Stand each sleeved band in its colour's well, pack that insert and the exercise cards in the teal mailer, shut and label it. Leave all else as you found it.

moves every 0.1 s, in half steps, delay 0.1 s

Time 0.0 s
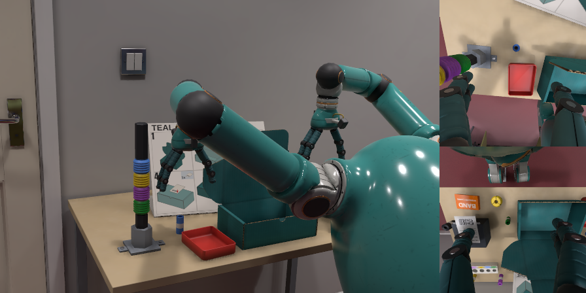C514 R578587576501600500413501451126t500425646i512574647m488574647e628541628 L484599549500600499587500550126t500575645i512426647m488426647e494540475

hold
R500496500 L500496500
R500488500e493504503 L500488500e495496498
R502476499e488500503 L500476500e492490497
R501466497e489488500 L500466500e492482497
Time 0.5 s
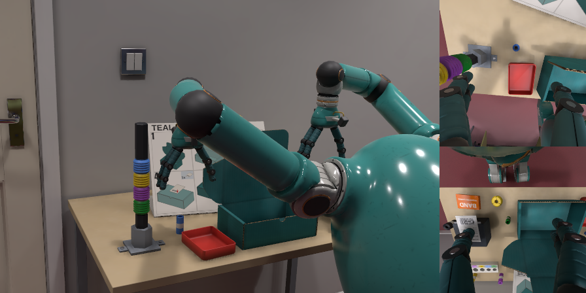C514 R578584576501600500413501450126t500425646i512574647m488574647e628541628 L484597549500600499587500550126t500575645i512426647m488426647e494540475

R499458498e492480497 L501458497500500500500e492478497
R500448500e494472496 L500446500e490478498
R500452500e497470497 L500452500e489478500
R500456500503500501500e498468496 L500456500500500500500e491476500
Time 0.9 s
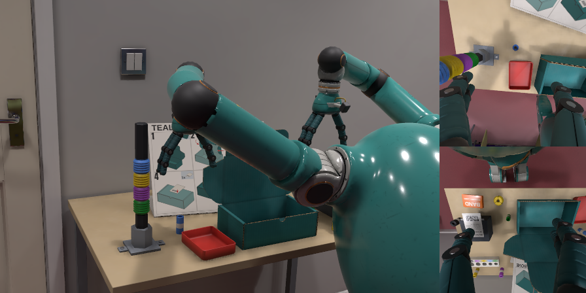C514 R578574575501600501413501451126t500425646i512574647m488574647e626537628 L484587549500600500587500550126t500575645i512426647m488426647e492535475

R500462500e500468496 L500460500e491476500
R500460500e502466495 L500460500e491476500
R500458500e502464495 L500458500e493474499
R500458500e502464495 L500458500501500502500e495470498
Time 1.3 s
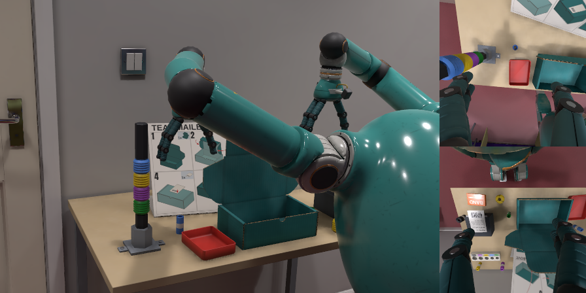C514 R578565575500600502413501450126t500425646i512574647m488574647e626529627 L484578549500600500587500550126t500575645i512426647m488426647e490530475

R502458499e504462494 L502458499e503456497
R502458499e506460493 L502456499e512440497
R499456498e507458492 L500454500e520428495
R499458498e507460490 L500456500502500499500e523426496
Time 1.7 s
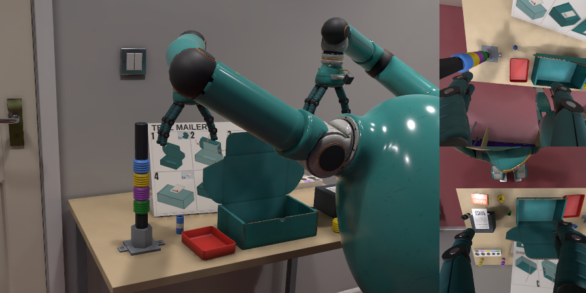C514 R579555575500600502413501451126t500425646i512574647m488574647e627521626 L484568548499600500587501550126t500575645i512426647m488426647e491520474

R500460500e507462490 L500458500e523428496
R500462500e509462491 L500460500e522428499
R500458500501500502500e512458488 L501458502e525422502
R502458499e513458485 L501458502e528420505
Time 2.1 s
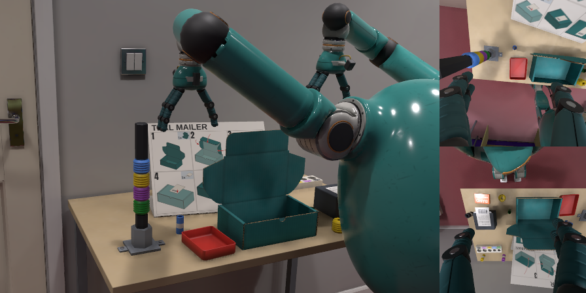C514 R578547575500600502413501451126t500425646i512574647m488574647e628512624 L484559548500600501587500550126t500575645i512426647m488426647e496504474

R500462500e513462485 L501462502e529422507
R499470503499500498500e515468485 L501470502e529426511
R499478503e517474484 L499482503500500500500e529430516
R497492503497500499500e509494491 L499496503497500499500e518458516
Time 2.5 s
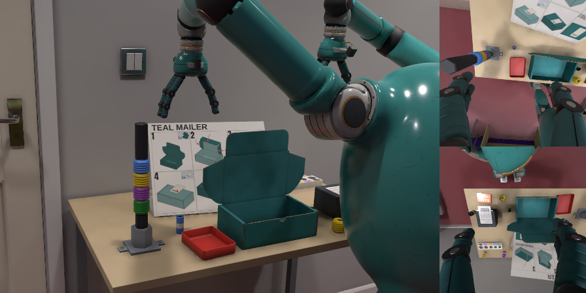C514 R579539575500600502413501450126t500425646i512574647m488574647e632504620 L484551549500600501587500550126t500575645i512426647m488426647e502487476

R497502503e502508499 L499504503e505486511
hold
R500496500
hold
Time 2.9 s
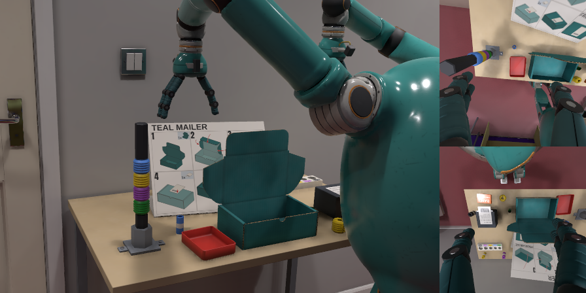C514 R578539576501600500413501450126t500425646i512574647m488574647e633504619 L484552549500600499587500550126t500575645i512426647m488426647e505481479

hold
R499512503t500506500i500494500m500494500e507492501 Lt500493500i500507500m500507500
R498526505t500512500i500488500m500488500e514488502 Lt500488500i500512500m500512500
R501532506t500511500i500489500m500489500e516488502 Lt500489500i500511500m500511500
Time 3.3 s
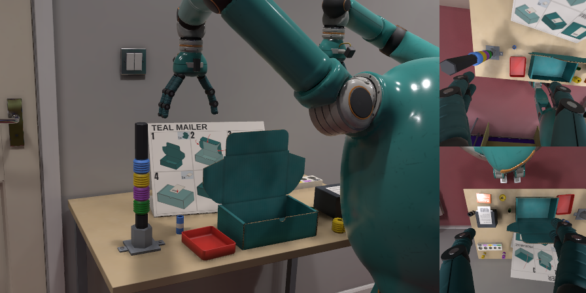C514 R578541576501600500413501451124t500429646i512570647m488570647e633503620 L484552549500600499587500550123t500571646i512431647m488431647e504481478

R500532504t500509499i500490499m500490499e516488502 Lt500491500i500511500m500511500
R501542506t500507500i500489500m500489500e511504506 Lt500493500i500511500m500511500
R500552509t500506500i500489500m500489500e505522511 Lt500494500i500511500m500511500
R499554512t500506500i500488500m500488500 Lt500494500i500511500m500511500
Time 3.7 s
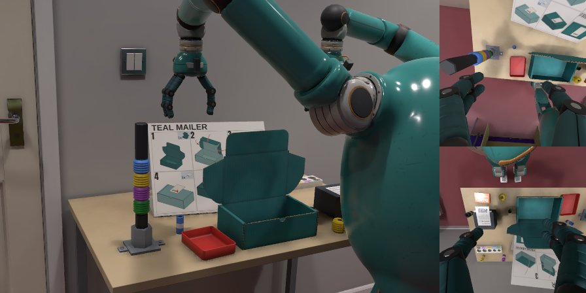C514 R578550577501600501413501450096t500441646i512555647m488555647e636502621 L484552549500600499587500550096t500559646i512445647m488445647e504481478

R500554509t500507500i500489500m500489500 Lt500494500i500511500m500511500
R500554509t500507500i500489500m500489500 Lt500493500i500511500m500511500
R500556509t500508500i500488500m500488500 Lt500492500i500511500m500511500
R498556510t500509500i500488500m500488500 Lt500491500i500512500m500512500
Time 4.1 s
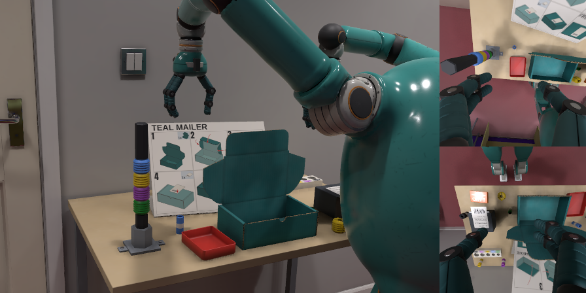C514 R578562580501600500413501450075t500449646i512541647m488541647e637509623 L484551549500600499587500550075t500551646i512458647m488458647e504481478

R498554510t500509500i500488500m500488500 Lt500491500i500512500m500512500
R500554509501496502500t500509500i500489500m500489500 Lt500491500i500512500m500512500
R501554508500490504500t500510500i500494500m500494500 Lt500490500i500506500m500506500
R500552511500488504500t500512500i500496500m500496500 Lt500489500i500506500m500506500
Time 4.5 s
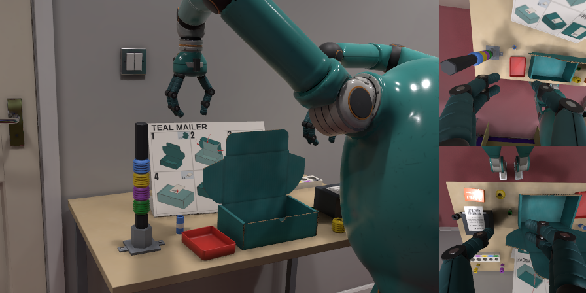C514 R578574582500600500414500449050t500460646i512528647m488528647e637517625 L484551549500600499587500550050t500540646i512472647m488472647e504481478

R500552511501486506500t500512500i500498500m500498500e512544508 Lt500488500
R500552509502478510500t500503499i500495499m500495499 Lt500497499i500504499m500504499
R500550509504468514500t500510496i500490497m500490497 Lt500489496i500510497m500510497
R501548508505464515500t500504499i500498499m500498499 Lt500497499i500502499m500502499
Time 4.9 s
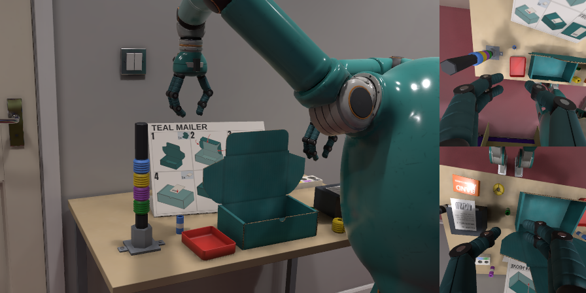C514 R578586584494600501423496437035t500471645i512523646m488523646e640526627 L484551549500600499587500550035t500529646i512477646m488477646e504481478

R501548508503464516500t500509498i500496499m500496499 Lt500489498i500506499m500506499
R501550508506464517500t500499502i500505502m500505502 Lt500500501i500496501m500496501
R502550510507464516500 Lt500498500i500501500m500501500
R502550510509464516500 Lt500503501i500495501m500495501
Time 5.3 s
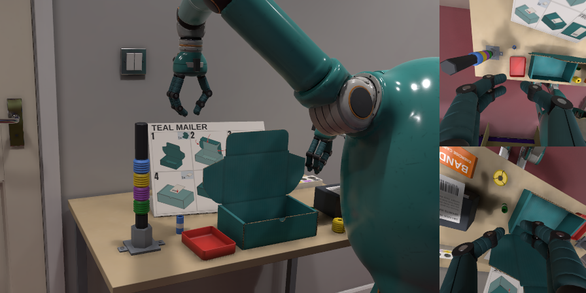C514 R578597585482598501444490418027t500477645i512521646m488521646e647534629 L484551549500600499587500550024t500522644i512481646m488481646e504481478

R502550510509462516500i500502500m500502500 Lt500502501
R501548508509464516500t500499500
R501546508511466515500
R500546509511468515500
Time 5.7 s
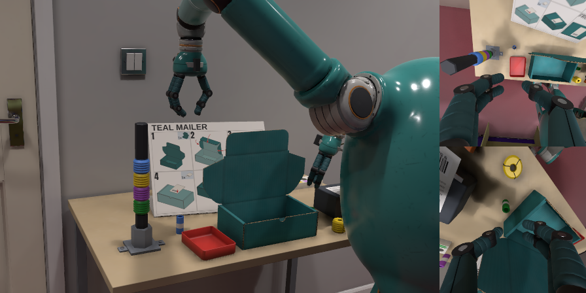C514 R578608587470596501470491405032t500475646i512524647m488524647e654541630 L484551549500600499587500550029t500524645i512477646m488477646e504481478

R500546509511468515500
R501538508510474513500
R502526505509482509500
R501522502508486507500
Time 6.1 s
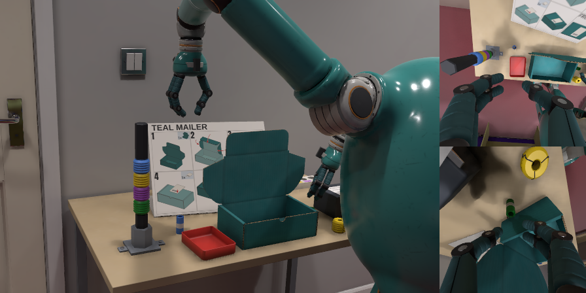C514 R578617589461592500492497400033t500474645i512524647m488524647e660547629 L484551549500600499587500550030t500524645i512477646m488477646e504481478

R499520503505486506500
R499512503
hold
R500500500502500499500
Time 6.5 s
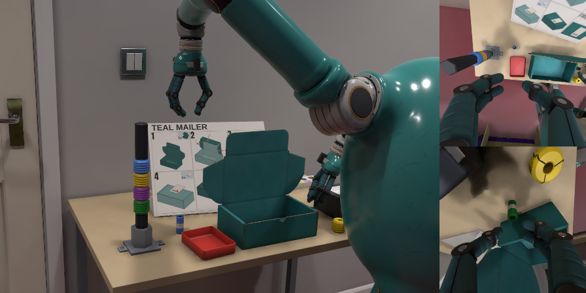C514 R577620589458591500500500400033t500474645i512524647m488524647e662549629 L484551549500600499587500550030t500524645i512477646m488477646e504481478

R500500500
R500500500
R500504500
R504524500
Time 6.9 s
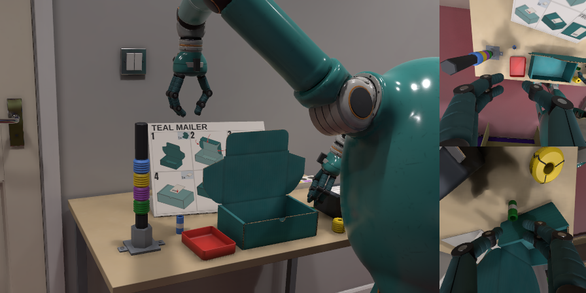C514 R577620589458591501500501400033t500474645i512524647m488524647e662549629 L484551549500600499587500550030t500524645i512477646m488477646e504481478

R506544499
R504550498
R500542500
R500526500
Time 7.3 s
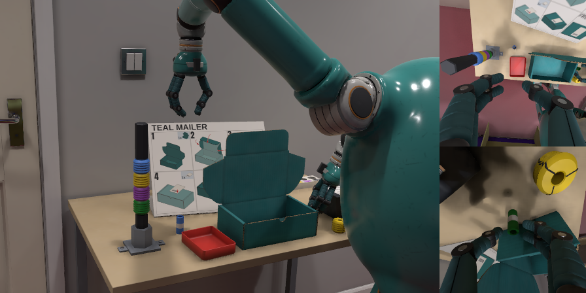C514 R578629589458591500500500400033t500474645i512524647m488524647e663554628 L484551549500600499587500550030t500524645i512477646m488477646e504481478

hold
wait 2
Rt500505500i500495500m500495500
hold
Rt500505500i500495500m500495500
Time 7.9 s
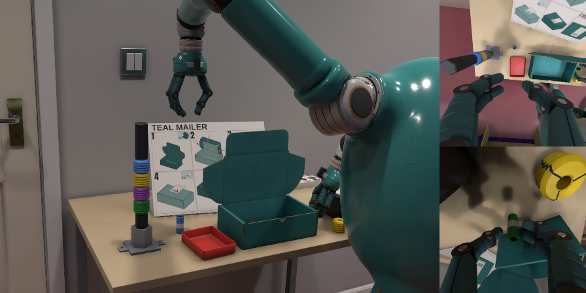C514 R578631589458591501500500400031t500475645i512523647m488523647e663556627 L484551549500600499587500550030t500524645i512477646m488477646e504481478

Rt500505500i500495500m500495500
Rt500505500i500495500m500495500
Rt500505500i500495500m500495500
Rt500505500i500495500m500495500
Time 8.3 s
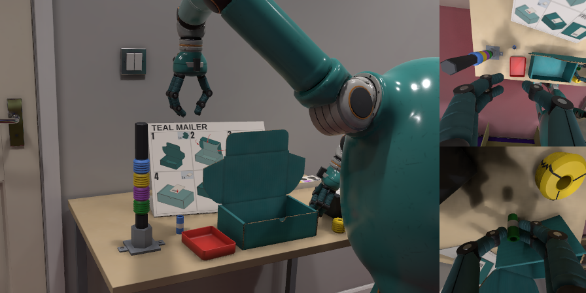C514 R578631589458591501500500400018t500482645i512517647m488517647e663556627 L484551549500600499587500550030t500524645i512477646m488477646e504481478

Rt500499500i500495500m500499500
Rt500499500i500498500
Rt500505498i500498499m500496499
Rt500510497i500497498m500494498
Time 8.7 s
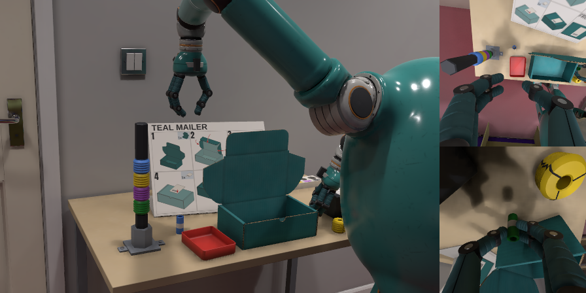C514 R578631589458591501500500400015t500482646i512513647m488516647e663556627 L484551549500600499587500550030t500524645i512477646m488477646e504481478

Rt500509497
Ri500496498
Rm500494498
hold
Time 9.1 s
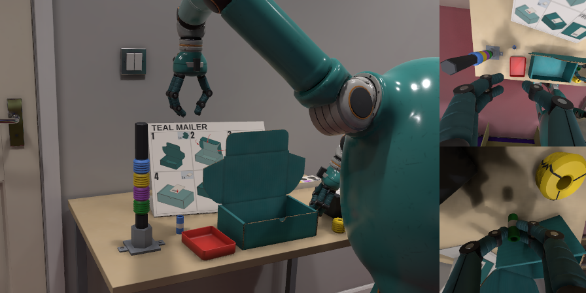C514 R578631589458591501500500400012t500485646i512513646m488515647e663556627 L484551549500600499587500550030t500524645i512477646m488477646e504481478

hold
R504468505498504501500i500495498 L500488500
R512434517497510499500m500493497 L500476500
R526414543498522495500t500508497 L500474500
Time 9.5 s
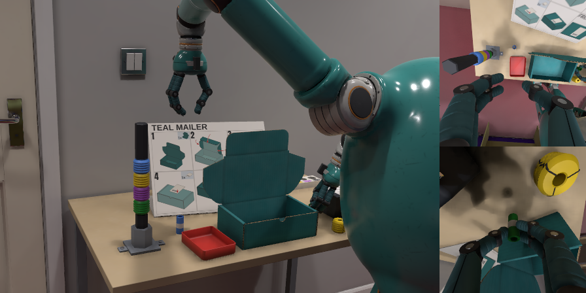C514 R579626590458591501497500400012t500485646i512513646m488515647e663555628 L484550549500600499587500550030t500524645i512477646m488477646e505481478

R540412565495532494500e548418514 L500484500
R553416575494540492500t500509497 L500492500
R565426576494544492500i500494498
R584448570495544494500
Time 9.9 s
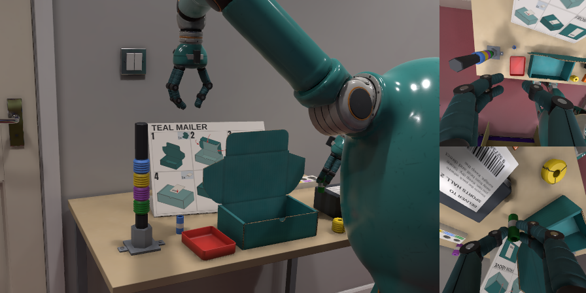C514 R589608604464593508472497404012t500485646i512513646m488515647e674539630 L484546549500600499587500550030t500524645i512477646m488477646e505480478

R601472564498544495500m500492497
R611496558498544495500
R615512552498542496500
R618518548498540496500
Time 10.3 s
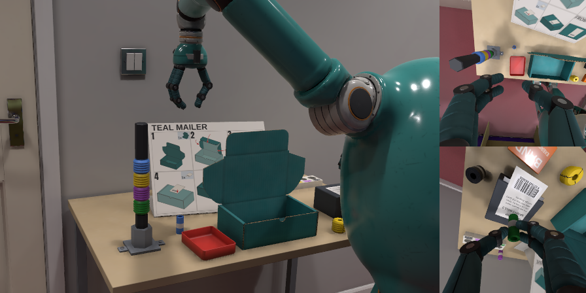C514 R611603618471594517442497419012t500485646i512513646m488515646e695529625 L484546549500600499587500550030t500524645i512477646m488477646e505480478

R619518545501540497500
R617518546502540499500
R619520545502540499500
R620520547502540499500
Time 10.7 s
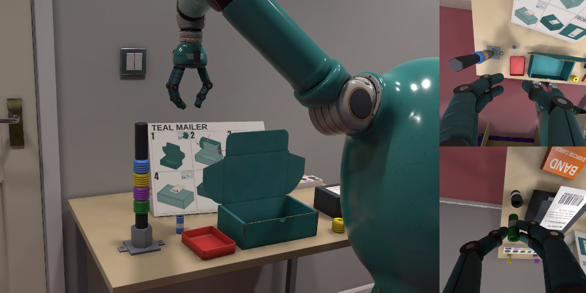C514 R638607628479595525420498440012t500485646i512513646m488515646e716523613 L484546549500600499587500550030t500524645i512477646m488477646e505480478

R617518546502540499500
R617518546504542500500
R617518546505540502500
R620518547505540502500
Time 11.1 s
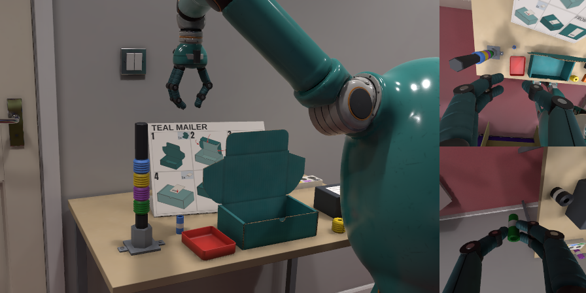C514 R664611638487594532405498467012t500485646i512513646m488515646e727515599 L484546549500600499587500550030t500524645i512477646m488477646e505480478

R619518545506540504500
R614518545506538504500
R608518541506536504500
R585514532506528504500
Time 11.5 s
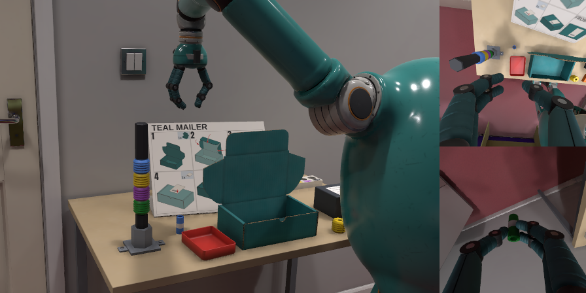C514 R689615648495592539400496496012t500485646i512513646m488515646e731509591 L484546549500600499587500550030t500524645i512477646m488477646e505480478

R558508522505520502500
R529504511
hold
R501500502
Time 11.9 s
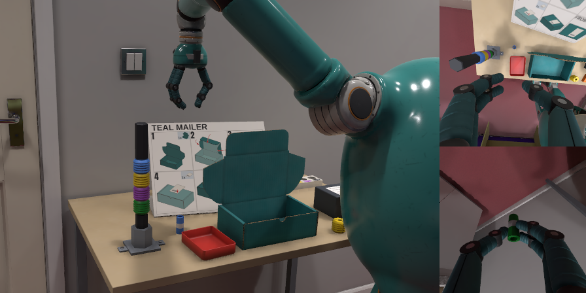C514 R700617652499591542400495508012t500485646i512513646m488515646e732508589 L484546549500600499587500550030t500524645i512477646m488477646e505480478

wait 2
B500500501
B503503507
B508509519
R497498499 B514516533
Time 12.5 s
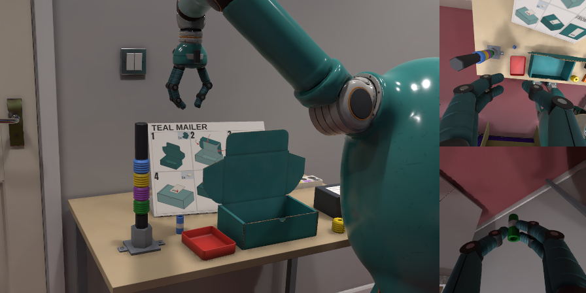C514 R699617653498591542400495507012t500485646i512513646m488515646e731508590 L483546548500600499586500551030t500524645i512477646m488477646e505480477

R494498501500502500500 B518522546
R496498500 L494502501 B522527557
R497498499500500500500 B525530565
B527533570
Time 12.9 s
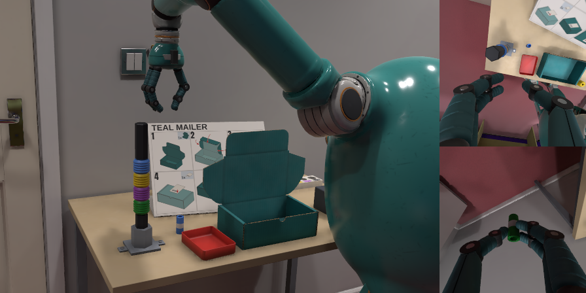C514 R668617664493591541400494495012t500485646i512513646m488515646e708508606 L468546532500600499579500562030t500524645i512477646m488477646e499480464

R500500500 B528535573
B528535574
B527534571
B525531565
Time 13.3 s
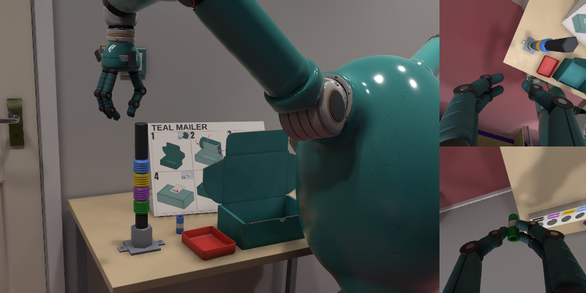C514 R614617673484591539404494473012t500485646i512513646m488515646e666508625 L448546501500600500564500577030t500524645i512477646m488477646e493480441

B522527557
B518521546
B514516534
B509510521
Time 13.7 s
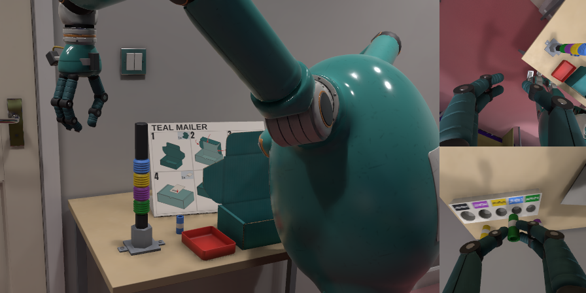C514 R570616671478591535410495457012t500485646i512513646m488515646e630508634 L437547472501600500549500587030t500524645i512477646m488477646e492480422

B503503508
hold
hold
hold
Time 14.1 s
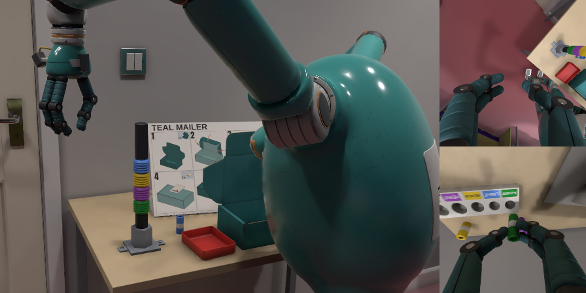C514 R561616670476591535412495453012t500485646i512513646m488515646e622508635 L435546466501600500546500589030t500524645i512477646m488477646e492480418

hold
hold
R500500500
Rt500509496m500493498
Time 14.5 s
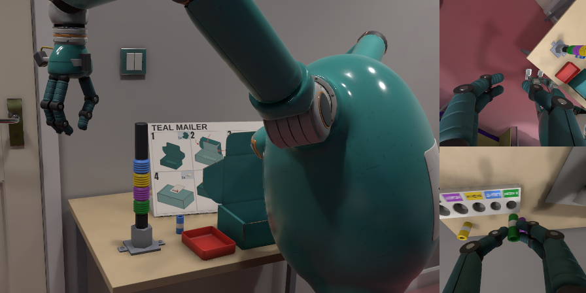C514 R561616670476591535412495453012t500485646i512513646m488515646e622508635 L435546466500600499546500589030t500524645i512477646m488477646e492480419

hold
hold
R500512496503500497500
R502522490503500492500
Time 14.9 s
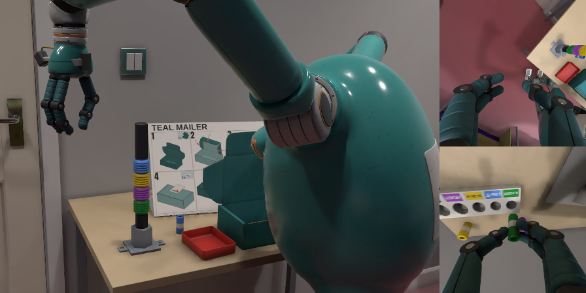C514 R561616670476591535412494453012t500485645i512513646m488515647e622508635 L436546466500600499546500589030t500524645i512477646m488477646e492480419

R501526488505500491500
R500526491506500493500
R501526493502500495500
R501524497
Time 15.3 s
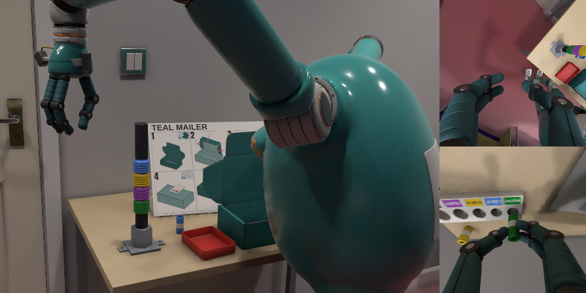C514 R562622669481591538412501453012t500486645i512513646m488515647e619512637 L436546466500600499546500589030t500524645i512477646m488477646e492480419

R500524500
R500526500
R501524497
R500514500
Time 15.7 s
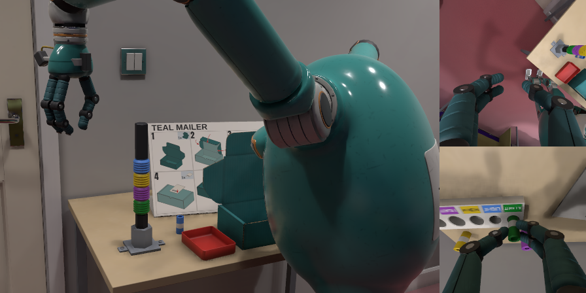C514 R562627668482591538412502453012t500486645i512513646m488515647e617515639 L436546466500600499546500589030t500524645i512477646m488477646e492480419

R500508500
hold
hold
hold
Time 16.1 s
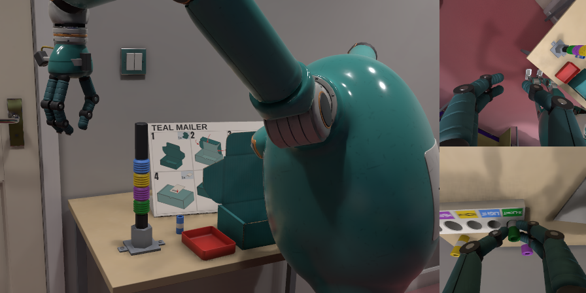C514 R562629668482591538412502453012t500486645i512513646m488515647e617517640 L436546466500600499546500589030t500524645i512477646m488477646e492480419

Rt500504498i500497499m500496499
R500502500t500501500i500499500m500499500
R500498500t500499500i500502500m500502500
R500492500t500498500i500503500m500503500
R500482500t500496500i500504500m500504500
R500474500t500493500i500507500m500506500
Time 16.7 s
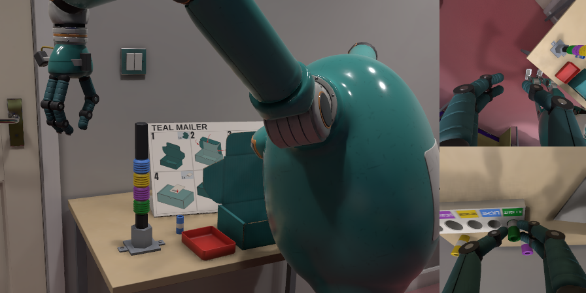C514 R562629668482591538412502453016t500484646i512515646m488517647e617516640 L436546466500600499546500589030t500524645i512477646m488477646e492480419

R500464500
R498462501m500503500
R498476501i500502500
hold
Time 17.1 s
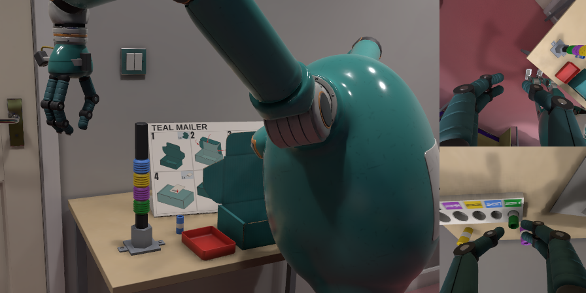C514 R562622668482591538412502453028t500477646i512521646m488523647e619512637 L436546466500600499546500589030t500524645i512477646m488477646e492480419

hold
R500500500
R499498503498504501500t500496500i500504500m500503499
R485490515486524504500t500489500i500511500m500511499
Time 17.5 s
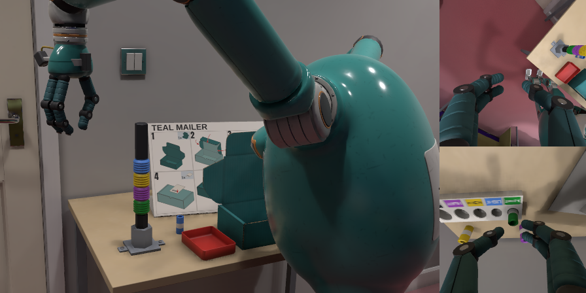C514 R562621668482591537412502453029t500476646i512522647m488523647e620511637 L436546466500600499546500589030t500524645i512477646m488477646e492480419

R467484530473548508500
R454486540464566507500m500507500
R450490544461576506500
R448498545461580502500
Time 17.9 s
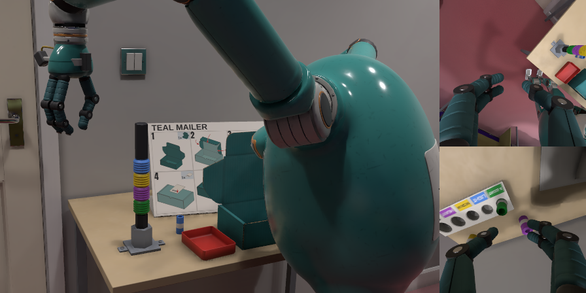C514 R555618675490597524401491491049t500466646i512533647m488533646e616514639 L436546466500600499546500589030t500524645i512477646m488477646e492480419

R449506543463578497500
R457512532472564495500
R469512525480546496500e445536514
R486506513489526496500e466516507
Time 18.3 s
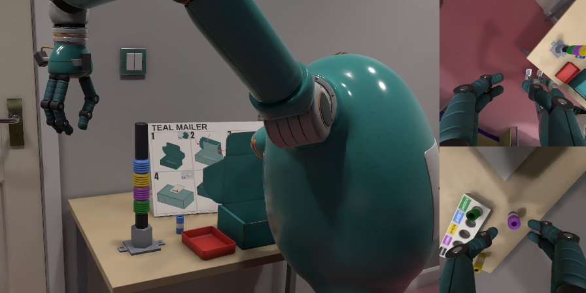C514 R545620682499600502410498544050t500466646i512533647m488533646e603525645 L436546467500600499546500589030t500524645i512477646m488477646e492480419

R495502504
hold
hold
hold
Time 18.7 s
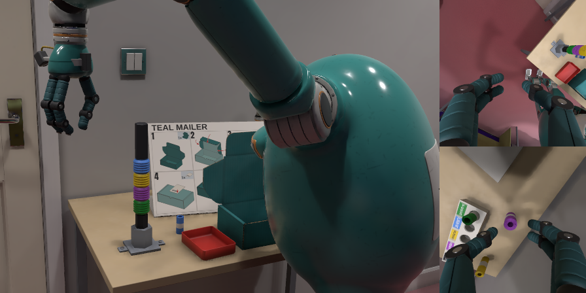C514 R544620683500600500414500550050t500466646i512533647m488533646e598528646 L436546466500600499546500589030t500524645i512477646m488477646e492480419

hold
R501500502
hold
hold
R500500500
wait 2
R505522496t500505500i500495500m500495500
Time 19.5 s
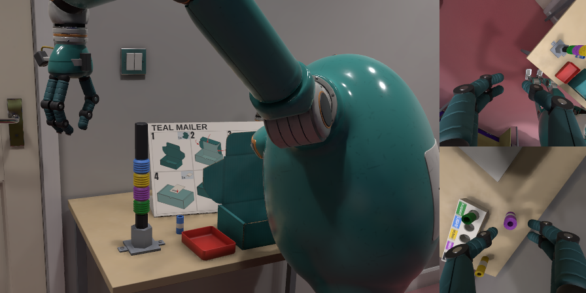C514 R544620684500600500413500550050t500466646i512533647m488533646e598528646 L436546466500600499546500589030t500524645i512477646m488477646e492480419

R507542492
R504548494t500505500i500495500m500495500
R502540499t500505500i500495500m500495500
R500524500t500505500i500495500m500495500
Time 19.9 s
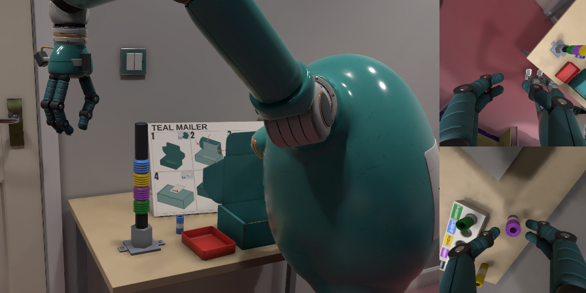C514 R545627683500600500414500550041t500470646i512529647m488529646e597531646 L436546466500600499546500589030t500524645i512477646m488477646e492480419

R500508500t500505500i500495500m500495500
Rt500505500i500495500m500495500
R500500500t500505500i500495500m500495500
Rt500505500i500495500m500495500
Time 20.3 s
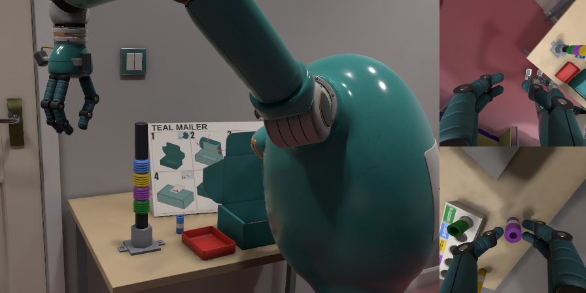C514 R545630683500600500413500550029t500476646i512523647m488523646e596533647 L436546466500600499546500589030t500524645i512477646m488477646e492480419

Rt500505500i500495500m500495500
Rt500501500i500495500m500495500
Ri500498500m500501500
Rt500505498i500498499m500498499
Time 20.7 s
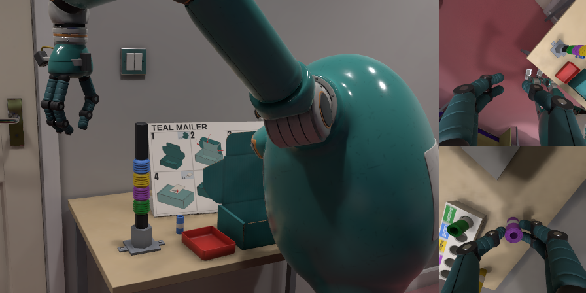C514 R545630683500600500413500550022t500480646i512518647m488519647e596533647 L436546466500600499546500589030t500524645i512477646m488477646e492480419

Rt500509497i500497498m500496498
R500496500
R503474501500502500500t500507498i500496499m500495499
R513454501503506501500t500506498i500495499
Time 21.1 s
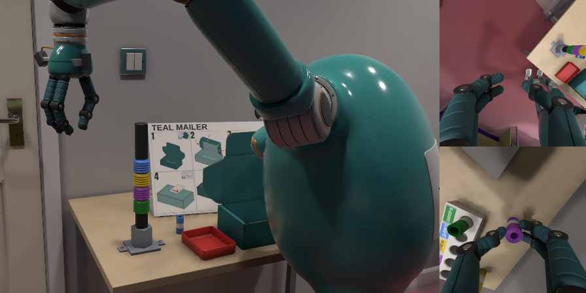C514 R545630683500600500413500550020t500481645i512518646m488519646e597532647 L436546466500600499546500589030t500524645i512477646m488477646e492480419

R548454500503518501500
R585464499501532502500m500494498
R605470499501538502500
R605472499501540502500
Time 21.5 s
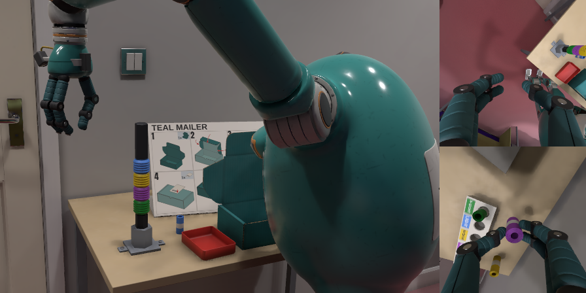C514 R555621683499600502421499562020t500482645i512518647m488519647e606524644 L436546466500600499546500589030t500524645i512477646m488477646e492480419

R605472499501540502500t500507498i500494498
R601474501502538504500
R588492500501532502500
R564512500501524502500m500494498
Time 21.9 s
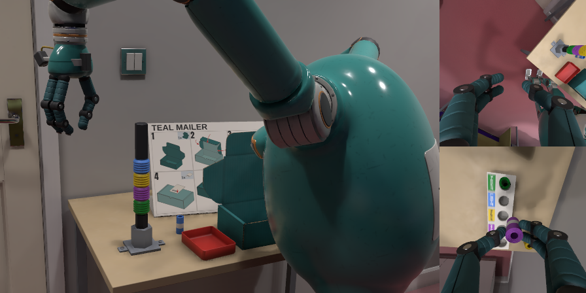C514 R578615682498600504443496582020t500481645i512518646m488519647e619511637 L436546466500600500546500589030t500524645i512477646m488477646e492480419

R533528501498514501500
R512534501t500508497
R500524500500500500500
Ri500494498
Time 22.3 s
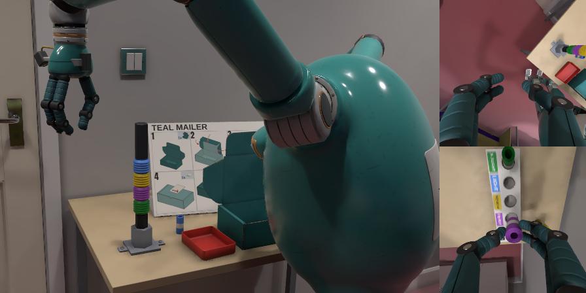C514 R587620682498600503453496588020t500481646i512518646m488518646e620511637 L436546466500600499546500589030t500524645i512477646m488477646e492480419

Rm500493498
hold
R500502500t500508497
R499504498499500498500
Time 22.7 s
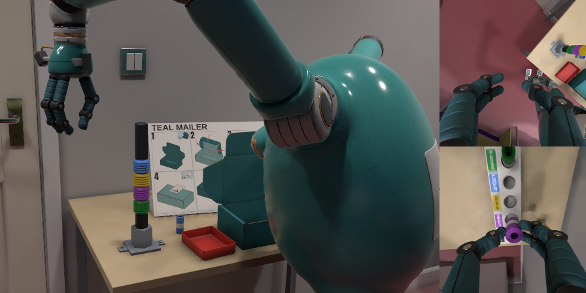C514 R586621682498600504453496588019t500482645i512518646m488518646e620511637 L436546466500600499546500589030t500524645i512477646m488477646e492480419

R498508496498500496500
R498514496
R499522498
R499526498
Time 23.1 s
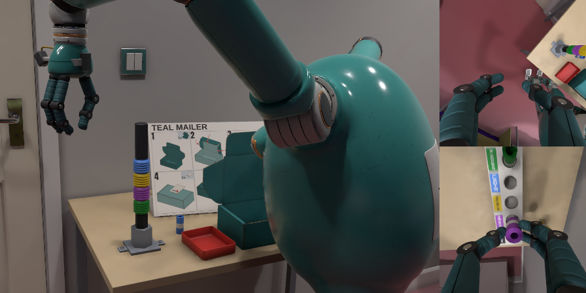C514 R586623682499600503453497588019t500482645i512518646m488518646e619512638 L436546466500600499546500589030t500524645i512477646m488477646e492480419

R500526500
R500520500
R500514500
R500508500
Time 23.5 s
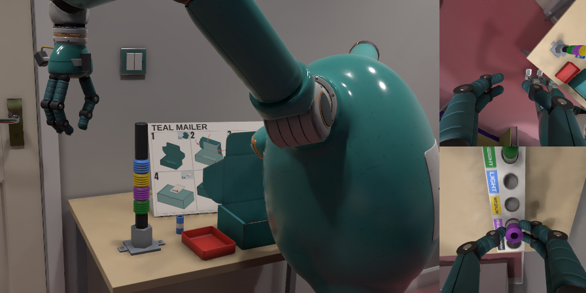C514 R586628682499600503453497588019t500482645i512518646m488518646e618516639 L436546466500600499546500589030t500524645i512477646m488477646e492480419

hold
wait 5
R499500498
hold
hold
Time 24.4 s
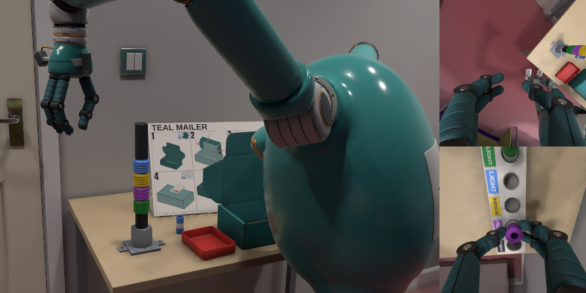C514 R586629681499600503453497588019t500482645i512518646m488518646e617516640 L436546466500600499546500589030t500524645i512477646m488477646e492480419

hold
Rt500504499i500497499m500496499
R500502500t500501500i500499500m500499500
R500498500t500499500i500502500m500502500
R500494500t500497500i500503500m500503500
R500482500t500496500i500504500m500504500
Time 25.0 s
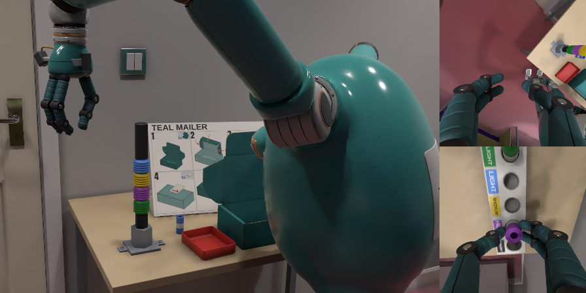C514 R586629681499600503453497588022t500480646i512519647m488519647e618516639 L436546466500600499546500589030t500524645i512477646m488477646e492480419

R500472500t500493500i500506500m500506500
R502464499
R500462500m500503500
R500476500
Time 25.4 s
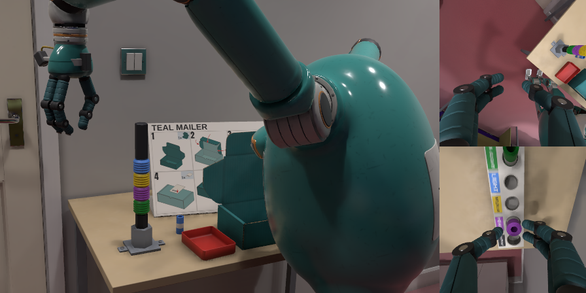C514 R586623681499600503453497588034t500474646i512524647m488525647e619513638 L436546466500600499546500589030t500524645i512477646m488477646e492480419

R500492500
hold
hold
hold
R509488472501502497500t500497500i500504500m500504500
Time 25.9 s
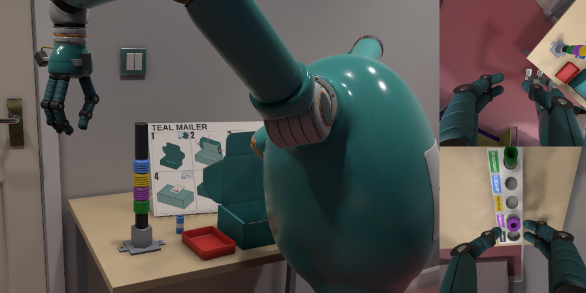C514 R586620681499600503453497588036t500473646i512526647m488526647e620511637 L436546466500600499546500589030t500524645i512477646m488477646e492480419

R520474441500506496500t500491500i500509500m500509500
R530462414501508493500e538448459
R537456400500510491500e541440449
R541458392500510491500e536436442
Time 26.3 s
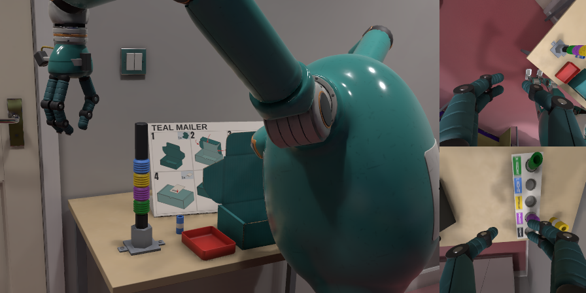C514 R591614667504600504457498590051t500465646i512533647m488533647e625503632 L436546466500600499546500589030t500524645i512477646m488477646e492480419

R550466392500510491500
R562484398500512491500
R574502406500512491500
R584522419500510491500
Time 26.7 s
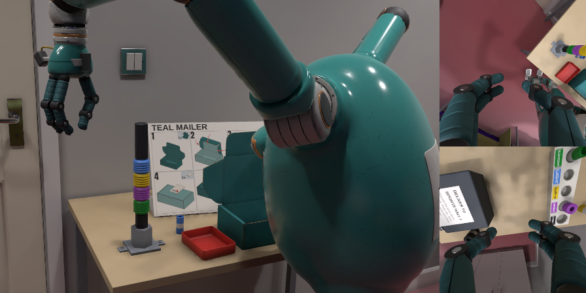C514 R603608644511599505464499593053t500464646i512534647m488535647e631490619 L436546466500600499546500589030t500524645i512477646m488477646e492480419

R592538431500510491500e500492491
R594546436500510491500e508510503
R586544442500508491500e514518507
R567534455501506493500
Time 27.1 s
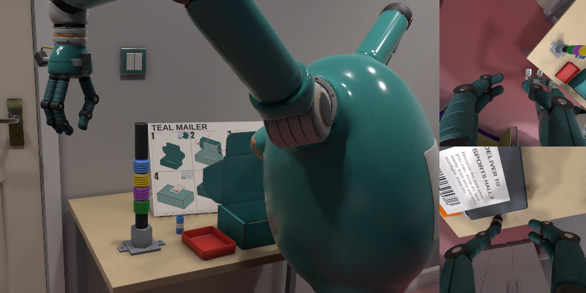C514 R623616629517598505472500596053t500464646i512534647m488535647e631487616 L436546466500600499546500589030t500524645i512477646m488477646e492480419

R545522469500504496500
R522510486
R507504497
hold
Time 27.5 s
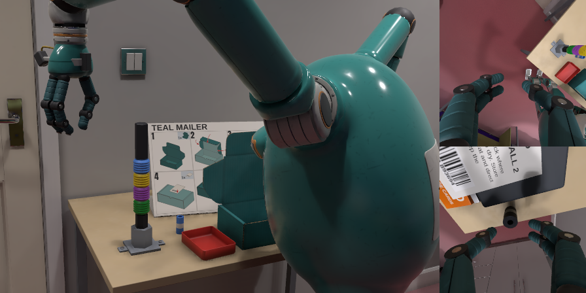C514 R631620624520598505474500597053t500464646i512534647m488535647e634490616 L436546466500600500546500589030t500524645i512477646m488477646e492480419

hold
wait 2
R499522494500502500500t500505500i500495500m500495500
R500542489
R499546494t500506500i500495500m500495500
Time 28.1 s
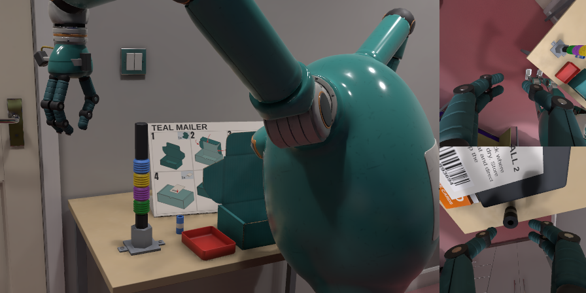C514 R631622623520598505475500597052t500465646i512534647m488534647e634492618 L436546466500600499546500589030t500524645i512477646m488477646e492480419

R499540498t500506500i500495500m500495500
R499522498t500506500i500495500m500494500
R500506500t500506500i500495500m500495500
Rt500506500i500495500m500495500
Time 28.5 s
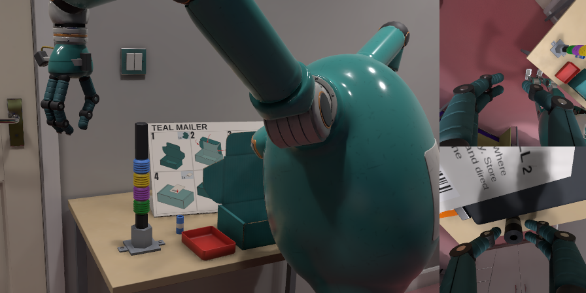C514 R631630622520598505475500597038t500472646i512527647m488527647e634500624 L436546467500600499546500589030t500524645i512477646m488477646e492480419

Rt500506500i500495500m500495500
Rt500506500i500495500m500494500
Rt500506500i500495500m500495500
Rt500500499i500495500m500499500
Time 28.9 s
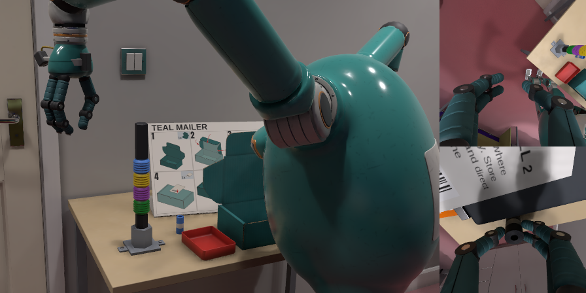C514 R631630622520598505475500597025t500479646i512521647m488522647e634500624 L436546466500600499546500589030t500524645i512477646m488477646e492480419

Rt500503498i500498499m500497499
Rt500507497i500497498m500495498
Rt500511497i500495498m500493498
R498496501t500511497i500494498m500492498
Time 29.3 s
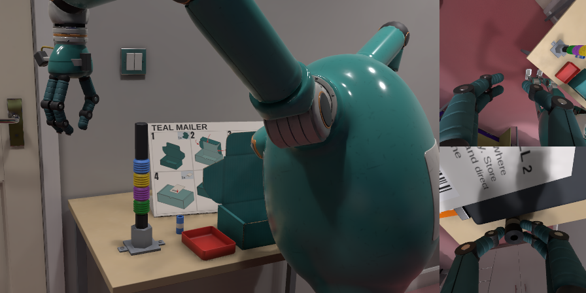C514 R631630622520598505475500597024t500479645i512520647m488521647e634500624 L436546466500600499546500589030t500524645i512477646m488477646e492480419

R496476506500498500500
R491454519i500493498
R472458550502496499500
R453474580503492501500
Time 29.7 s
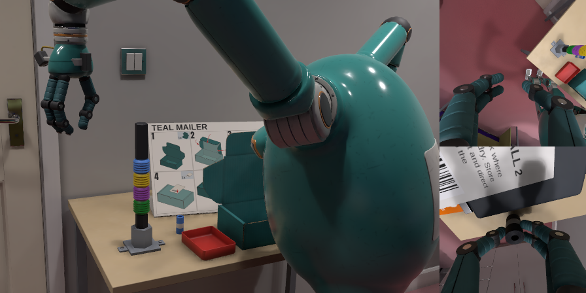C514 R630625624520598505474500597022t500481645i512520646m488521647e634495621 L436546466500600499546500589030t500524645i512477646m488477646e492480419

R445482597501490502500
R442482600501488502500
R443480598503488501500
R444480595503490501500
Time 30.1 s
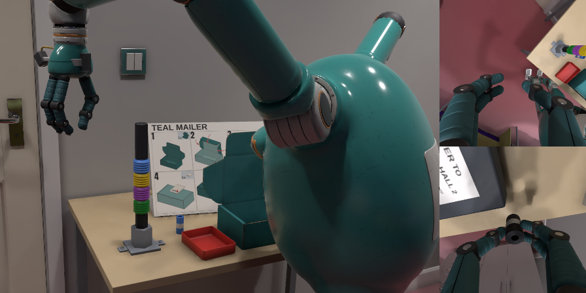C514 R619620644519598508467499594022t500481645i512520646m488521647e629493623 L436546467500600499546500589030t500524645i512477646m488477646e492480419

R443480598503490501500
R443482598503490501500
R445482597503490501500
R447484596503490501500
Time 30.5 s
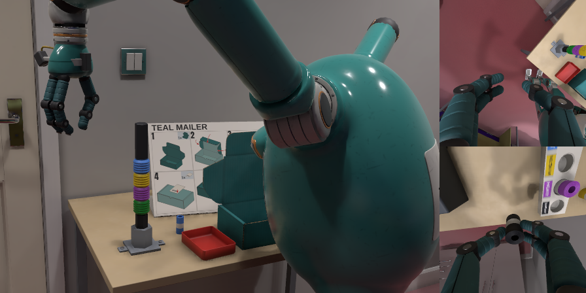C514 R607616665518598510460498592022t500481645i512520646m488521647e627498628 L436546466500600499546500589030t500524645i512477646m488477646e492480419

R451496587502490499500
R459514575502490499500
R474530545
R489536516
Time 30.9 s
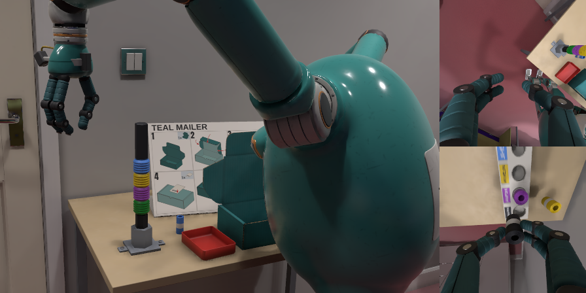C514 R596615684517598512453497588022t500481645i512520646m488521647e622508635 L436546466500600499546500589030t500524645i512477646m488477646e492480419

R501524502
hold
hold
R500500500502500499500
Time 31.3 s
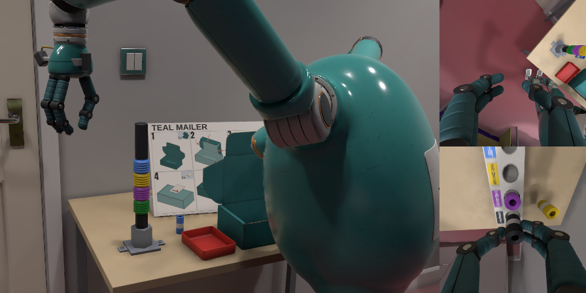C514 R595620686517598513452497588022t500481645i512520646m488521647e619512637 L436546466500600499546500589030t500524645i512477646m488477646e492480419

hold
hold
R499506498
R499512498
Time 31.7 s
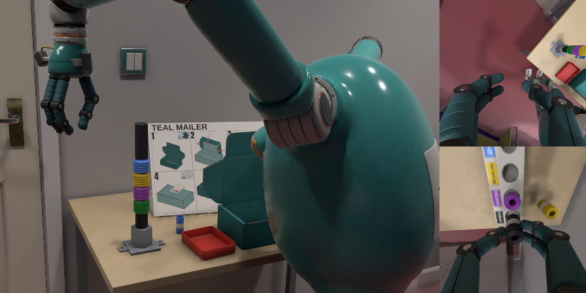C514 R595620686517598513452496588022t500481645i512520646m488521647e619512637 L436546466500600499546500589030t500524645i512477646m488477646e492480419

R502518499
R502522499
R500524500
R500524500
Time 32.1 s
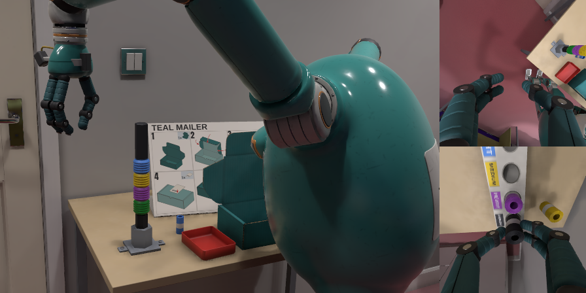C514 R595624686517598513452496588022t500481645i512520646m488521647e619514638 L436546466500600499546500589030t500524645i512477646m488477646e492480419

R500522500t500508497m500491497
R500518500
hold
hold
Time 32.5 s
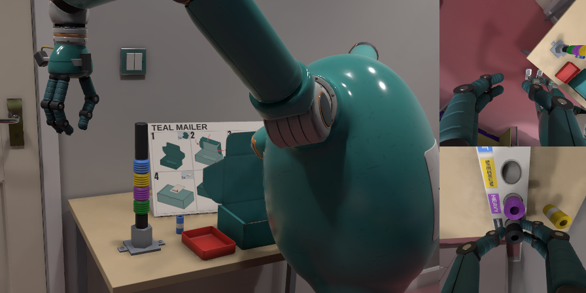C514 R595629686517598513452496588022t500481645i512520646m488521647e617517640 L436546466500600499546500589030t500524645i512477646m488477646e492480419

hold
R500502500t500505499i500497499m500496499
Rt500501500i500500501m500500501
R500498500t500499500i500502500m500502500
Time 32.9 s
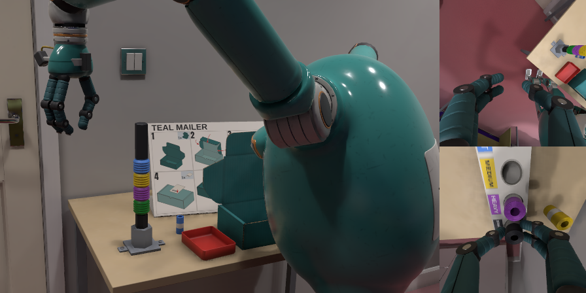C514 R595629686517598513452496588023t500480646i512520646m488521647e617517640 L436546466500600499546500589030t500524645i512477646m488477646e492480419

R500492500t500497500i500503500m500503500
R500482500t500496499i500504499m500503499
R500472500t500493500i500506500m500506500
R500464500t500494500m500504500
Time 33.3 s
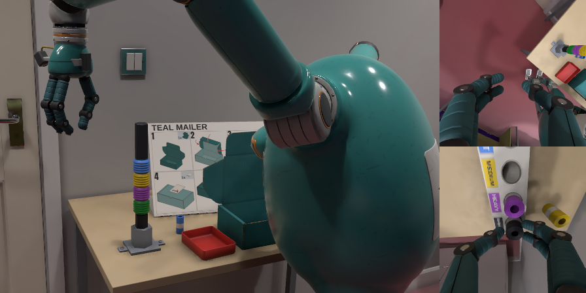C514 R595626686517598514452496588030t500477645i512524646m488524647e618516639 L436546466500600499546500589030t500524645i512477646m488477646e492480419

R500464500i500503500
R500476500
hold
hold
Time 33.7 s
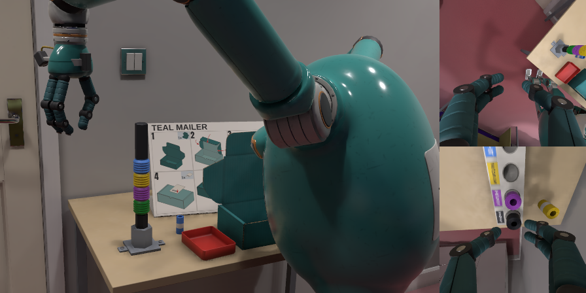C514 R595620686517598514452496588039t500472646i512527646m488527647e620511637 L436546466500600499546500589030t500524645i512477646m488477646e492480419

hold
R484490523497518508500t500495500i500505500m500505500
R468482545494536516500
R456490563492550521500
R450502570491556524500
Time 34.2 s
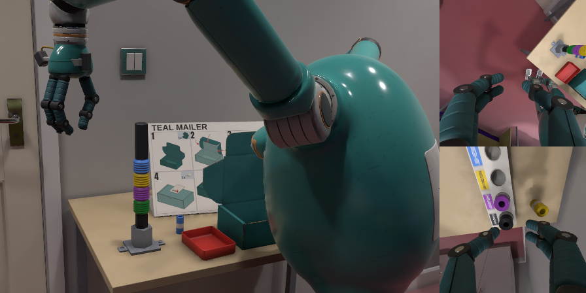C514 R592618691513599509465496593045t500468646i512531647m488531647e618514639 L436546466500600499546500589030t500524645i512477646m488477646e492480419

R458510558491546519500
R473512538492532512500e463542516
R487508519496516506500e477520508
hold
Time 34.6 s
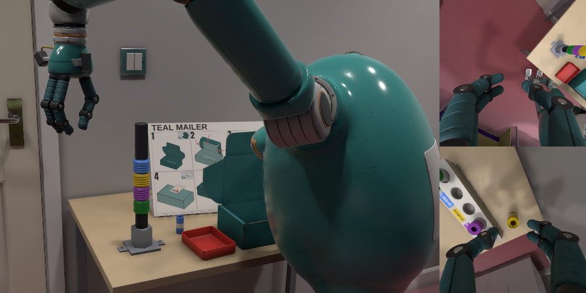C514 R583620703501600500498500600048t500467646i512532646m488532647e610525644 L436546467500600499546500589030t500524645i512477646m488477646e492480419

hold
R500498500
R500504500t500505500i500496500m500495500
R502522495i500495500m500494500
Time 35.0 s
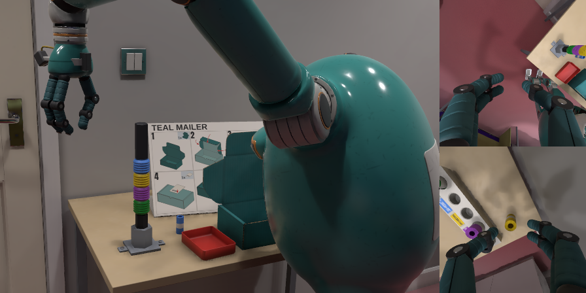C514 R582620703500600500500500600048t500467646i512532646m488532647e609526644 L436546466500600499546500589030t500524645i512477646m488477646e492481418

R503540492t500505500i500495500m500494500
R504546494t500506500i500495500m500494500
R501540497t500506500i500495500m500494500
R499524498t500506500i500495500m500494500
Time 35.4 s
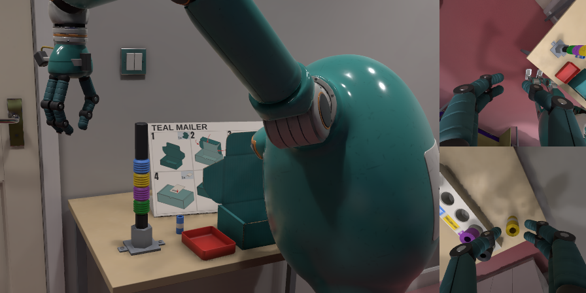C514 R583627702500600500500500600036t500473646i512527646m488526647e608529645 L436546466500600499546500589030t500524645i512477646m488477646e492481418

Rt500506500i500495500m500494500
Rt500506500i500495500m500494500
Rt500506500i500495500m500494500
Rt500506500i500495500m500494500
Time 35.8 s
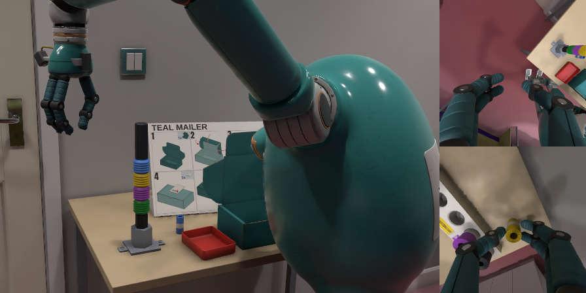C514 R583630702500600500500500600022t500480646i512521646m488519647e607531645 L436546466500600499546500589030t500524645i512477646m488477646e492481418

Rt500500499i500495500m500499499
Ri500495500
Rt500504499i500499500m500496499
Rt500508498i500499499m500494498
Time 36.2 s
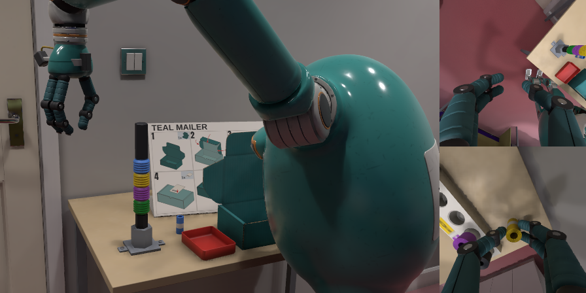C514 R583630702500600500500500600019t500481646i512516647m488518647e607531645 L436546466500600499546500589030t500524645i512477646m488477646e492481418

Rt500510497i500498498m500492498
R500494500i500496498
R499468492502494499500
R495438478503486501500
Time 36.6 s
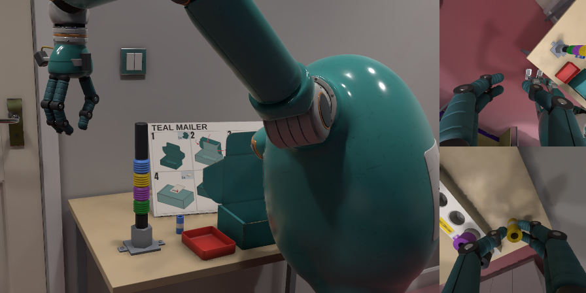C514 R583630702500600500500500600017t500483646i512516646m488517647e607531645 L436546466500600499546500589030t500524645i512477646m488477646e492481418

R488424448503468501500
R483426418503452501500t500509497i500495498m500491497
R480456402504444500500m500490497
R478494398504444500500t500510497i500494499
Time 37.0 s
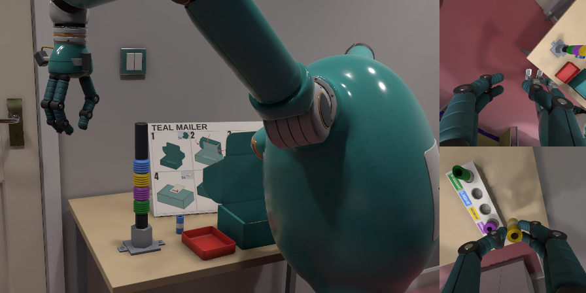C514 R580615691499600502478497597016t500483646i512516646m488517647e616515640 L436546466500600499546500589030t500524645i512477646m488477646e492481418

R483528429503464501500
R491544471
R499534494i500494498
hold
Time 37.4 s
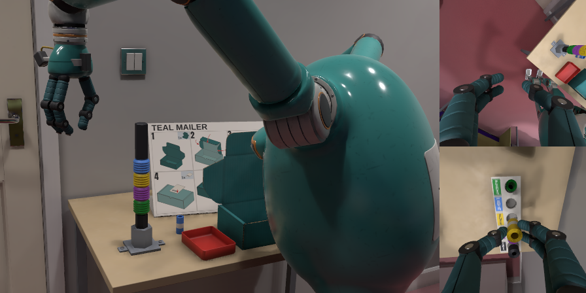C514 R577619676498600505453494588016t500483646i512516647m488517647e619511637 L436546466500600499546500589030t500524645i512477646m488477646e492481418

R500500500498500501500
hold
hold
hold
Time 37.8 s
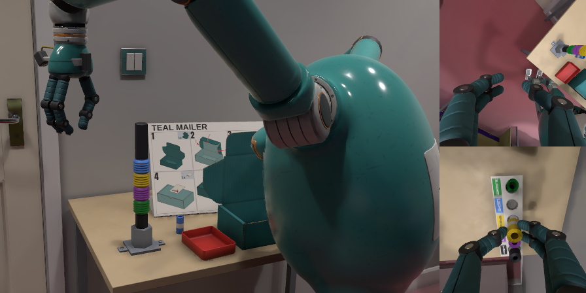C514 R577620676498600504453495588016t500483646i512516647m488517647e619511637 L436546466500600499546500589030t500524645i512477646m488477646e492481418

hold
R500506500
R500512500
R500518500
R500522500
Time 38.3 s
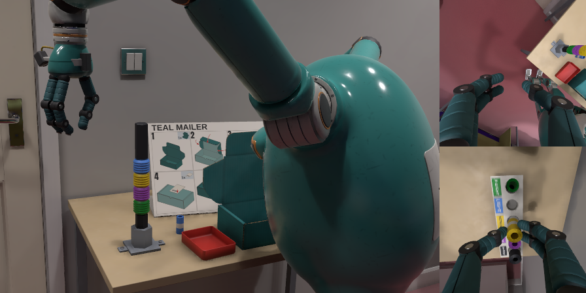C514 R577622676498600504453495588016t500483646i512516647m488517647e619512638 L436546466500600499546500589030t500524645i512477646m488477646e492481418

R500524500
R500524500
R500522500
R501516502
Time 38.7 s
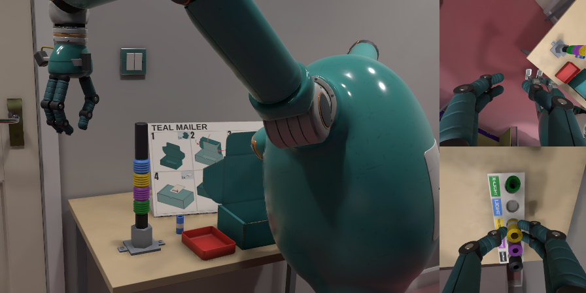C514 R577627676498600504453495588016t500483646i512516647m488517647e617515639 L436546466500600499546500589030t500524645i512477646m488477646e492481418

hold
hold
hold
R499502498t500505499i500497499m500495499
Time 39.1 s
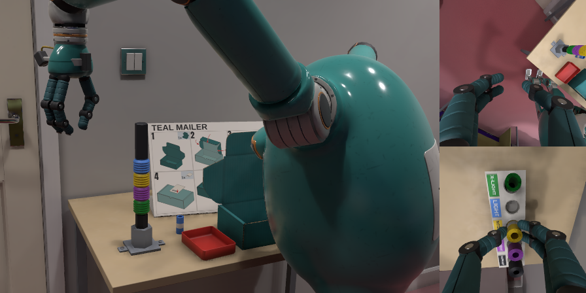C514 R577629677498600504453495588016t500483646i512516647m488517647e617517640 L436546466500600499546500589030t500524645i512477646m488477646e492481418

Rt500501500i500499500m500499500
R500500500t500499500i500502500m500501500
R500492500t500498500i500503500m500503500
R500482500t500496499i500504499m500504499
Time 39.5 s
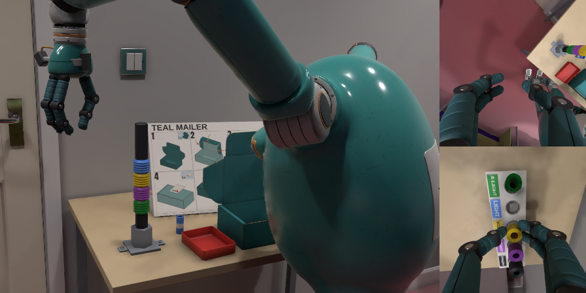C514 R577629676498600504453495588019t500482647i512517647m488519648e617517640 L436546466500600499546500589030t500524645i512477646m488477646e492481418

R500472500t500492499i500508500m500507499
R500464500i500506500m500505499
R500462500t500496500
R500476500i500501500
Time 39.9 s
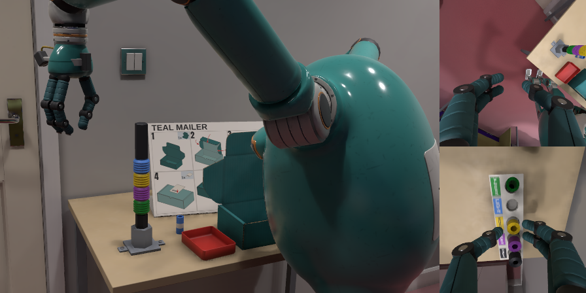C514 R577622676497600504453495588033t500474646i512524647m488524647e618513638 L436546466500600499546500589030t500524645i512477646m488477646e492481418

hold
hold
hold
Rm500499500
R500494500500498500500t500496500i500504500m500504500
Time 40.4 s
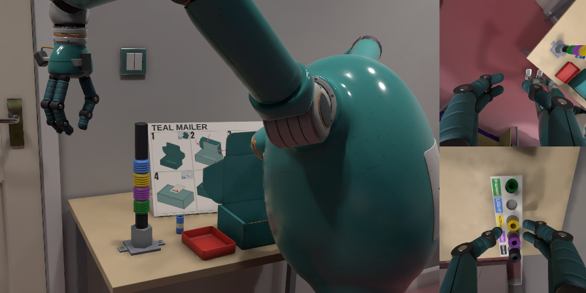C514 R577620676498600504453495588034t500474646i512524647m488525647e619511637 L436546466500600499546500589030t500524645i512477646m488477646e492481418

R500466500502490499500t500495500i500506500m500506500
R500432500502482499500t500495500m500505500
R500402500499474498500e530456469
R501384497499468498500e535460465
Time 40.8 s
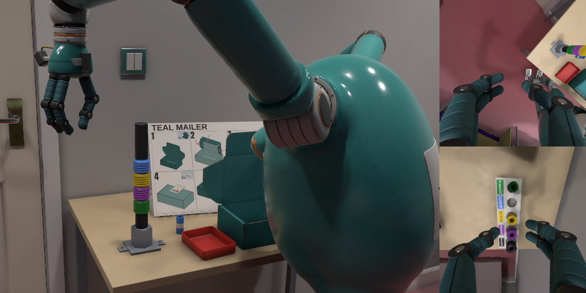C514 R577610676498600505444495583044t500469646i512530647m488530647e621507635 L436546466500600499546500589030t500524645i512477646m488477646e492481418

R499376487499462498500
R493386470498460496500
R485414437498458496500
R476448403499458498500
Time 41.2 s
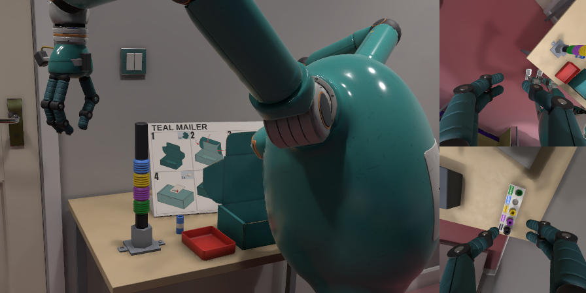C514 R576585672498600504423496564045t500468646i512530647m488530647e629498627 L436546466500600499546500589030t500524645i512477646m488477646e492481419

R464478389499462498500
R448492388499464498500
R430500393499464498500
R418502401497464499500
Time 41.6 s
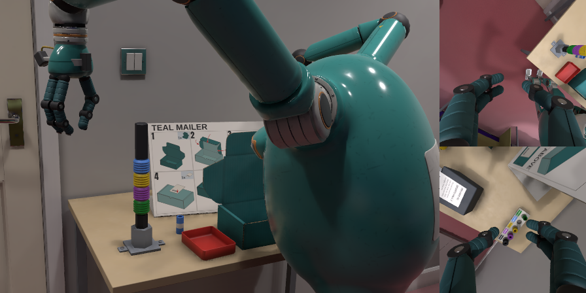C514 R567580648499600504408498539045t500468646i512530647m488530647e632494621 L436546466500600499546500589030t500524645i512477646m488477646e492481419

R413502408497466499500
R409502409497466499500
R407502410497464499500
R408500412497466499500
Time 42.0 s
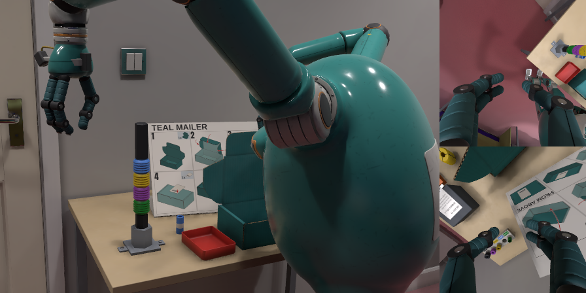C514 R548580628499600502401499513045t500468646i512530647m488530647e622502632 L436546466500600499546500589030t500524645i512477646m488477646e492481419

R407500410500466500500e376578562
R409500409500466500500e361570542
R409500409499464498500
R410500411497466499500
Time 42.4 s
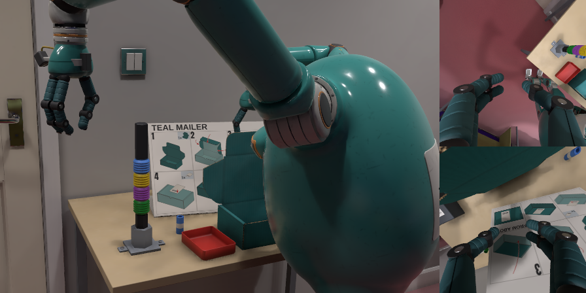C514 R528580609499600502401500486045t500468646i512530647m488530647e596519645 L436546466500600499546500589030t500524645i512477646m488477646e492480419

R410504411497466499500
R412502410500466500500
R411500408500464500500
R409500409498464501500
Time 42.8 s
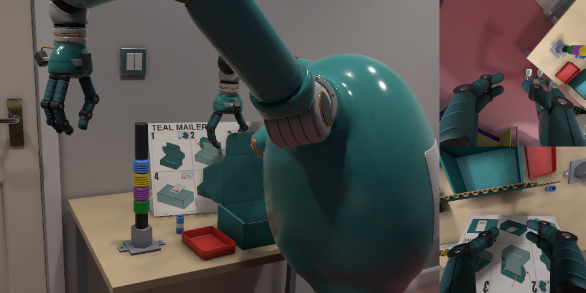C514 R508581590500600501408501461045t500468646i512530647m488530647e563530643 L436546466500600499546500589030t500524645i512477646m488477646e492480419

R410502411498464501500
R413508414500466500500
R418530419500466500500
R427560430499470503500
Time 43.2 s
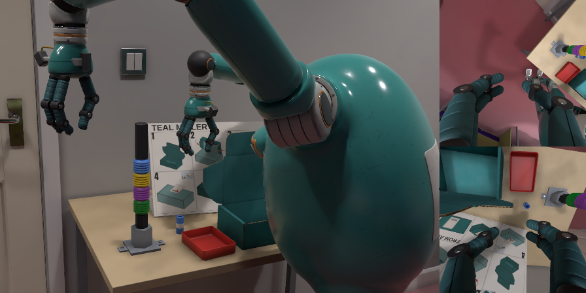C514 R488582571501600501421501438045t500468646i512530647m488530647e537534629 L436546466500600499546500589030t500524645i512477646m488477646e492480419

R454592455499482503500e464544459
R478614481
R493624494
R498616501
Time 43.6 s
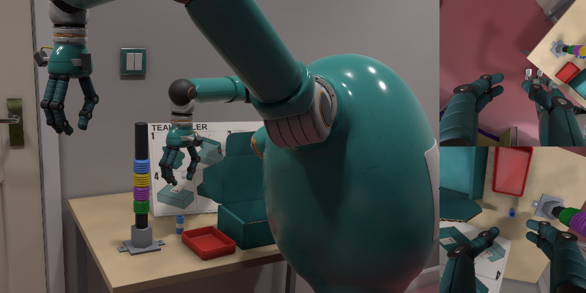C514 R479603562501600501429501430045t500468646i512530647m488530647e527543618 L436546466500600499546500589030t500524645i512477646m488477646e492480419

R501590502
R503560501
R501530502
R501510502
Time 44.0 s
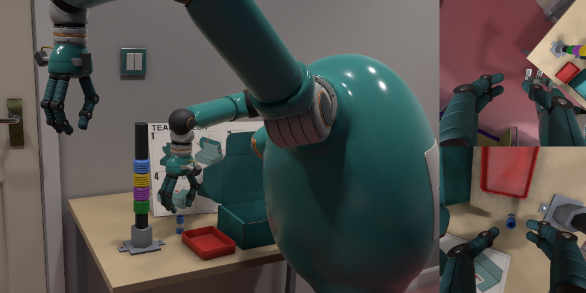C514 R479620562500600500429500430045t500468646i512530647m488530647e528554617 L436546466500600499546500589030t500524645i512477646m488477646e492480419

hold
hold
R502522504t500505500i500496500m500496500
R503544507t500506500i500495500m500495500
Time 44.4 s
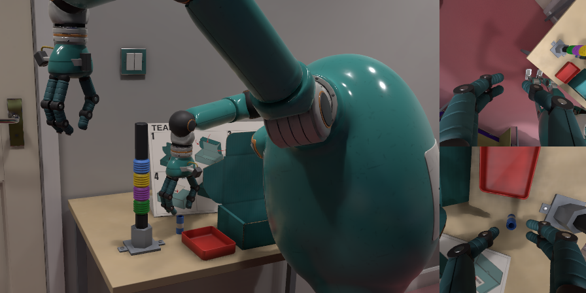C514 R479621562500600500429500430045t500468646i512530647m488530647e529555617 L436546466500600499546500589030t500524645i512477646m488477646e492480419

R502550505t500506500i500495500m500495500
R501542502t500506500i500495500m500495500
R500524500t500506500i500495500m500495500
Rt500506500i500495500m500495500
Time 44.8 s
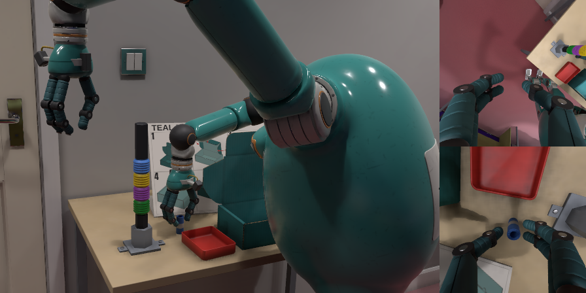C514 R480631563500600500429500430031t500476646i512524647m488524647e530560616 L436546466500600499546500589030t500524645i512477646m488477646e492480419

Rt500506500i500495500m500495500
Rt500506500i500495500m500495500
Rt500506500i500495500m500495500
Rt500506500i500495500m500495500
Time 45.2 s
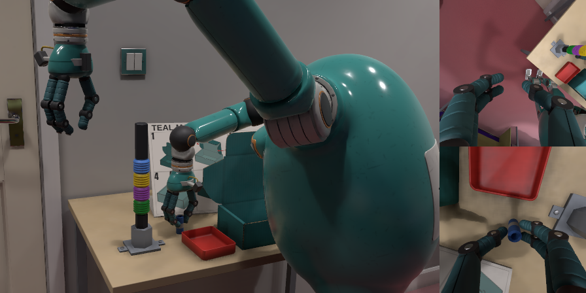C514 R480631563500600500429500430017t500484646i512518647m488518647e530560616 L436546466500600499546500589030t500524645i512477646m488477646e492480419

Rt500501500i500495500m500495500
Rt500503498i500499499m500498499
Rt500506497i500497498m500496498
Rt500511496i500495498m500495498
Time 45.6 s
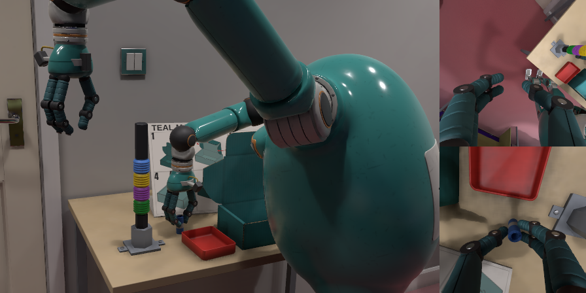C514 R480631563500600500429500430014t500485646i512516647m488516647e530560616 L436546466500600499546500589030t500524645i512477646m488477646e492480419

R500496500t500510496i500494498m500493497
R500470504
R500438515500506500500e500462520
R504414538500516500500t500508497e511448534
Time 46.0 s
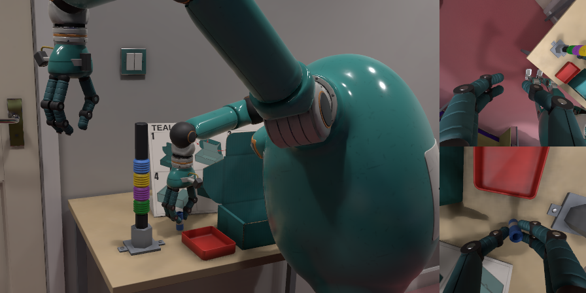C514 R480627564500600500428500430012t500487645i512516646m488516646e530559617 L436546466500600499546500589030t500524645i512477646m488477646e492480419

R505406561500526500500e525444546
R505402570500530500500
R506400572500530500500
R506400572500530500500
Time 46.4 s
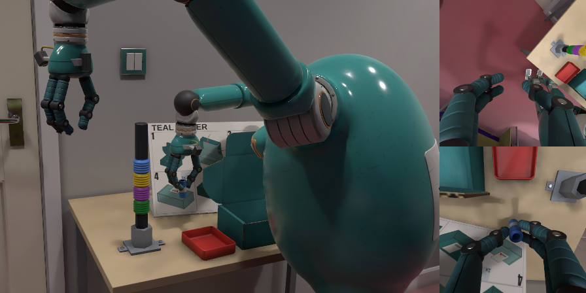C514 R481606577499600501416500445013t500487645i512516646m488516646e535547626 L436546466500600499546500589030t500524645i512477646m488477646e492480419

R507400574502532499500
R506400572502532499500
R506400572500530500500
R507400574500530500500
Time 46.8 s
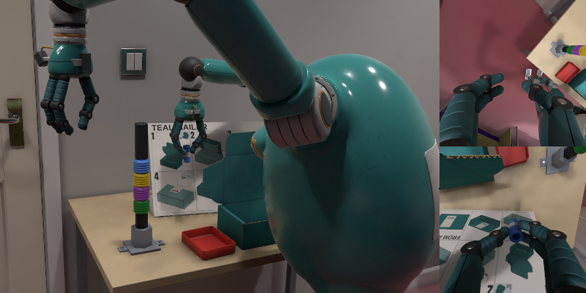C514 R482584593499600501406499466013t500487645i512516646m488516646e542535633 L436546466500600499546500589030t500524645i512477646m488477646e492480419

R509402575500532500500
R515410579502532499500e536446517
R523420586502532499500e548440518
R538438595501534502500e564446522
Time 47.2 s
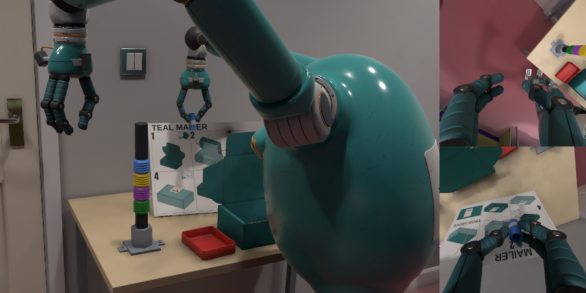C514 R485563610499600502401499490013t500487645i512516646m488516646e550524637 L436546466500600499546500589030t500524645i512477646m488477646e492480419

R551458600501534502500e576466523
R562480604500532500500e580484523
R568496603500532500500
R569502601503532501500
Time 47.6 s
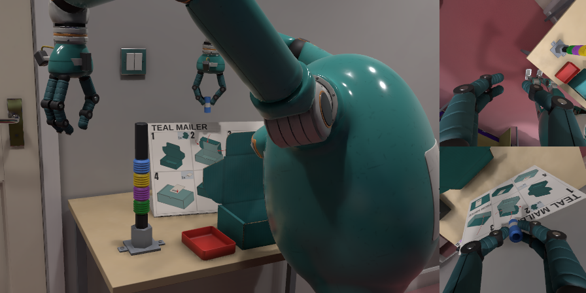C514 R497556632499600502401498515013t500487645i512516646m488516646e566516642 L436546466500600500546500589030t500524645i512477646m488477646e492480419

R570498602503530501500
R574508601500532500500
R577520595500532500500
R579538583501532502500
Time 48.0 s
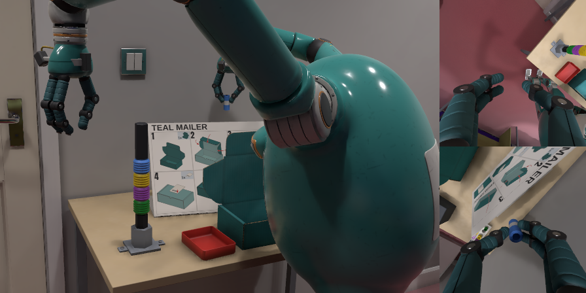C514 R513557653499600503408498538012t500487645i512516646m488516646e584515645 L436546466500600500546500589030t500524645i512477646m488477646e492480419

R582556571501534502500
R582572555501534502500
R579580544501530502500
R579584539501530502500
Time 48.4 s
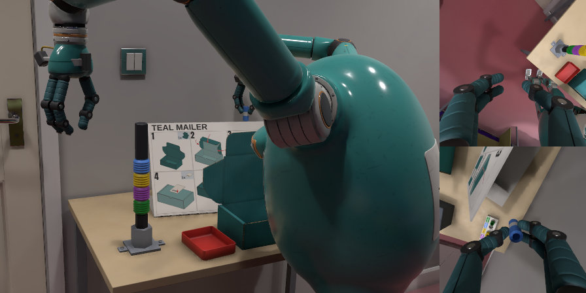C514 R531570667498600503420496560012t500487645i512516646m488516646e601515644 L436546466500600500546500589030t500524645i512477646m488477646e492480419

R579584539501530502500
R579586539501530502500
R578586537501530502500
R578584537501530502500
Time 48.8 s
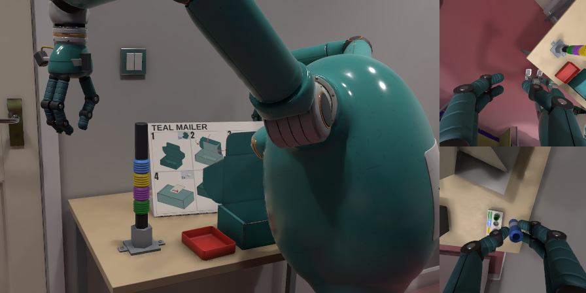C514 R548589676498600504436495577012t500487645i512516646m488516646e612512640 L436546466500600500546500589030t500524645i512477646m488477646e492480419

R573578535501528502500
R558562527501522502500
R539540518500514500500
R519520509500508500500
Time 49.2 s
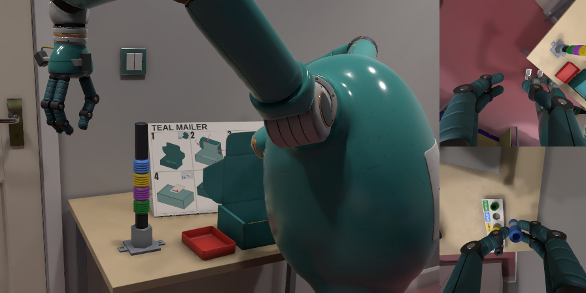C514 R562604682497600505451494587012t500487645i512516646m488516646e616512639 L436546466500600500546500589030t500524645i512477646m488477646e492480419

hold
hold
hold
B496502500
B487508501
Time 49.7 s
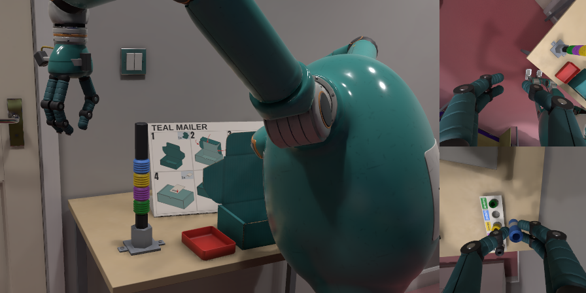C514 R563605683497600505453494588012t500487645i512516646m488516646e616512639 L436546466500600499546500589030t500524645i512477646m488477646e492480419

B477515502
B473518502
B478515501
hold
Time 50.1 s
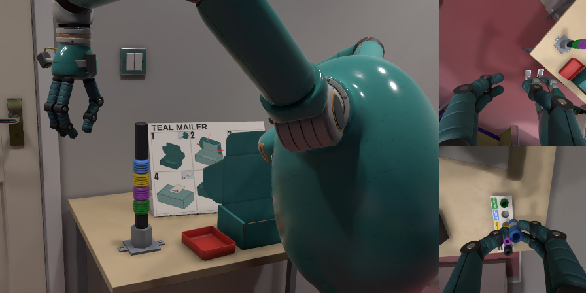C514 R568605674497600505453494588012t500487645i512516646m488516646e621512631 L441546457500600499545500589030t500524645i512477646m488477646e497480410

Ri500493498
hold
hold
hold
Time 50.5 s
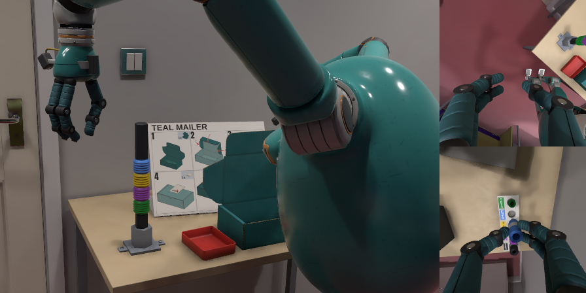C514 R569606672498600505453495588012t500487645i512516646m488516646e622512628 L442547455501600499545500589030t500524645i512477646m488477646e499480407

hold
hold
hold
hold
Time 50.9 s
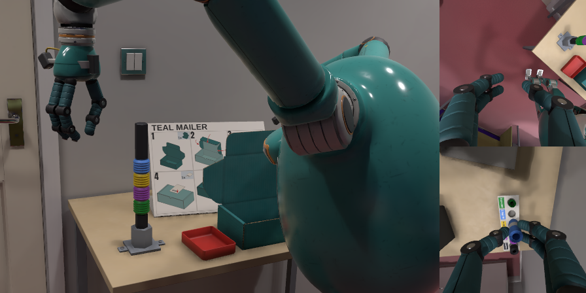C514 R569605672497600505453494588012t500487645i512516646m488516646e622512628 L442546455500600500545500589030t500524645i512477646m488477646e499480407

hold
R501518497
R501542497
R502556499
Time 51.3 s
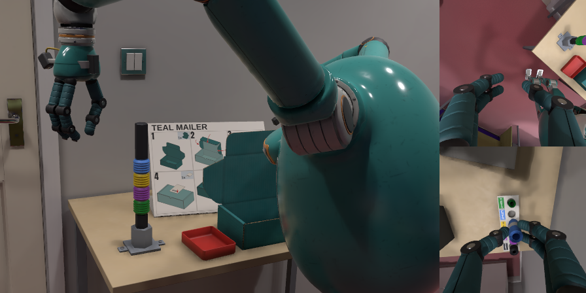C514 R569607671497600505453494588012t500487645i512516646m488516646e622513628 L442546455500600500545500589030t500524645i512477646m488477646e499480407

R502558499
R499546498
R499532498
R500516500
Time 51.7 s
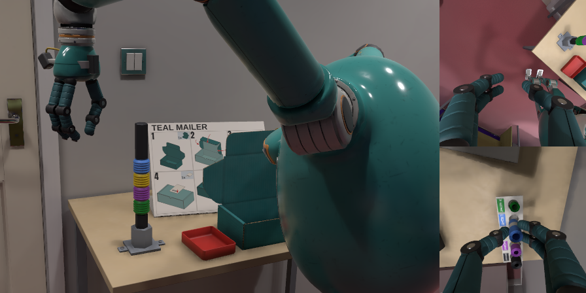C514 R569618671497600505453495588012t500487645i512516646m488516646e619518631 L442546455500600499545500589030t500524645i512477646m488477646e499480407

R500506500
hold
hold
R501508502
R502516504
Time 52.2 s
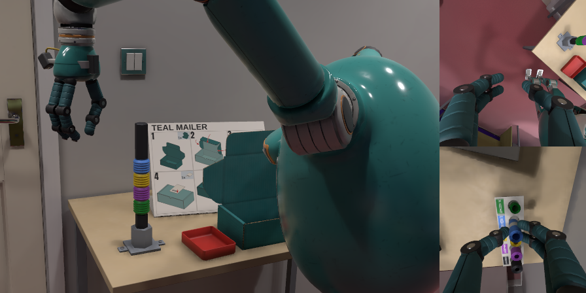C514 R569621671497600505453494588012t500487645i512516646m488516646e619519631 L442546455500600499545500589030t500524645i512477646m488477646e499480407

R501520502
R500522500
R500524500
R500526500
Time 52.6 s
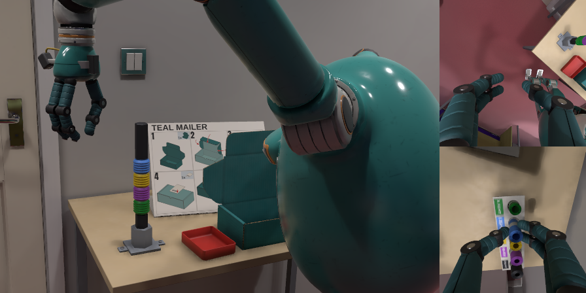C514 R569625672497600505453494588012t500487645i512516646m488516646e617522632 L442546455500600499545500589030t500524645i512477646m488477646e499480407

R500522500
R498516501
hold
R500502500
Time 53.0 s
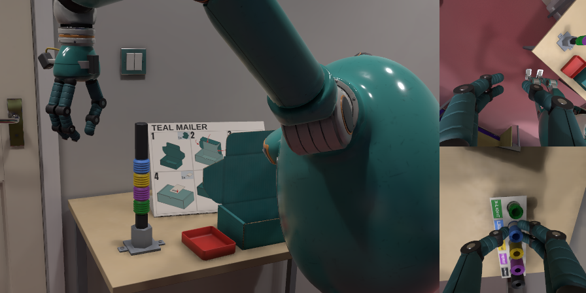C514 R569629672497600505453494588012t500487645i512516646m488516646e616525633 L442546455500600499545500589030t500524645i512477646m488477646e499480407

hold
hold
Rt500504499i500496499m500497499
R500502500t500501500i500499500m500499500
R500498500t500499500i500502500m500502500
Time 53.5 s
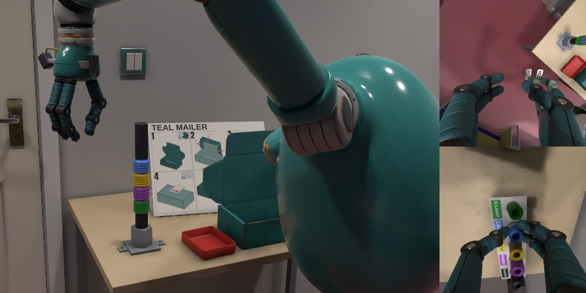C514 R569630672497600505453494588013t500486646i512516646m488516646e616525633 L442546455500600499545500589030t500524645i512477646m488477646e499480407

R500492500t500498500i500503500m500503500
R500482500t500496500i500504500m500504500
R500474500t500491500i500507500m500507500
R500464500i500504500m500504500
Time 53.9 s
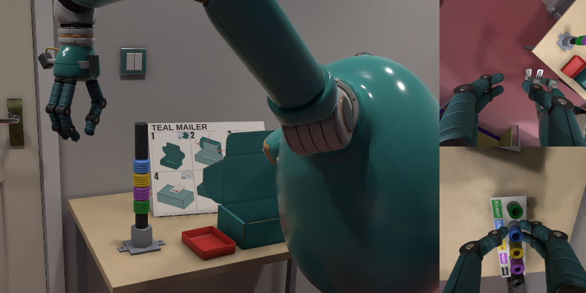C514 R569628672497600505453494588018t500483646i512519647m488519647e617524632 L442546455500600499545500589030t500524645i512477646m488477646e499480407

R500462500
R500476500
hold
R500500500
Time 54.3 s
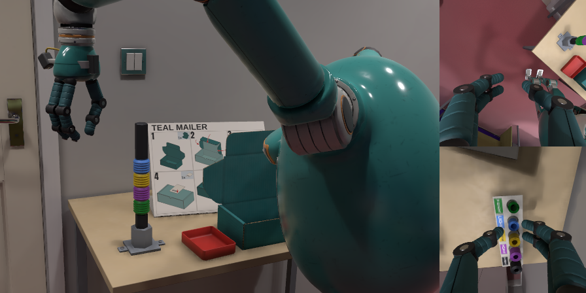C514 R569621672497600505453494588030t500476646i512523647m488523647e618520631 L442546455500600499545500589030t500524645i512477646m488477646e499480407

hold
R503500501t500497500i500504500m500503500
R508498503t500488500i500512500m500512500
R513498505499500498500t500480500i500520500m500520500
R515498509497500499500t500477500i500524500m500523500
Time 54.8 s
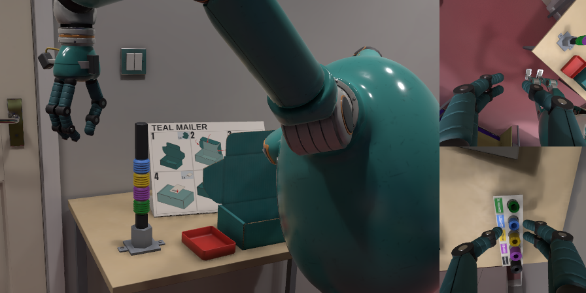C514 R570621672497600505453494588038t500472646i512527647m488527647e619520631 L442546455500600499545500589030t500524645i512477646m488477646e499480407

R515498509
R516498506t500491499
R516498506497500499500
R516498506
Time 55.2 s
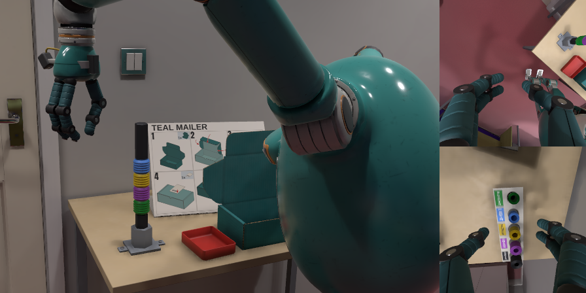C514 R573620673498600504453496588083t500450646i512550647m488549647e619519631 L442546455500600499545500589030t500524645i512477646m488477646e499480407

R514498507m500501500
R514498507499500498500
R514498507
R513498505497498499500
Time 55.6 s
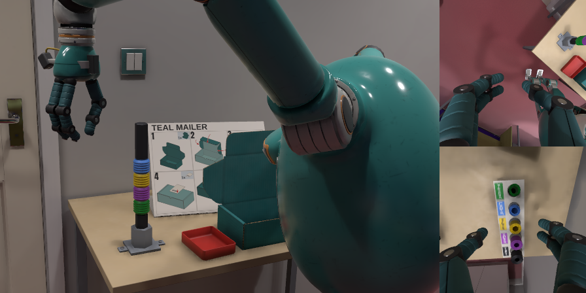C514 R576620675499600502453497588085t500448645i512551647m488550647e620519630 L442546455500600499545500589030t500524645i512477646m488477646e499480407

R511498506
R511498506
R511498504
R511498504499500498500
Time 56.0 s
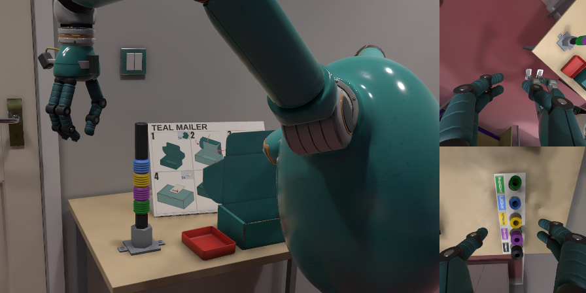C514 R579619676499600501452499588085t500448645i512551647m488550647e620518630 L442546455500600499545500589030t500524645i512477646m488477646e499480407

R511500504
R511500504
R511498506
hold
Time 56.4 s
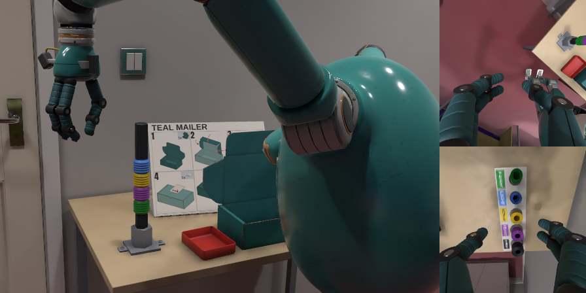C514 R581619677500600501452499588085t500448645i512551647m488550647e621518630 L442546455500600499545500589030t500524645i512477646m488477646e499480407

R501500502497500499500
hold
R499500498500500500500
R500500500
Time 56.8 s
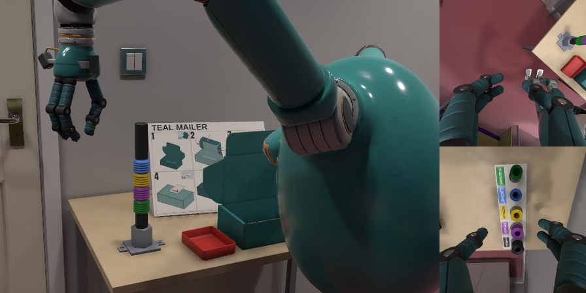C514 R582619677500600499452501588085t500448645i512551647m488550647e621518630 L442546455500600499545500589030t500524645i512477646m488477646e499480407

hold
R500504500t500505500i500496500m500496500
R499522498
R499542498t500505500i500495500m500495500
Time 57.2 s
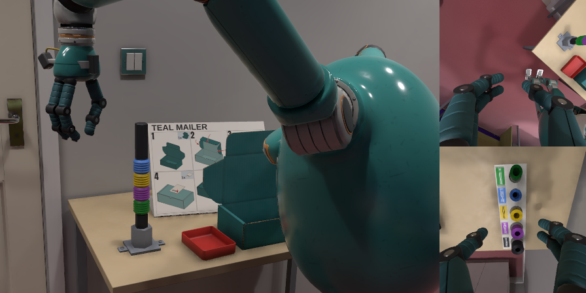C514 R582619677500600500452500588083t500449645i512550647m488550647e621518630 L442546455500600499545500589030t500524645i512477646m488477646e499480407

R497552499i500495500m500495500
R498552501i500495500m500495500
R500546500t500501500i500495500m500495500
R500538500t500503500i500495500m500495500
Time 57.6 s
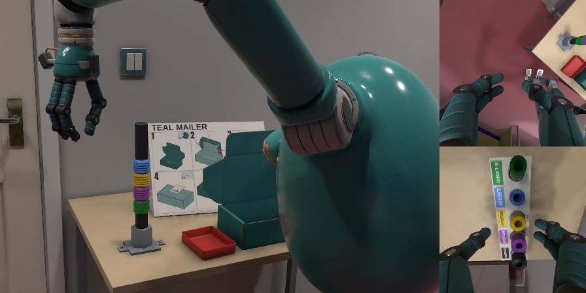C514 R582629677500600500452500588073t500454645i512544647m488543647e618525632 L442546455500600499545500589030t500524645i512477646m488477646e499480407

R500522500t500503500i500495500m500495500
Rt500505500i500495500m500495500
Rt500505500i500495500m500500499
Rt500505500i500495500m500501500
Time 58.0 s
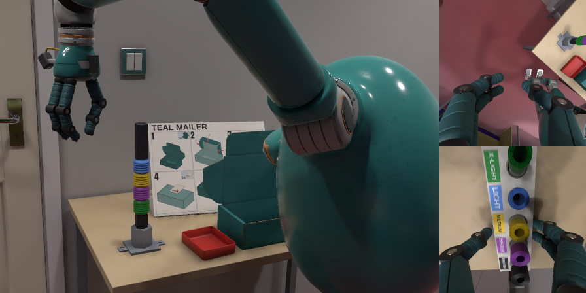C514 R582635677500600500452500588064t500457645i512539647m488538647e617528633 L442546455500600499545500589030t500524645i512477646m488477646e499480407

Rt500505500i500499500m500502500
Rt500502500i500498500m500498500
Rt500507499i500493499m500493499
Rt500512498i500489498m500489499
R500496500t500514498i500487498m500489499
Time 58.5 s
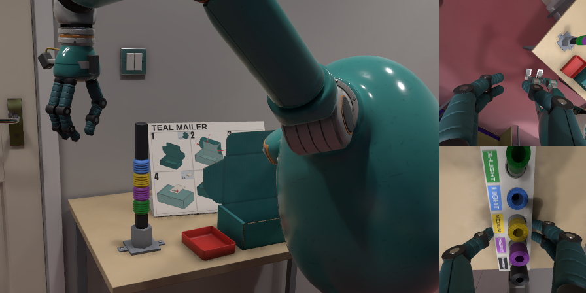C514 R582635677500600500452500588058t500461645i512537647m488537646e617528633 L442546455500600499545500589030t500524645i512477646m488477646e499480407

R500472496t500515498i500487498m500489499
R503442488t500516497i500487498
R511422466500502500500
R521414445500504500500m500489498
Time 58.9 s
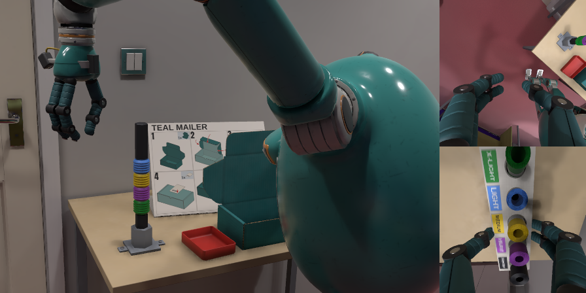C514 R582626675500600500452500588057t500462645i512536647m488536647e619523631 L442546455500600499545500589030t500524645i512477646m488477646e499480407

R524414437498504501500
R521420438498504501500
R516438451498504501500e531444462
R511458466
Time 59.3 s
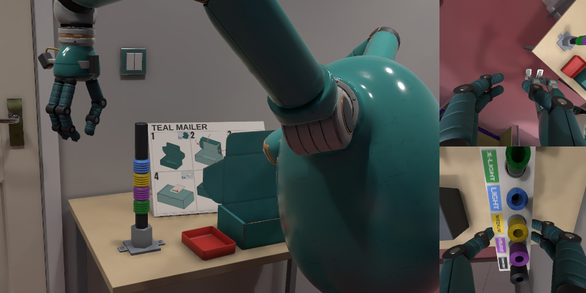C514 R587609662500600501455499589057t500462645i512536647m488536646e627504623 L442546455500600499545500589030t500524645i512477646m488477646e499480407

R506480484
hold
R500500500
hold
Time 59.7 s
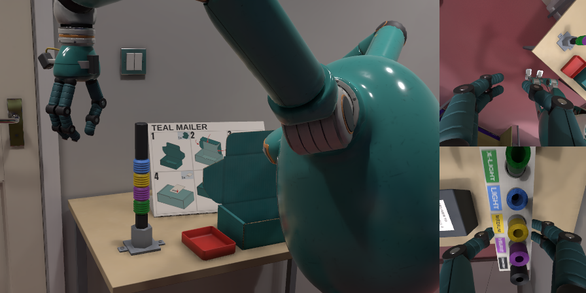C514 R588605659500600500456500590057t500462645i512536647m488536646e630500619 L442546455500600499545500589030t500524645i512477646m488477646e499480407

B499500499
B493504492
R500498500 B482510478
B469518462
B458524450
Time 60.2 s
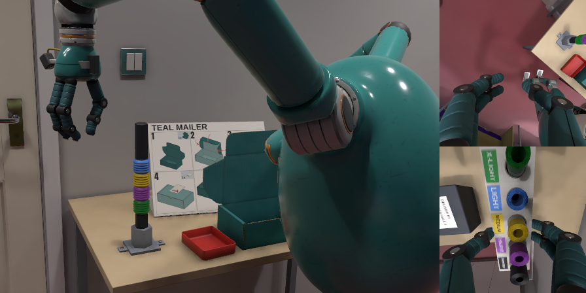C514 R594606656500600499458501591057t500462645i512536647m488536646e636500614 L442547457501600499548501588030t500524645i512477646m488477646e498480406

B452528443
B450529440
B452528442
B458525450
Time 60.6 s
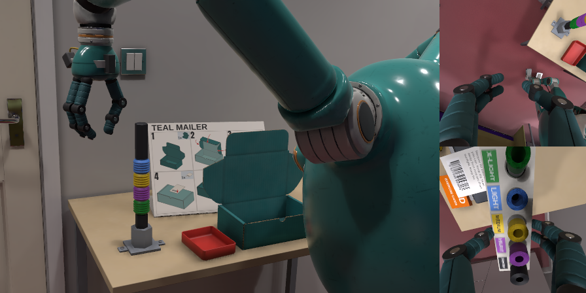C514 R633605630500600500474500597057t500462645i512536647m488536646e666500583 L450546458500600499562500579030t500524645i512477646m488477646e496480401

B467519461
B480511475
hold
hold
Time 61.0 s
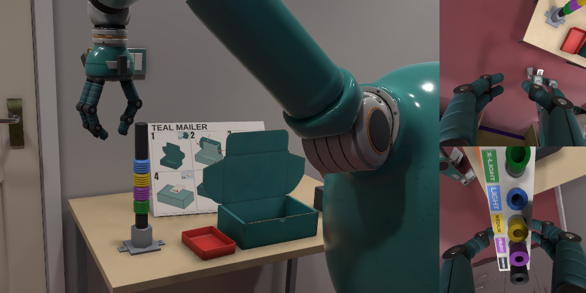C514 R658604606499600500486499599057t500462645i512536647m488536646e685500557 L455546458500600500571500571030t500524645i512477646m488477646e494480397

hold
hold
hold
hold
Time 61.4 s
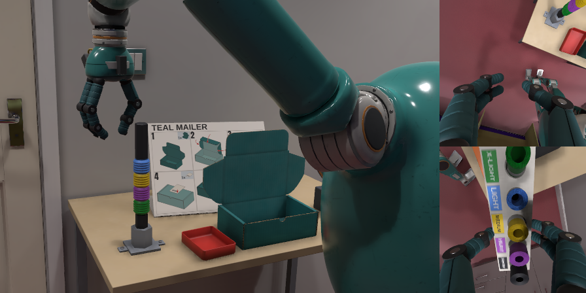C514 R657605608500600500486500599057t500462645i512536647m488536646e685500557 L455546460500600499571500570030t500524645i512477646m488477646e494480397

hold
hold
hold
hold
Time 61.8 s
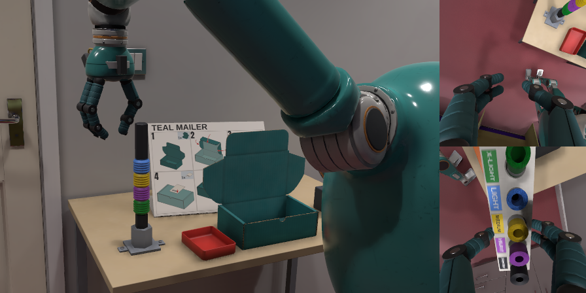C514 R658605608500600500486500599057t500462645i512536647m488536646e685500557 L455546460500600499571500570030t500524645i512477646m488477646e494480397

R471500489500498500500
R437504476500494500500
R410506466500492500500
R392506460500492500500
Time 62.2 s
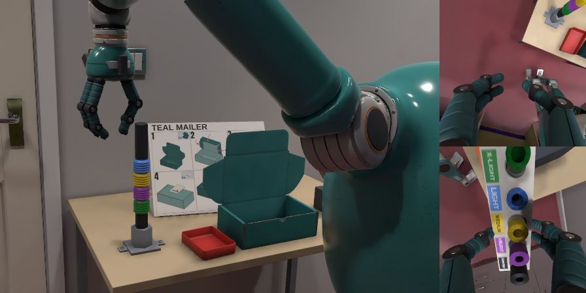C514 R651606605500600500484500599057t500462645i512536647m488536646e685501558 L455546460500600499571500570030t500524645i512477646m488477646e494480397

R385506457500490500500
R384506456500490500500
R386506455498490501500
R386506457499490503500
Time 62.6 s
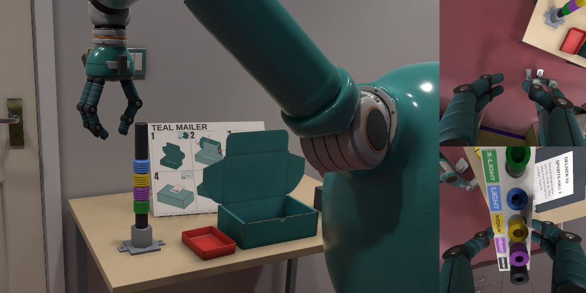C514 R627607596500600500477500597057t500462645i512536647m488536646e681509565 L455546460500600499571500570030t500524645i512477646m488477646e494480397

R385506457501490502500
R384506456500490500500
R386506455500492500500e423572552
R386506457500492500500e411566546
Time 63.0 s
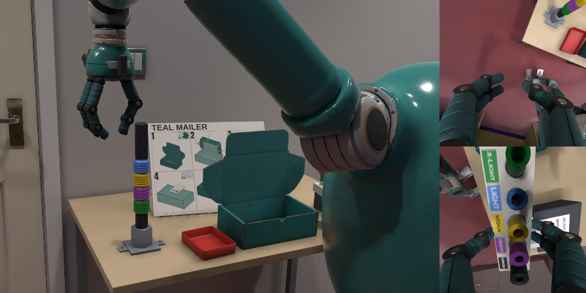C514 R602609587500600500470500595057t500462645i512536647m488536646e671525577 L455546460500600499571500570030t500524645i512477646m488477646e494480397

R386506455500490500500e400564540
R387508454498490501500e393560530
R386508457498490501500e387554522
R387504458501490502500e385544512
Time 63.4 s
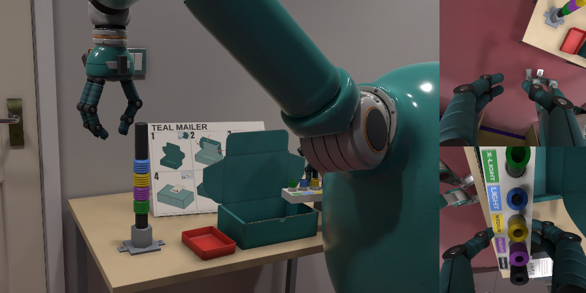C514 R577610578500600500463500593057t500462645i512536647m488536646e650539586 L455546460500600499571500570030t500524645i512477646m488477646e494480397

R390506455500490500500e383538504
R396504459501490502500e390530494
R420506468501492502500e416520489
R447502480
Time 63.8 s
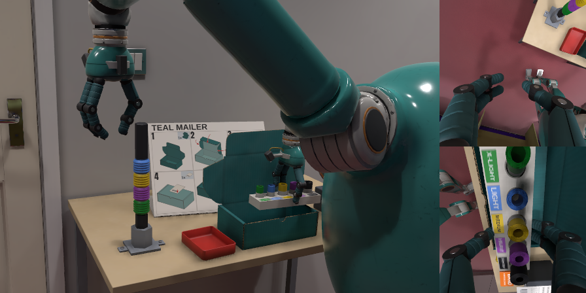C514 R553612569500600500456500590057t500462645i512536647m488536646e625547587 L455546460500600499571500570030t500524645i512477646m488477646e494480397

R474500490500498500500
hold
hold
hold
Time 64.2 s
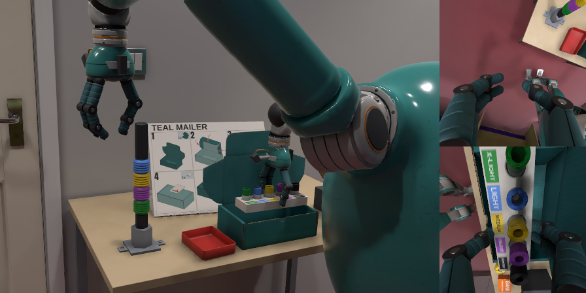C514 R546612566501600500454500589057t500462645i512536647m488536646e617549585 L455546460500600499571500570030t500524645i512477646m488477646e494480397

R498524510
R494550516501502497500
R495566513
R496562511
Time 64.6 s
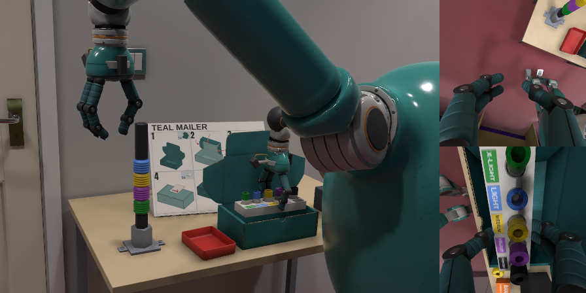C514 R546618568501600500455501589057t500462645i512536647m488536646e616551585 L455546460500600499571500570030t500524645i512477646m488477646e494480397

R500554504
R499544503
R498538501
R500530500
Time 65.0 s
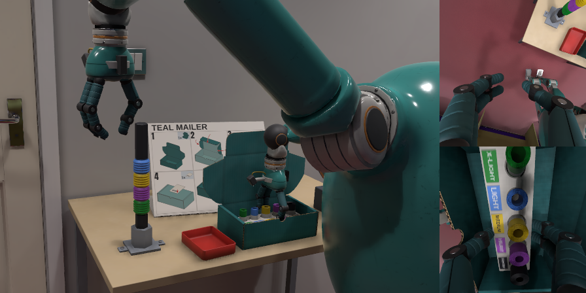C514 R545630569502600500455501589057t500462645i512536647m488536646e615558583 L455546460500600499571500570030t500524645i512477646m488477646e494480397

R500516500
hold
hold
R502502499t500512498i500490499m500492499
Rt500504500i500497500m500497500
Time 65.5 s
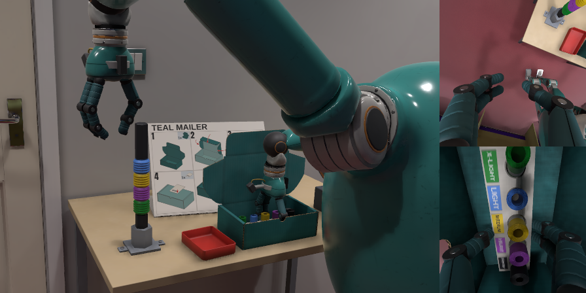C514 R545634569501600500455500589057t500462645i512536647m488536646e615560582 L455546460500600499571500570030t500524645i512477646m488477646e494480397

R500498500t500499500i500501500m500501500
R500494500t500498500i500502500m500502500
R500480500t500497500i500503500m500503500
R500466500t500496500i500504500m500504500
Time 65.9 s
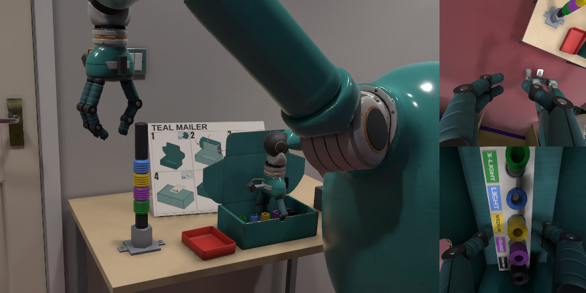C514 R545633569501600500455500589061t500460645i512538647m488538647e615560582 L455546460500600499571500570030t500524645i512477646m488477646e494480397

R500458500t500496500i500505500m500505500
R500456500e501472508
R500470500
hold
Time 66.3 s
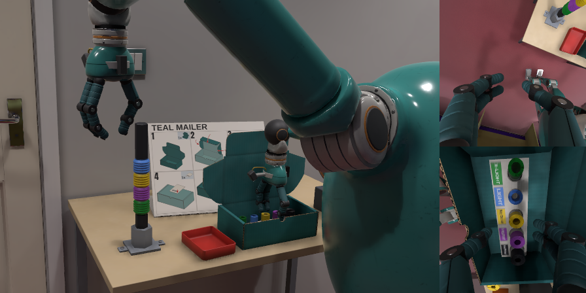C514 R545624569501600501455500589069t500456646i512542647m488542647e616555584 L455546460500600499571500570030t500524645i512477646m488477646e494480397

Rm500501500
hold
hold
hold
R500468500t500492500i500509500m500508500
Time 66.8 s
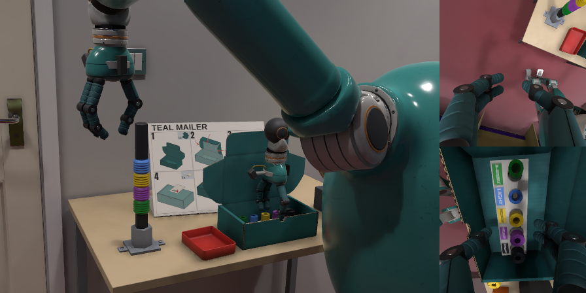C514 R545624569501600500455500589070t500456646i512543647m488543647e616554584 L455546460500600499571500570030t500524645i512477646m488477646e494480397

R505442502500498500500t500483500i500517500m500517500
R524452509500488500500t500482500i500520500m500520500
R542478512500478500500t500486500
R553488516500472500500
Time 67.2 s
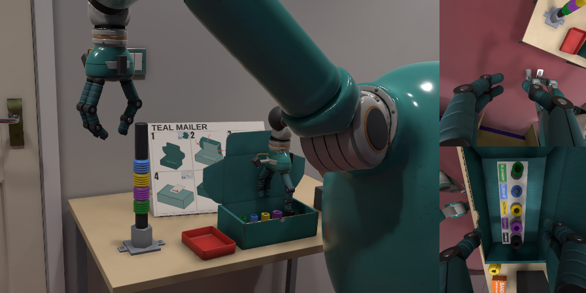C514 R548615570501600501450500586105t500439646i512561647m488561647e619550585 L455546460500600499571500570030t500524645i512477646m488477646e494480397

R553490516500472500500t500496500
R555494515500472500500t500499500
R558498516500470500500t500501500
R558500518499470498500t500501500
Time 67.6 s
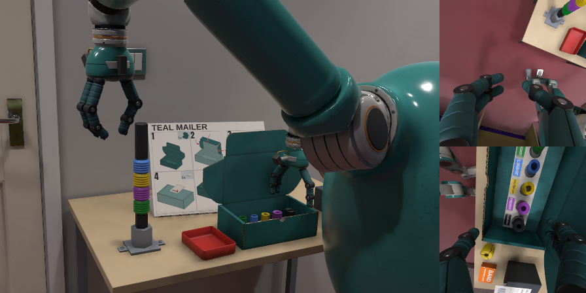C514 R560614573501600501432500574114t500434646i512564647m488564647e631546587 L455546460500600499571500570030t500524645i512477646m488477646e494480397

R564500520499468498500
R584502526500456500500
R607502533500444500500
R619500536500440500500e609436473
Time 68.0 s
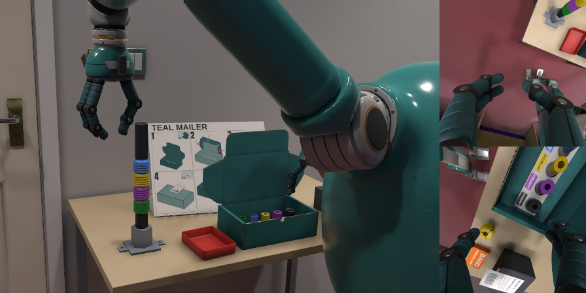C514 R577614578501600501413500550113t500434646i512564647m488564647e646541586 L455546460500600499571500570030t500524645i512477646m488477646e494480397

R618502535500438500500
R618510535500436500500
R616524534500436500500
R608540531500436500500
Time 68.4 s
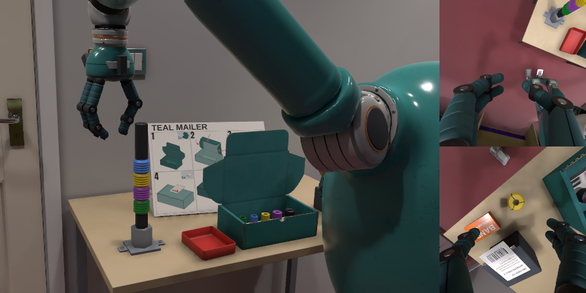C514 R603615586500600500400500506113t500434646i512564647m488565647e668527579 L455546460500600499571500570030t500524645i512477646m488477646e494480397

R594550530502438499500
R569548522502452499500
R543538514500468500500
R520520506500484500500
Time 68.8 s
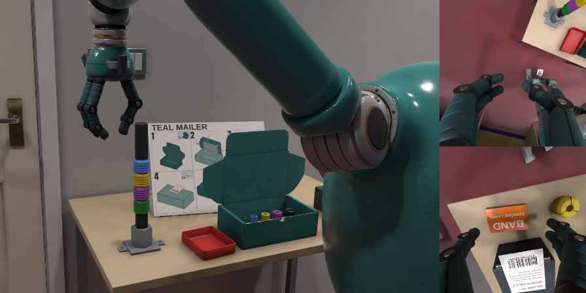C514 R621625591500600500406500466113t500434646i512564647m488565647e677521573 L455546460500600499571500570030t500524645i512477646m488477646e494480397

hold
R500500500
hold
R499504498t500504500i500497500m500496500
R500520496t500505500i500496500
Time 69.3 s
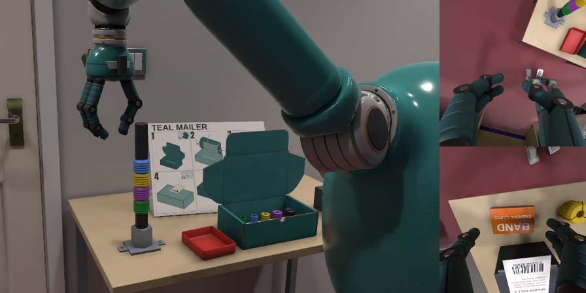C514 R623627591499600500408499462113t500434646i512564647m488565647e677522572 L455546460500600499571500570030t500524645i512477646m488477646e494480397

R503538492499500498500m500496500
R504544494t500502500i500496500m500496500
R501538497t500502500i500496500m500495500
R500522500i500496500m500495500
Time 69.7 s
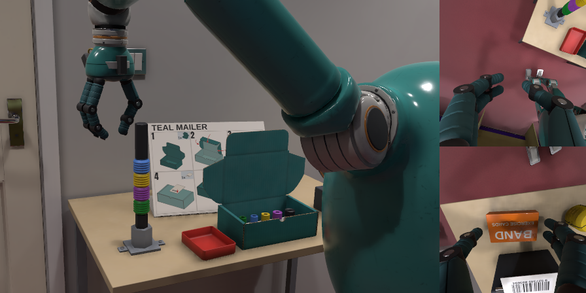C514 R623633590500600500407500462103t500439646i512560647m488560647e676526574 L455546460500600499571500570030t500524645i512477646m488477646e494480397

Rt500503500i500496500m500495500
Ri500496500m500495500
R499500498t500503500i500496500m500495500
Rt500503500i500496500m500495500
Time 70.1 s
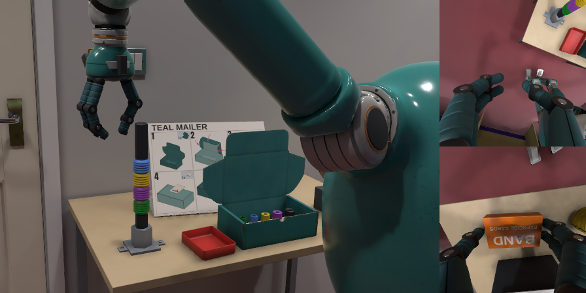C514 R623636590500600500407500462095t500442646i512555647m488554647e676528574 L455546460500600499571500570030t500524645i512477646m488477646e494480397

Rt500504500i500496500m500495500
Rt500504500i500496500m500495500
Rt500501500i500496500m500499500
Rt500499500i500496500m500501500
Rt500503500i500498500m500497500
R500496500t500511500i500495500m500492500
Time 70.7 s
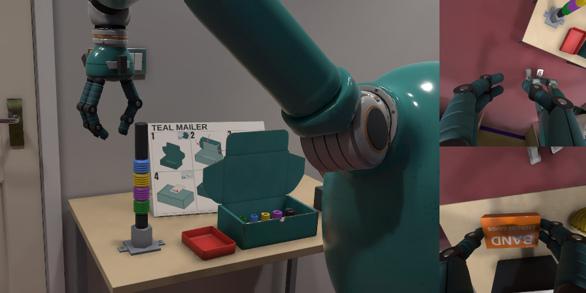C514 R623636590500600500407500462088t500445646i512550647m488550647e676528574 L455546460500600499571500570030t500524645i512477646m488477646e494480397

R497470497t500516500i500491500m500488500
R489442490t500516500i500489500m500488500
R470426467500498500500t500517500i500487500m500486500
R451422445500498500500
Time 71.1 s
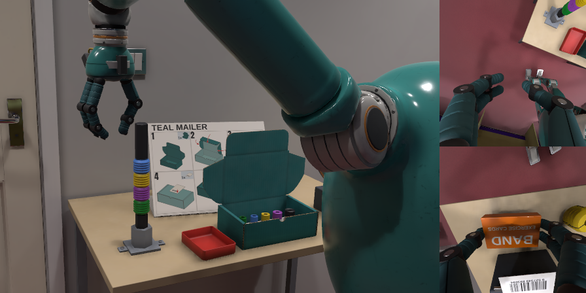C514 R622630589500600500408500462085t500447646i512549647m488549647e677524573 L455546460500600499571500570030t500524645i512477646m488477646e494480397

R439422437500498500500
R435426437500498500500
R425436435498496501500
R415448437e442532537
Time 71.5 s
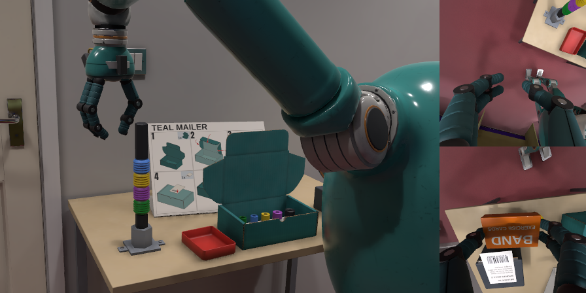C514 R610613576500600501408500460085t500447646i512549647m488548647e675520573 L455546460500600499571500570030t500524645i512477646m488477646e494480397

R403466445497498499500e419550549
R396482453499496498500e400562551
R391496461500496500500
R387508467
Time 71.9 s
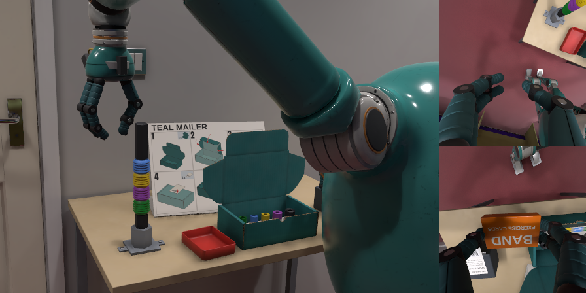C514 R589605564501600500409501458085t500447646i512549647m488548647e659530583 L455546460500600499571500570030t500524645i512477646m488477646e494480397

R387520478498498501500
R386524490498496501500
R391530501
R399532506501498502500
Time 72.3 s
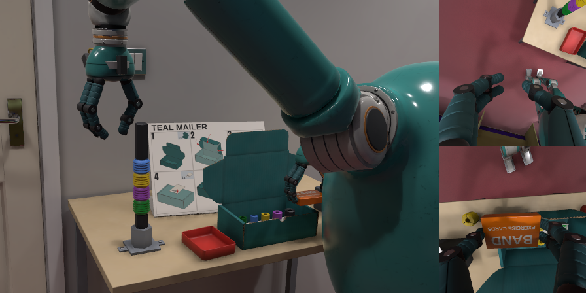C514 R564609560501600499410500456085t500447646i512549647m488548647e633543588 L455546460500600499571500570030t500524645i512477646m488477646e494480397

R426528507
R450518505501498502500
R475508502
hold
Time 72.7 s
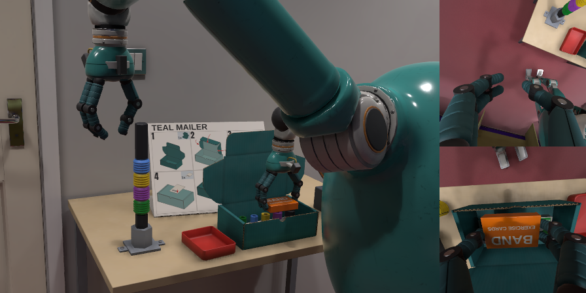C514 R547615561501600499411500455085t500447646i512549647m488548647e617550585 L455546460500600499571500570030t500524645i512477646m488477646e494480397

R501500502
hold
hold
hold
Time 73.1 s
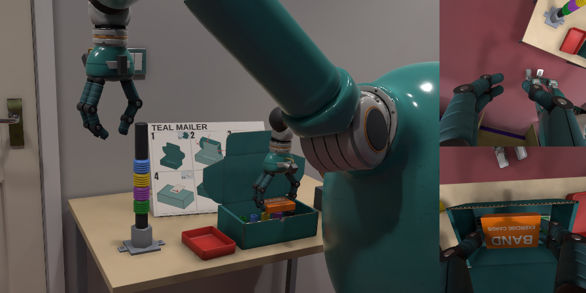C514 R546615561500600499411500455085t500447646i512549647m488548647e616550585 L455546460500600499571500570030t500524645i512477646m488477646e494480397

R505522498505498502500
R509546496508496503500
R506558495
R500554500501500502500
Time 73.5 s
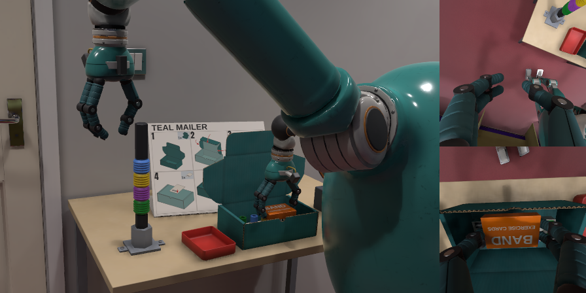C514 R547621561499600503412500453085t500447646i512549647m488548647e617552585 L455546460500600499571500570030t500524645i512477646m488477646e494480397

R496540511501500502500
R490522522e496502500
R484508529
R484502529
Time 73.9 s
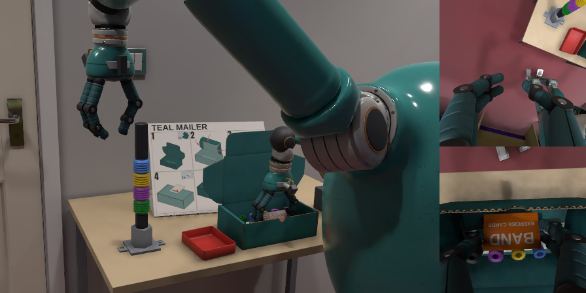C514 R546629563498600503412500453085t500447646i512549647m488548647e616556584 L455546460500600499571500570030t500524645i512477646m488477646e494480397

R484498529
R486498524
R491498515
hold
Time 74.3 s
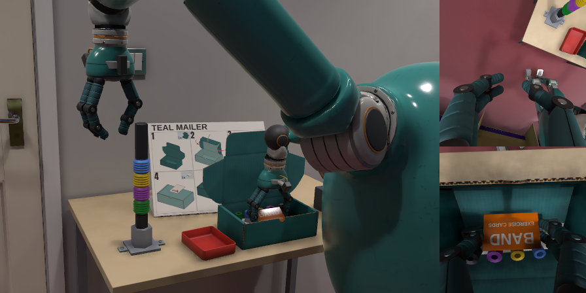C514 R543629569498600503412500453085t500447646i512549647m488548647e615555584 L455546460500600499571500570030t500524645i512477646m488477646e494480397

R500500500
hold
R503500497
R510500483
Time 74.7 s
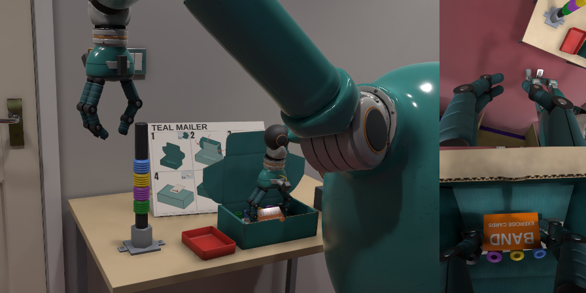C514 R543629569498600503412500453085t500447646i512549647m488548647e615555584 L455546460500600499571500570030t500524645i512477646m488477646e494480397

R517502468
R519504465
R517506468
R510514483
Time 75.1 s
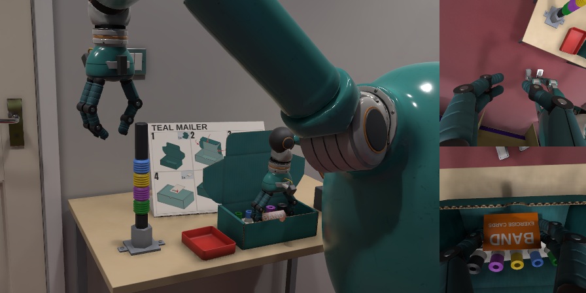C514 R546629563498600503412500453085t500447646i512549647m488548647e616556584 L455546460500600499571500570030t500524645i512477646m488477646e494480397

R502522495
R500526500
R500526500
R501520497
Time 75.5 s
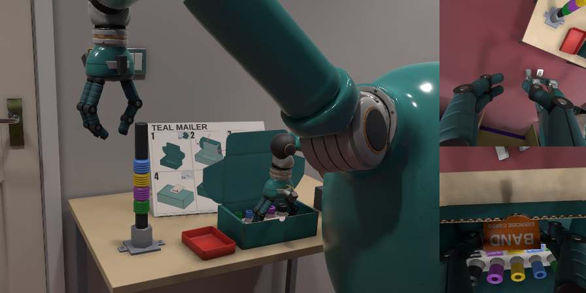C514 R547633562498600503412500453085t500447646i512549647m488548647e617559583 L455546460500600499571500570030t500524645i512477646m488477646e494480397

hold
hold
hold
R500502500t500513500i500492500m500491500
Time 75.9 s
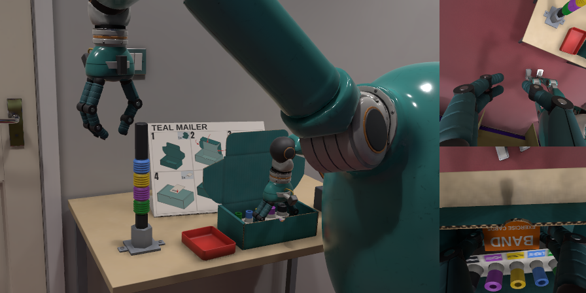C514 R547635562498600503412500453084t500447646i512548647m488548647e616560582 L455546460500600499571500570030t500524645i512477646m488477646e494480397

R500504500t500504500i500497500m500497500
R500500500t500499500i500501500m500501500
R500492500t500497500i500503500m500502500
R500480500t500497500i500503500m500503500
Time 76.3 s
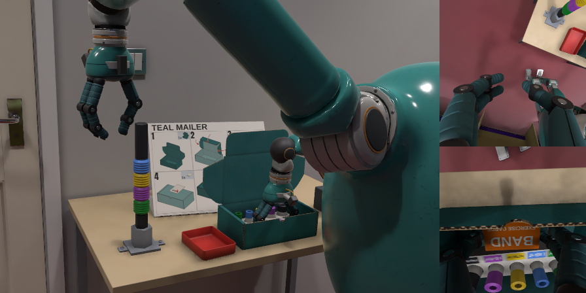C514 R547636561498600503412500453087t500446645i512550647m488549647e616560582 L455546460500600499571500570030t500524645i512477646m488477646e494480397

R500466500t500496500i500504500m500504500
R500458500t500493500i500508500m500509500
R500456500t500496500
R500472500
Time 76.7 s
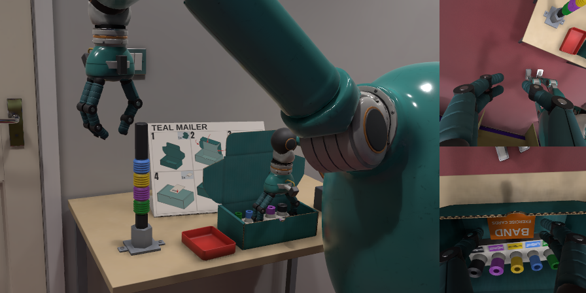C514 R547628562498600503412500453099t500440646i512556647m488556647e617557584 L455546460500600499571500570030t500524645i512477646m488477646e494480397

R500490500
hold
hold
R500480500t500506500i500496500m500497500
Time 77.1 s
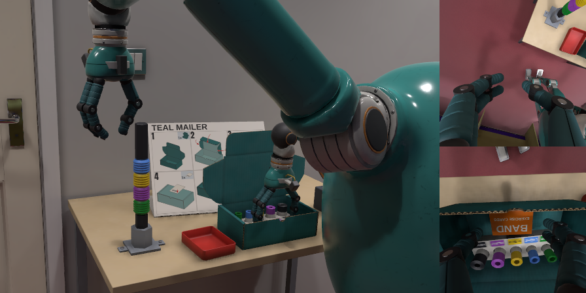C514 R547626562498600503412500453102t500440646i512559647m488559647e617555584 L455546460500600499571500570030t500524645i512477646m488477646e494480397

R500458500t500513500i500489500m500489500
R500444500i500489500m500489500e499464507
R500444500i500489500m500489500
R501452502t500504500i500488500m500489500
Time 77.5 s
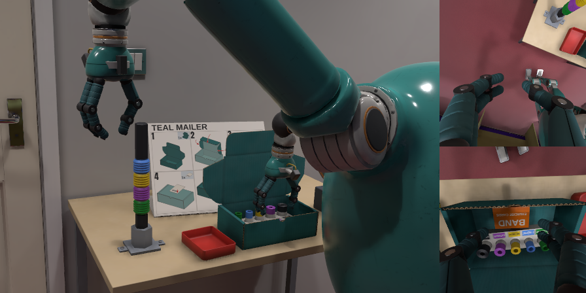C514 R547616562498600503412500453081t500451646i512549647m488549647e617551585 L455546460500600499571500570030t500524645i512477646m488477646e494480397

R500468500t500504500i500488500m500489500
R500482500t500506500i500488500m500488500
R500494500t500508500i500488500m500488500
Rt500508500i500488500m500488500
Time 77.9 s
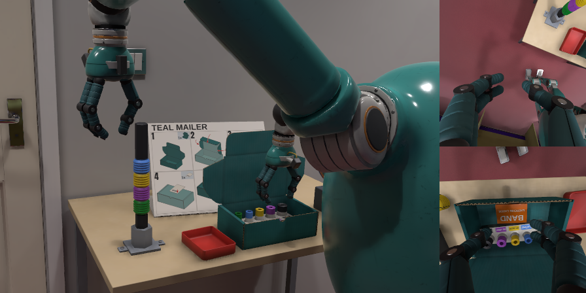C514 R547610562498600503412500453062t500456646i512535647m488536647e617546586 L455546460500600499571500570030t500524645i512477646m488477646e494480397

Rt500511500i500495500m500489500
Rt500512500i500494500m500494500
Rt500512500m500496500
Rt500502499i500496499m500496499
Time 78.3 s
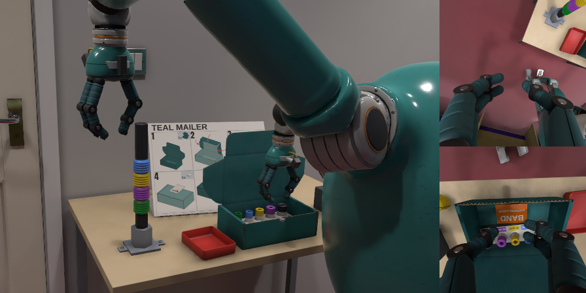C514 R547610562498600503412500453039t500469646i512526647m488525647e617546586 L455546460500600499571500570030t500524645i512477646m488477646e494480397

Rt500501500i500498500m500498500
Rt500503499i500498499m500498499 B498498494
Rt500510498i500494499m500495499 B494495479
Rt500501500i500500501m500501500 B489491462
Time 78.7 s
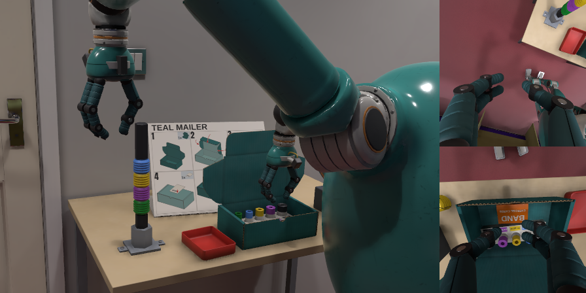C514 R549610562498600503411500454031t500474645i512522646m488522646e618546586 L455547462500600499572500570030t500524645i512477646m488477646e494480397

Rt500500501i500502501 B484488448
B481486439
B480486437
B482487441
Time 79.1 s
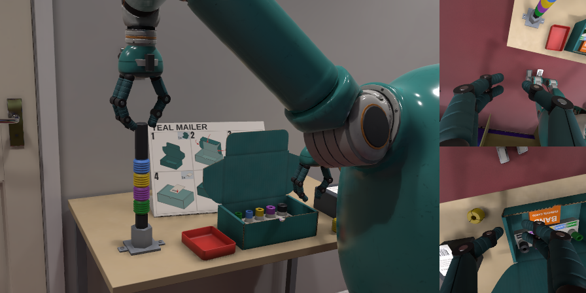C514 R575610567499600504405500469030t500476646i512523647m488523646e644546580 L467546483500600499582500557030t500524645i512477646m488477646e494480412

B485489451
B490492466
B495496484
hold
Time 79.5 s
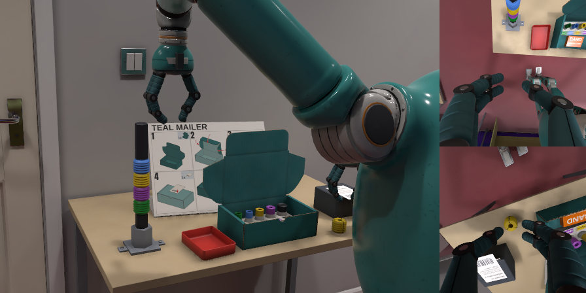C514 R597610567499600504402499482030t500476646i512523647m488523646e670546570 L479546498500600499589501546030t500524645i512477646m488477646e496480426

hold
hold
hold
hold
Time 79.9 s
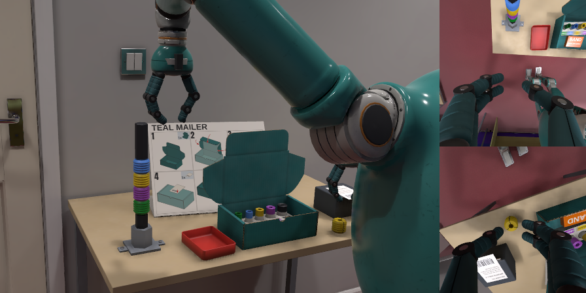C514 R596610567499600504402500482030t500476646i512523647m488523646e671546569 L478546498500600499589500546030t500524645i512477646m488477646e496480426

hold
L497500499
L493498494502500499500
L490496491504502500500
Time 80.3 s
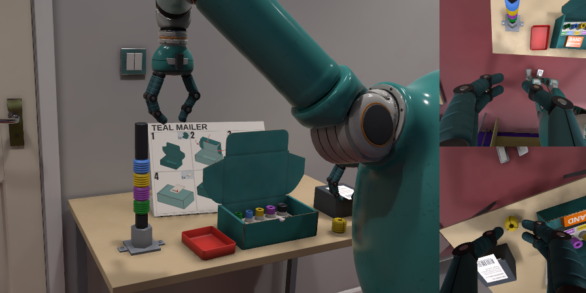C514 R597610567499600504402500482030t500476646i512523647m488523646e671546569 L478546498500600499589500546030t500524645i512477646m488477646e496480426

L487494486504504500500e497506479
L484494483506504499500e496506477
L481494482507504497500e493512470
L478494481509506496500e490518467
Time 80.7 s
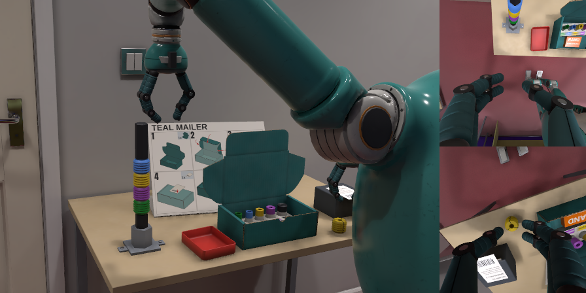C514 R597610567499600504402500482030t500476646i512523647m488523646e671546569 L475545495501600504590498543030t500524645i512477646m488477646e495482422

L478500479509508496500e487524466
L479502479510510498500e485528463
L483506481512514497500e484532465
L485512485513516494500e482538469
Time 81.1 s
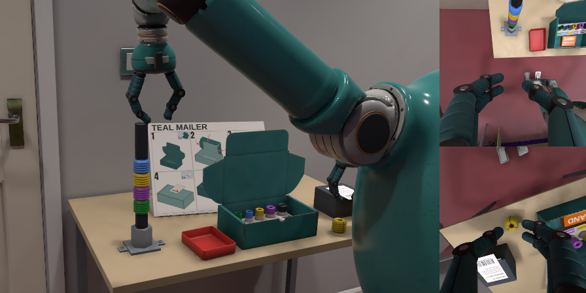C514 R597610567499600504402500482030t500476646i512523647m488523646e671546569 L470545491504599512593492537030t500524645i512477646m488477646e492487414

L488518492512518492500
L493518499513520494500
L500524504513524494500e475550487
L507526515512528492500e472554497
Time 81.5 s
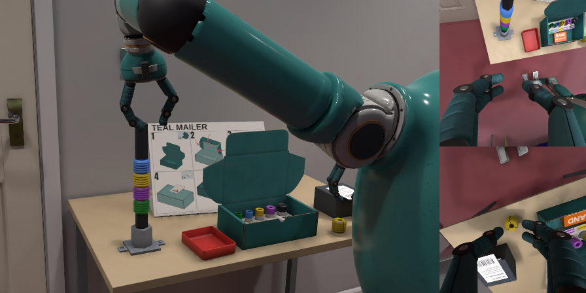C514 R597610567499600504402500482030t500476646i512523647m488523646e671546569 L469549490512597520596484521030t500524645i512477646m488477646e488496408

L512530523513530494500e472554506
L518530531513532494500e472552515
L526524539512536497500e472550526
L534524546512538497500e474542536
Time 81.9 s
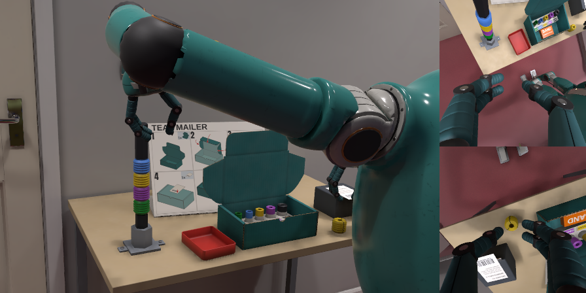C514 R597610567499600504402500482030t500476646i512523647m488523646e671546569 L472555496522594525598478496030t500524645i512477646m488477646e482508409

L538518551511538500500e478536538
L543520551509538500500e479532547
L545512552510540502500e483524551
L547510551508540503500e485522555
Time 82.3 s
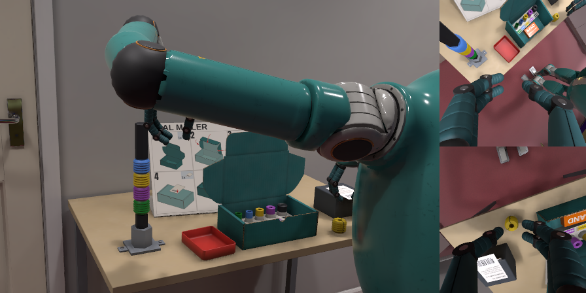C514 R597610567499600504402500482030t500476646i512523647m488523646e671546569 L481559507530592525592479466030t500524645i512477646m488477646e477517418

L548502549509538505500e490512555
L549504546507536506500e492508552
L545500541505532506500e496498550
L542500534503528507500e498498545
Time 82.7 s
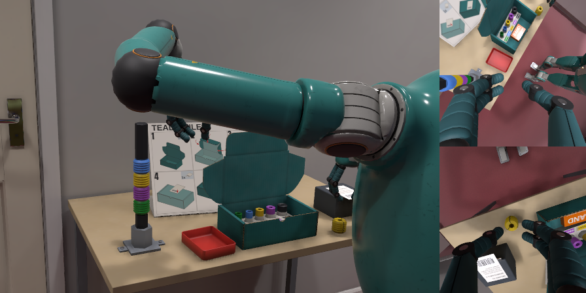C514 R597610567499600504402500482030t500476646i512523647m488523646e671546569 L492560517533592521579485440030t500524645i512477646m488477646e474520430

L537496529505526506500e500494539
L531498526503524507500e501494532
L525500522502518505500e502494530
L520496515502514505500e502494525
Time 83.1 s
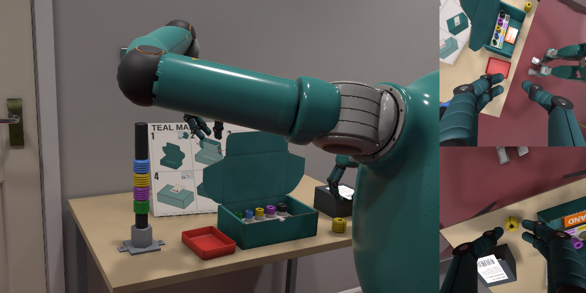C514 R597610567499600504402500482030t500476646i512523647m488523646e671547569 L500559523531593517566491426030t500524645i512477646m488477646e474519439

L513500510502510504500e501498517
L507500506501506502500e500500511
Le501496502
hold
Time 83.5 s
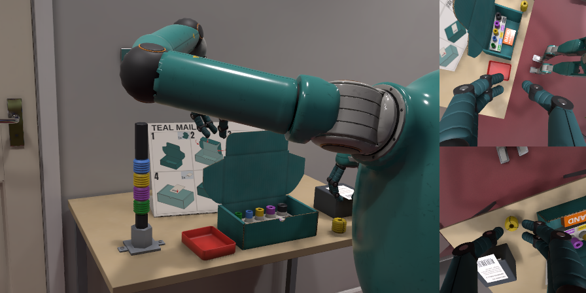C514 R597610567499600504402500482030t500476646i512523647m488523646e671546569 L502559525530594515562493422030t500524645i512477646m488477646e474518443

hold
L500500500
R497496503500496500500 L500502504
R488482518497476503500 L495516524
R475464537497452508500 L492532550
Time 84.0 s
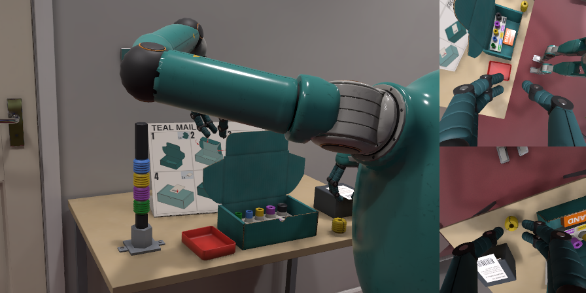C514 R596610567499600504402500481030t500476646i512523647m488523646e671546569 L502559525530594516562493422030t500524645i512477646m488477646e474518443

R465448555497432512500 L487546574
R460438566498420514500 L483556589
R457434570501414517500 L483560595
R458436567502414519500 L483560595500498500500
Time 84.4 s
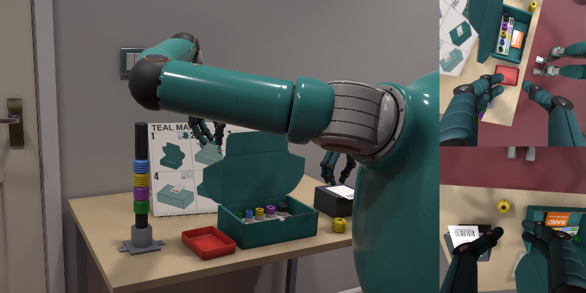C514 R589599578490600498421491439030t500476646i512523647m488523646e669541570 L499569540531594515562492422030t500524645i512477646m488477646e476524457

R457440565505414520500 L484556592
R457446565508416523500 L486552585
R458458567511418524500 L487542565
R461474564513420525500 L491528543
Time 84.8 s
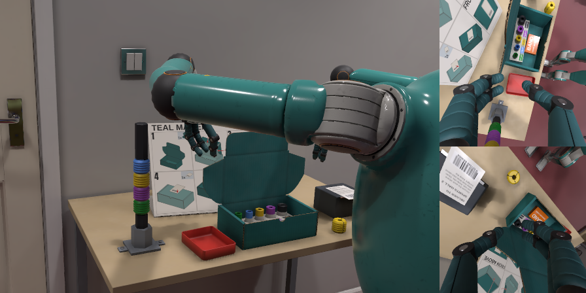C514 R580586593479597490476484404030t500476646i512523647m488523646e660538571 L496581560531594515562492422030t500524645i512477646m488477646e484532477

R467494550513436520500 L493512523
R477508537510456513500 L497504508
R488508518506478508500
R496504506
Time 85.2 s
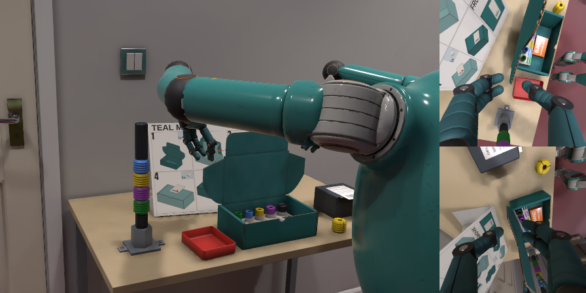C514 R572584604471594484525491403030t500476646i512523647m488523646e649538570 L495585566531594515562492422030t500524645i512477646m488477646e488533483

hold
hold
L500500500
hold
hold
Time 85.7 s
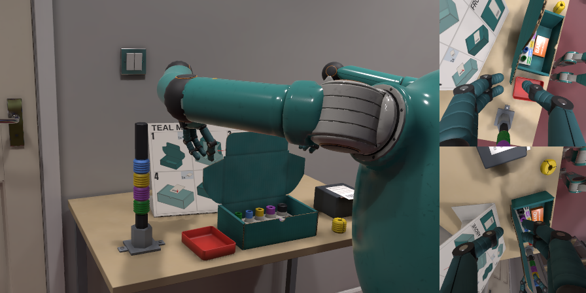C514 R572584605469594484527493404030t500476646i512523647m488523646e649538570 L495585566530594515562493422030t500524645i512477646m488477646e487533483

hold
R498500501
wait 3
R497514497t500505500i500494500m500495500 L504512500t500496500i500504500m500504500
R493528494e497506499 L509526500500502500500
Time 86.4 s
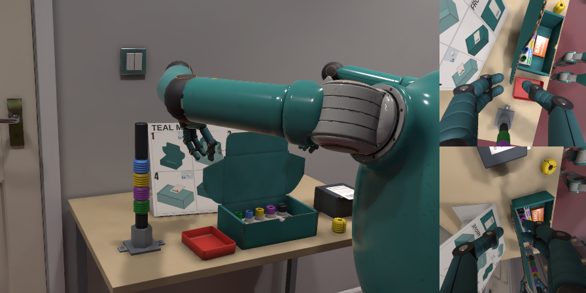C514 R571584605469594484527493404030t500476646i512523647m488523646e649538570 L495585566530594515562493422030t500524645i512477646m488477646e487533483

R490536493t500505500i500494500m500495500 L512536501t500496500i500504500m500504500
R489534494t500505500i500494500m500495500 L511534504t500496500i500504500m500504500
R490534493t500505500i500494500m500495500 L511534504t500496500i500504500m500504500
R493524494t500505500i500494500m500495500 L509524505t500496500i500504500m500504500
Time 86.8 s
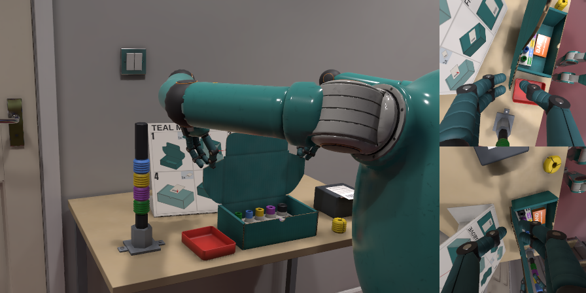C514 R570591604469594484527493404018t500482646i512516647m488517647e648541570 L497591566531594515561493421020t500519645i512482646m488482646e488537483

R497514497t500505500i500494499m500495500 L506514504t500496500i500504500m500504500
R497508499t500505500i500494499m500495500 Lt500496500i500504500m500504500
Rt500505500i500494500m500495500 Lt500496500i500504500m500504500
R500500500t500505500i500495500m500495500 Lt500496500i500504500m500504500
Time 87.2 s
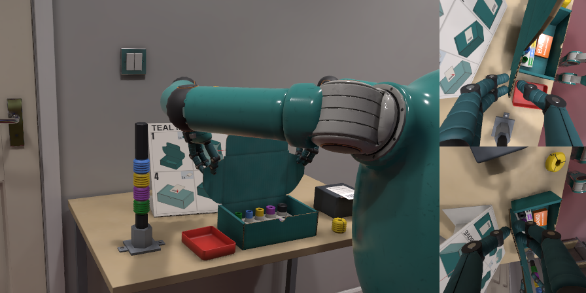C514 R568595603469594484527493404005t500488646i512509647m488512647e647543569 L498595567531594515561493421011t500514645i512486646m488486646e488538484

R502500499499502498500t500503500m500501500 L499502498500498500500t500496500i500504500m500505500
R501500497497506499500t500505497i500497498m500495498 L501502497497492499500t500496500i500505500m500505500
R503500492495514498500t500511494i500493496m500490495 L504500494495484498500t500496500i500505500m500499500
R504500489491524495500t500514492i500490495m500486494 L507500490491476495500t500501500i500505500
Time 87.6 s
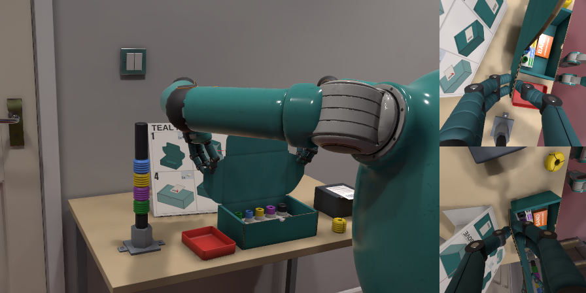C514 R569595603470594484525492404001t500491646i512506647m488511647e647543569 L498595567531594515563492423002t500510645i512491646m488490647e488538483

R505498482488538492500 L511500486488462492500t500497498i500501499m500505498
R505498476483552492500 L516500482483450492500t500492496i500505497m500512496
R500498471481562491500 L524500480480440489500t500488494i500507496m500515495e487488480
R497498469478568490500i500492496 L530500484479432487500m500514495
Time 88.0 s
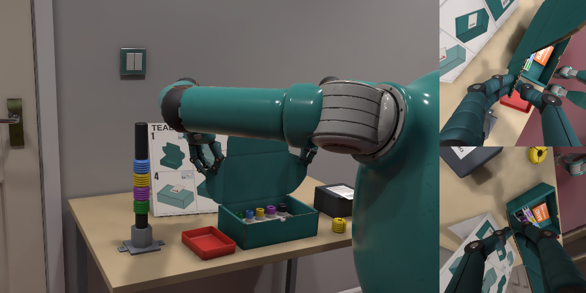C514 R570595599470594484498483402000t500492645i512504646m488510647e651544570 L501595564530594515581483444000t500509645i512495646m488488647e486538480

R490498467475570489500e507496501 L533498490476430486500t500488494i500507496m500514494
R483500468475570489500e498496501 L534500493476430486500t500487494i500508496
R480502470476570491500e496498500 L537502499479430487500
R480502470479568492500e497502499 L536502502482434488500
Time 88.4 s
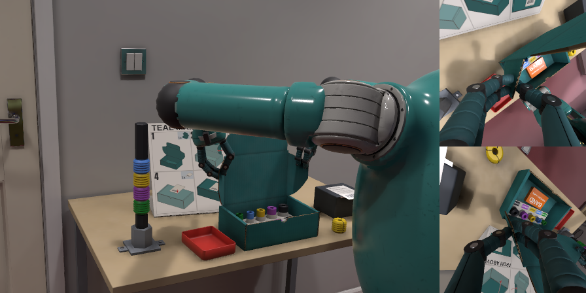C514 R568595592470594485448470420000t500492645i512505646m488509646e653543570 L507595561530594515595470495000t500508645i512494645m488490647e484536477

R481504471484560494500e500504500 L535506500487440490500
R484508474490548498500e507506501 L531508497493450494500
R495512474500534504500t500513494i500488494m500490496 L527514488504466498500
R505518472513520510500 L524520480515480504500
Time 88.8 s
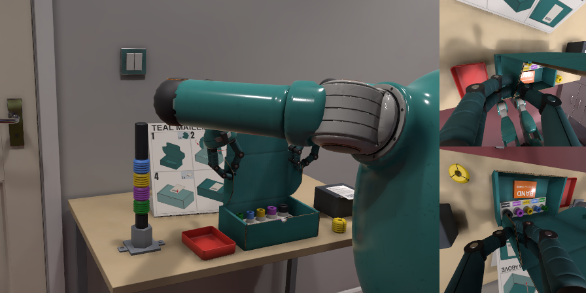C514 R564595586468594489418466454000t500493644i512507647m488508646e654544570 L513595560528594520585466540000t500509645i512494644m488492646e483534475

R513526466524510514500 L522530471525492511500t500486493m500510496
R518534461530502517500 L521540464532498517500
R520544462538498520500 L519550463538502520500
R521550464542496521500 L517558464540506521500i500507498m500509496
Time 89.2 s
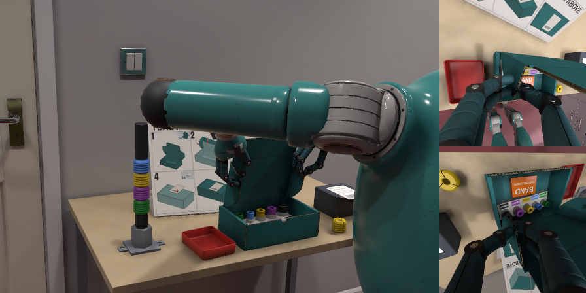C514 R567600579458590508417465457000t500493644i512507647m488508646e665547570 L518600554518590539584465543000t500509645i512495644m488493646e478534464

R518554468543492518500t500511495i500486493 L514562467539508524500
R517552475545488517500 L511560471539512529500
R516544482541488512500 L505552476534514527500e501578449
R512534488532488508500 L500540485525512522500e505570458
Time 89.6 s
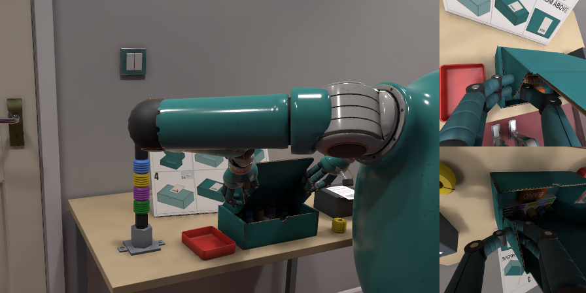C514 R571611573445577533424471442000t500493644i512507647m488508646e676558565 L521610547505577564591470528000t500509645i512495644m488492646e475544452

R506518495520492504500 L498526490514508516500
R504508500 L496516495
hold
Rt500510496i500484492
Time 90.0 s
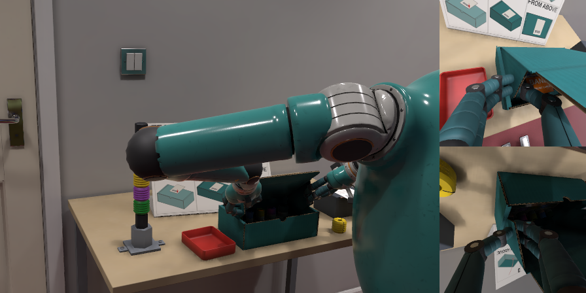C514 R572615572439568541429477433000t500493644i512508647m488508646e680564562 L522614546502568573596477518000t500510645i512495644m488493646e476553447

Lt500487494i500506499m500507497
L497504499498500501500t500494498i500502500m500503499
L501500497500500500500t500501500i500499500m500499500
L501496497t500502500i500498500m500498500
L503494497t500502499i500497500m500497500
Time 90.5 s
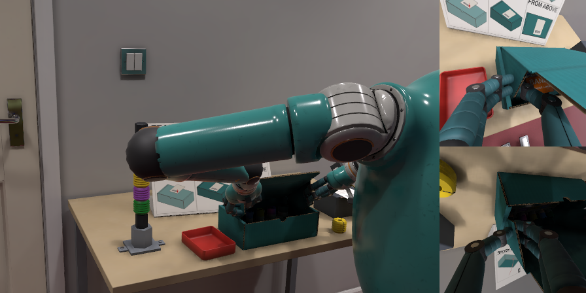C514 R572615572440568541429477433000t500493644i512508647m488508646e680564562 L522614545502568573595477519000t500511646i512494645m488493646e476553446

L504490494t500503499i500496500m500496500
L504484489t500510499i500488501m500488500
L500476480497500499500t500517500i500480502m500481501
L494468472495500498500t500523500i500474502m500475501
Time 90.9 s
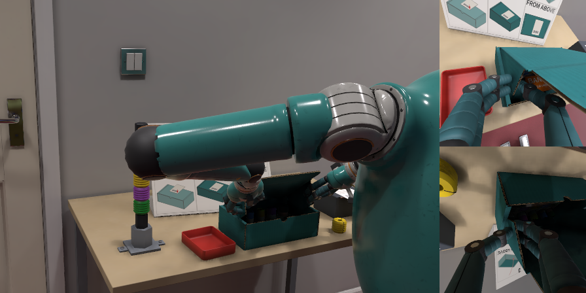C514 R573615572440568541429478433000t500493644i512508647m488508646e680564562 L523612544502568573596477519011t500516645i512489645m488488646e475552445

L461466471486500493500t500520500i500477501m500477500
Ri500483491 L428462475476502486500t500513500m500485500e489396466
L426456507474500481500e496398495
L450450544475498483500
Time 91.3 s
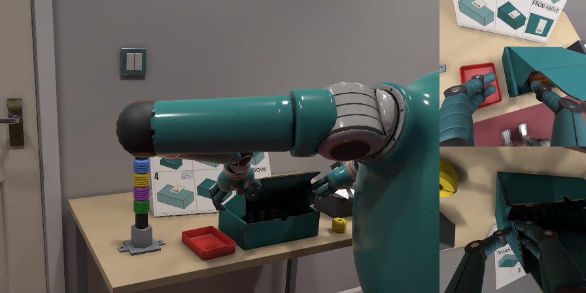C514 R573615572440568541429478433000t500493644i512508647m488508646e680564562 L515605537506575566594474521061t500540645i512462647m488462647e473537439

L476454568473500484500
L514460581468500482500i500499500
L552468586465500481500
L581480582466500482500
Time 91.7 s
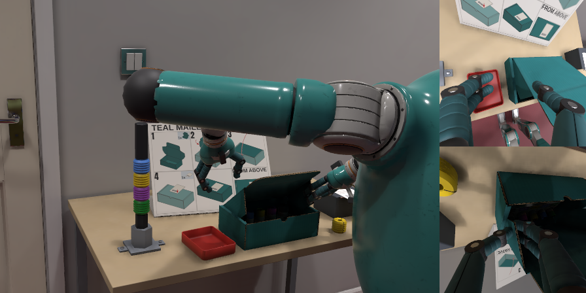C514 R573615572440568542429478433000t500493644i512507647m488508646e680564562 L509596550516586549590468528065t500542646i512459647m488459647e475528453

L589492572469498485500
L587502562473498488500
L574510548476498491500
L552522527
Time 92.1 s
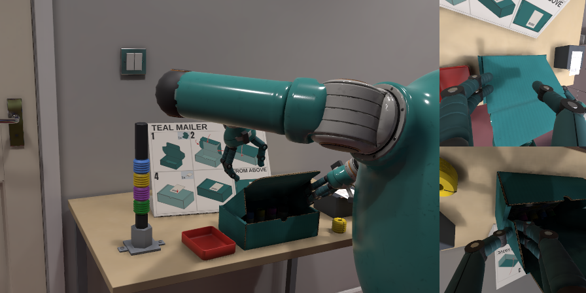C514 R573615572440568541429478434000t500493644i512507647m488508646e680564562 L527593565526593528586465536066t500542646i512459647m488459647e486531480

L531530510
L518530501500500500500
Rt500509496i500482490 L513524499
L506514499
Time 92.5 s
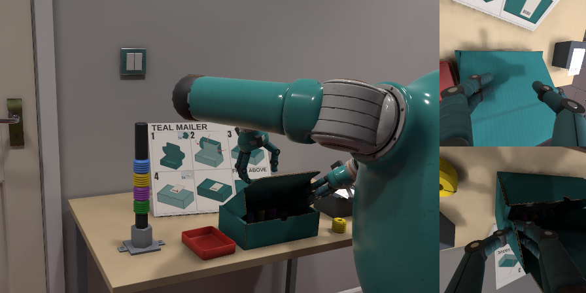C514 R573615572440568542429478433000t500493644i512507647m488508646e680564562 L536599569527594522586466539066t500542646i512459647m488459647e491534487

hold
hold
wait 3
L498500501
hold
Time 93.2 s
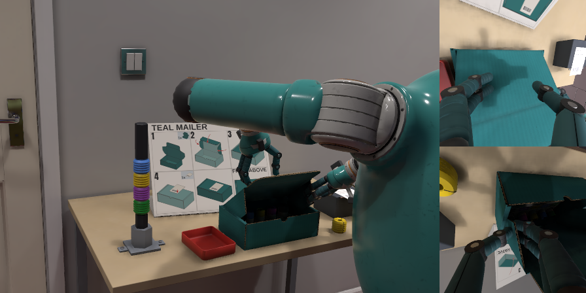C514 R573615572440568541429478433000t500493644i512507647m488508646e680564562 L536600569527594522586466539066t500542646i512459647m488459647e491535487

hold
R502500499t500508497i500483491m500491497 L502502499500498500500
R501498497t500504499i500492497m500496499 L504502498500496500500
R503496497t500499500i500501500m500501500
R504494494t500498500i500502500m500502500 L501500497
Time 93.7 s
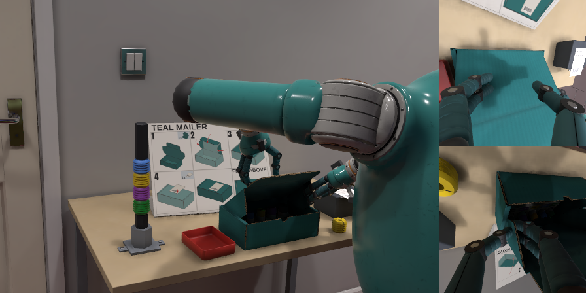C514 R573615572440568541429478434000t500492645i512508647m488508646e680564562 L537601568527594523585466540066t500542646i512459647m488459647e491535487

R505488491t500497499i500503499m500503499
R507482486t500496499i500503499m500504499
R512476482t500490500i500511499m500509500
R519474483t500482501i500518500m500517501
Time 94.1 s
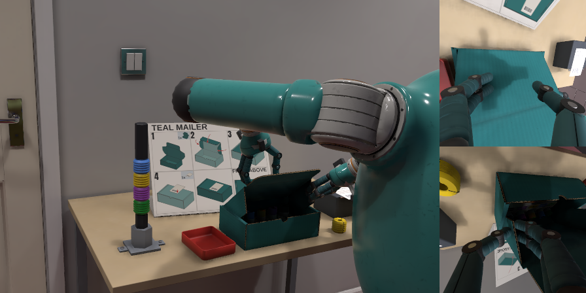C514 R574612570440569541429478433005t500489644i512511647m488511646e681563562 L537600568527594523585466540066t500542646i512459647m488459647e491535487

R540476495i500515500m500514501
R560482511 L502502499
R575488526 L503506497503500501500m500499500
R579486530496500502500 L505512491503500503500
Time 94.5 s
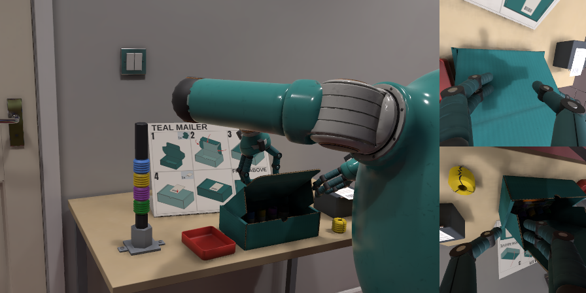C514 R582607569440569541429478433037t500472645i512527647m488527647e689558561 L537600568527594523585466540066t500542646i512459647m488459647e491535487

R552470509483506506500 L508524483506498504500m500499500
R519448483465514509500e524440500 L512532477509498505500
R498428466445526505500 L512536477511500504500
R488418459434536499500 L510532483508500503500m500498500
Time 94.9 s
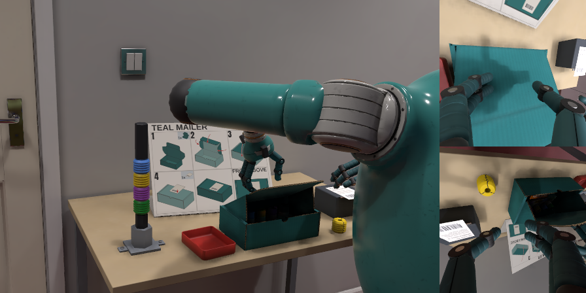C514 R594601570439571535427466441040t500471645i512528647m488528647e702545558 L538604565524593528586467539066t500542646i512459647m488459646e489536485

R472420451441554496500 L507518490
R455434448454570494500 L500504500
R439454451472580501500 L490480517493500494500
R426470457488580512500 L481458537485500491500
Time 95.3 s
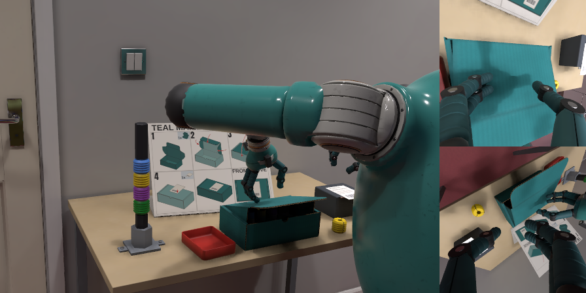C514 R588585560451584524413452491040t500471645i512528647m488528647e688538566 L539608563522593531587467537066t500542646i512459647m488459646e488537483

R425482464496570526500 L480454559484502489500
R428492471501556537500 L483462574485506487500
R429500473501544546500 L488484571498514486500m500501500
R422502473494536555500 L494516555524526485500
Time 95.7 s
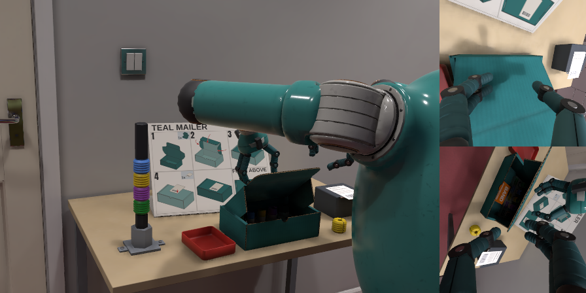C514 R573580553455577545430438536040t500471645i512528647m488528647e658547570 L535600575530593520585465540066t500542646i512459647m488458646e495536492

R425502474491530552500 L496544539543534488500
R440502479488524536500 L498554534550536489500
R463500486488516518500 L499548531547532492500
R485500496494508507500 L501540526537524494500
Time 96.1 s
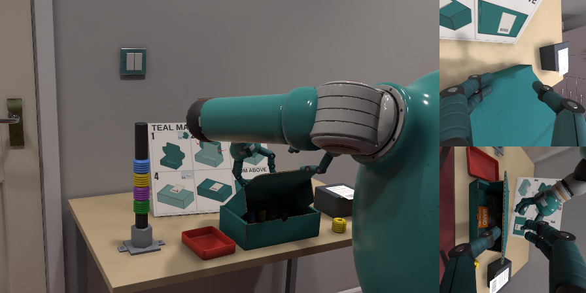C514 R557580548442562553466423553040t500471645i512528647m488528647e645561565 L535606585546583532586449509066t500542646i512459647m488458646e498548493

L501526517525514498500
L501514506513506499500
hold
hold
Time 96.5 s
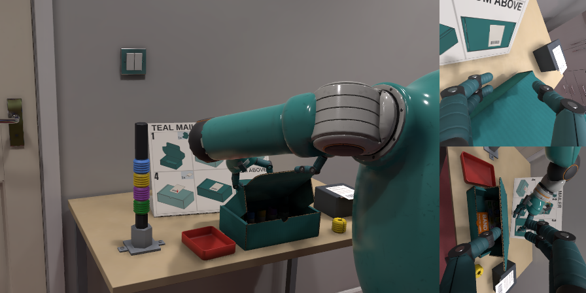C514 R555580547442562554470423557040t500471645i512528647m488528647e642562564 L536612589553574542584447488066t500542646i512459647m488458646e499556491

hold
hold
R506516489497500499500t500504501i500495500m500494500 L509504496
R512530477495502498500 L516506493
R509528485503502501500t500504500i500495500m500494500 L515510493
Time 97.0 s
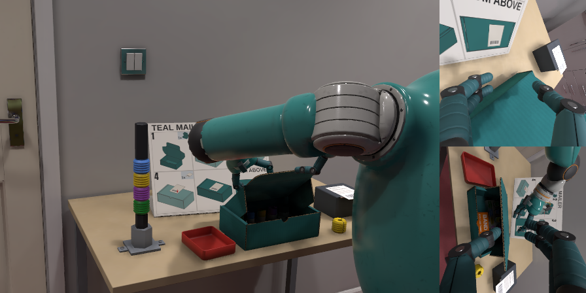C514 R555581546442562553470424557038t500472645i512527647m488527647e643563563 L537612589553574542584447488066t500542646i512459647m488458646e499556491

R498518501513500505500t500506500i500495500m500494500 L506514495
R492520512523500512500t500506500i500495500m500494500e510506498 L504518494
R491526519529500516500t500505500i500495500m500494500 L504516494
R491526519529500516500t500506500i500495500m500494500 L502514495
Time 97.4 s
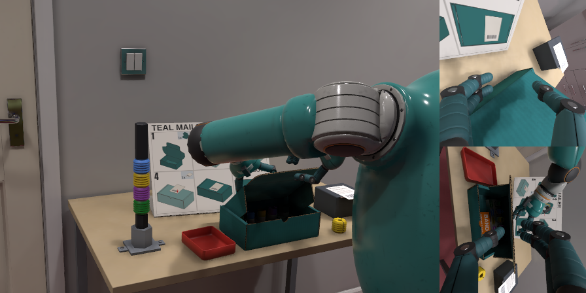C514 R556586546440555558474418551024t500479646i512521647m488519647e643566562 L539615588553574542584447488066t500542646i512459647m488458646e499558490

R490524517528500514500t500505500i500495500m500494500 L502514495
R492516512525498513500t500505500i500495500m500494500 L502508495
R496514506520498511500t500505500i500495500m500494500 L504506494
R498508505517500510500t500505500i500495500m500494500e501508497 L504506494
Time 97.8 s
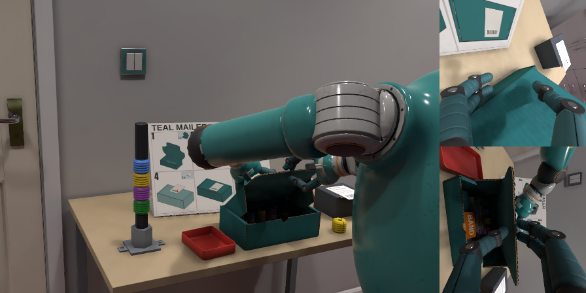C514 R554590550435535568483407532012t500485646i512515647m488512647e646570560 L539617586553574542584447488066t500542646i512459647m488458646e499559489

R499504503515500509500t500505500i500494500m500497500e497504497 L502504495
R498498505514500507500t500505500i500494500m500500499 L502502495
R496494506512500508500i500499499m500498499
R495492509512500508500t500508496i500493497m500492497 L501500497
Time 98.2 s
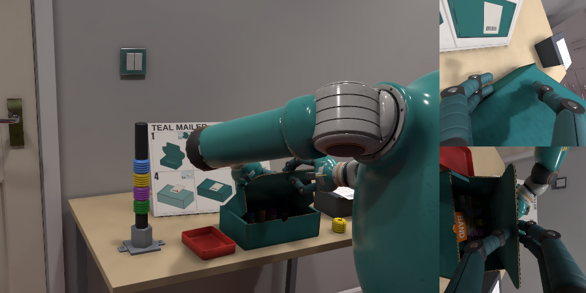C514 R553591551433523571489403521002t500490646i512510648m488508647e646571560 L540618585553574542584447488066t500542646i512459647m488458646e498560488

R495494509517500508500t500515491i500487493m500486494
R495494509523500512500t500520488i500481491m500482492
R496498506529500516500t500519489e493508494
R498504505535500519500t500518490
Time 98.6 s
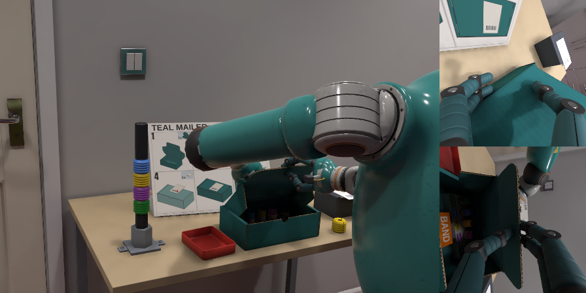C514 R552589553432509573496400508000t500492644i512511647m488507647e646573559 L540618585553574542584447488066t500542646i512459647m488458646e498560488

R499510503540500521500i500481491
R500518500539500520500i500480490e487524482
R500522500534500518500e484520483 L502502499500502500500
R499522503525500513500 Lt500501500
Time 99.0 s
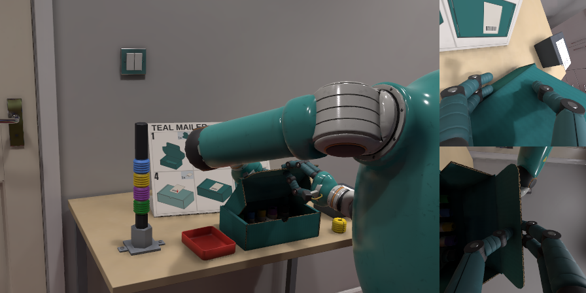C514 R552591553433479571510402481000t500493644i512512648m488507647e644577556 L540618585553574542584447488066t500542646i512459647m488458646e498560488

R500524504517500508500
R499526507511502504500t500516492i500479489m500482491
R498528510507502501500
R497528512
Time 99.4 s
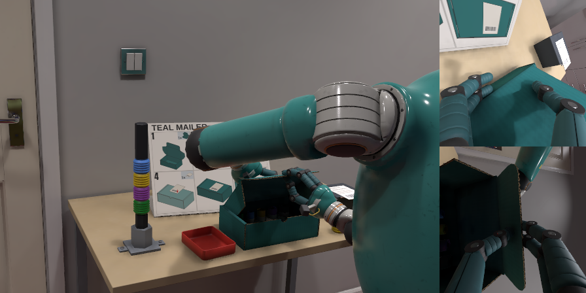C514 R552594552435465567518407468000t500495643i512512647m488507647e642581553 L540618585553574542584447487066t500542645i512459647m488458646e498560488

R496528515 L501504497
R497526517494502496500t500513493i500480491m500481490 Lt500502500
R497522517488502492500 Lm500502500
R498518514483502490500i500483493m500480490e505492506
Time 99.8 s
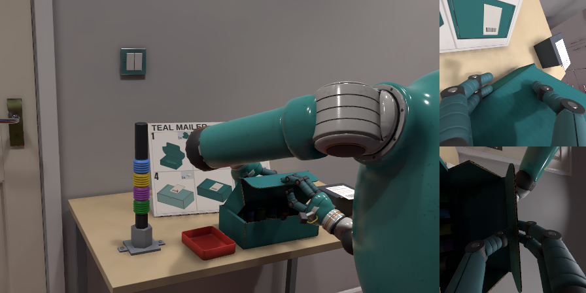C514 R551599553435464567518407468000t500495643i512509646m488508647e642583551 L540618585553573543584447487066t500542645i512459647m488457646e498560488

R499516512480502489500 Lm500503501
R500510509485502491500t500516492i500487494
R500508509 Lt500502500m500503500
hold
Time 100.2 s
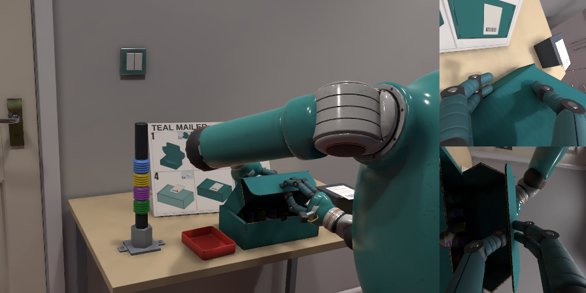C514 R551602553434475570512403478000t500492645i512506645m488508647e643582552 L540618585553573542584447488066t500542645i512459647m488458647e498560488

hold
Rt500518490i500489495
R500504509497500497500t500514493i500492497m500485493
R501510508486502493500t500505498i500497499m500495498
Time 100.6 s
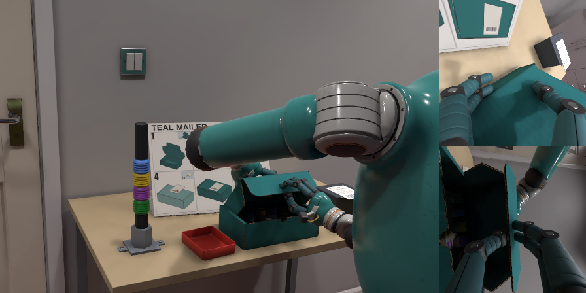C514 R551602553434476571512403478000t500492645i512506645m488508647e643582552 L540618585553574542584447487067t500543645i512459647m488459647e498560488

R502516505475504487500t500499500i500501500m500501500 L503504497501504502500
R504522505468504482500t500498500i500502500m500501500 L502504495503504503500
R503524507465502481500t500497500i500503500m500502500e512488512 L504504494506502504500
R501522508463502481500t500497499i500503499m500501499e511484515 L504504494506502504500
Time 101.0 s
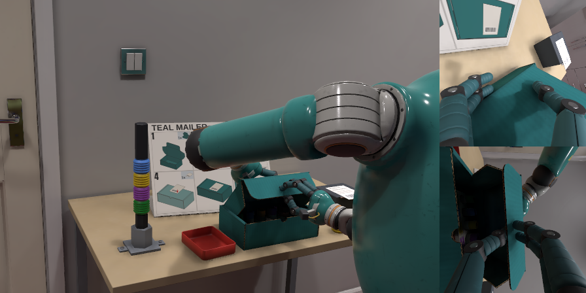C514 R552604553433491574504400492004t500489646i512508646m488513648e645582553 L540618585553573543584448486067t500543645i512459647m488459647e498560488

R500522509461500480500t500489499i500512500m500507498e513484514 L504506494506502504500m500502499
R501522508460500479500t500489498i500515500e514482516 L504506494507502506500
R501522508460502479500t500490498i500509501m500501497e509482516 L505508491508504507500
R503522503462502480500t500497500m500499499e508484514 L505508491510502507500m500501500
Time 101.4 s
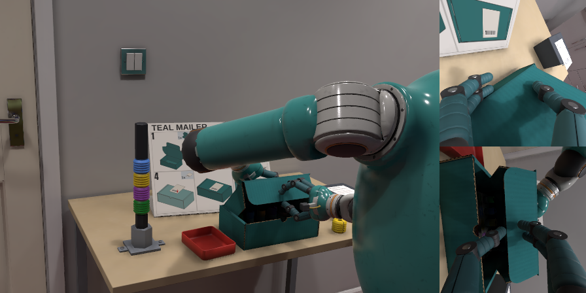C514 R552609553434519572491402518026t500478645i512519646m488524647e647579555 L540618585551572547586451483066t500543645i512459647m488459646e496560485

R504522500468500483500t500501501e509486509 L503508492510502507500
R503514501480500489500m500498500e507492506 L504506494507502506500t500501501
Rm500498501e503496503
Rt500501500 Lm500501500
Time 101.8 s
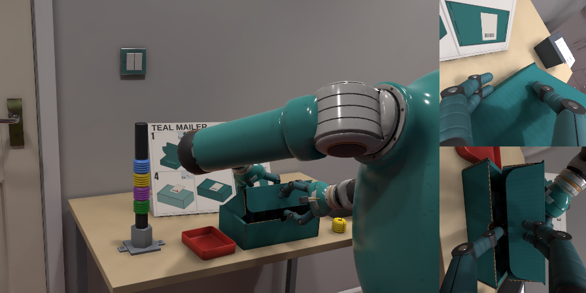C514 R552613552437541567481409537030t500476645i512522646m488523645e648577557 L540618584548571552587456479066t500543645i512459647m488459646e494560483

Rm500500502
R500504504496500500500m500501502
R503510501492500497500m500501502 L503506497503500503500t500500499
R503518497489500494500m500502502 L504508494509500505500
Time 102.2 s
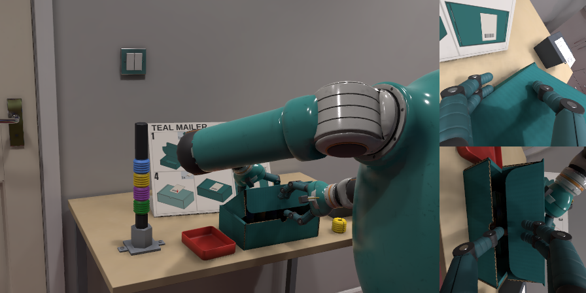C514 R552613552437542566481410539028t500477645i512522646m488521645e648577557 L540618584548570552587456479066t500543646i512459647m488459646e494561483

R505522496489500494500m500502502 L503510492512500508500
R505524496m500503502 L503510492515500509500m500500501
R505524496 L503510492515500509500
R503524497 L503510492512502508500
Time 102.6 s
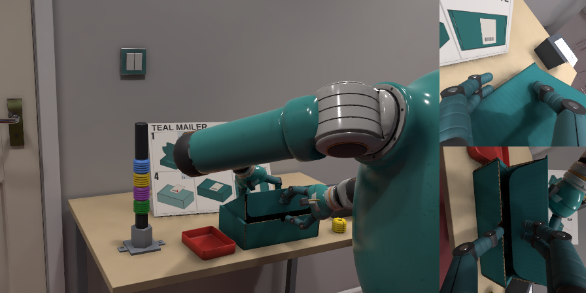C514 R553617551439547563478413544027t500477645i512522646m488520646e649578556 L541618584545567559589462475067t500543645i512459647m488459647e492561480

R503524497m500504501e499506498 L503510492512502508500m500501500
R505522496 L503510492512500508500e491498491
R501514497497500499500m500504501 L503512492513500510500t500499501
R501506497m500504501 L503514492516502511500
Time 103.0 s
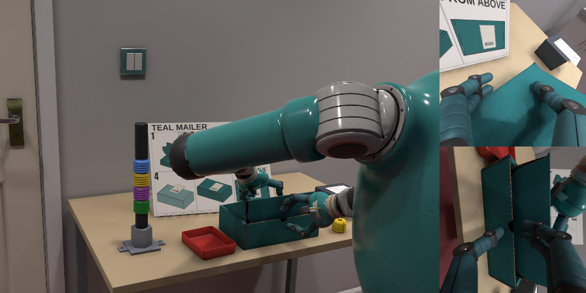C514 R554622549439547563478413544028t500477645i512522646m488521647e649580555 L541619583542563566591469472067t500543645i512459647m488458647e490561477

R502502495 L502516490516502511500m500501499
R503498492m500505501 L502520490516502511500
R507492486m500506501 L504522489517500514500
R511488480m500507501 L503524488521500517500m500499500
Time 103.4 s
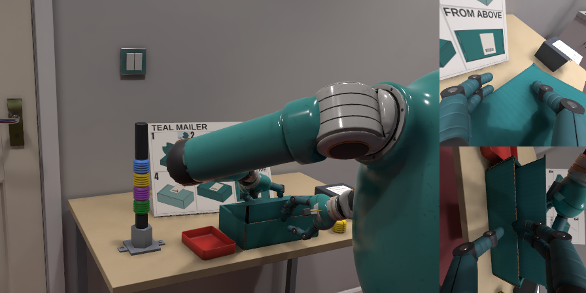C514 R555622548439548563478413545027t500477645i512522646m488520646e649581554 L542619582539556573592478468065t500542646i512459647m488459646e490565474

R511486480m500506501 L502522490523500516500
R508484483m500499500 L500524491519500513500t500501500
R505490491m500497499 L500526491514500511500
Rm500496499 L499528492510500507500
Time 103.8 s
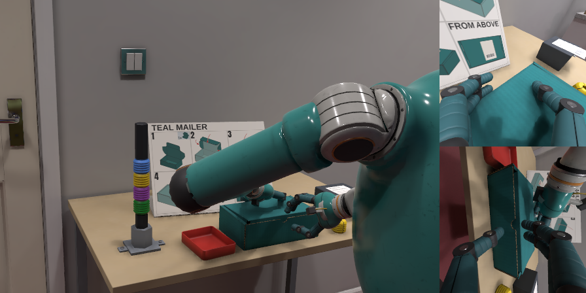C514 R557619544439548563478413545030t500477645i512522646m488526647e649582554 L542620581534546582594492465066t500542646i512459647m488458646e492576467

Lm500501501
L497524493499498503500
hold
Lt500501500m500502500
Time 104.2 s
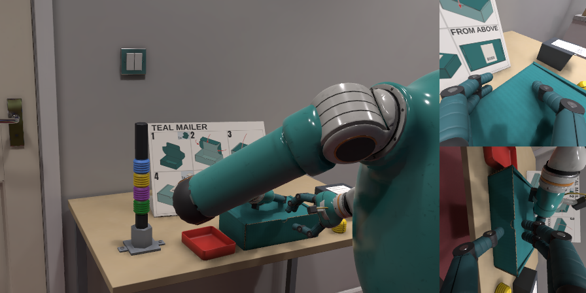C514 R557619543439548563478413545029t500477645i512522646m488522646e649582554 L542620581533542585594496465067t500542646i512459647m488457647e494580465

R502498504t500497500i500503500m500503500 L498522495t500496500i500504500m500504500
R522490519504502500500e518488512 L497504499498500501500t500488500i500512500m500512500
R548482538506506499500e540478521 L497484503500500500500i500512500
R571476556506508499500e566468525 L498466505t500488500i500512500m500512500
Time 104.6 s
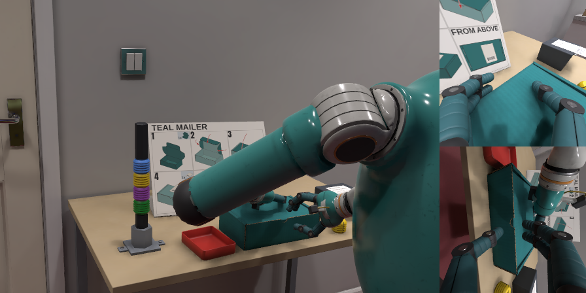C514 R559618545439548564478413544032t500475645i512524646m488524647e651581555 L542620581533542585594496465061t500540646i512463647m488459647e494580465

R585474567509510500500e584460526 L499456503499500498500t500487500i500512500m500513500
R593478570512510501500e592456520 L491466495486498489500t500487500i500512500m500513500
R595488571511510500500e595458512 L482478488471496480500t500487500i500513500m500513500
R594496574511512500500e596456503 L476482485463494477500t500494500i500511500m500513500
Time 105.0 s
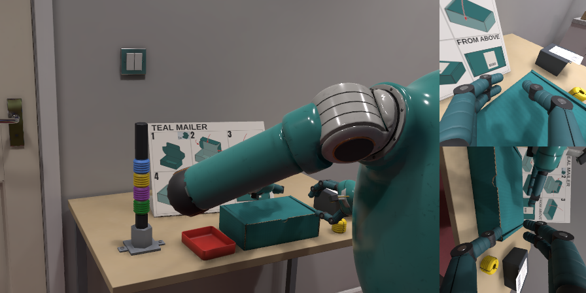C514 R577613558444543571481410539034t500474645i512525646m488525647e668573560 L541613581534544583594492466029t500523646i512478647m488475647e490574466

R594504574511512500500e592456494 L473484484458492475500t500494500i500506500m500507500
R596508573511510500500e589456489 L469482481454490475500t500496499i500504499m500507499
R595516571511510500500e581462486 L471488478451488474500t500491497i500506498m500506498
R590518569511510500500e569466482 L471490478449488475500t500499499i500501499m500502499
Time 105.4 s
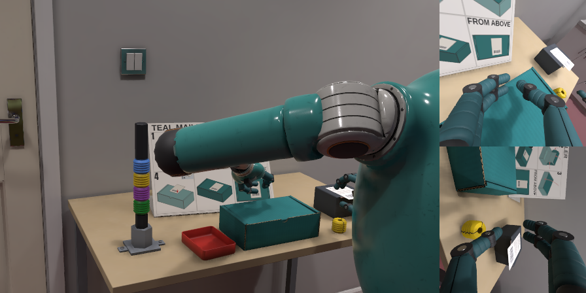C514 R598612575450537578483407534034t500474645i512525646m488525647e689563560 L535610577538561569592466479009t500514646i512488647m488486647e484556470

R584520565509510500500e557470481 L471488478450486476500t500495498i500504498m500505498
R566518549506508499500 L472490477450484481500t500502502i500498501m500500501
R545516532504506500500 L471496478449482483500t500502501m500499501
R522506519 L471496480452482486500
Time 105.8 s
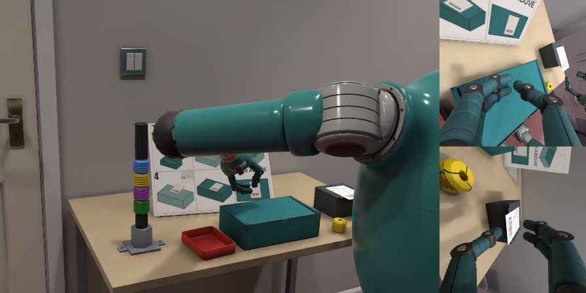C514 R616616588455532584485405528034t500474645i512525646m488525647e701556556 L528608572543577547586448505001t500509644i512491645m488491646e484549473

L474500481458484490500
R500500500 L478502486464486494500
L484502488472488497500
L490500493484492498500
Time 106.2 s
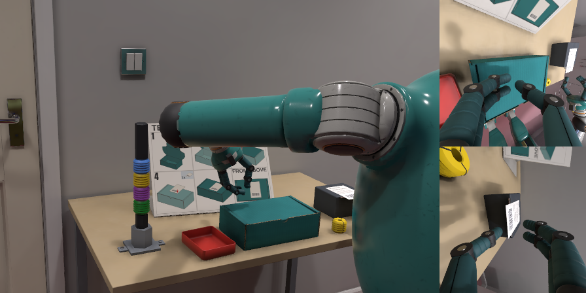C514 R619617590456531585486405527034t500474645i512525646m488525647e703556555 L522608567545585527579448533006t500512645i512489647m488489647e486545479

hold
hold
hold
R497516503511500504500t500505500i500496500m500495500
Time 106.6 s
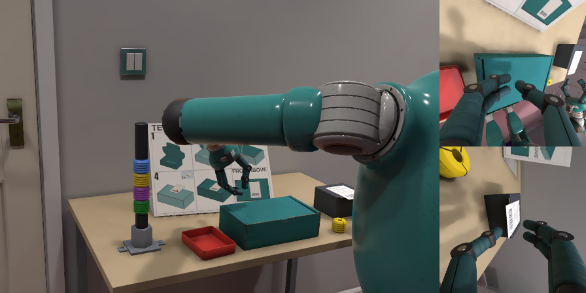C514 R619617590457531585486405527034t500474645i512525646m488525647e703556555 L521608566545587522577450539006t500512645i512489647m488489647e487545480

R491530510519502509500
R487532519523502512500t500505500i500496500m500495500
R483522530520500511500t500505500i500496500m500495500e471540498
R484512529514498507500t500505500i500496500m500495500e475522502
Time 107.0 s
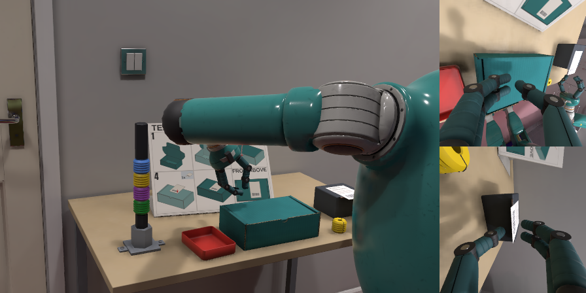C514 R617622594456516588493401514025t500479645i512521646m488520647e699564554 L521608566545587522578450539006t500512645i512489647m488489647e487545480

R488504523511500504500t500505500i500496500m500495500e484514503
R496504511505500502500t500505500i500496500m500495500e492510501
R499500503t500505500i500496500m500495500
Rt500505500i500496500m500495500
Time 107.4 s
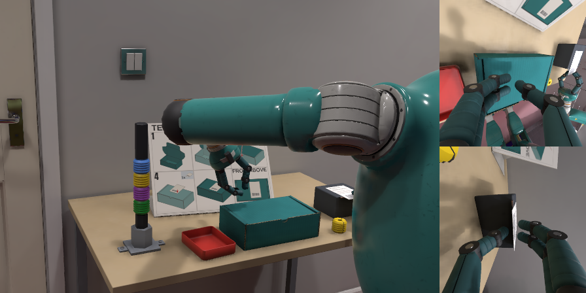C514 R614623598455509589496400507013t500485645i512516646m488514647e696568554 L521608566545587522577450539006t500512645i512489647m488489647e487545480

Rt500505500i500496500m500495500
Rt500505500i500496500m500495500
Rt500505500i500496500m500495500
Rt500504500i500496500m500495500
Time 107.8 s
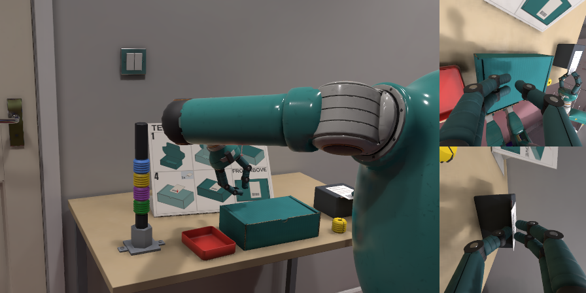C514 R614622598455509589496400508002t500491645i512512646m488509647e696568554 L521608566545587522578450539006t500512645i512489647m488489647e487545480

Ri500496500m500499500
Rt500500499i500496500
Ri500496500
Rt500503499i500499500m500496499
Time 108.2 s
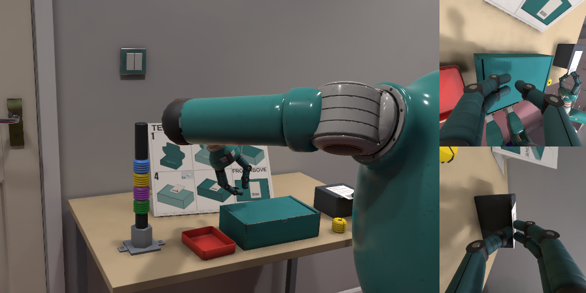C514 R615622598455509589496400508000t500492646i512508647m488508647e696568554 L521608566545587522578450539006t500512645i512489647m488489647e487545480

Rt500508498i500498499m500494498
Rt500511496i500495498m500492497
Rt500511495i500493497m500491496
Ri500493496
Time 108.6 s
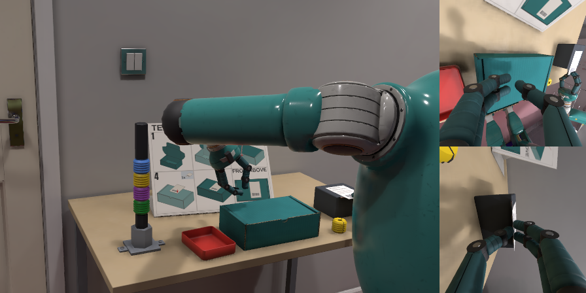C514 R615622598455509589496400508000t500494646i512508647m488508647e696568554 L521608566545587522578450539006t500512645i512489647m488489647e487545480

R498496501
R500470500
R500440500t500509496m500491496
R499420498e519450509
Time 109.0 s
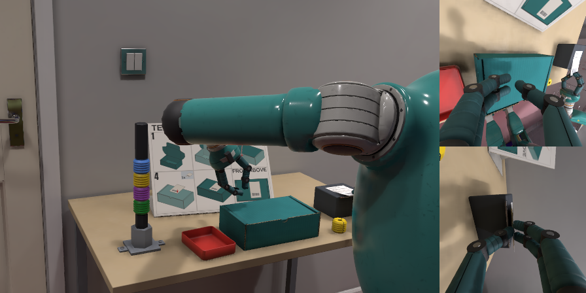C514 R614618598455509589496400508000t500494645i512508646m488507647e697567555 L521608566545587522577450539006t500512645i512489647m488489647e487545480

R490416493e512450512
R458432475e483482516
R422454454497500499500e450518520
R401470441e421542520
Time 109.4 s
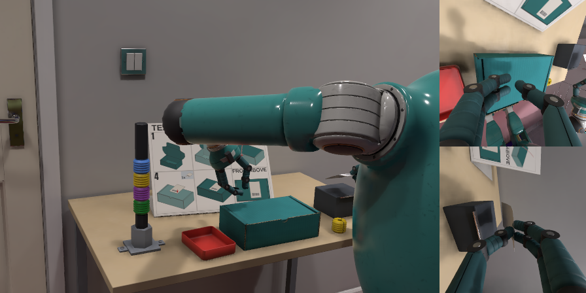C514 R608603594455510589495400508000t500494645i512508646m488507647e698558557 L521608566545587522577450539006t500512645i512489647m488489647e487545480

R394480435497500499500e404552515
R393490432495500498500e390556510
R392494434e384554499
R393502436497500499500e382552487
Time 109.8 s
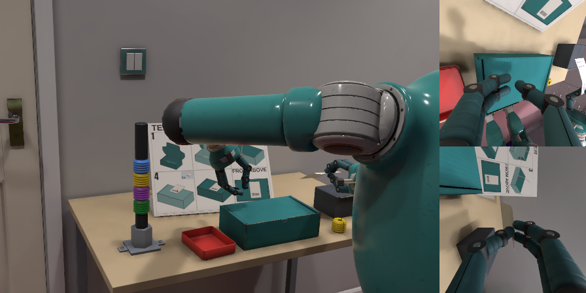C514 R585599580455513588494401512000t500494645i512508646m488507647e678569561 L521608566545587522577450539006t500512645i512489647m488489647e487545480

R394508434497500497500e382548476
R398514434495500498500e385542468
R405514440496500500500e394534464
R424510453497500499500e420522468
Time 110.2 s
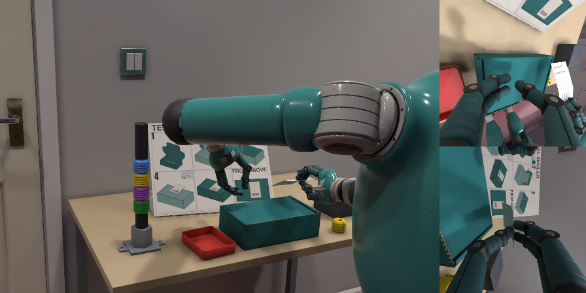C514 R562601566455516588493401514000t500494645i512508646m488507647e652579556 L521608566545587522578450539006t500512645i512489647m488489647e487545480

R449508468e447514475
R476504485
hold
hold
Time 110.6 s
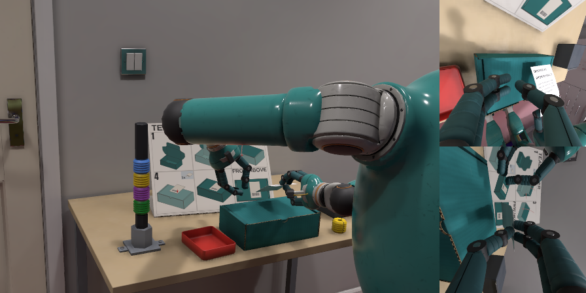C514 R553603560456517588492401515000t500494645i512508646m488507647e639583551 L521608566545587522578450539006t500512645i512489647m488489647e487545480

R500500500
R500502500497500497500 L501500502
R496512502489500490500 L509502505
R494522505480500480500 L520504511
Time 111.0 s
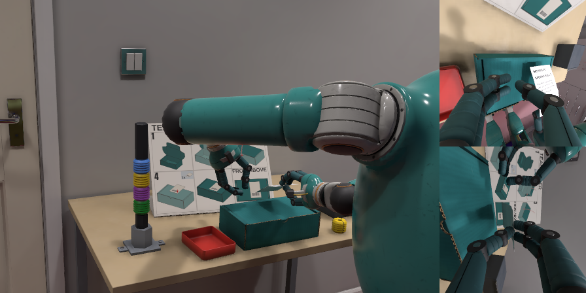C514 R553603560456520588491402517000t500494645i512508646m488507647e639583551 L521608567545587522577450539006t500512645i512489647m488489647e487545480

R495526504472500477500 L537506519
R499524503464500479500e498492505 L549508526
R501524502461500480500e499490507 L559514528
R501524502461500480500 L562518531
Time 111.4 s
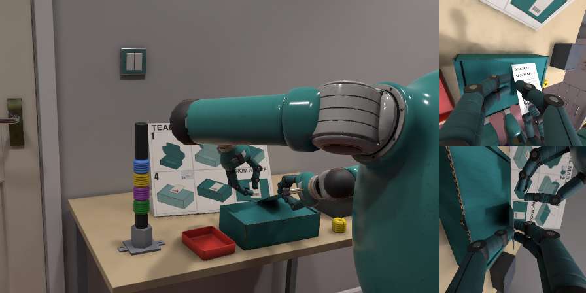C514 R552609561461545580476411539000t500494645i512508646m488507647e639582551 L530609571545587522578450539006t500512645i512489647m488489647e490546484

R501526497462500480500 L560522530
R501524497465500481500 L553526526
R499514498477500488500 L539530520
L524528514
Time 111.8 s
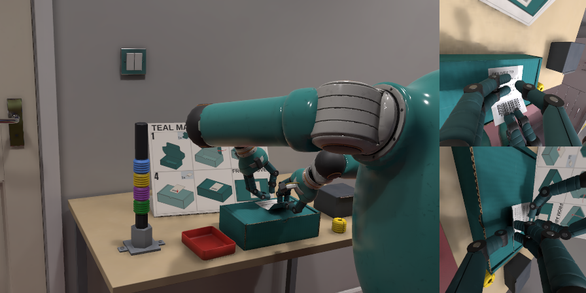C514 R552615560469570565464429560000t500494645i512508646m488507647e638581551 L543615577545587522578450539006t500512645i512489647m488489647e498549492

L511518506
L503506501
hold
hold
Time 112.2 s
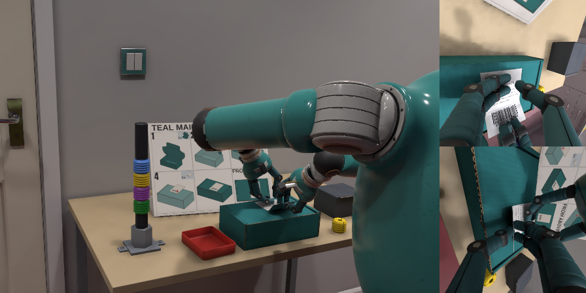C514 R552615560470571564464430561000t500494645i512508646m488507647e638581551 L545618578545587522578450539006t500512645i512489647m488489647e501551494

hold
Rt500506497i500494498m500493497 L502498504
Rt500502499i500498499m500498499 L502498505
Rt500499500i500501500m500501500 L502502505
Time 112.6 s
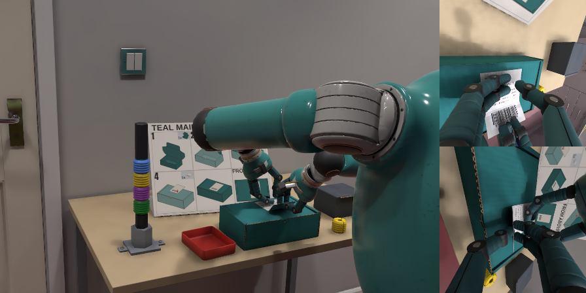C514 R552615560470571564464429561000t500494645i512508646m488507647e638581551 L545618579545587522578450539006t500512645i512489647m488489647e501551494

Rt500498500i500502500m500502500 L501508502
Rt500497500i500504500m500504500 L500512500
R499498503t500496500i500505500m500505500 L500512500
R498496505t500490500i500507500m500508500 L500514500
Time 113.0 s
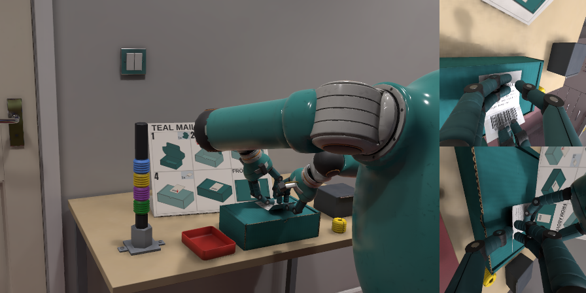C514 R552615560470571564464429561002t500492645i512511646m488510647e638581551 L545619579545587522577450539005t500512645i512491646m488490646e502552495

R498496505t500489500i500504501m500506500 L500516500
R498496505t500490500 Li500496502
R496496506t500494500m500501500 Li500494503m500495502
R498496505 Li500493503
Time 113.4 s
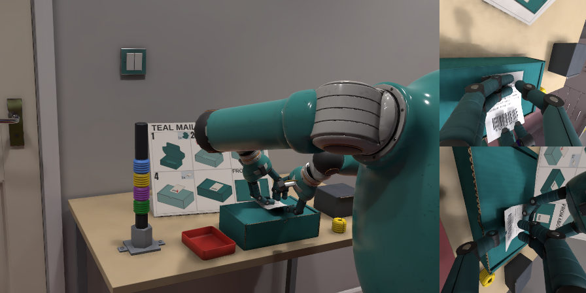C514 R552614561470571564464430561019t500480645i512516647m488516647e638581552 L545619579545587523578450539002t500512645i512494644m488493645e502552495

Li500492504m500493503
Rt500501500 Li500491504m500492503
Rt500502500 Li500490504
Rt500503500 Li500490504m500491503
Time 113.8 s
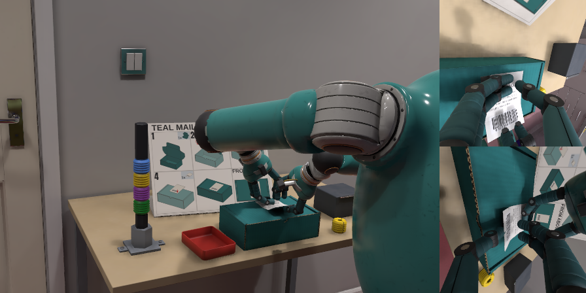C514 R552614561470571564464430561020t500479645i512516647m488516647e638580552 L545619579544587523577450539002t500512645i512493645m488492645e502552495

L502514499i500489505m500491504
Rt500502500 Li500489505m500491504
R500498504t500502500 Li500488505m500490504
hold
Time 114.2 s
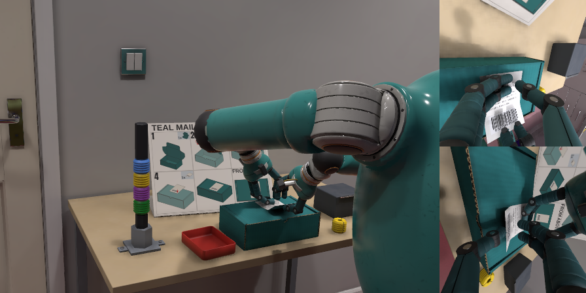C514 R552614561470571564464429561017t500482645i512516647m488516647e638580552 L545619579545587523577450539003t500512645i512492646m488491646e502552495

Li500487504
Rt500501500 Lm500490503
Lm500489504
R501500502 Li500486505
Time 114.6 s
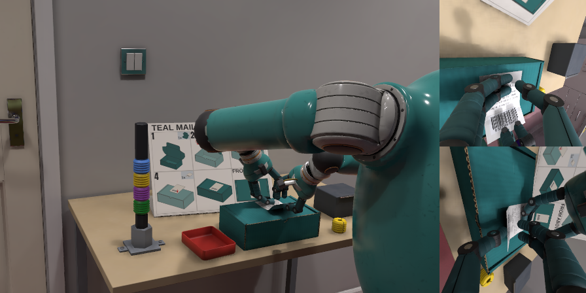C514 R552614561470571564464429561016t500483645i512516647m488516647e638580552 L545619579545586523577450539004t500512645i512491646m488491646e502552495

R502500499 Lm500489504
R503502497 Li500486505
R504502494 Li500485504m500489503
R503500492t500499501
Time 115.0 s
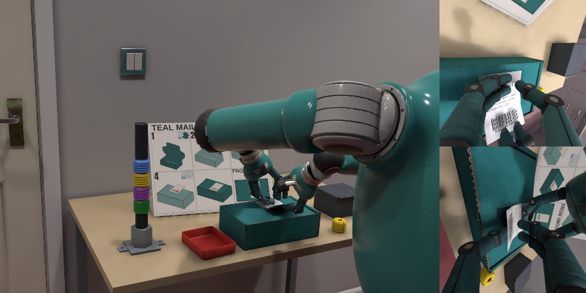C514 R552614560470571564464429561015t500484645i512516647m488516647e638581552 L545619579545586523577450538004t500512645i512491646m488490646e502552495

R505500491 Lm500488503
R505500487 Li500485505m500488504
R506500489 Li500485505
R504500489e501498502
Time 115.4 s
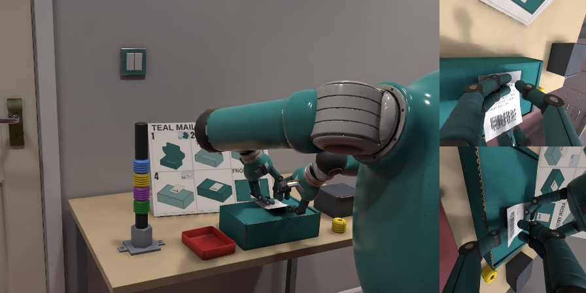C514 R553614558470571564464429561016t500483646i512516647m488516647e638581551 L545619579545586523577450538005t500512645i512490646m488489646e502552495

R506502489e501498502
R505500491
hold
hold
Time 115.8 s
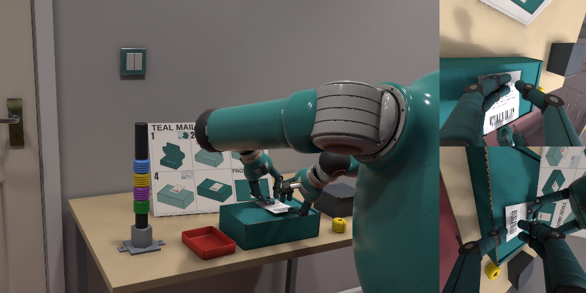C514 R555614556470571564464429561016t500483646i512516647m488516647e638581551 L545618579545586523577450538006t500512645i512489646m488489647e502552495

hold
Li500485505
hold
R498502501
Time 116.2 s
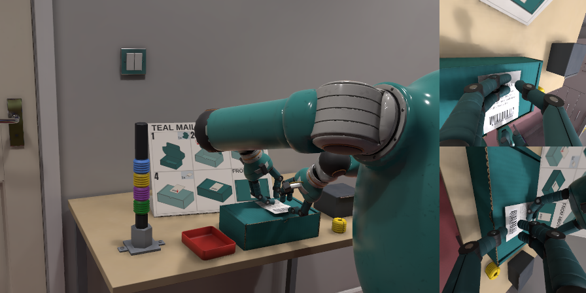C514 R555614556470571564464429561016t500483646i512516647m488516647e638581551 L545618579545586523577450538006t500512645i512489647m488489647e502552495

hold
Lm500490503
hold
Li500485504
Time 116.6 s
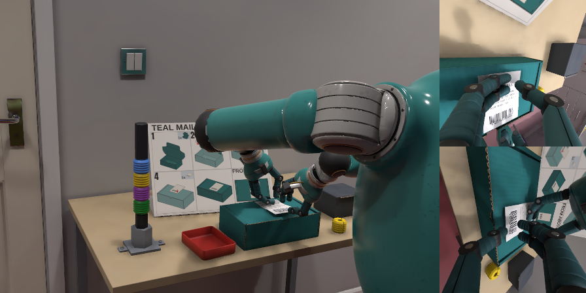C514 R555614555470571564464429561016t500483646i512516647m488516647e638581551 L545618579545586523577450538006t500512645i512489647m488489647e502552495

R500502500 L497518497
R506500489 L497504499
R515498474 L500488496
R520492467t500500499 L504482480m500492503
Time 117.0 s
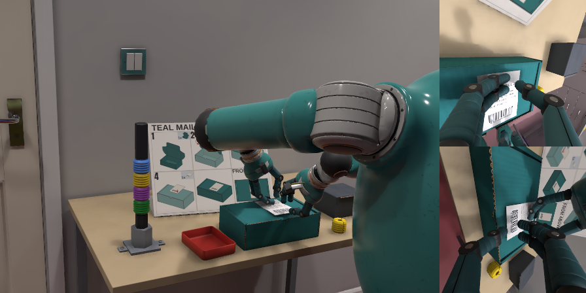C514 R556614554470571564464430561016t500483646i512516647m488516647e638582551 L546618580545587523578450538009t500512645i512486648m488485648e502551495

R525486467 L514486467i500492502m500501500
R528478470 L519498463i500504499m500507497
R531470475 L519512465i500511497m500508497
R528462483e501490508 L512524477i500512496m500506498
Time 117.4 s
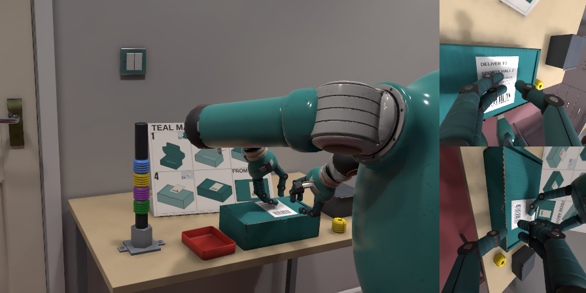C514 R561609547469570564464429561016t500483645i512516647m488516647e639584550 L548616573544587523578450539013t500512645i512478650m488485648e497549492

R522458490e495476518 L504530489
R513460494e483436540 L499522498i500504499
R507468497e480422544 L500510500
R505482502e487452525 L502496499
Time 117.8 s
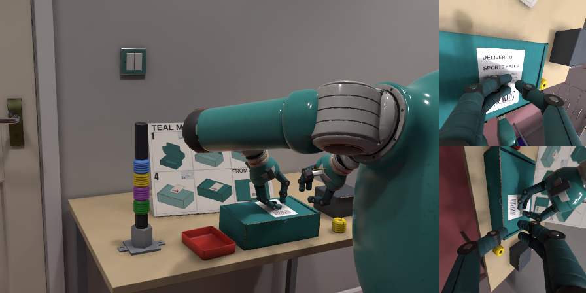C514 R565600545469570564464429560016t500483645i512516647m488516647e638577555 L549619571545587523578450539004t500512645i512491646m488491646e496551490

R501496502e497488508 L505484496m500498501
Re498500501 L511480484
L514482472
L517502464
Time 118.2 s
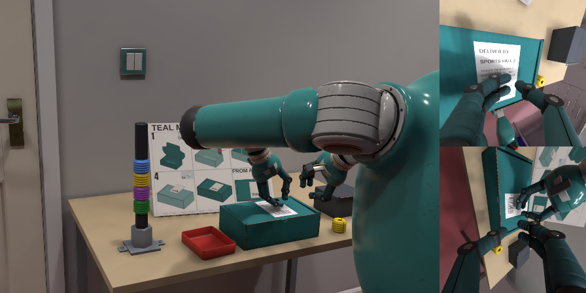C514 R566599545470571564464429561016t500483645i512516647m488516647e636570558 L551616568545587523578450539006t500512645i512489647m488489647e495549489

L518514466
L512524477
L505524491
L501518497
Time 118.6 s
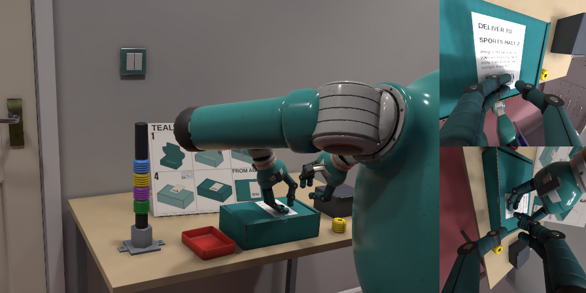C514 R566599545470571564464429561016t500483645i512516647m488516647e636570558 L554619562545587523577450539006t500512645i512489647m488489647e492549486

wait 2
Li500497501
Li500496501m500497501
hold
Li500495502m500496501
Li500494502
R500500500 Li500494503m500495502
R502498499 Li500493503
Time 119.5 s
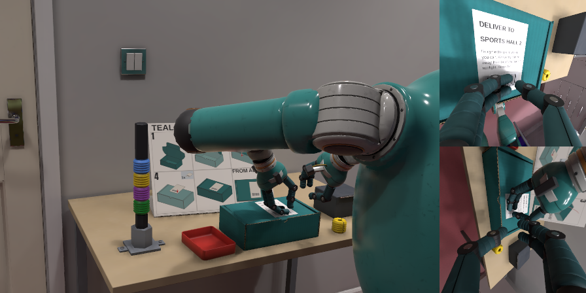C514 R566599545470571564464429561016t500483645i512516647m488516647e636571558 L554619562545587523577450539004t500512645i512491645m488491646e492550486

L500508500m500495502
R500500500 Li500493503m500495502
hold
Li500492503m500494502
R498496501t500492500i500508499m500508499e496484506 L497492499t500509501i500482503m500484502
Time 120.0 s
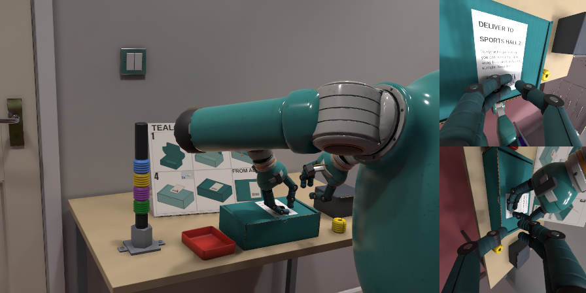C514 R566599544470571564464429561016t500483645i512516647m488516647e636571558 L554619562545586523577450539004t500512645i512491646m488490646e492550486

R498484501t500486500i500514499m500514499e491464515 L494464496t500513500i500475502m500478501
R500476500i500513500m500513500e488454518 L474436492t500511500i500476500m500479500
R502474499e489456516 L450420481i500494499m500495499
R502474499m500503500e490460513 L430418472i500505499m500504499
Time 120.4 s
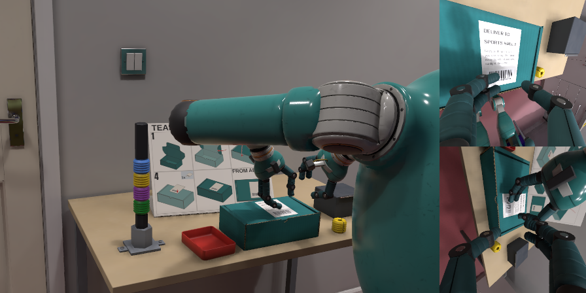C514 R566595545470570564464429561041t500470645i512528647m488528646e634564560 L550610561545587523577450539038t500524645i512468647m488470647e490546484

R499474498e491462510 L425420470i500508499
R500476500e491466509 L436436474
R500476500e493468508 L453454484i500503500m500502500
R500484500e494478507 L472474491
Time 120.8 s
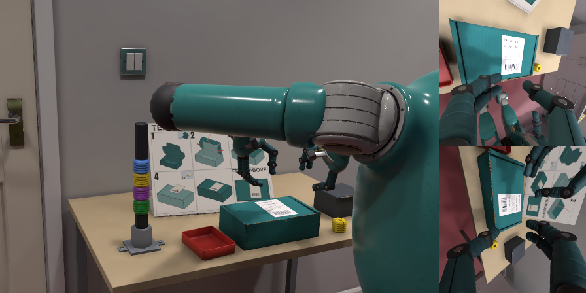C514 R566589544470571564464429561044t500469645i512530647m488530646e632556563 L535594555545587523577450539033t500525645i512475646m488475646e482536473

R500490500e497488503 Li500501500
hold
L500500500
hold
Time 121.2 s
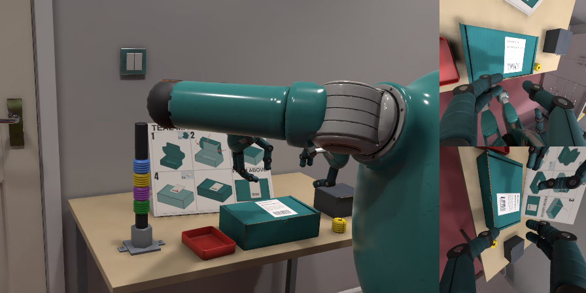C514 R566587544470571564464429561044t500469645i512530647m488530646e632553563 L532592554545587522577450539032t500525645i512476647m488476646e481535471

L500500500
hold
hold
hold
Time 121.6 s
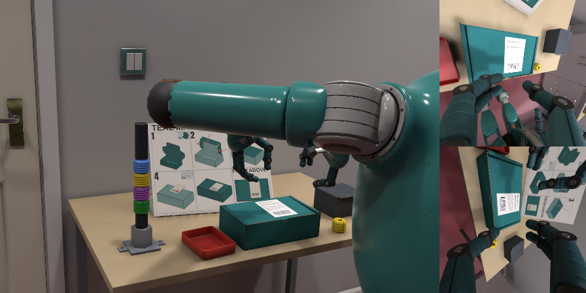C514 R566587544470571564464429561044t500469645i512530647m488530646e632553563 L532592554545587522577450539032t500525645i512476647m488476646e481535471

hold
hold
hold
hold
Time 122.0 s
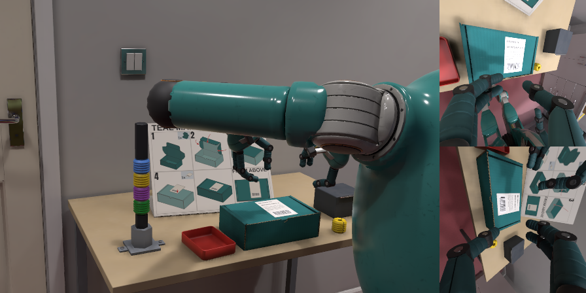C514 R566587544470571564464429561044t500469645i512530647m488530646e632553563 L532592554545587522577450539032t500525645i512476647m488476646e481535471

done
